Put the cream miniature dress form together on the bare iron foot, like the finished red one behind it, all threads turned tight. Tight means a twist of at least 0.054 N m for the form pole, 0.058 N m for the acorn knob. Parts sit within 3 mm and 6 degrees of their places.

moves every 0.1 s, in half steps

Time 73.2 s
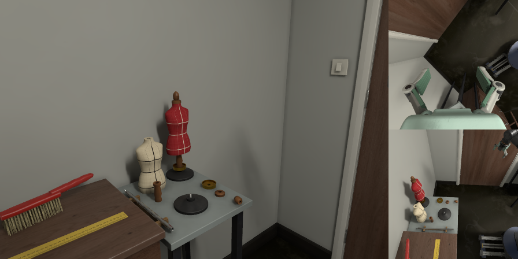C517 R653554444527594522493524403096e634507407

hold
R486502501500498500500
R466508502500494500500
R432516503499492501500
R400522503499488501500
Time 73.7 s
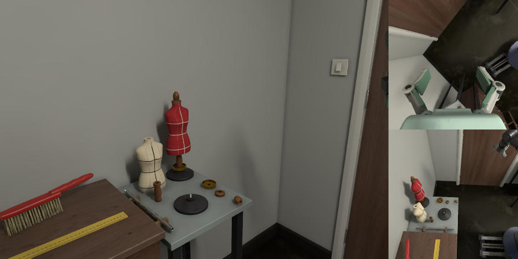C517 R647555444526594522496524403096e630507407

R376528506497488503500
R360532505497490506500
R356534507500496508500
R353534507501500511500
R352532505502506513500
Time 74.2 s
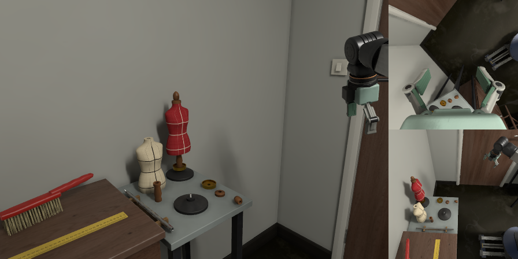C517 R619562445521595523499524403096e610512408

R352532505501512514492
R352534505501518517500
R352536505501522517482
R353534504501524517500
R353534504499526518488
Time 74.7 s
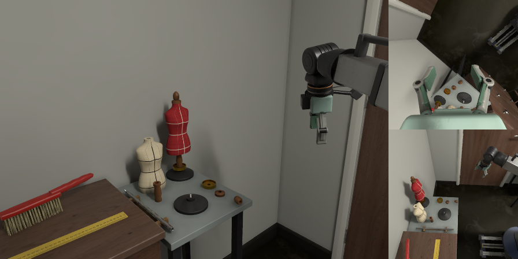C517 R589569446514597521483524404073e588517410

R353534504498526517500
R354536505496526516488
R352534505496528516500
R353534504496528516489
R353534504495530514500
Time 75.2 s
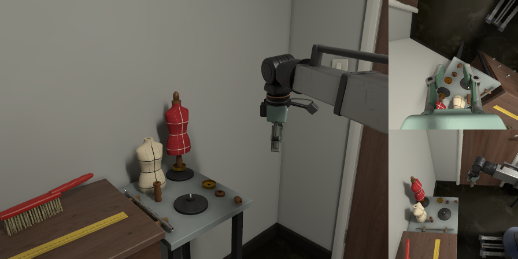C517 R562575447508598518465519408044e565522414

R353534504495530514489
R353532504494530513500
R353532504495528512494
R353532504493528510500
R352532505493530510500
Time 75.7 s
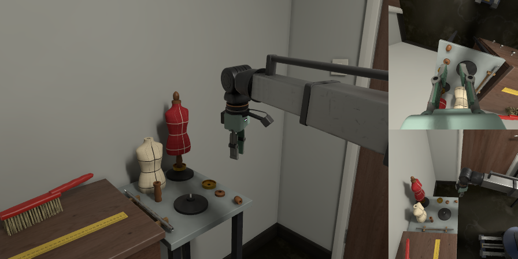C517 R529582448503599512444512418028e542527419

R352530505493530510500
R353528504493530510500
R351528503492526509500
R351526503493524507497
R352526505493522505497
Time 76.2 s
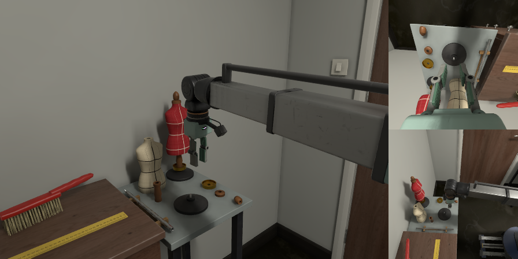C517 R499588449499600507428504430028e516532424

R352528505493518505500
R352532505493514505500
R354536505493510502500
R363540505494506500500
R377546504494502497500
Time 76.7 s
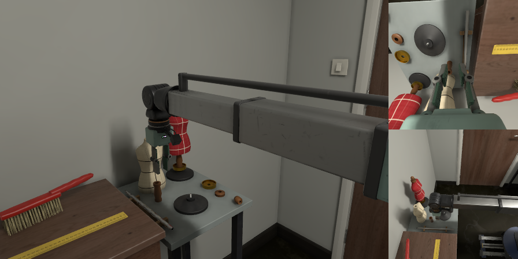C517 R473594450498600503423501436025e489538429

R405546503496498499500
R436542502496496499500
R465534500
R484522499499498499500
R493512499
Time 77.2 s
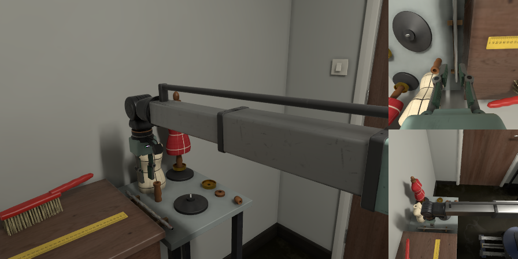C517 R459602450500600500424500435025e476544431

hold
R500502500
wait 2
R500518500499502499500
R501538501
R501558501501504501500
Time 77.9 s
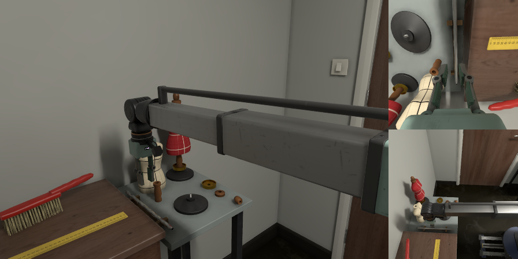C517 R459605450500600500423500436025e475547432

R500570500502504504500
R494576495
R490578491500500500500
R490576491
R493568493499498499500
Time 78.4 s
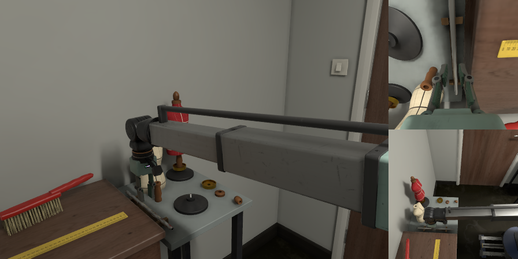C517 R458620449499600500423500437025e475560431

R497558497
R500544500
R500528500
hold
hold
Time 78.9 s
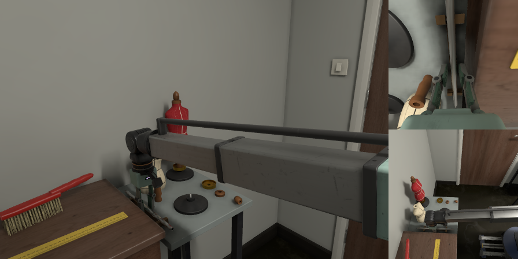C517 R458628449500600500423500436025e475568431

R500502500500500500475
R500500500
hold
hold
hold
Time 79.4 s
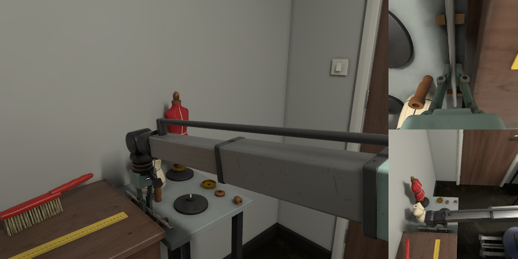C517 R458629449500600500423500436011e475568431

hold
R500480500
R501458501
R509430502500498506500
R519414506499494513500
R536408511494484527500
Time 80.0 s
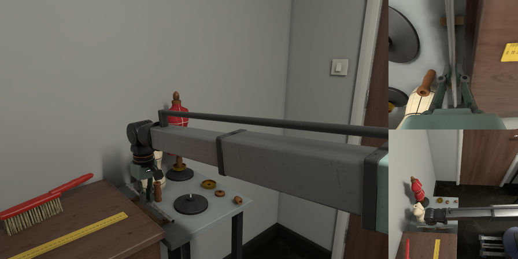C517 R459620449497600500424498435011e477560431

R552410515489474542500
R560422517487466553500
R559432516489462560500
R556444513493462561500
R553448510497462562500
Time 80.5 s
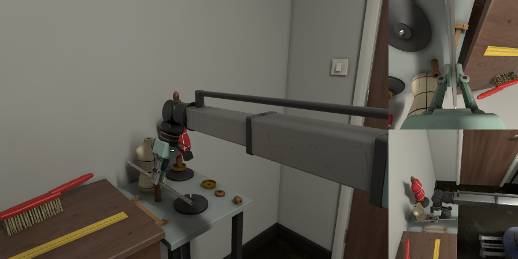C517 R469605452465593488445470422011e503550438

R550452510503464565500
R549454509507468566500
R547456508513472566500
R546458506517474567500
R543458507522478568500
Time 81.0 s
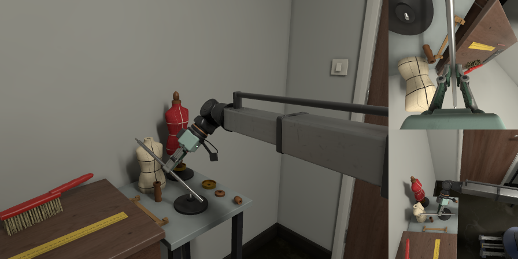C517 R479595454431570480482457411011e530554443

R541458508524482568500
R541456508529488567500
R541456508531492566500
R542456511534498566500
R543456515536502565500
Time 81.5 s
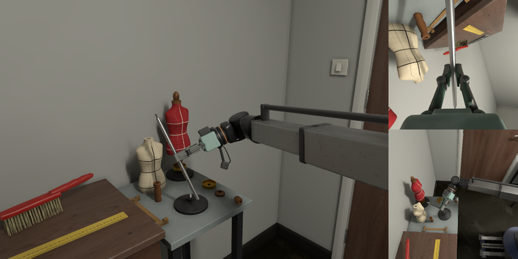C517 R487588455410539483506471404011e549564442

R543460515537508561500
R545464516535512556500
R539484514528512544500
R529504513518510530500
R517516508
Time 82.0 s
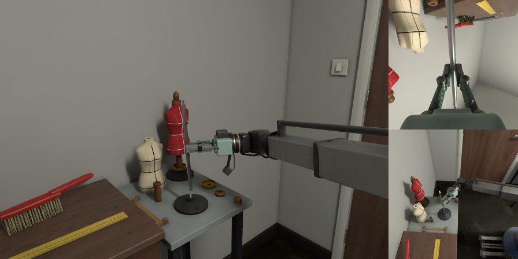C517 R496582459400503494506498400011e560575439

R507518504
R503512500
hold
hold
hold
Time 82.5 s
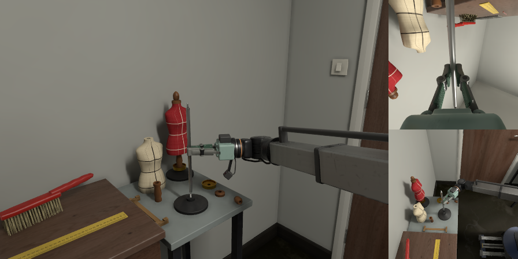C517 R497584459400500495505500400011e561579439

R499500499
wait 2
R500504500
R500508500
R500516500
R500520500
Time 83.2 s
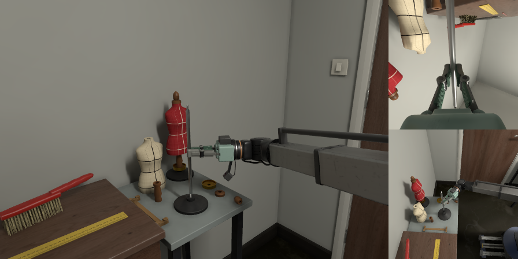C517 R496585459400500495505500400011e561580439

R500522500
R500522500
hold
R500508500
hold
hold
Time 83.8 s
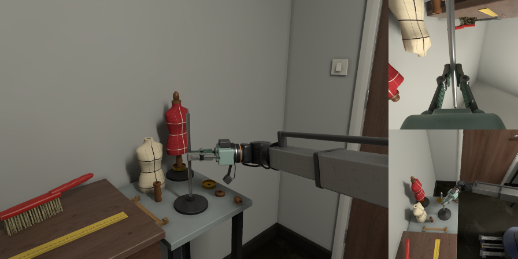C517 R496588459400500495505500400011e561583439

R500508500500500500522
hold
hold
R500500500
hold
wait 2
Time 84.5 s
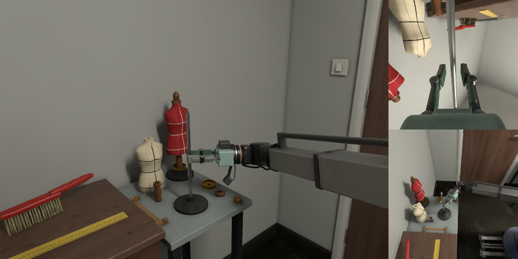C517 R496589459400500495505500400033e561583439

hold
R500492500501502490500
R500482500502500477500
R499462499502500459500
R499444499503500443500
R499426499504500430500
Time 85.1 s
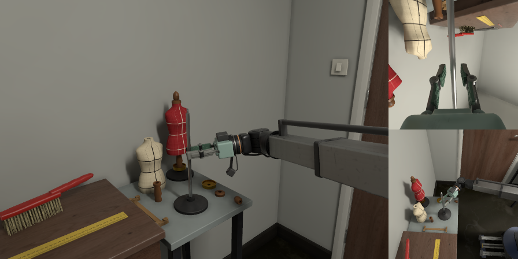C517 R496586459401514495505500400033e560570438

R500414500505500423500
R499406501503500419500
R496406502503502419500
R493408502505502418500
R493414502505502418500
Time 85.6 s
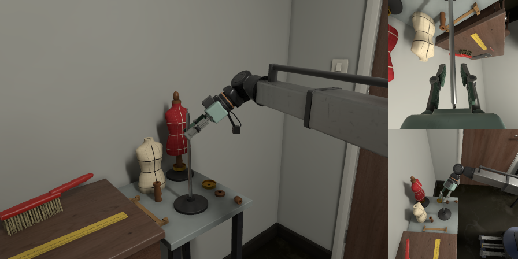C517 R495567459426567496506500400033e547530438

R493426502505502418500
R494442500505500418500
R497466500505500418500
R499486501503500422500
R501500501502500432500
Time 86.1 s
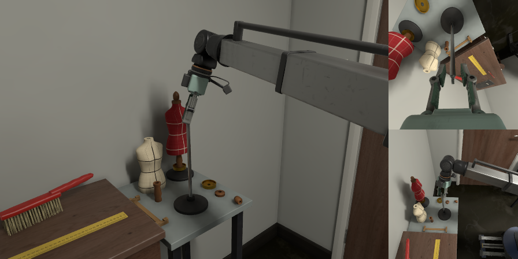C517 R494556459473596499505500400033e522506438

R501506501503500446500
R503506500502500462500
R501504501502500477500
R500502500
R500502500500500494500
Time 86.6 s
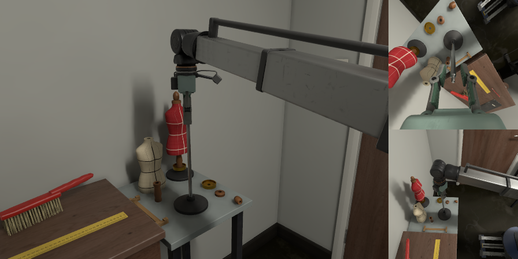C517 R494557459498600500505500400033e508504438

hold
hold
hold
R500500500500500500490
R500500500500500500467
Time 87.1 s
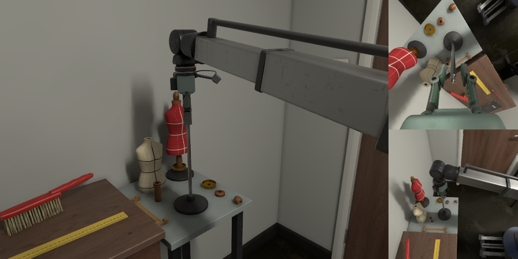C517 R494557459500600500505500400032e508504438

hold
hold
hold
R500500500499506501500
R500500500500544500500
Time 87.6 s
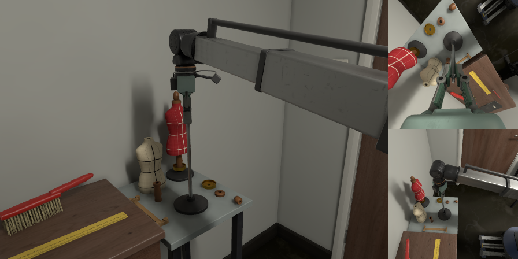C517 R494557459500600500504500400011e508504438

R500500500500586500500
R500500500500620500500
R500500500500636500500
R500500500500640500500
R500502500500642500500
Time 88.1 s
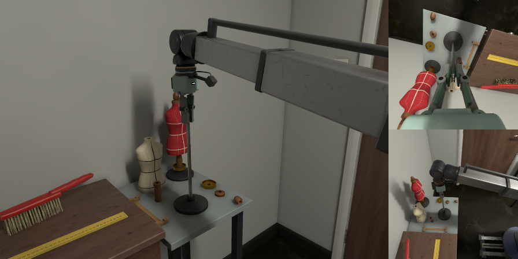C517 R494557459500600500435500424011e508504438

R501502499500642500500
R501502499500644500500
R500502500500644500500
R499500499500644500500
R499500499500642500500
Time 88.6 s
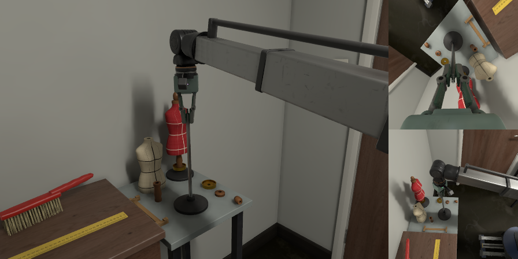C517 R495557459500600500401500513011e508504438

R499502499500642500500
R499502499500642500500
R499502499500644500500
R499502499500644500500
R499500499500644500500
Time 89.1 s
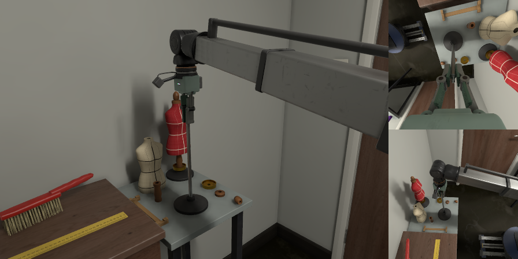C517 R495557459500600500457500590011e508505438

R499502499499644501500
R497502500499644501500
R497500500499642501500
R497500500500636500500
R497500500500598500500
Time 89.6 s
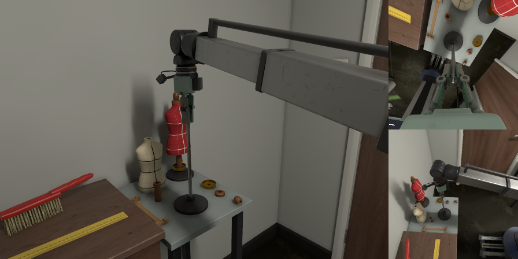C517 R495557459500600500551500586011e508505438

R497500500500556500500
hold
hold
hold
hold
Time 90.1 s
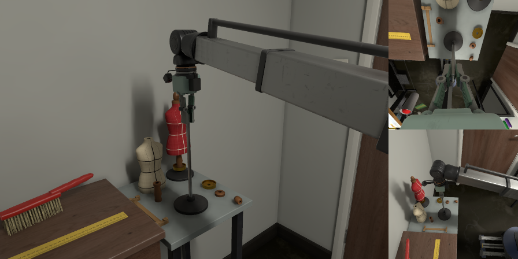C517 R495557459500600500571500570011e508505438

R499500501500500500510
R499500501500492500508
R499500501500452500500
R499500501500406500500
R500500500500372500500
R500500500500358500500
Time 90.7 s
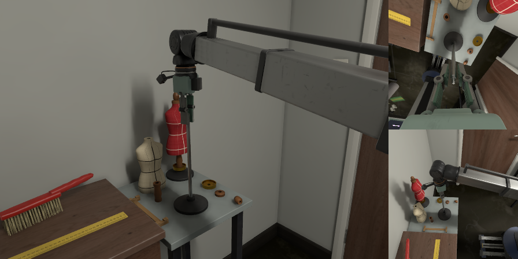C517 R494557459500600500538500592019e508505438

R500500500500352500500
R500500500500350500500
R500500500500350500500
R500500500500350500500
R500500500500350500500
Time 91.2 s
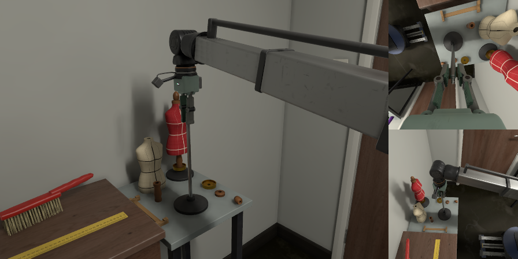C517 R494557459500600500441500580019e508505438

R500500500500350500500
R500500500500350500500
R500500500500348500500
R500500500500348500500
R500500500500348500500
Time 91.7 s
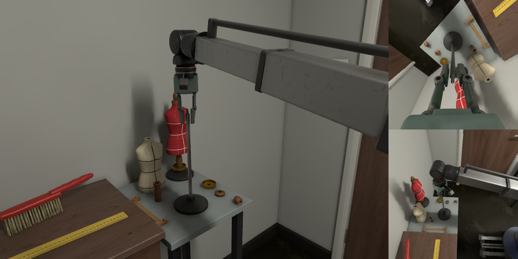C517 R494557459500600500401500489019e508505438

R500500500500350500500
R500500500500350500500
R500500500500350500500
R500500500500350500500
R500500500500350500500
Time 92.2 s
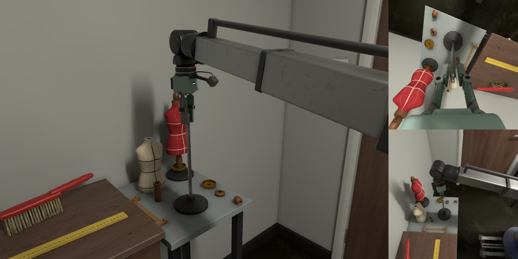C517 R494557459500600500460500408019e508505438

R500500500500350500500
R500500500500348500500
R500500500500348500500
R500500500500350500500
R500500500500350500500
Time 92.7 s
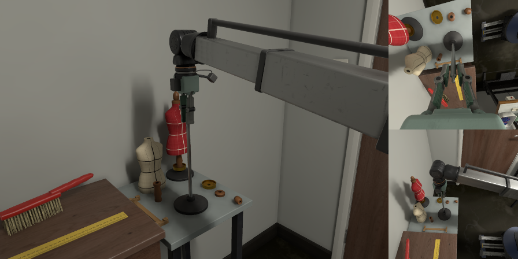C517 R494557459500600500551500414019e508505438

R500500500501350501500
R500500500501350501500
R500500500500350500500
R500500500500356500481
R500500500500396500500
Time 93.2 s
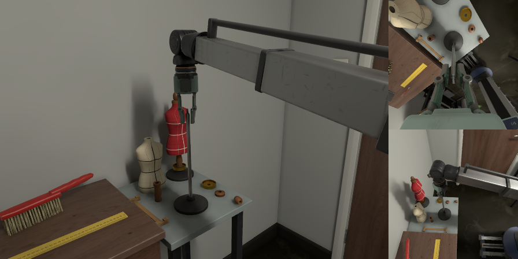C517 R494557459500600500600500510019e508505438

R500500500500448500500
R500500500500522500500
R500500500500584500500
R500500500500624500500
R500500500500642500500
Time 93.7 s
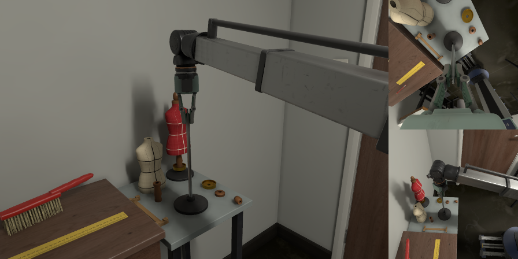C517 R495557459500600500600500497011e508505438

R500500500500648500500
R500500500500650500500
R500500500500650500500
R499500499500650500500
R499500499500652500500
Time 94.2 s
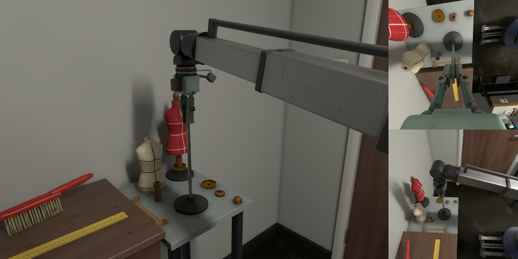C517 R495557459500600500549500413011e508505438

R500500500500652500500
R500500500500650500500
R500500500500650500500
R500500500500650500500
R500500500499652501500
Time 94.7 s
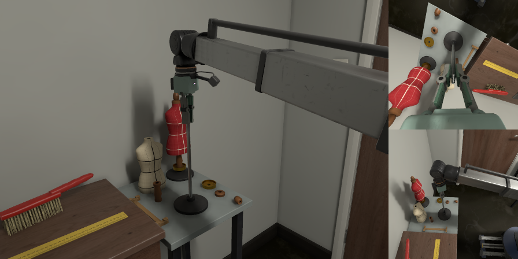C517 R495557459500600500449500414011e508505438

R500500500499652501500
R500500500499650501500
R499500499500650500500
R499500499500650500500
R500500500500650500500
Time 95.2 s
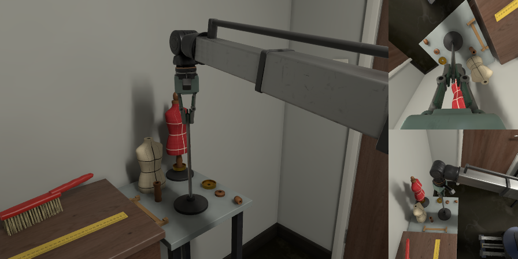C517 R495557459500600500400500501011e508505438

R500500500500650500500
R500500500500652500500
R500500500500652500500
R500500500500652500500
R500500500499650501500
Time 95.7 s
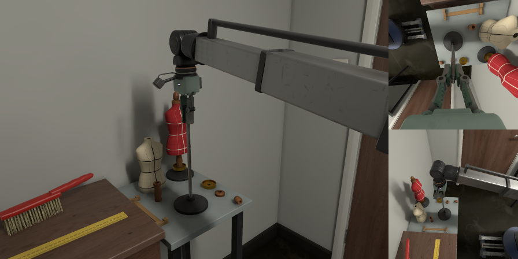C517 R495557459500600500451500587011e508505438

R500500500499650501500
R500500500500650500500
R500500500500650500500
R500500500500644500500
R500500500500604500500
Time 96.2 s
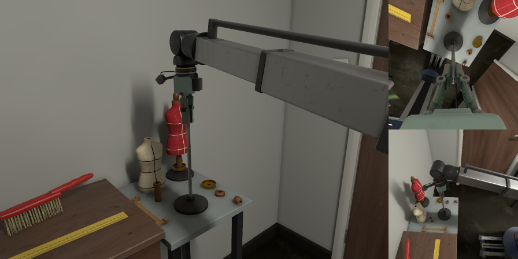C517 R495557459500600500550500587011e508505438

R500500500500560500500
hold
hold
hold
hold
R500500500500500500510
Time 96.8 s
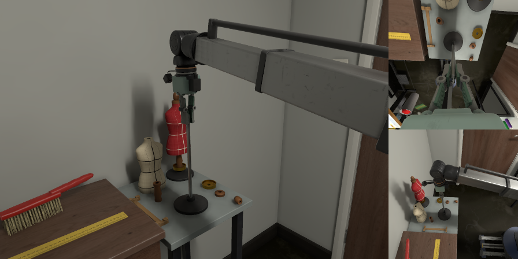C517 R495557459500600500571500571011e508505438

R500500500500492500508
R500500500500452500500
R500500500500408500500
R500500500500374500500
R500500500500358500500
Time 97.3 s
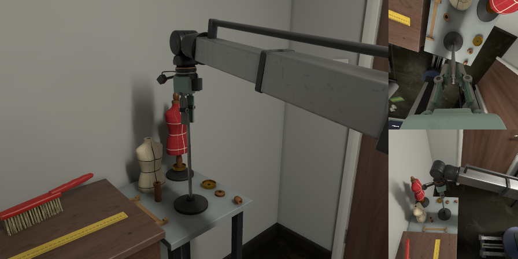C517 R495557459500600500539500592019e508505438

R500500500500352500500
R500500500500350500500
R500500500500350500500
R500500500500350500500
R500500500500350500500
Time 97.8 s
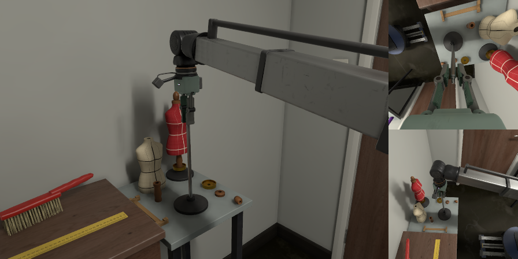C517 R495557459500600500441500580019e508505438

R500500500500350500500
R500500500500348500500
R500500500500348500500
R500500500500348500500
R500500500500350500500
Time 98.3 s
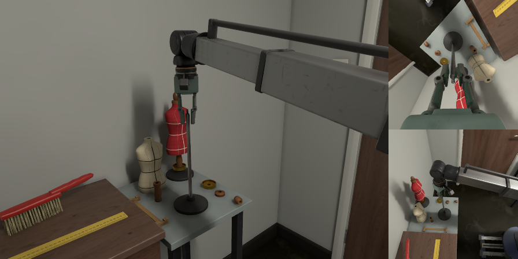C517 R495557459500600500401500488019e508505438

R500500500500350500500
R500500500500350500500
R500500500500350500500
R500500500500350500500
R500500500501350501500
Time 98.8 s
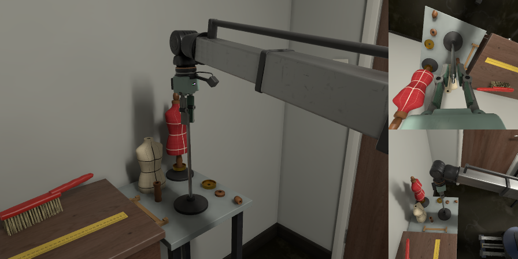C517 R495557459500600500460500408019e508505438

R500500500501350501500
R500500500500348500500
R500500500500348500500
R500500500500348500500
R500500500500350500500
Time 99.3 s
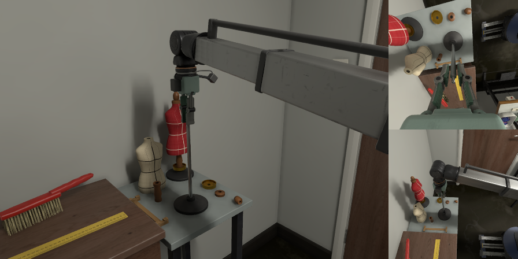C517 R495557459500600500551500414019e508505438

R500500500500350500500
R500500500501350501500
R500500500501350501500
R500500500501358501481
R500500500500396500500
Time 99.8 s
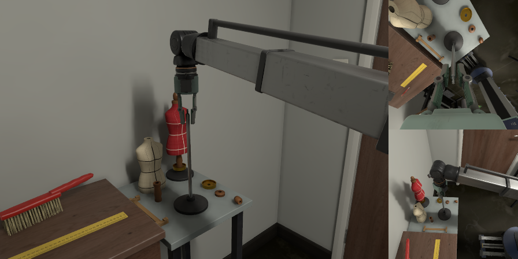C517 R495557459500600500600500510019e508505438

R500500500500448500500
R500500500500522500500
R499500499500584500500
R500500500500624500500
R500500500500642500500
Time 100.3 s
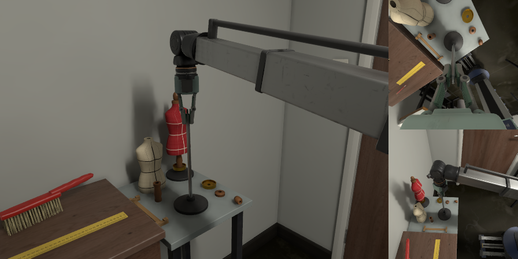C517 R495557459500600500600500497011e508505438

R500500500500648500500
R500500500500650500500
R500500500500650500500
R500500500500650500500
R500500500499650501500
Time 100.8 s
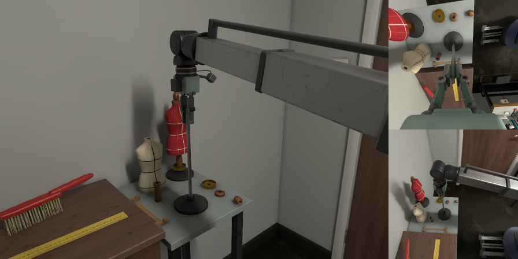C517 R495558459500600500549501413011e508505438

R500500500499652501500
R499500499499652501500
R499500499499652499500
R499500499499650499500
R500500500499650501500
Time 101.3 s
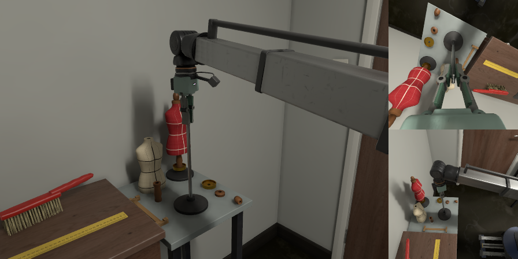C517 R495558459500600500449500414011e508505438

R500500500499650501500
R500500500500650500500
R500500500500650500500
R500500500500650500500
R500500500500652500500
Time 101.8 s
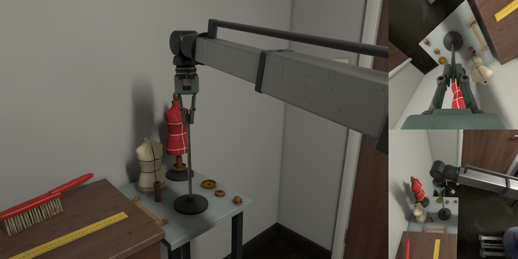C517 R495558459500600500400500490011e508505438

R500500500500652500500
R500500500500652500500
R500500500499650501500
R500500500499650501500
R500500500500650500500
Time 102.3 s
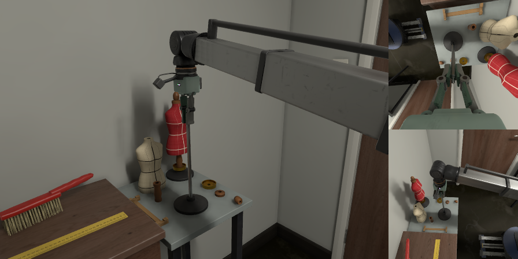C517 R495558459500600500451500587011e508505438

R500500500500650500500
R499500499500650500500
R500500500500652500500
R500500500500644500500
R500500500500604500500
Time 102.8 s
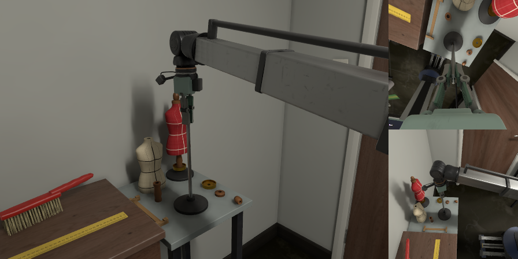C517 R495558459500600500541500591011e508505438

R500500500500560500500
hold
hold
hold
hold
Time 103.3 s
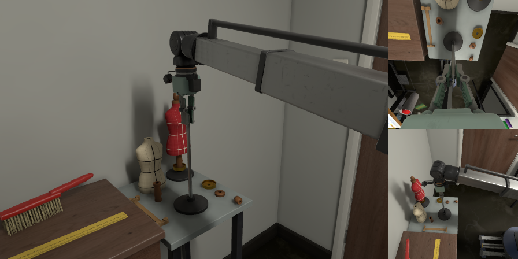C517 R495558459500600500571500570011e508505438

hold
R500500500500498500510
R500500500500492500508
R500500500500452500500
R500500500500408500500
R500500500500374500500
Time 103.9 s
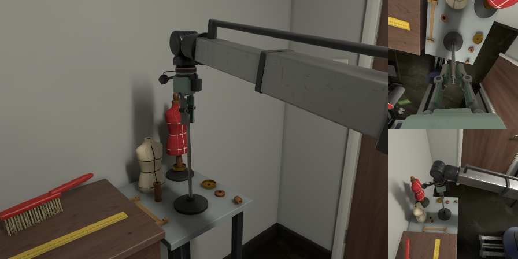C517 R495558459500600500555500584019e508505438

R500500500500358500500
R500500500500352500500
R500500500500350500500
R500500500500350500500
R500500500500350500500
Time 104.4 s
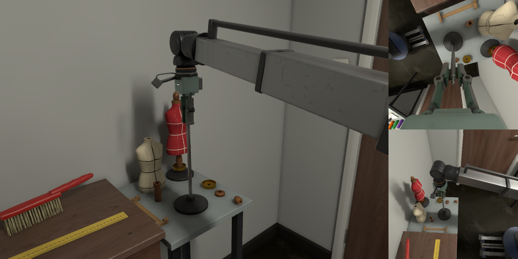C517 R495558459500600500458500591019e508505438

R500500500500350500500
R500500500500350500500
R500500500500348500500
R500500500500348500500
R500500500500348500500
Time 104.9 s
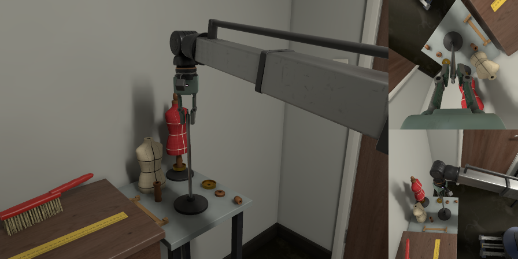C517 R495558459500600500400500499019e508505438

R500500500500350500500
R500500500500350500500
R500500500500350500500
R500500500500350500500
R500500500500350500500
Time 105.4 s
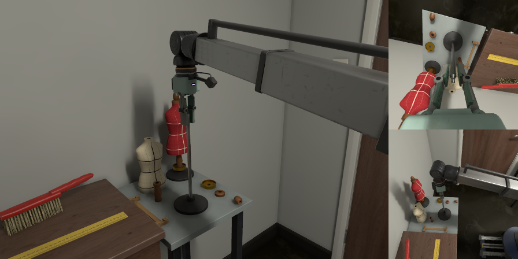C517 R495558459500600500442500419019e508505438

R500500500500350500500
R500500500501350501500
R500500500501348501500
R500500500501348501500
R500500500500348500500
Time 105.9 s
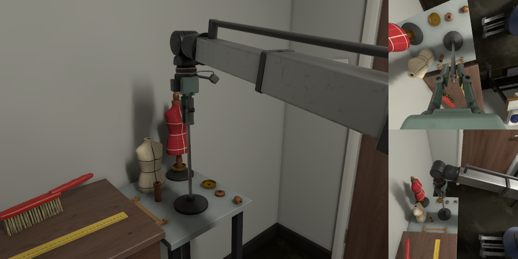C517 R495558459499600500551500414019e508505438

R500500500500350500500
R500500500500350500500
R500500500500350500500
R500500500500350500500
R500500500501358501481
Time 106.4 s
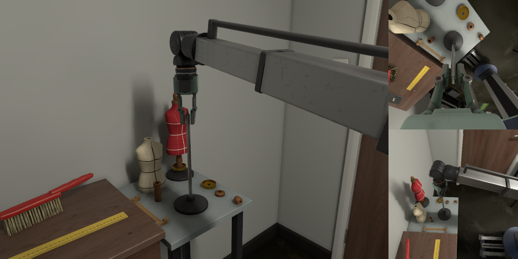C517 R495558459500600500600500500019e508505438

R500500500501396501500
R500500500500448500500
R500500500500522500500
R500500500500584500500
R500500500500624500500
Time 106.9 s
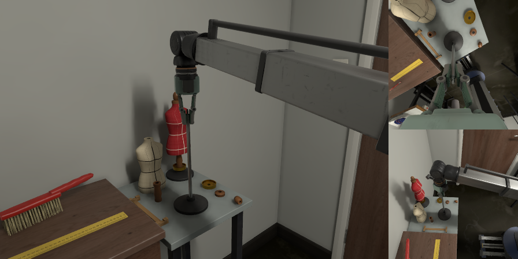C517 R495558459500600500600500507011e508505438

R500500500500642500500
R500500500500648500500
R499500499500650500500
R500500500500650500500
R500500500500650500500
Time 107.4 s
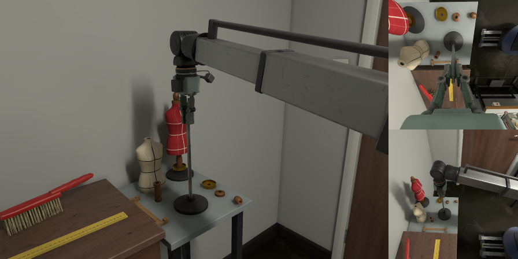C517 R495558459500600500558500418011e508505438

R500500500500650500500
R500500500500652500500
R500500500499652501500
R500500500499652501500
R500500500499650501500
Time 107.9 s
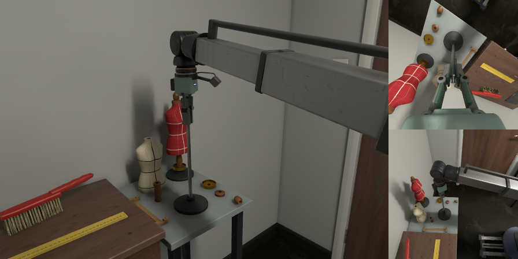C517 R495558459500600500458500409011e508505438

R500500500500650500500
R500500500499650499500
R500500500499650499500
R500500500499650501500
R500500500500650500500
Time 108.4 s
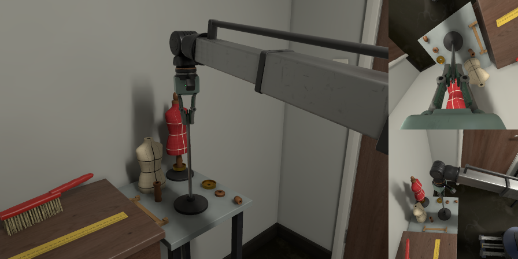C517 R495558459500600500400500490011e508505438

R499500499500652500500
R499500499500652500500
R500500500500652500500
R500500500500650500500
R500500500500650500500
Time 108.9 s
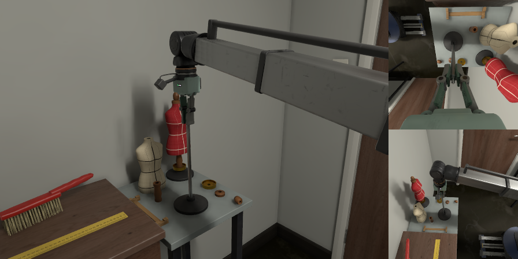C517 R495558459500600500442500582011e508505438

R500500500500650500500
R500500500500650500500
R500500500500650500500
R500500500500652500500
R500500500500644500500
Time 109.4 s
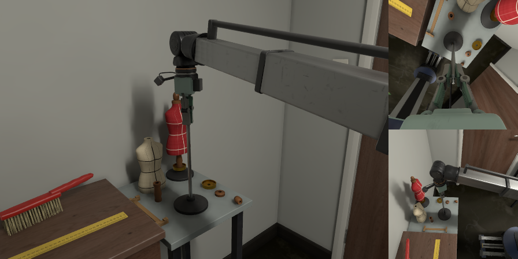C517 R495558459500600500532500595011e508505438

R499500499500604500500
R499500499500560500500
hold
hold
hold
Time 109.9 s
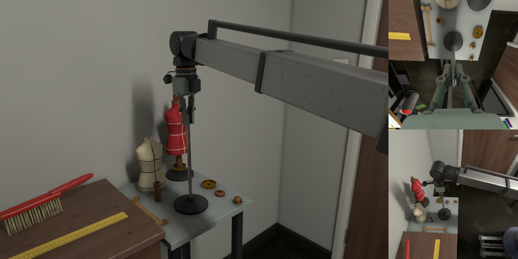C517 R495558459500600500571500570011e508505438

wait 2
R500500500500498500510
R500500500500492500508
R500500500500454500500
R500500500500410500500
R500500500500376500500
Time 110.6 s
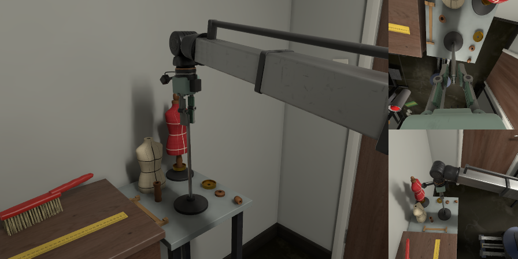C517 R494558459500600500562500579021e508505438

R500500500500360500500
R500500500500356500500
R500500500500354500500
R500500500500352500500
R500500500500352500500
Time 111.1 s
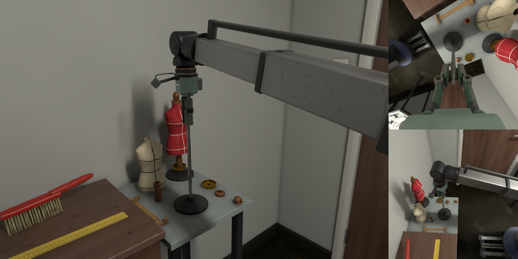C517 R494558459500600500461500592019e508505438

R500500500500352500500
R500498500500352500500
R500498500500352500500
R500500500500352500500
R500500500500354500500
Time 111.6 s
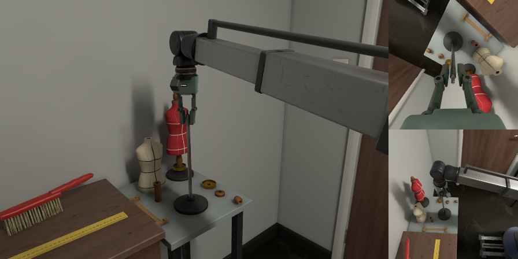C517 R494558459500600500403500524019e508505438

R500500500500354500500
R500500500500352500500
R500500500500352500500
R500500500500352500500
R500500500500352500500
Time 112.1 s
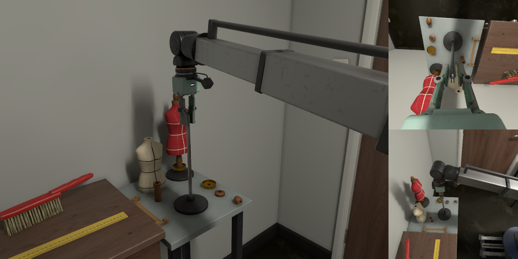C517 R494558459500600500429500430019e508505438

R500500500500352500500
R500500500500352500500
R500500500500354500500
R500500500500354500500
R500500500500352500500
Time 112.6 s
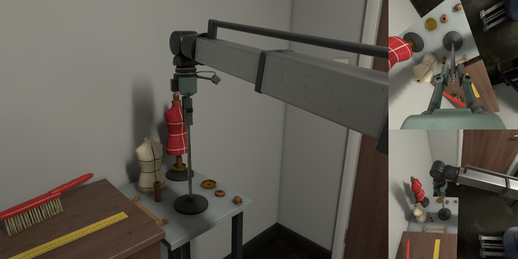C517 R494558459500600500533500406019e508505438

R500500500501352501500
R500500500501352501500
R500500500501360501481
R501500501500398500500
R500500500500450500500
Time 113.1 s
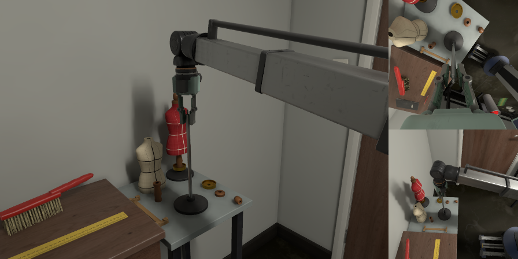C517 R494558459500600500596500473016e508505438

R500500500500522500500
R499500501500580500500
R499500501500620500500
R500500500500636500500
R500500500500642500500
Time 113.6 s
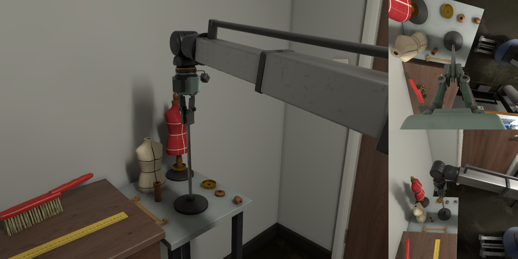C517 R494558459500600500574500433011e508505438

R500500500500644500500
R500500500500644500500
R500500500499644499500
R500500500499646499500
R500500500500646500500
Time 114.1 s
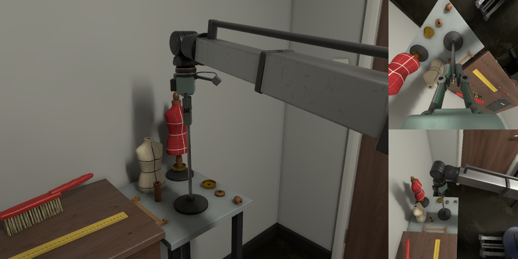C517 R494558459500600500484500401011e508505438

R500500500500646500500
R500500500500644500500
R500500500500644500500
R500500500500644500500
R500500500500644500500
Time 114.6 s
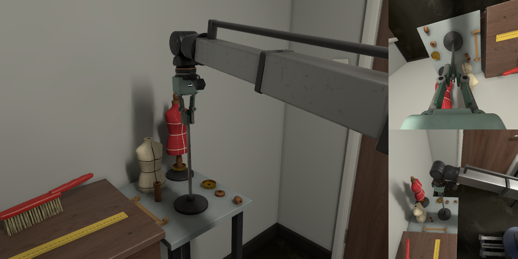C517 R494558459500600500412500452011e508505438

R500500500500646500500
R499500499500646500500
R499500499500646500500
R499500499500644500500
R499500499500644500500
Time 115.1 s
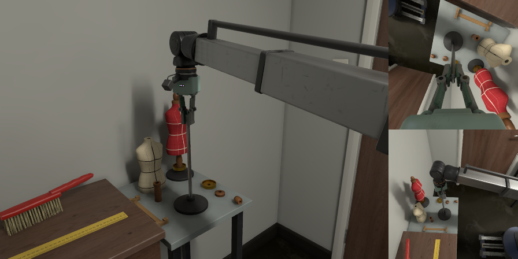C517 R495558459500600500418500557011e508505438

R499500499500644500500
R500500500500646500500
R499500501500646500500
R500500503500646500500
R500500503500646500500
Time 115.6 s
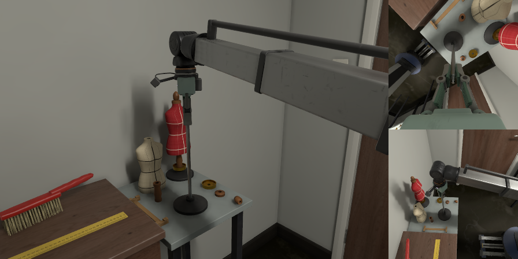C517 R494558458500600500504500600011e508505438

R501500501500640500500
R501500501500612500500
R501500501500578500500
R503500500500544500500
hold
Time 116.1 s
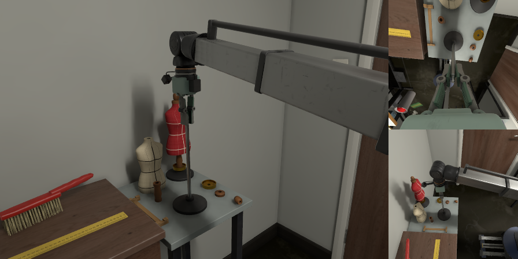C517 R494558459500600500568501573011e508505438

hold
hold
hold
R501500499500500500521
hold
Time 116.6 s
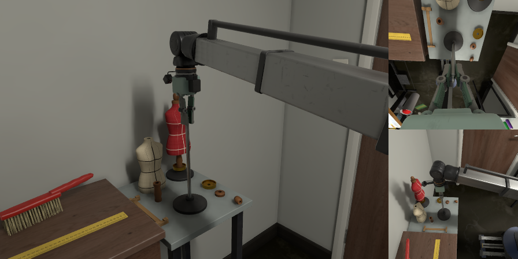C517 R494558459499600500571500570011e508505438

hold
hold
hold
hold
R500484500
R503470497
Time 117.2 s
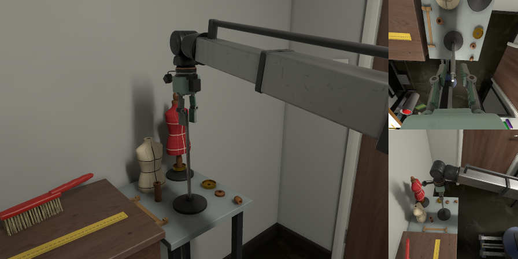C517 R494557459499600500571500570032e508505438

R511474488
R523494475500500500503
R535536464500496506503
R545570463503492514513
R551600474508486529500
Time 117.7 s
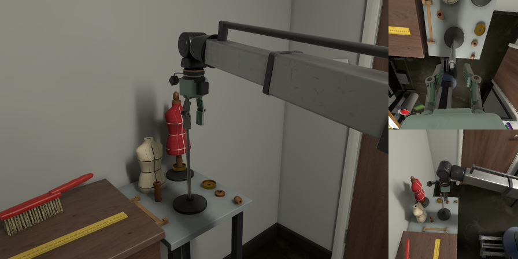C517 R500561453495600501569503572045e514507433

R552612493518482543512
R551614525527480554500
R546608553534482561513
R542600579538488559500
R540594593542496555504
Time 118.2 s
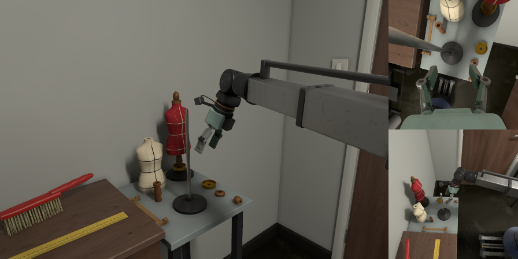C517 R509583461458589517557511582071e541531428

R539592600546502550500
R540594599547508546500
R541600592547514537500
R539604582542518531500
R530604568532518521500
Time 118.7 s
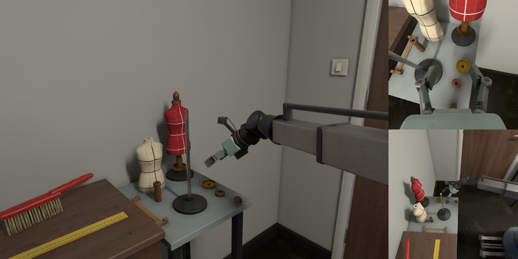C517 R517603479438565544560503580072e559560431

R518596554522516512500
R506576538
R497552524504504501500
R496532513500502500500
R496518507499500499500
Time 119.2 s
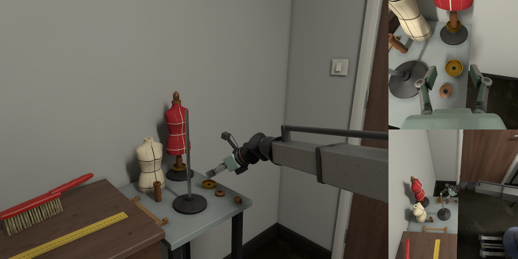C517 R518616486438560552564500577072e561576433

R497510503
hold
hold
hold
R490518508
R484538515
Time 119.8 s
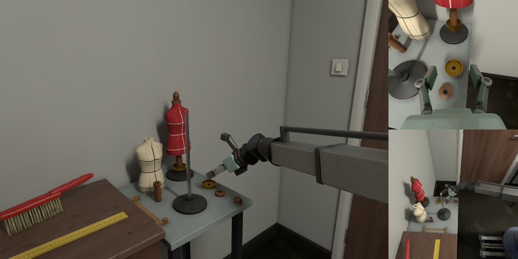C517 R517617486439560551564500577072e560577434

R474558522
R471566525499500501500
R473558524
R478546518
R486530509
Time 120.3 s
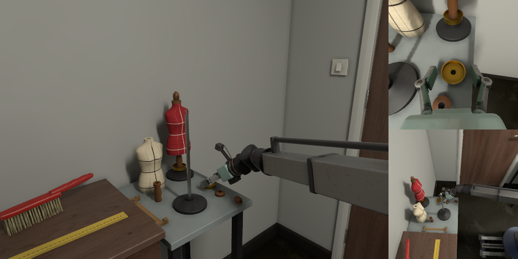C517 R512628491438560551564501577072e556588439

hold
hold
R499500501500500500476
hold
R500500500
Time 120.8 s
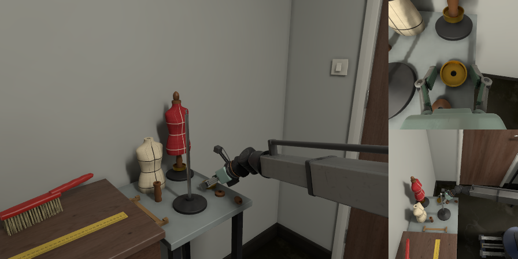C517 R511630491438560551564501577070e555589440

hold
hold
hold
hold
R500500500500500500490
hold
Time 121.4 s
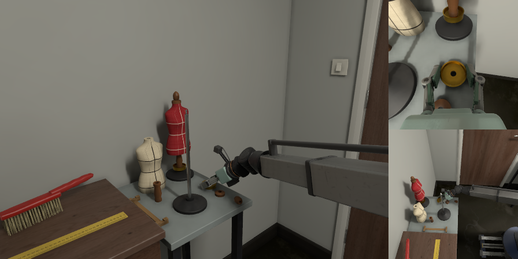C517 R511630491438560551564501577055e555589440

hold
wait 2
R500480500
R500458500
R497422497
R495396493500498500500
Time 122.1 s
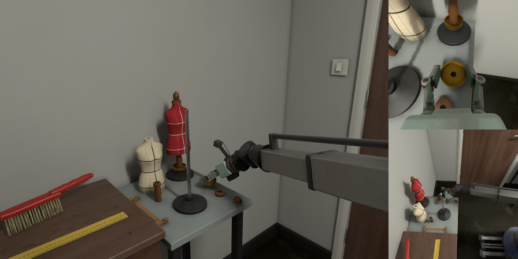C517 R511623491438560551564501577056e555584439

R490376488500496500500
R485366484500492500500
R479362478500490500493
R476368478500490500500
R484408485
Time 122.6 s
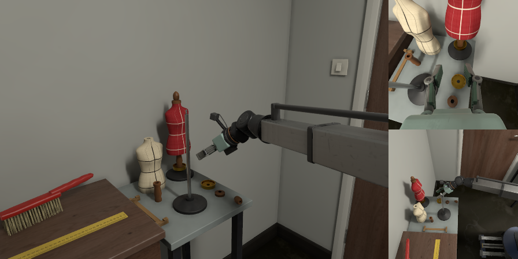C517 R508596487436560547560500580048e553561437

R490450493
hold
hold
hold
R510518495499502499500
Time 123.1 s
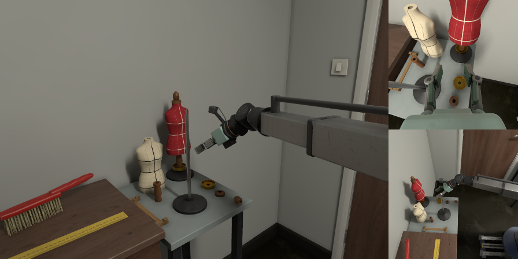C517 R507592487435560547559500581048e553556437

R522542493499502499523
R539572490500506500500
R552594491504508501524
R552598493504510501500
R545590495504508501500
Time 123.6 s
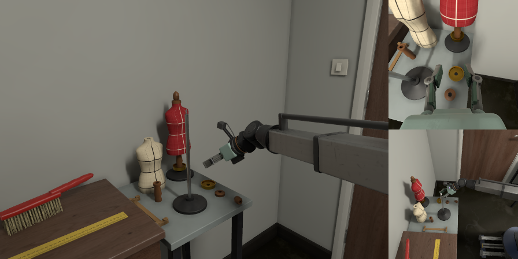C517 R515608485437560550563500578050e558568434

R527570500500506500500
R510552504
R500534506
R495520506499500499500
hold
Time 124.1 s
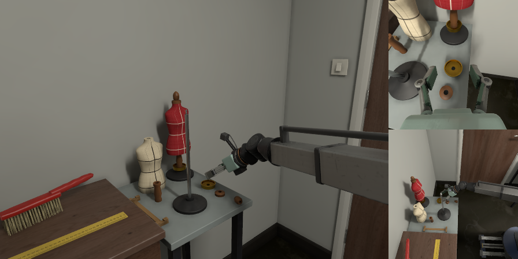C517 R517616486438560551564500577072e560577433

R499504501
hold
hold
R492518506
R482538514
R473558521
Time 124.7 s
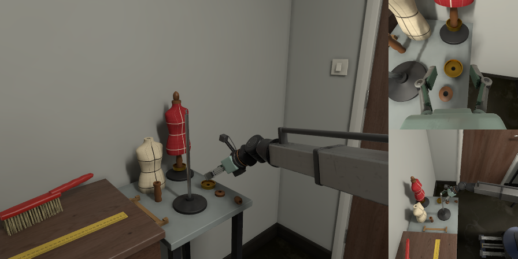C517 R516619487439560551564500577072e559579435

R470566524
R474558522
R480546517
R486528509
R493514505
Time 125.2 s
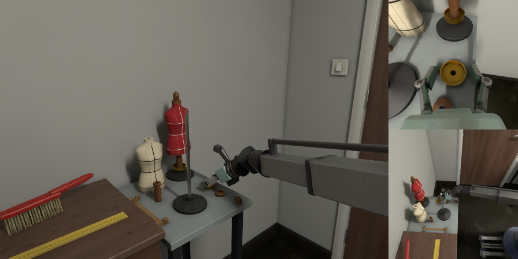C517 R511629491439560551564500577072e554589439

hold
R500502500500500500476
hold
hold
hold
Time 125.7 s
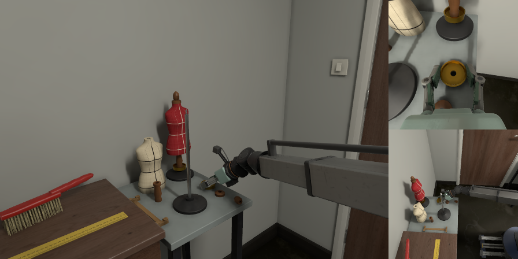C517 R511630491439560551564500577055e554589439

hold
hold
R500480500500500500490
R500458500
R497424497
R494396495500498500500
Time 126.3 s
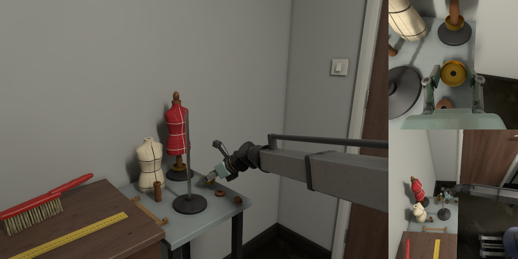C517 R511623491439560551564500577055e554584439

R490378488500496500500
R485368484500494500500
R479366478500494500500
R475364477500494500500
R474364479500492500500
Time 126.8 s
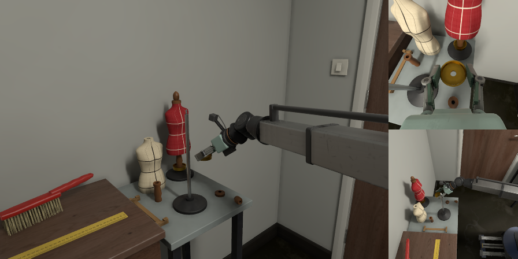C517 R507599488437560549561500579055e552562437

R472362480500492500500
R474362484500492503500
R472362486500492503500
R475362486501492501500
R477362484500492500500
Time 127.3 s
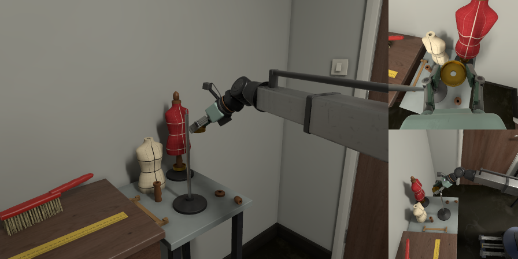C517 R502569484434560545556500583055e549537435

R476364476500492500500
R476368464500492500500
R475380442500490500500
R474396422501488501500
R474422404501486501500
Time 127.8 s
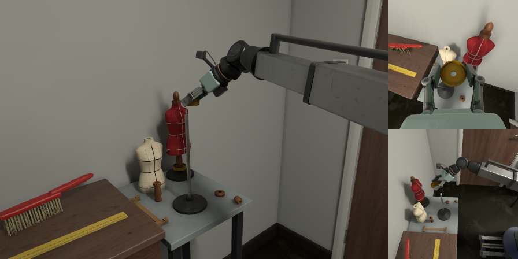C517 R497544474431560541551500586055e546515430

R478450396501486501500
R483486412
R489510438499494501500
R493522466
R497520486
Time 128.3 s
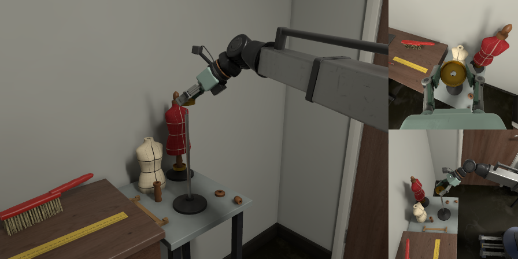C517 R494542460429560537546500589055e545512417

R498512496500498500500
hold
hold
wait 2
R503506500
R503512500
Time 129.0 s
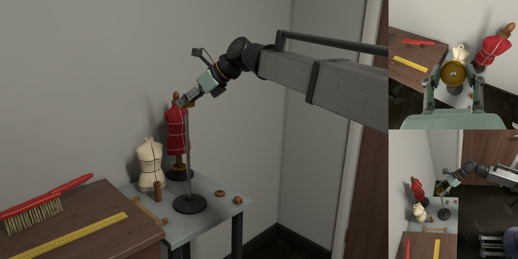C517 R494544459429560536545500589055e545514416

R503522500
R501530499
R500540500
R500548500
R500568500
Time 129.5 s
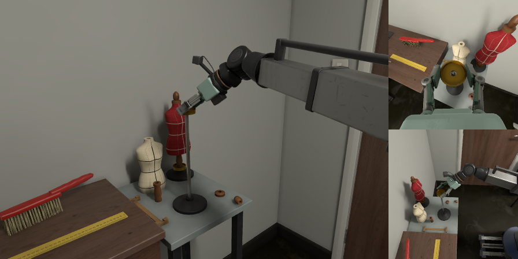C517 R494549459429560536545500589055e545519416

R500588500
R500610500
R500620500
R501626499
R501628499
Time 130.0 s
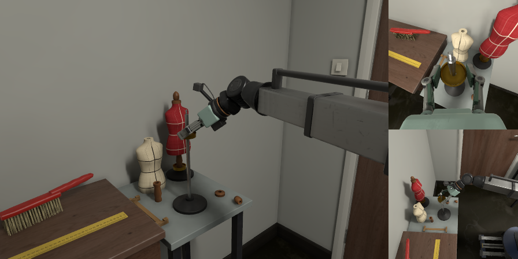C517 R494571459428560536545500589055e545537416

R501628499
R500628500
R500630500
R500630500
R501630499
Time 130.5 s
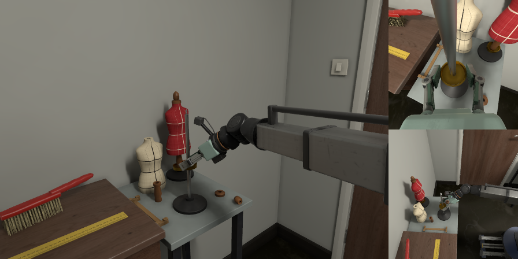C517 R494597459428560536545500589055e545560416

R501626499
R501614499
R503596500
R501570501
R501550499
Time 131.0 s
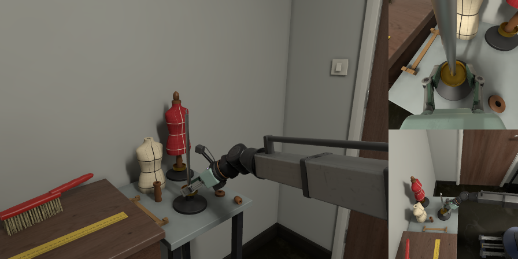C517 R494619459428560536545500589055e545579417

R500526500
hold
R500504500
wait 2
R500500500500500500514
hold
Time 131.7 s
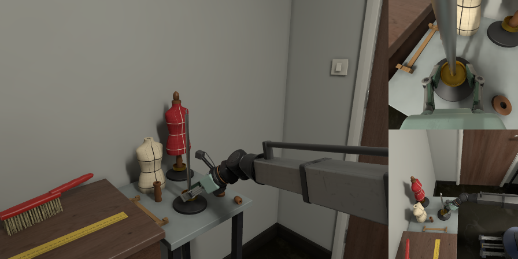C517 R494623459429560536545500589055e545582417

hold
hold
hold
hold
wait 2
R514486494
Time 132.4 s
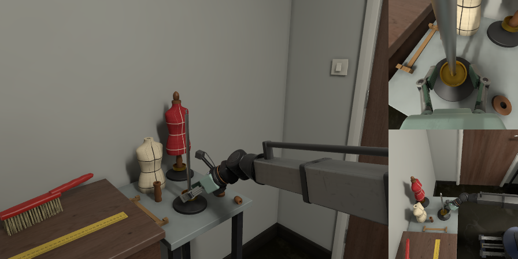C517 R494623459429560536545500589069e545582417

R525472488
R542458484
R550454486
R560460511500492497500
R564468542500482497493
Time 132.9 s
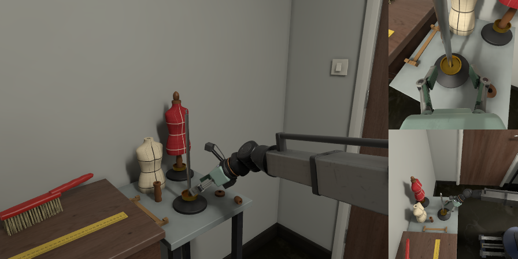C517 R503615458428560535544499590069e552576415

R550482576498470496500
R524494592498458496485
R479498597499448499500
R441500592499442501493
R406498574500436503500
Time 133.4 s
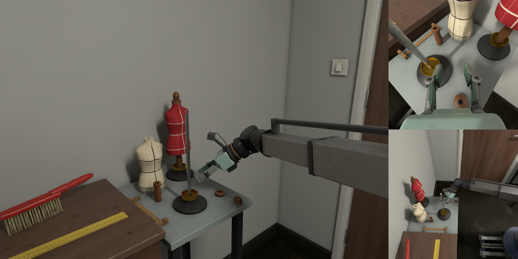C517 R502614476422562511513500599047e556574443

R386496551499434504500
R378488516500436506500
R383482483500444506500
R399484457500460506500
R419490443500474503500
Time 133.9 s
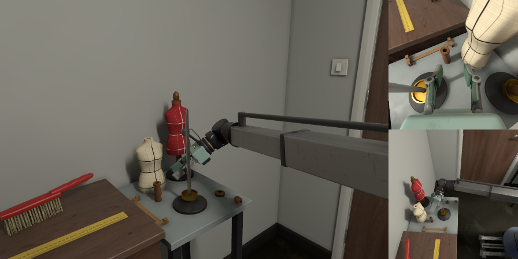C517 R480611476422559480475500597047e535574465

R442500450499486501500
R463508464
R479510481499496501500
R490510491
R493506496500498500500
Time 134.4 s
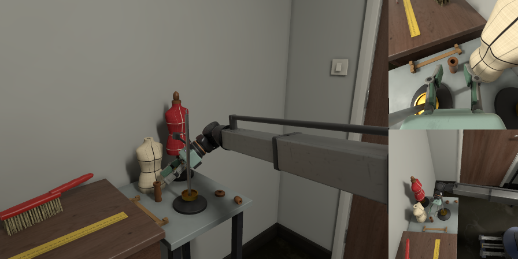C517 R473613470423558476470500595047e528575462

hold
hold
R500500500
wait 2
R490516496
R478534494
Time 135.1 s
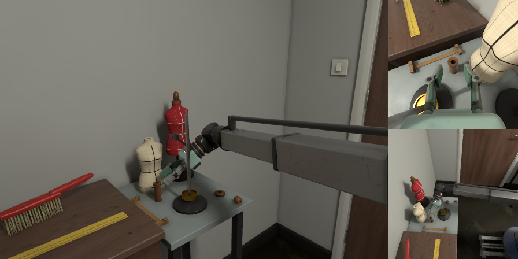C517 R472614470423559476470500595047e527575461

R467550489
R463556490
R467552489
R474542493
R483526495
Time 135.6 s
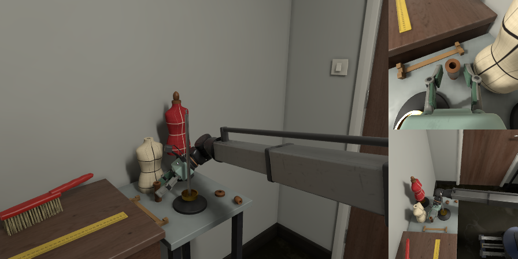C517 R466624468423559476470500595047e521584460

hold
hold
R499502499500500500471
hold
hold
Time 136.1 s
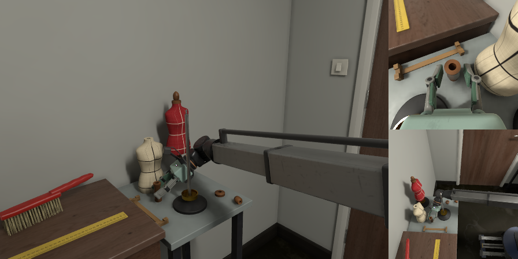C517 R465625468423559476470500595039e520586460

hold
hold
hold
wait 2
R501480501
R504456501
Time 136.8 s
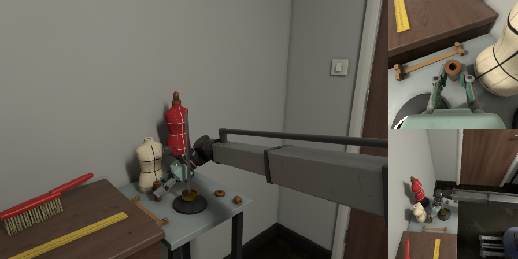C517 R465624468423559476470500595026e520586460

R516422509500502500500
R528398517500504500500
R544382526500506500500
R555376531500508500500
R564374534500510500500
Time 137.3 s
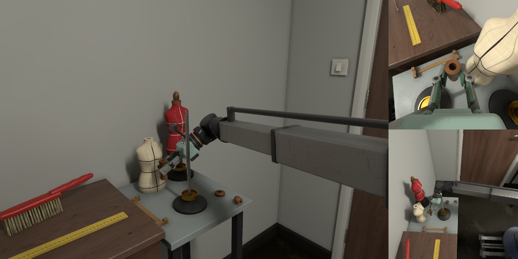C517 R472602472422559479473500596026e526568461

R564374534500510500500
R562372530500514500500
R561370525500518500500
R556366519499526501500
R553366510499534501500
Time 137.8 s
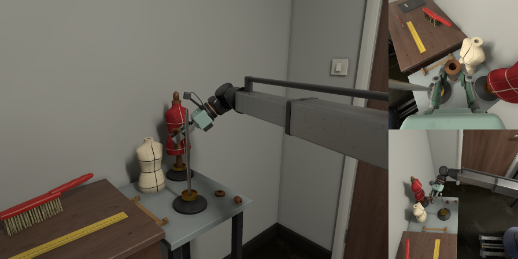C517 R485576477420559488485500599026e538545462

R548364501500540500500
R543362491500542500500
R536362476501544501500
R530366465501544501500
R522372447501546501500
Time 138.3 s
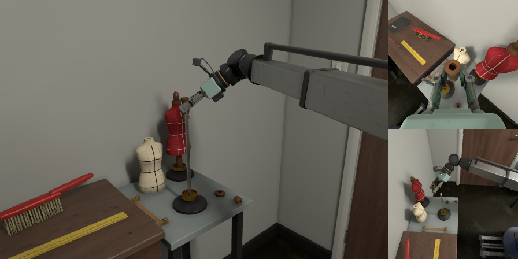C517 R492551475420559510512500599026e547520446

R514382434500544500500
R508406429500538500500
R504436430500530500500
R500478446501518501500
R498512463
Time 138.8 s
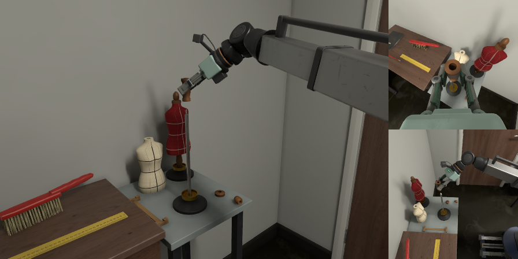C517 R494534461425559530537500593026e547505423

R499526480
R500526492
hold
hold
R500504500
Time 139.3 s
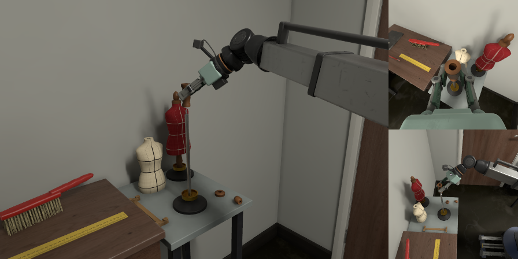C517 R494538459425558531537500593026e547509419

hold
hold
hold
R499506501
R499514501499502501500
R499524501
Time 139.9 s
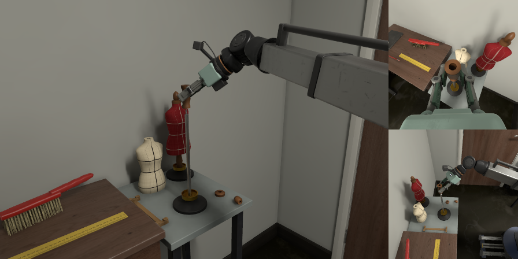C517 R494539459425558531538500593026e547510420

R499532501
R500538500500500500500
R500546500
R500566500
R500586500
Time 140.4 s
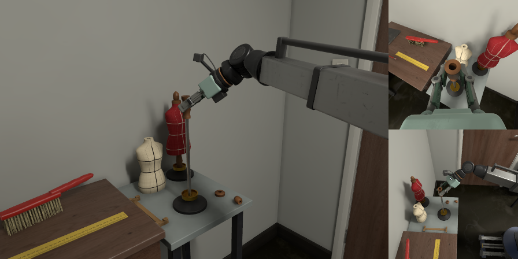C517 R494549459425558531538500593026e547517420

R500606500
R500618500
R500624500
R500626500
R500626500
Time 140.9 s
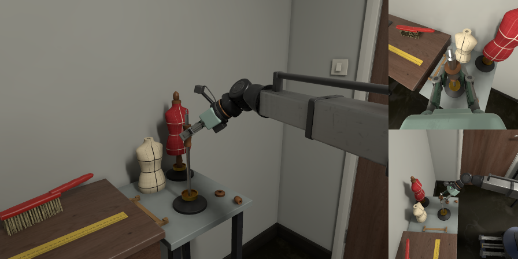C517 R494573460425558531538500593026e547537419

R500626500
R500628500
R500628500
R500628500
R500624500
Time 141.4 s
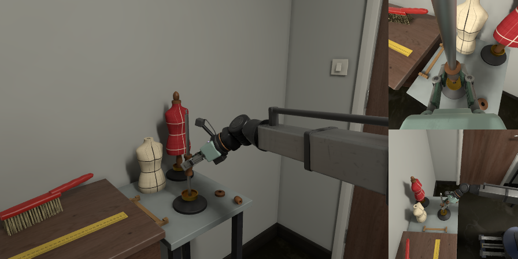C517 R493598460425558531538500593026e547560420

R500610500
R500594500
R501570499
R501548499
R500526500
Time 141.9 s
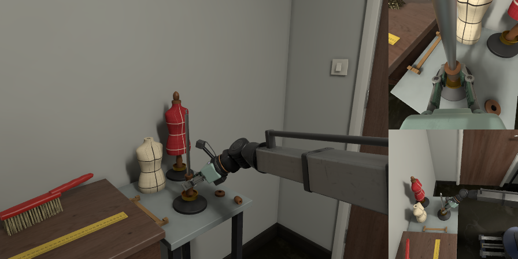C517 R494614459425558531538500593026e547575420

R500512500500500500490
hold
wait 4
R500500500499500499517
hold
hold
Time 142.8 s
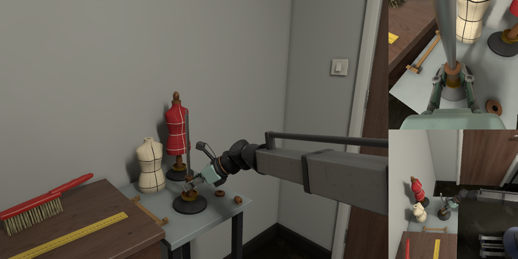C517 R494615459425558531538500593026e547577420

hold
R500500500
hold
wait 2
R514486494
R529472489
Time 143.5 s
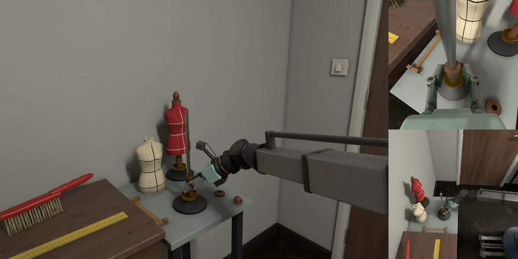C517 R494615459425559530538501593043e547576420

R549452482501500501500
R559440483503500500500
R562432503501494496500
R559426530499488489500
R540428566495476482500
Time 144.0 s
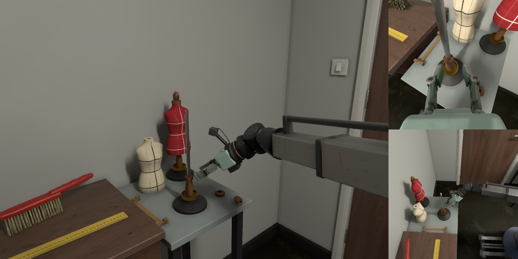C517 R506602460426561528534499594043e556565419

R517430594492466476505
R479432600487458472500
R448432593484454470509
R415434569486456471500
R395434547489462476503
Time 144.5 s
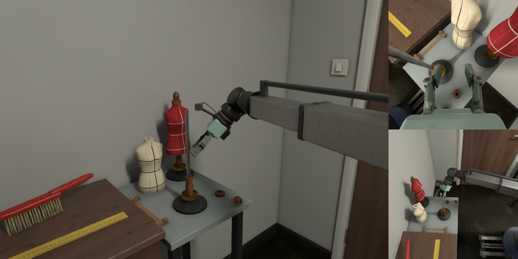C517 R498588477435576502506503600054e547546450

R381436532497470486500
R375436524501478493500
R377434528506484500500
R380434534506488503500
R394438545506490503500
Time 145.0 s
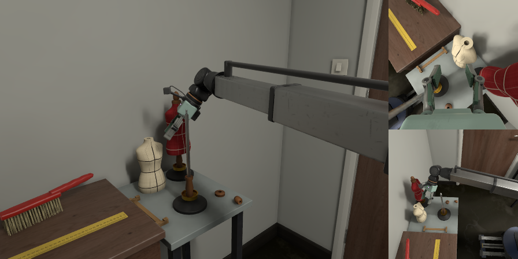C517 R474575483438578494492502600055e522533463

R412448549506494503500
R437464545503496503500
R458480535
R475494521
R486502512
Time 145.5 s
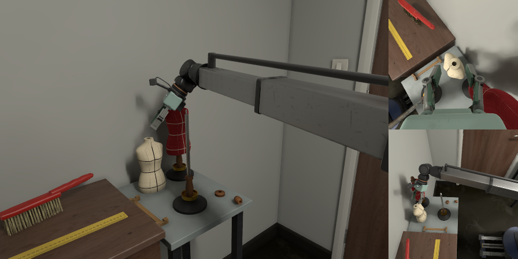C517 R463569491437578493490500599055e510527472

R493504505
hold
hold
hold
R492518500
R483536498
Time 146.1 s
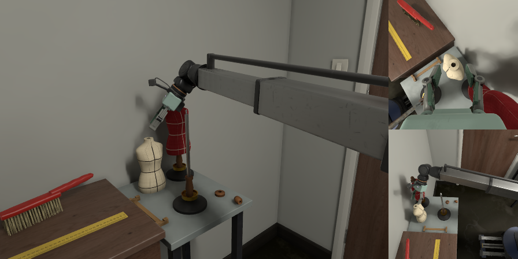C517 R462570491437578494490500599055e509528473

R473554497
R470560497
R473554497
R479544497501498499500
R486528498
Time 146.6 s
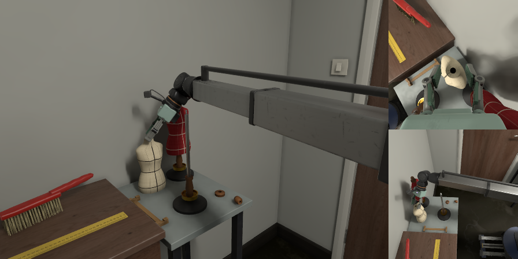C517 R457581490437578493490500599055e505537472

hold
R497504500500500500500
R500500500500500500464
R500500500
hold
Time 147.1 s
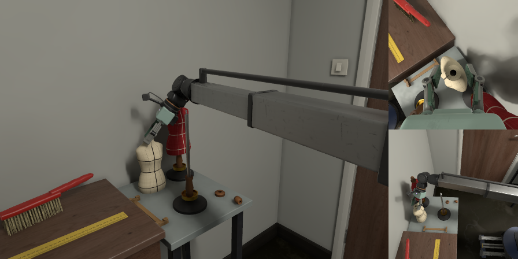C517 R456583490438578493489500599055e504538472

hold
hold
hold
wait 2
R500480500
R503456500
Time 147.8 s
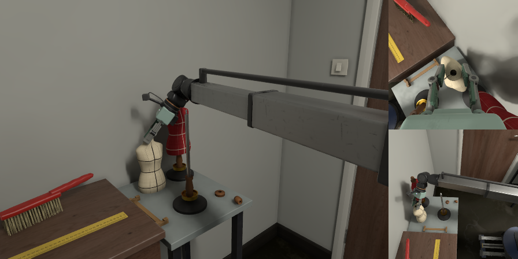C517 R456582490438578493489500599038e504538472

R508418494
R518390486
R527372479
R537364474
R544362470
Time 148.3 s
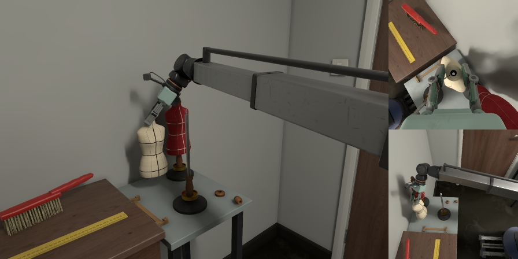C517 R460562488438578493489500599037e507520470

R547362470
R545362471
R544362475
R542358481
R540358485500498500500
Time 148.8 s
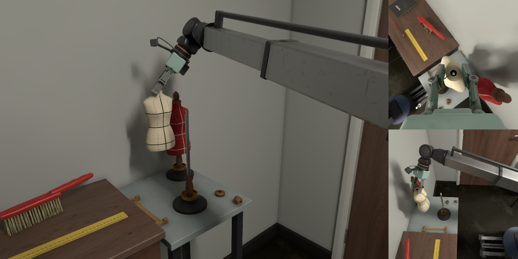C517 R469534482438578493489500599037e515495464

R540358483
R543362477
R548366465499498501500
R555372455
R564384439500496503500
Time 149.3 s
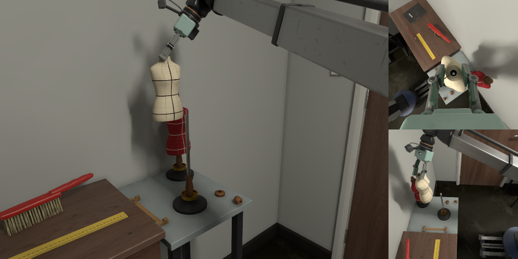C517 R478507477438578492488500599037e523470460

R569398427
R571420419500498500500
R567446418
R552484434
R535512456
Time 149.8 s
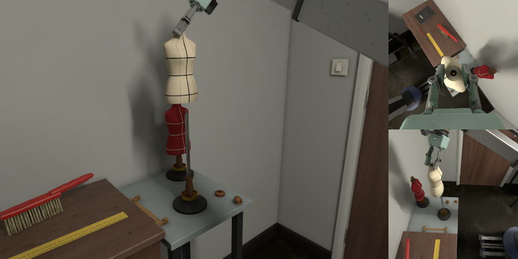C517 R490492463438578492487500599037e536457446

R519526476
R508524491
R503514497
hold
hold
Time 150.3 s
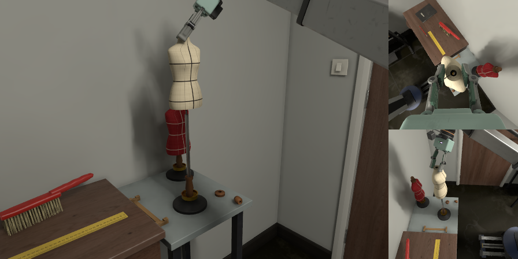C517 R493496459438578491486500599037e538461443

hold
hold
R501502499500494500500
R500508497500490500500
R500520497
R500530500
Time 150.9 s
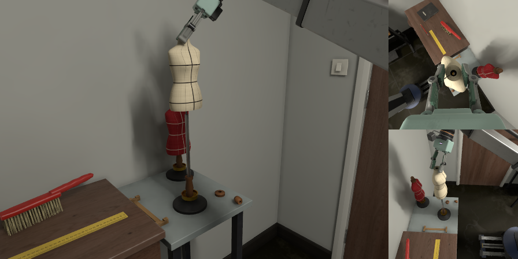C517 R493497459438578489483500599037e538462444

R500538500
R500548500
R500570500
R501592499
R501612499
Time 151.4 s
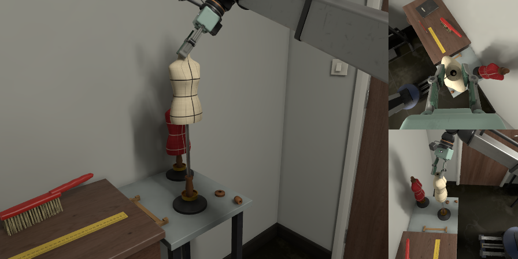C517 R493507459438578489482500598037e538473444

R501622499
R500626500
R500630500
R500630500
R501628499
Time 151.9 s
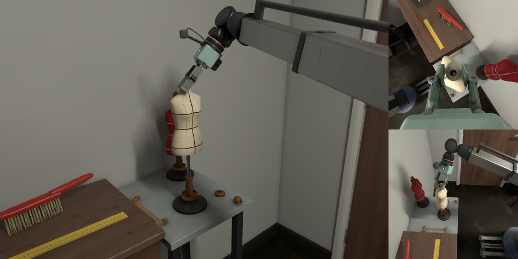C517 R493535459438578489482500598037e538496443

R503614500
R503598500
R503572500
R501548499
R500526500
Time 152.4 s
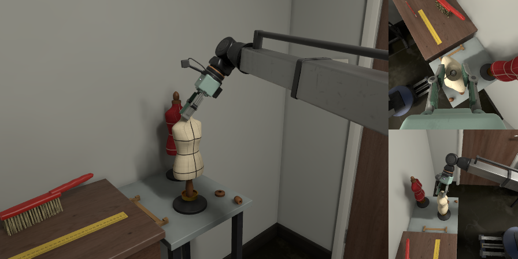C517 R493554459438578489482500598037e539513443

R500512500
hold
hold
hold
R500500500500500500516
hold
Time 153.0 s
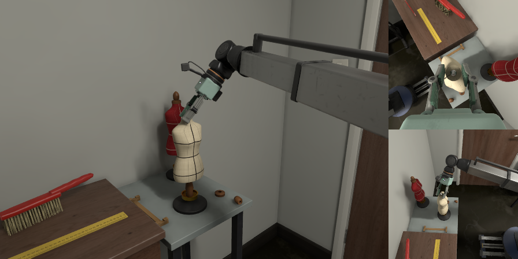C517 R493555459438578489482500598037e538514443

hold
hold
hold
hold
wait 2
R511482502
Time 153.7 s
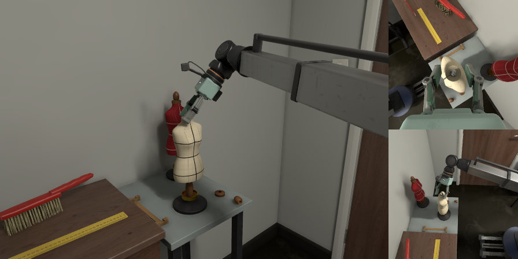C517 R493555459438578489482500598053e538514443

R524464503
R540458507500504500500
R553468507500508500500
R568504508500520497500
R583542510500534494500
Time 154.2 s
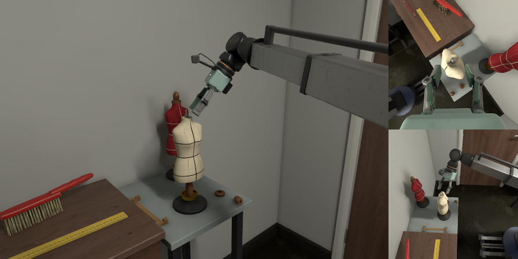C517 R501550460438578491486500599053e546510442

R591580513500548492500
R589606516500558492500
R576624518500564492500
R562634521500566492503
R545640525501566493500
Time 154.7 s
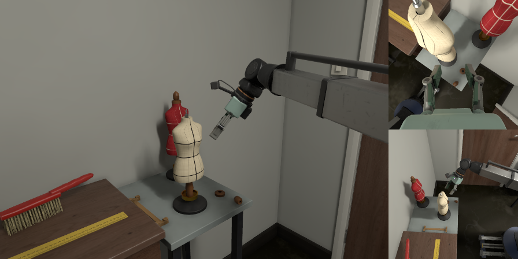C517 R518570464444581514525501597053e558526432

R535644527503564494500
R531644528504560496500
R528642528503552497500
R523636529498538496500
R515622525496526496500
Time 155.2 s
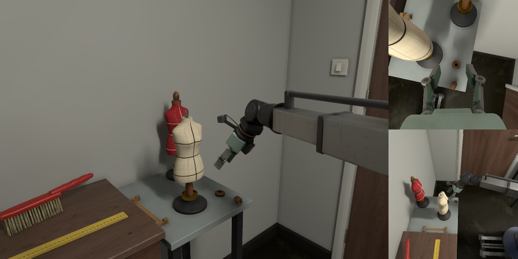C517 R524602470456583535561499579056e558550426

R507596520494514495500
R499566513
R498540509497502497500
R497524503
R499512501
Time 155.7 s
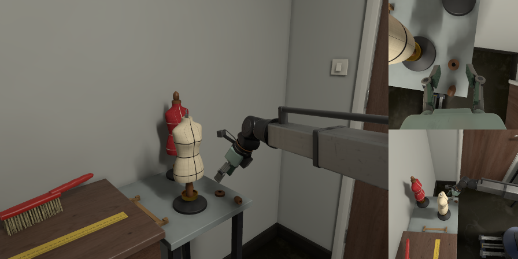C517 R524613472460585535565500576056e556562429

hold
hold
hold
R497514503
R492530506
R486550512
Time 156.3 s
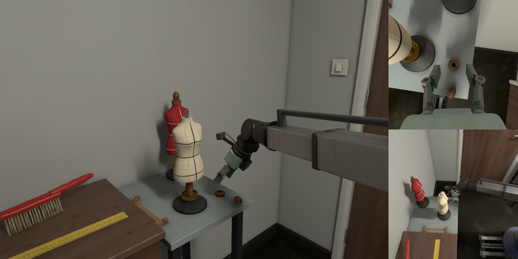C517 R524616473460585535565500576056e556564430

R484560515
R484562515499498499500
R486558512
R488546510
R490536508
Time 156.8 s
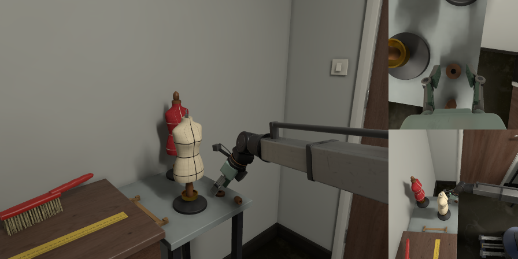C517 R521628476460585534564500577056e553574433

R493524505
hold
R500504500
R500500500500500500472
hold
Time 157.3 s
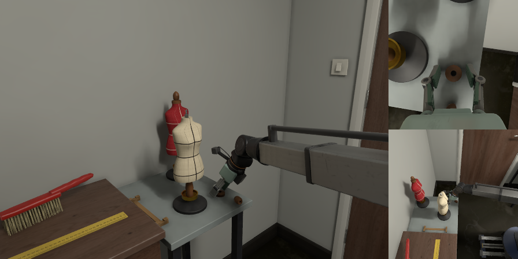C517 R520630476460585534564500577056e552576434

hold
hold
hold
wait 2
R500500500500500500490
hold
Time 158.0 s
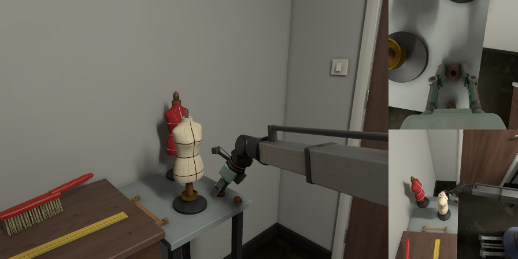C517 R520630476460585534564500577036e552576434

hold
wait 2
R500480500
R500458500
R501422499
R501396499
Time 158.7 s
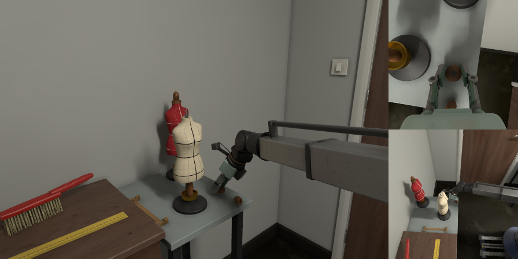C517 R520624476460585534564500577036e552571434

R501376496
R501366496
R503360494
R503360494
R504358493
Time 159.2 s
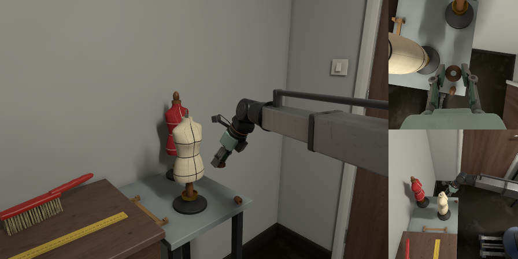C517 R520601475460585534564500577036e552548433

R502358491500502500500
R500358492
R494360489500504500500
R485362487
R476364481
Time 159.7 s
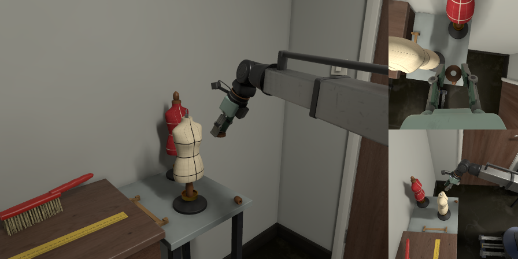C517 R520569473461585534565500576036e552523430

R458370475
R442378469500498500500
R422392461500496500500
R407408456500492500500
R400430455500492500500
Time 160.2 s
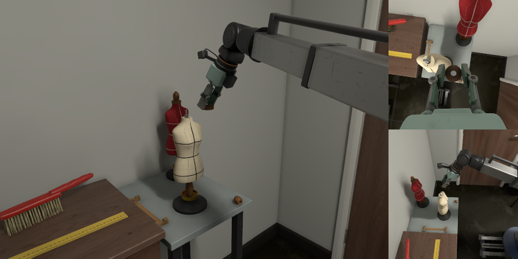C517 R508545467460585534564500577036e541502425

R402452456500490503500
R422484467
R448510477499494501500
R471522487
R487522494500498500500
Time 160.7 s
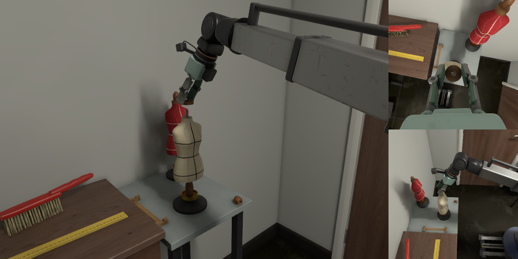C517 R494542460458585532561500580036e529499421

R496512499
hold
hold
hold
R500506500
R500514500
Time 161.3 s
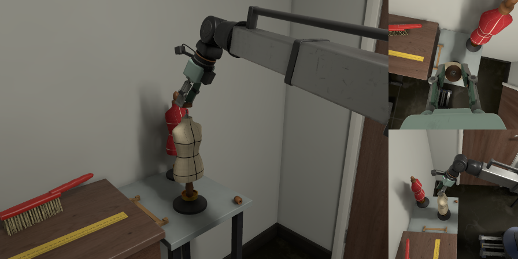C517 R493543460458585532560500580036e529500421

R499522499
R499528499
R500530500
R500532500
R500528500
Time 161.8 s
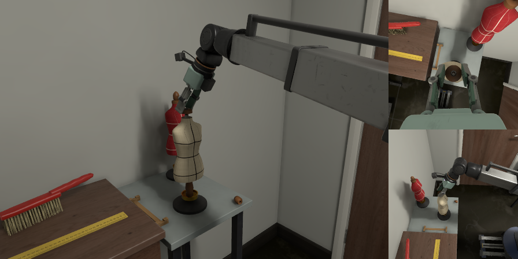C517 R493548460458585532560500580036e529505421

R500524500
R500516500
R500510500
hold
hold
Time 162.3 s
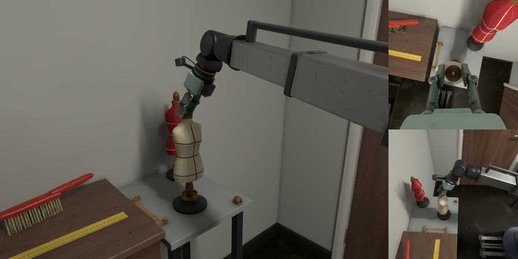C517 R493552460458585532560500580036e529508421

R500502500500500500518
hold
hold
hold
hold
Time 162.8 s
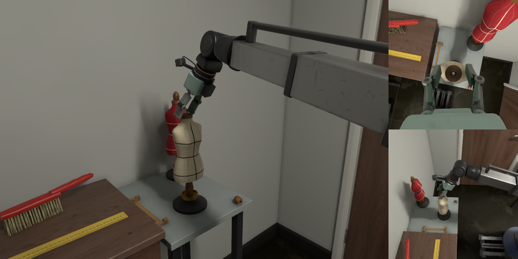C517 R493552460458585532560500580054e529508421

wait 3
R507480495
R515464489
R527460482504496498500
R539472476508490494500
R555500472518472484500
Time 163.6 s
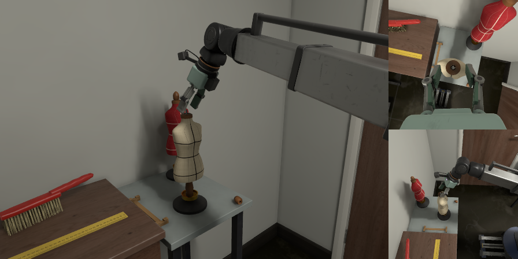C517 R496547458458585532559498581054e532504418

R569530468527452473497
R582560469536428460500
R585580472542408451500
R580592481544394443496
R575598492542388439494
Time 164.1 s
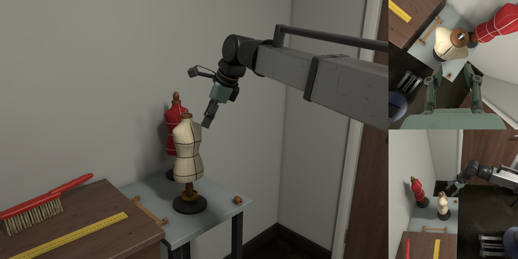C517 R512558452464587534510467594048e543512411

R567602504540386439500
R560604509535384437500
R554604514531382439497
R552606517528380439500
R550604519525378439500
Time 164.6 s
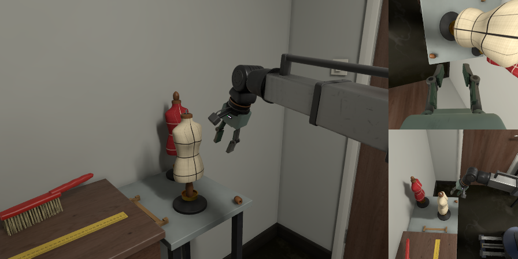C517 R524579454476591532427461556042e548528413

R549606518521378441500
R549610515516380444500
R549612512512388448500
R542608511505410459500
R533600508501434469500
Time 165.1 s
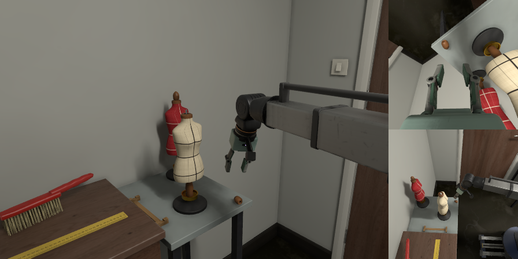C517 R534601457486595528402492481042e551546418

R520578508498462482500
R510556504497480489500
R503534503
R501520501497498497500
hold
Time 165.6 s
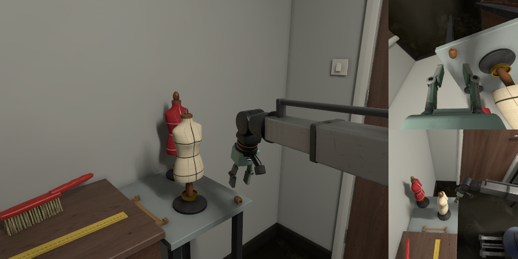C517 R536612458490596525407500464042e551555421

hold
R500502500
hold
hold
R499516501
R497532503
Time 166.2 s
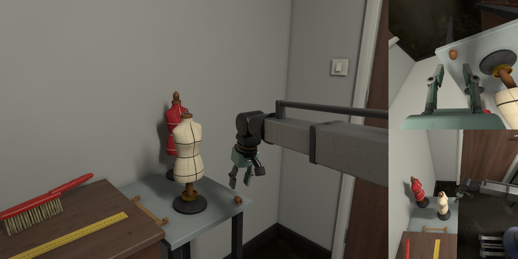C517 R536614458491597524407500464042e551556421

R496552507500498500500
R496564510
R496564510
R498560509
R496548507
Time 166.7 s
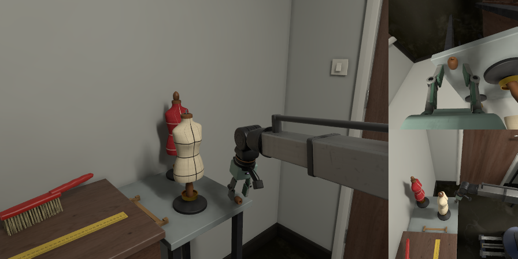C517 R535626460490597524407500463042e551566423

R497540506
hold
R499512501
hold
R500502500500500500473
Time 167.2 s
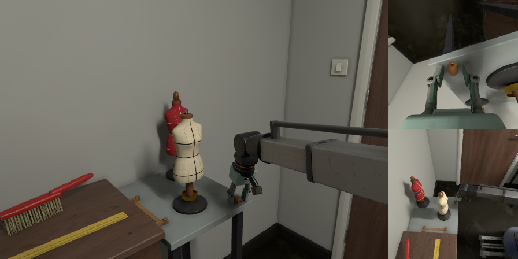C517 R535630460490597524407500463042e550570424

hold
hold
hold
hold
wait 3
R500480500
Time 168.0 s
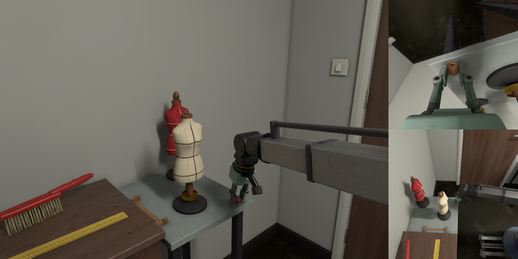C517 R535630460490597524407500463023e550570424

R499456499501498501500
R491420498505496507500
R481394497509490514500
R466376493508480527500
R454366491507468536500
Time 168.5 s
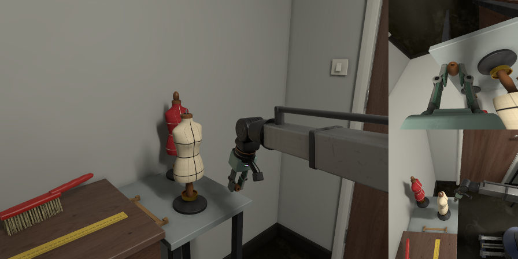C517 R533615460483595526409495459023e552558422

R449364491507456549500
R449366491508448559500
R452366494516446566500
R457366496522446568500
R463368499530450571500
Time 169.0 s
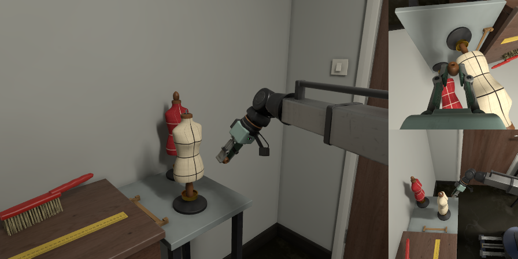C517 R522588458441578520435469431023e564543423

R468368503534452572500
R469370504542458573500
R469374507546462574500
R461378507549468574500
R452384508550474576500
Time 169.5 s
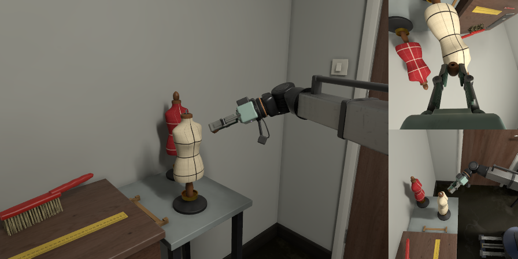C517 R516564458410541513472468410023e574541427

R438390506552480574500
R428400505550484573500
R421416504544490567500
R424438504537494558500
R435470503523496543500
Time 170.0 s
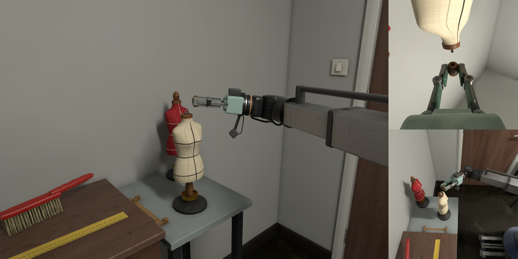C517 R501543459401486505495495400023e565549432

R452500502512498525500
R472518501505498513500
R487520499
hold
hold
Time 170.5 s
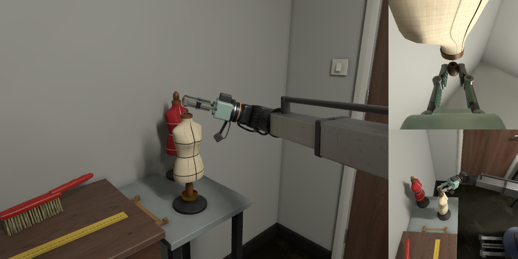C517 R495544459403474503497500400023e559556434

hold
R500502500
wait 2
R499506501500502500500
R499512501
R499518501
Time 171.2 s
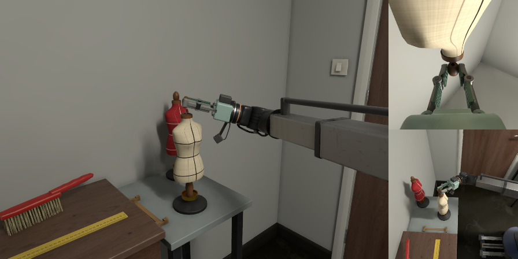C517 R495544459403474503497500400023e558557434

R500520500
R500520500
R500520500
hold
hold
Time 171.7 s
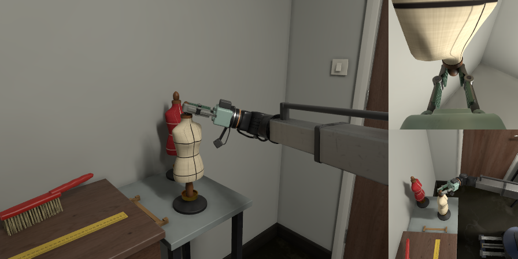C517 R495549459403474504496500400023e558560434

hold
R500504500501500499519
hold
hold
hold
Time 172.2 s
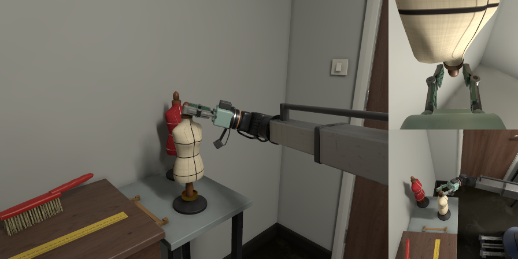C517 R495549459403475504496500400043e558560434

hold
hold
R500498500498500487500
R500496500499500475500
R500492500498500455500
R499490501497500441500
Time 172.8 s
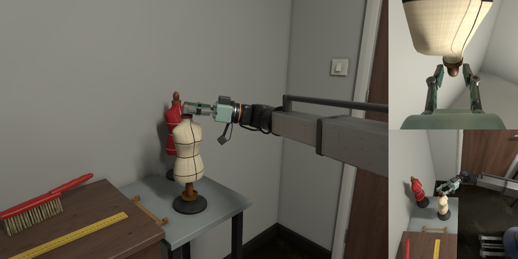C517 R495548459401490503497500400043e559554434

R499488501495500428500
R499488501496500421500
R499486501496502418500
R499488501498502417500
R497490500498502417500
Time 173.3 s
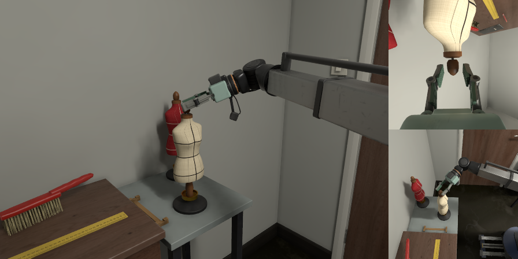C517 R494546459410543503497500400043e556527434

R496492502498500417500
R494496503496500418500
R494498503496500418500
R496502502496500418500
R497506500499500418500
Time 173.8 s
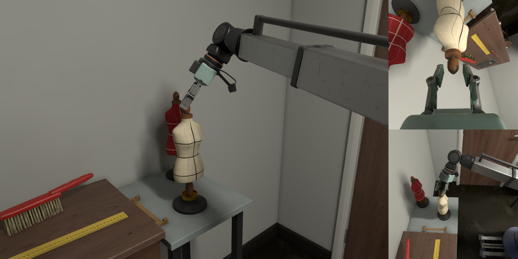C517 R493545459447585501497499400043e537504437

R500510500499500418500
R501510501499498421500
R504510501498498431500
R504508501499498445500
R503506500498498463500
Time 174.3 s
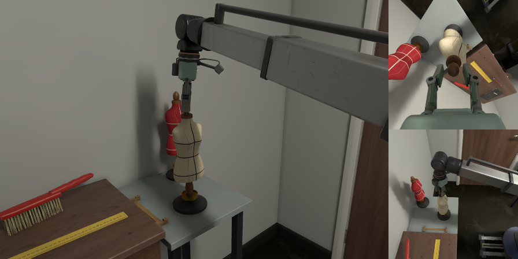C517 R494547460493600500497500400043e512496439

R503504500499498477500
R500502500
R500500500500500494500
R500500500
hold
hold
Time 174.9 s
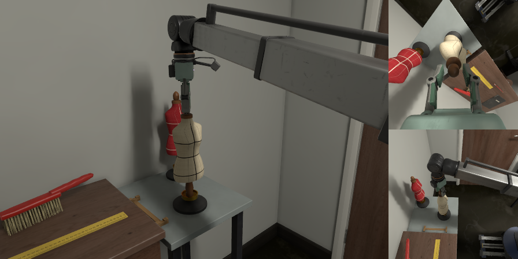C517 R494548459500600500498500400043e507496439

R500500500500500500491
R500500500500500500480
hold
hold
R500500500500500500497
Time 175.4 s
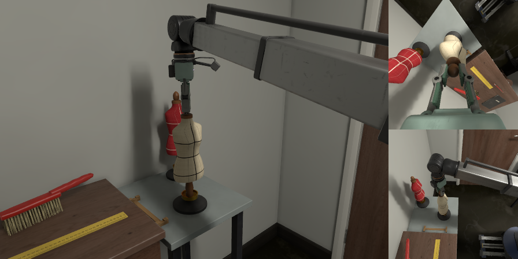C517 R494548459500600500498500400024e507496439

R500500500500506500500
R500500500500542500500
R500500500500584500500
R500500500500618500500
R500500500500634500500
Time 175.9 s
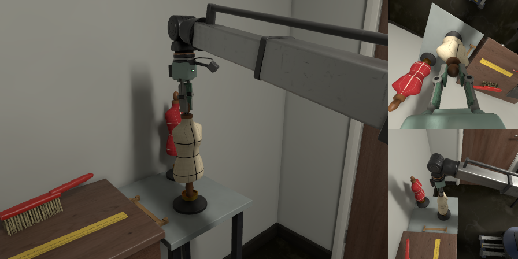C517 R494548459500600500454500411024e507496439

R500500500500638500500
R500500500500640500500
R500500500500640500500
R500500500500640500500
R500500500500640500500
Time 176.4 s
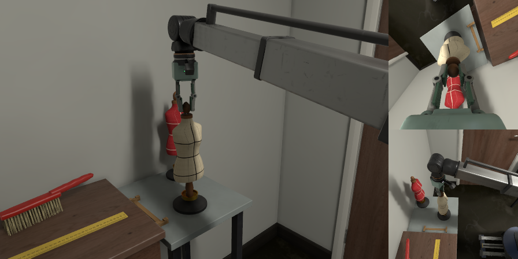C517 R494548459500600500401500487024e507496439

R500500500500640500500
R500500500500640500500
R500500500500640500500
R500500500500642500500
R500500500500642500500
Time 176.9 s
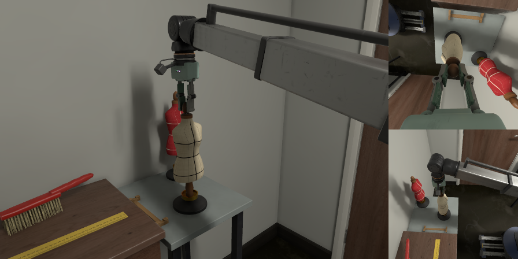C517 R494548459500600500434500575024e507496439

R500500500500642500500
R500500500500640500500
R500500500500640500500
R500500500500640500500
R500500500500640500500
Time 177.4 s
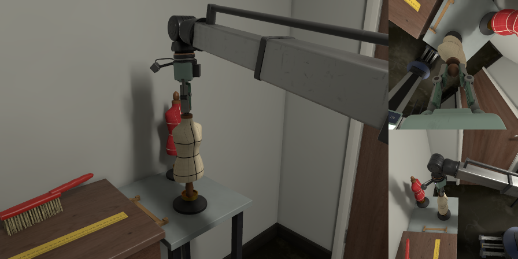C517 R494548459500600500525500597024e507496439

R500500500500634500500
R500500500499598501500
hold
hold
hold
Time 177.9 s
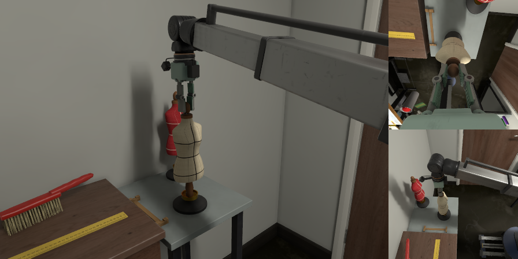C517 R494548459500600500570500571024e507496439

R500500500500502500500
hold
hold
R500500500500500500510
R500500500500492500507
R500500500500454500500
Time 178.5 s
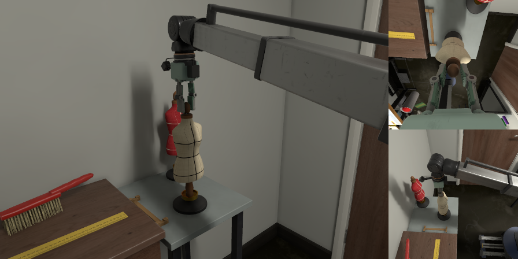C517 R494548459500600500569500573031e507496439

R500500500500408500500
R500500500500374500500
R500500500500358500500
R500500500500352500500
R500500500500350500500
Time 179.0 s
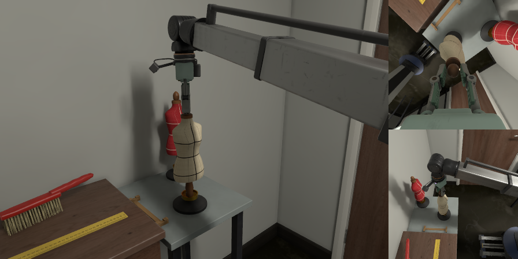C517 R494548459500600500499500600031e507496439

R500500500500350500500
R500500500500350500500
R500500500500350500500
R500500500500348500500
R500500500500348500500
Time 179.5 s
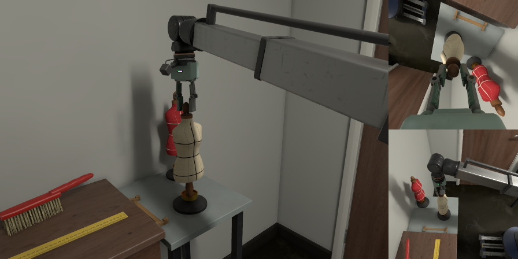C517 R494548459500600500408500540031e507496439

R500500500500348500500
R500500500500350500500
R500500500500350500500
R500500500500350500500
R500500500500350500500
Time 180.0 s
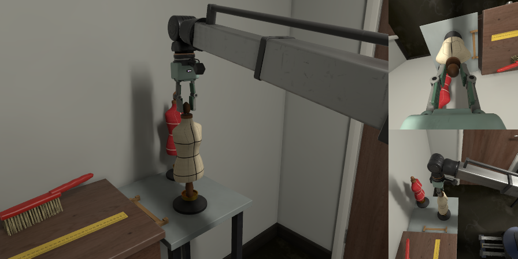C517 R494548459500600500414500449031e507496439

R500500500500350500500
R500500500500350500500
R500500500500350500500
R500500500500348500500
R500500500500348500500
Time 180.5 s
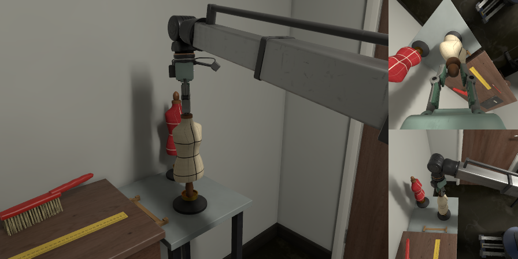C517 R494548459500600500511500401031e507496439

R500500500500348500500
R500500500500350500500
R500500500500350500500
R500500500500350500500
R500500500500350500500
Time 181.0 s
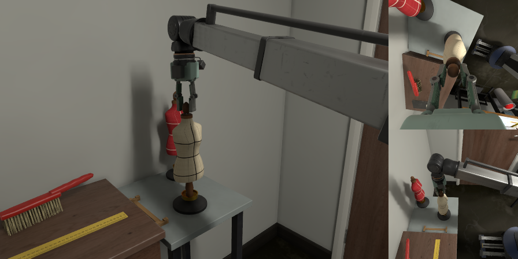C517 R494548459500600500592500460031e507496439

R500500500500350500500
R500500500500358500491
R500500500501396501500
R500500500501448501500
R500500500500522500500
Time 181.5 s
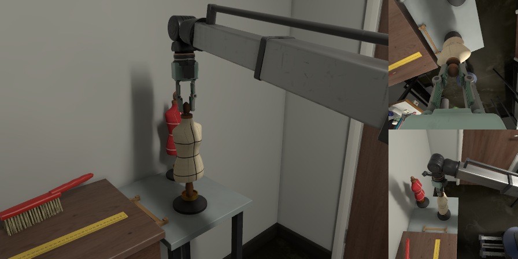C517 R494548459500600501595500531024e507496439

R500500500500584500500
R500500500500624500500
R500500500500642500497
R500500500500648500500
R500500500500650500500
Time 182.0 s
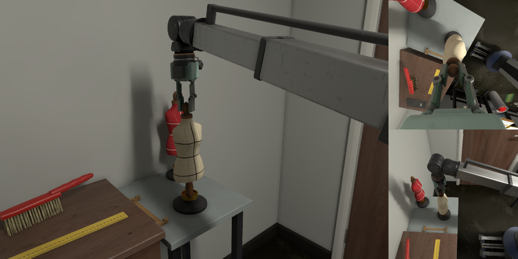C517 R494548459500600500586500449024e507496439

R500500500500650500500
R500500500500650500500
R500500500499650501500
R500500500500652500500
R500500500500652500500
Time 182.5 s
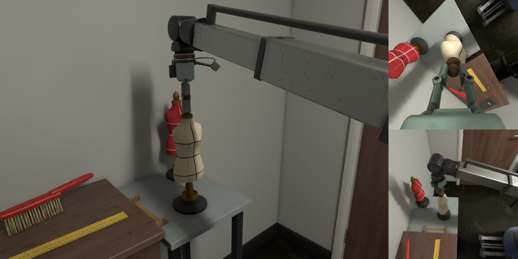C517 R494548459500600500509500400024e507496439

R500500500500652500500
R500500500500650500500
R500500500500650500500
R500500500500650500500
R500500500500650500500
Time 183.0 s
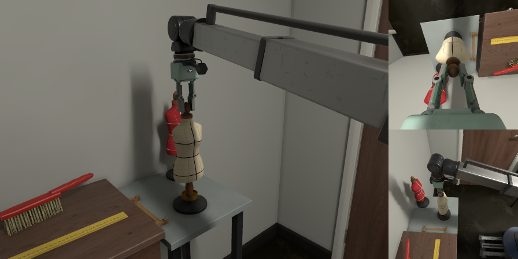C517 R494548459500600500413500451024e507496439

R500500500500650500500
R500500500500650500500
R500500500500652500500
R500500500500652500500
R500500500500652500500
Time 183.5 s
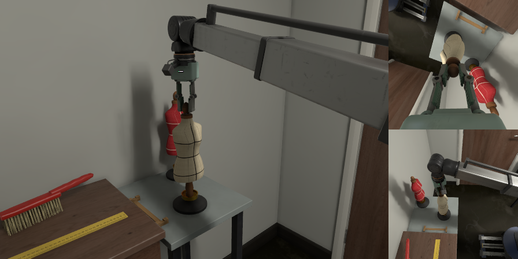C517 R494548459500600500414500551024e507496439

R500500500500650500500
R500500500500650500500
R500500500500650500500
R500500500500650500500
R500500500500650500500
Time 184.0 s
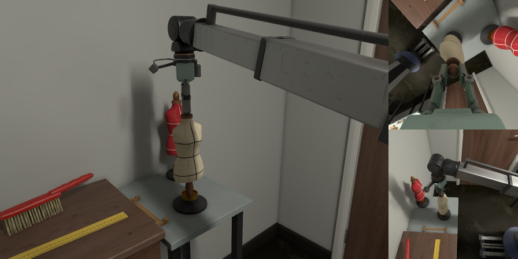C517 R494548459500600500501500600024e507496439

R500500500500650500500
R500500500500644500500
R500500500500606500500
hold
hold
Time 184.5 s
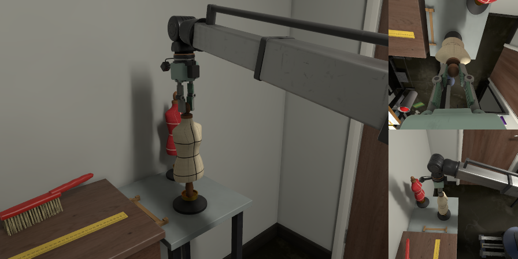C517 R494548459500600500569500572024e507496439

hold
hold
hold
R500500500500500500507
R500500500500492500500
R500500500500454500500
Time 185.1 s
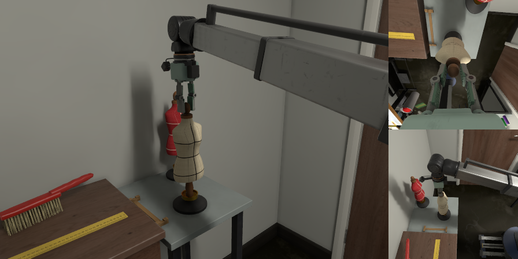C517 R494548459500600500570500571031e507496439

R500500500500408500500
R500500500500374500500
R500500500500358500500
R500500500500352500500
R500500500500350500500
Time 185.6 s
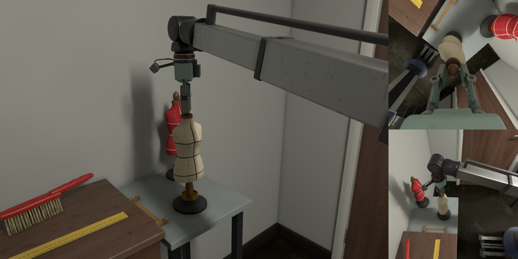C517 R494548459500600500509500600031e507496439

R500500500500350500500
R500500500500350500500
R500500500500350500500
R500500500500348500500
R500500500500348500500
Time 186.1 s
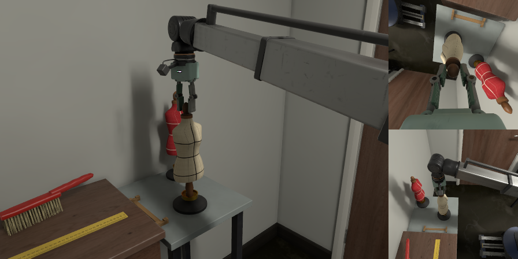C517 R494548459500600500413500549031e507496439

R500500500500350500500
R500500500500350500500
R500500500500350500500
R500500500500350500500
R500500500500350500500
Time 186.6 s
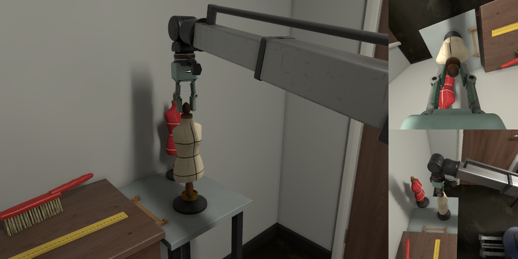C517 R494548459500600500414500449031e507496439

R500500500500348500500
R500500500500348500500
R500500500500350500500
R500500500500350500500
R500500500501350501500
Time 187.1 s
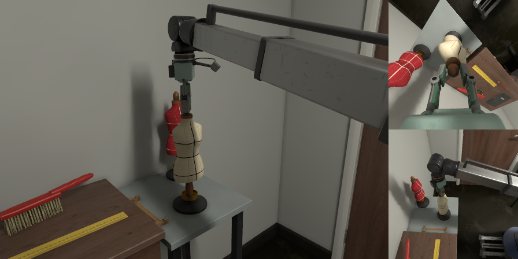C517 R494548459500600499490499400031e507496439

R500500500501350501500
R500500500501350501500
R500500500501348499500
R500500500501348499500
R500500500500348500500
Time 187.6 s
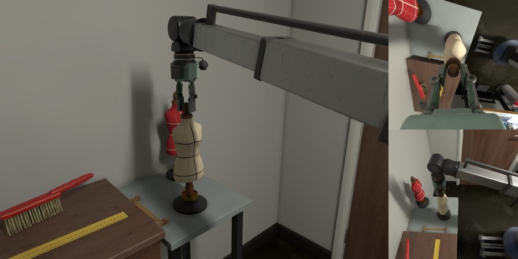C517 R494548459500600500581500442031e507496439

R500500500500350500500
R500500500500358500491
R500500500500396500500
R500500500500448500500
R500500500500522500500
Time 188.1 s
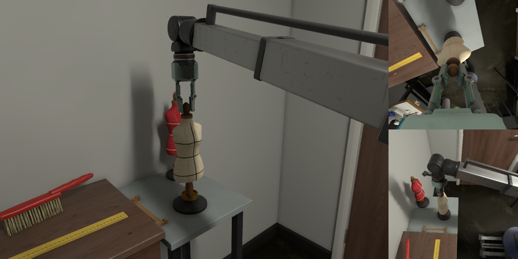C517 R494548459500600500596500530024e507496439

R500500500500584500500
R500500500500626500500
R500500500500642500497
R500500500500648500500
R500500500500650500500
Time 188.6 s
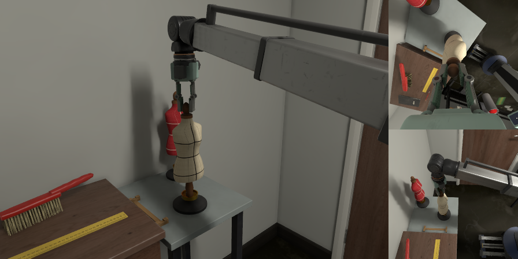C517 R494548459500600500591500458024e507496439

R500500500500650500500
R500500500500650500500
R500500500500650500500
R500500500500652500500
R500500500500652500500
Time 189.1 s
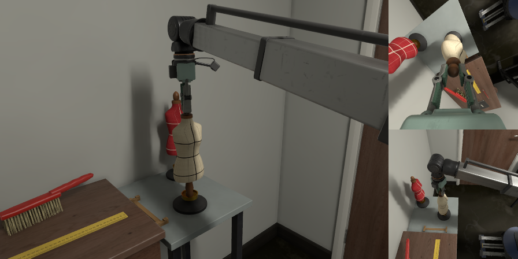C517 R494548459500600500509500400024e507496439

R500500500500652500500
R500500500500650500500
R500500500500650500500
R500500500500650500500
R500500500500650500500
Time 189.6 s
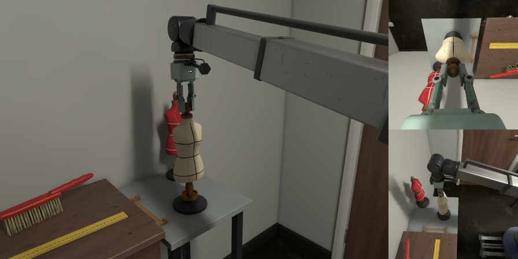C517 R494548459500600500418500442024e507496439

R500500500500650500500
R500500500500652500500
R500500500500652500500
R500500500500652500500
R500500500500650500500
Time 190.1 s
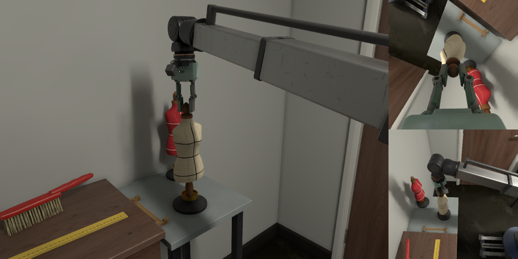C517 R494548459500600500405500532024e507496439

R500500500500650500500
R500500500500650500500
R500500500500650500500
R500500500500650500500
R500500500500650500500
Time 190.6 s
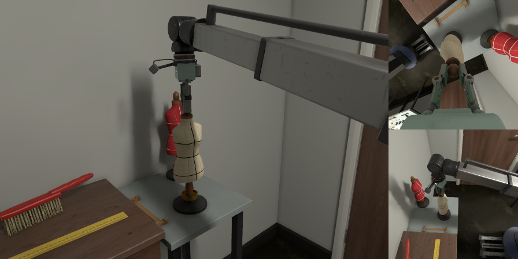C517 R494548459500600500490500600024e507496439

R500500500500652500500
R500500500500644500500
R500500500500604500500
R500500500500560500500
hold
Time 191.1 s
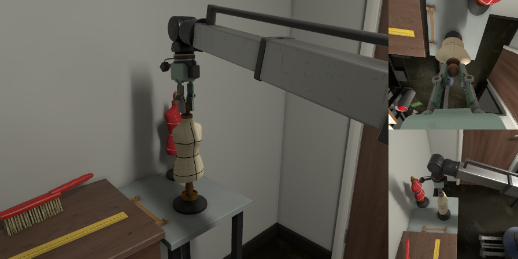C517 R494548459500600500568500573024e507496439

hold
hold
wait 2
R500500500500498500507
R500500500500490500500
R500500500500452500500
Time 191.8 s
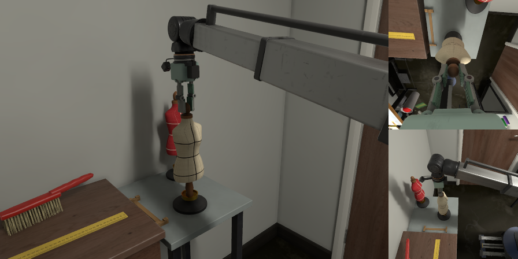C517 R494548459500600500571500571024e507496439

R500500500500408500500
R500500500500374500500
R500500500500358500500
R500500500500352500500
R500500500500350500500
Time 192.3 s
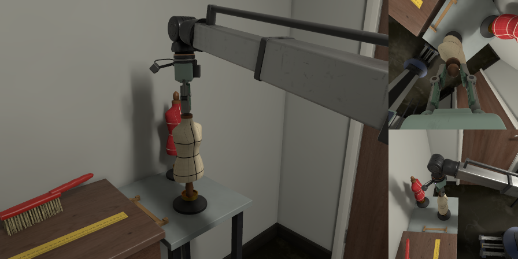C517 R494548459500600500499500600031e507496439

R500500500500350500500
R500500500500350500500
R500500500500350500500
R500500500500350500500
R500500500500350500500
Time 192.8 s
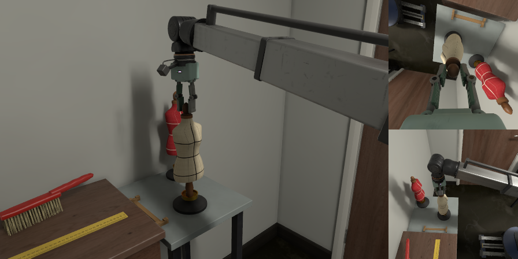C517 R494548459500600500413500549031e507496439

R500500500500350500500
R500500500500350500500
R500500500500348500500
R500500500500348500500
R500500500500350500500
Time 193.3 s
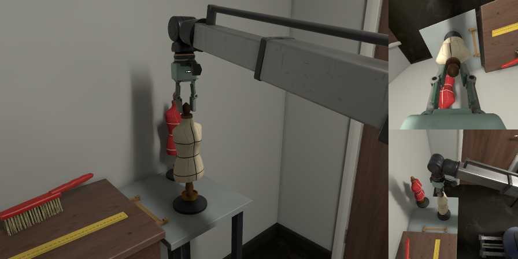C517 R494548459500600500414500449031e507496439

R500500500500350500500
R500500500500350500500
R500500500500350500500
R500500500500350500500
R500500500500348500500
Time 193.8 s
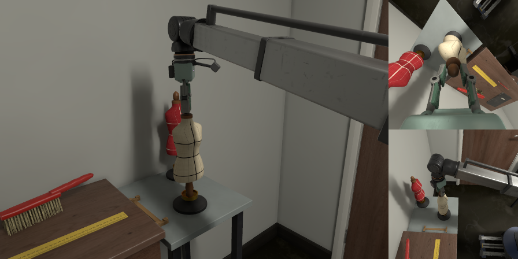C517 R494548459500600500500500400031e507496439

R500500500500348500500
R500500500500348500500
R500500500501350501500
R500500500501350501500
R500500500501350501500
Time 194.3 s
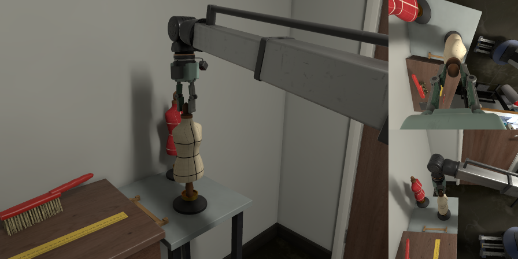C517 R494548459500600500587500451031e507496439

R500500500500350500500
R500500500500358500491
R500500500500396500500
R500500500500448500500
R500500500500522500500
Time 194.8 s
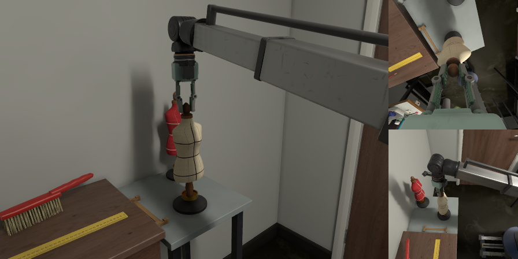C517 R494548459500600500595500531024e507496439

R500500500500584500500
R500500500500624500500
R500500500500642500497
R500500500500648500500
R500502500500650500500
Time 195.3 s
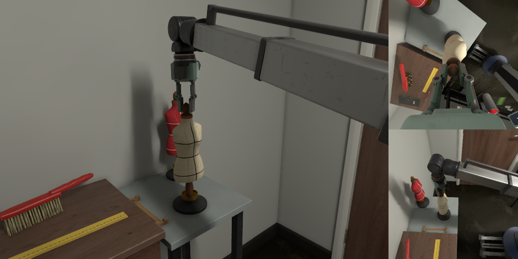C517 R494548459500600500591500458024e507496439

R500502500500650500500
R500502500500650500500
R500502500500650500500
R500500500500652500500
R500500500500652500500
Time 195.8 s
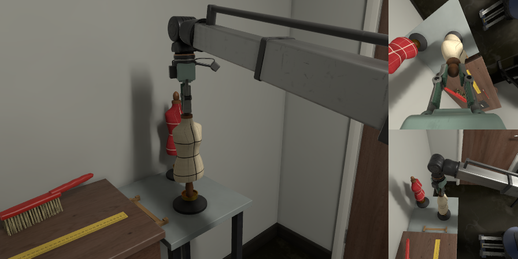C517 R494548459500600500520500402024e507497439

R500500500499652501500
R500502500499650501500
R500502500499650501500
R500500500500650500500
R500500500499650499500
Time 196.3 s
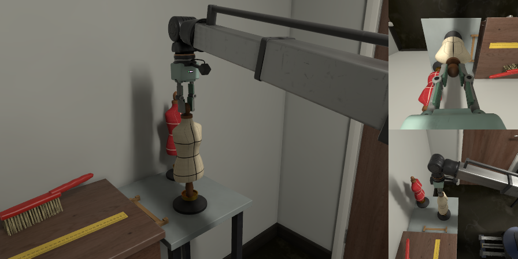C517 R494548459500600500418500442024e507497439

R500500500500650500500
R500500500500650500500
R500500500500652500500
R500500500500652500500
R500500500500652500500
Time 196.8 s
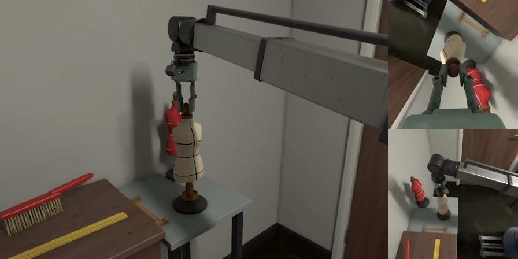C517 R494548459500600500409500542024e507497439

R500500500500650500500
R500500500500650500500
R500500500500650500500
R500500500500650500500
R500500500500650500500
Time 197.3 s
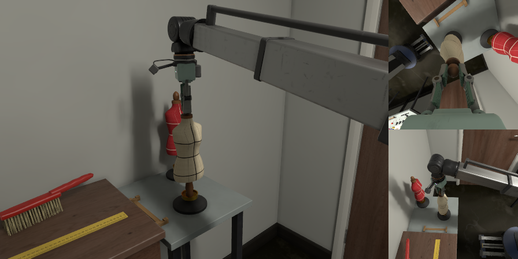C517 R494548459500600500490500600024e507497439

R500500500500650500500
R500500500500644500500
R500500500500606500500
hold
hold
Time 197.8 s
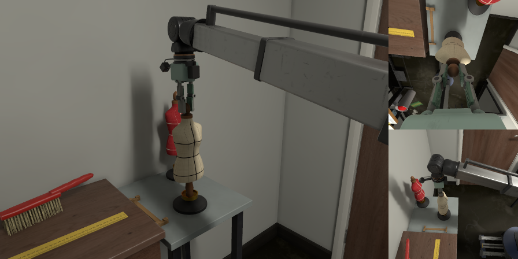C517 R494548459500600500568500573024e507497439

hold
hold
hold
R500500500500500500507
R500500500500492500500
R500500500500454500500
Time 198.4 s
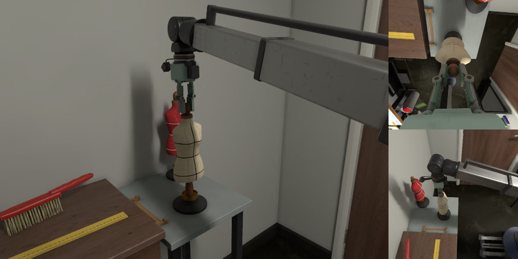C517 R494548459500600500570500571027e507497439

R500500500500408500500
R500500500500374500500
R500500500500358500500
R500500500500352500500
R500500500500350500500
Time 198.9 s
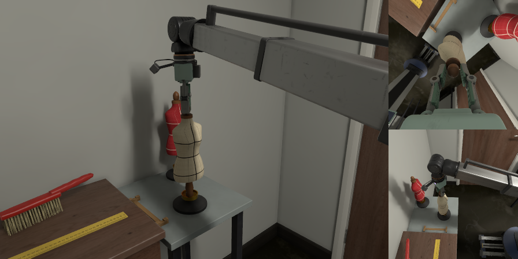C517 R494548459500600500509500600031e507497439

R500500500500350500500
R500500500500350500500
R500500500500350500500
R500500500500350500500
R500500500500350500500
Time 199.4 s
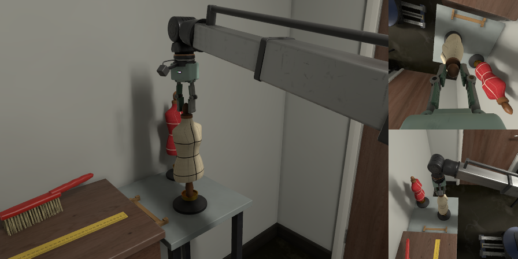C517 R494548459500600500419500558031e507497439

R500500500500350500500
R500500500500350500500
R500500500500350500500
R500500500500350500500
R500500500500350500500
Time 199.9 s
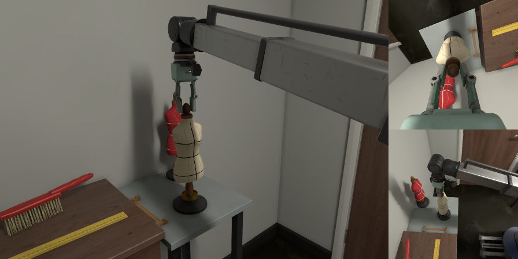C517 R494548459500600500413500450031e507497439

R500500500500350500500
R500500500500350500500
R500500500500350500500
R500500500501350499500
R500500500501350499500
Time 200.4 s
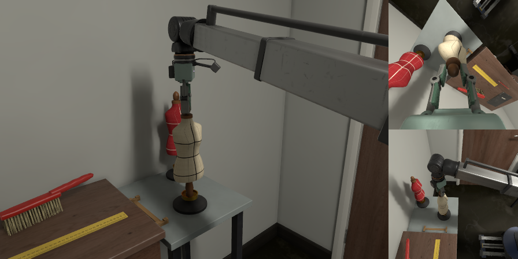C517 R494548459500600500499500400031e507497439

R500500500500350500500
R500500500500350500500
R500500500500350500500
R500500500500350500500
R500500500500350500500
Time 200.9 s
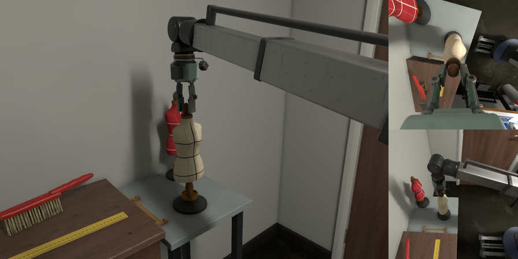C517 R494548459500600500586500449031e507497439

R500500500500350500500
R500500500500358500491
R500500500500398500500
R500500500500450500500
R500500500500522500500
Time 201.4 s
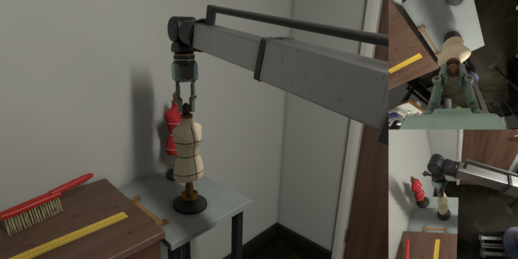C517 R494548459500600500596500527024e507497439

R500502500500582500500
R500502500500622500497
R500502500500638500500
R500502500500644500500
R500502500500646500500
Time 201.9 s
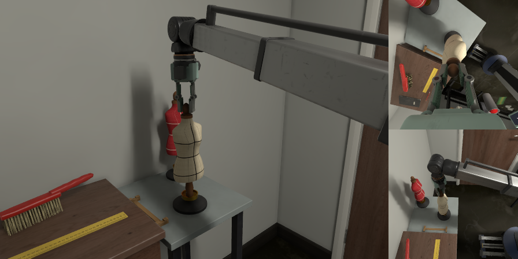C517 R494548459500600500594500467024e507497439

R500502500500648500500
R500502500500648500500
R500502500500648500500
R500502500500648500500
R500502500500648500500
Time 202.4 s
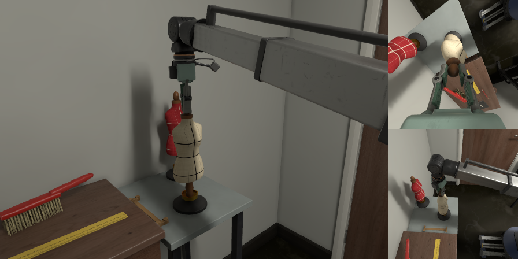C517 R494548459500600500511500401024e507497439

R500502500500648500500
R500502500500648500500
R500502500500646500500
R500502500500646500500
R500502500500648500500
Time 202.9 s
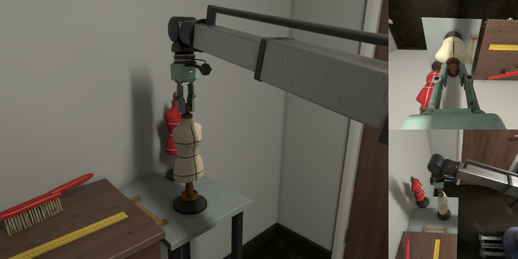C517 R494548459500600500421500439024e507497439

R500502500500648500500
R500502500500648500500
R500502500500648500500
R500502500500648500500
R500502500500648500500
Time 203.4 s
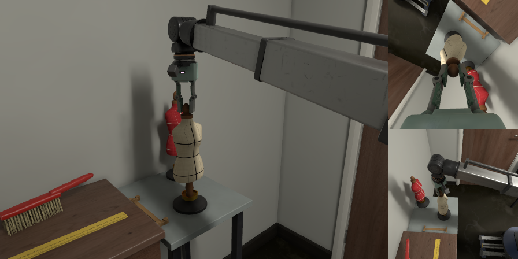C517 R494548459500600500407500536024e507497439

R500500500499646501500
R500500500499646501500
R500500500500648500500
R500500500500648500500
R500500500500648500500
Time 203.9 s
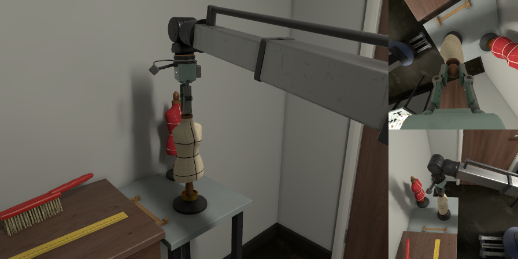C517 R494549459500600500472500596024e507497439

R500500500500648500500
R500500500500642500500
R500500500500614500500
R500500500500578500500
R500500500500544500500
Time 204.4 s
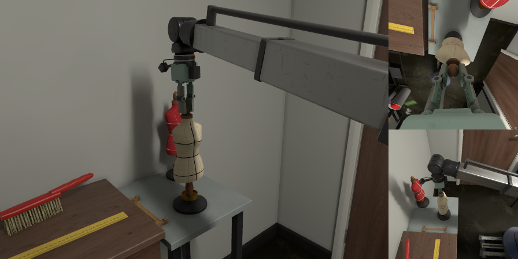C517 R494549459500600500564500577024e507497439

hold
hold
hold
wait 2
R500500500500502500500
hold
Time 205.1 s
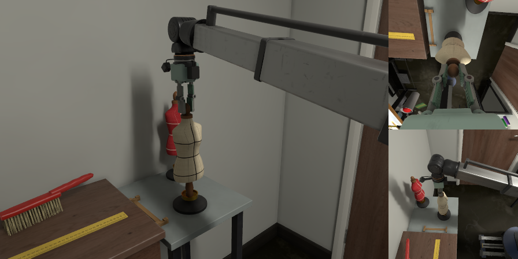C517 R494549459500600500571500571024e507497439

R500500500500504500500
hold
hold
hold
R500500500500500500522
hold
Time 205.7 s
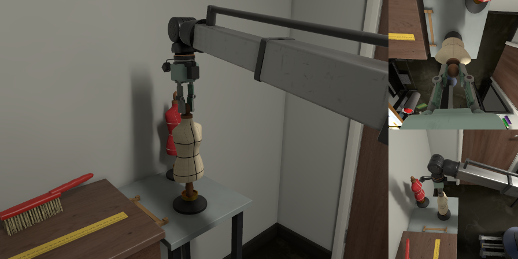C517 R494549459500600500572500570024e507497439

hold
hold
hold
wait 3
R504484496501500501508
R508468488507500504526
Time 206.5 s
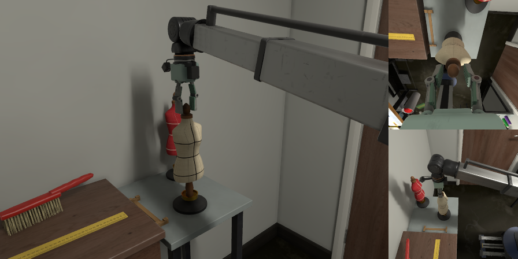C517 R494548459500600500572500570047e507497439

R516458477517500511500
R522456464526500516527
R530460452532500521500
R536466443537500525513
R540472439538500527500
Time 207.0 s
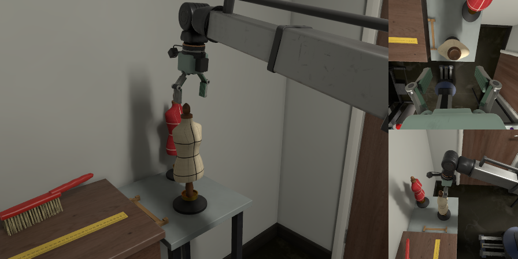C517 R498540452489598517572496569096e518491422

R541476437539500525500
R541480437538500524500
R541484437535500521500
R537488442526500516500
R532492450517500511500
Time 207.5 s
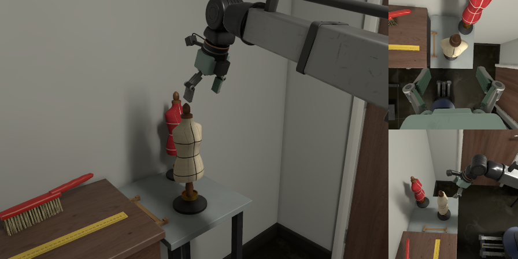C517 R507536439474588540573490568096e534494396

R521496468
hold
R504502496501500501500
R501502499
hold
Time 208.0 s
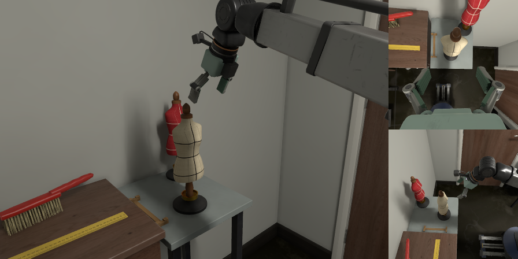C517 R509536436472585544573489567096e538495390

hold
hold
hold
hold
hold
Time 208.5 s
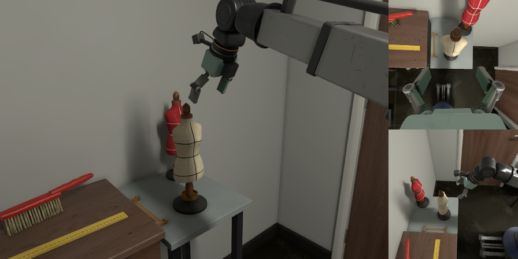C517 R509536435472585544573489567096e538495390

hold
hold
hold
hold
hold
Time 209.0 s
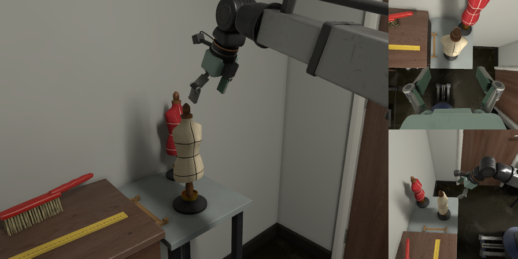C517 R509536435472585544573489567096e538495390

done
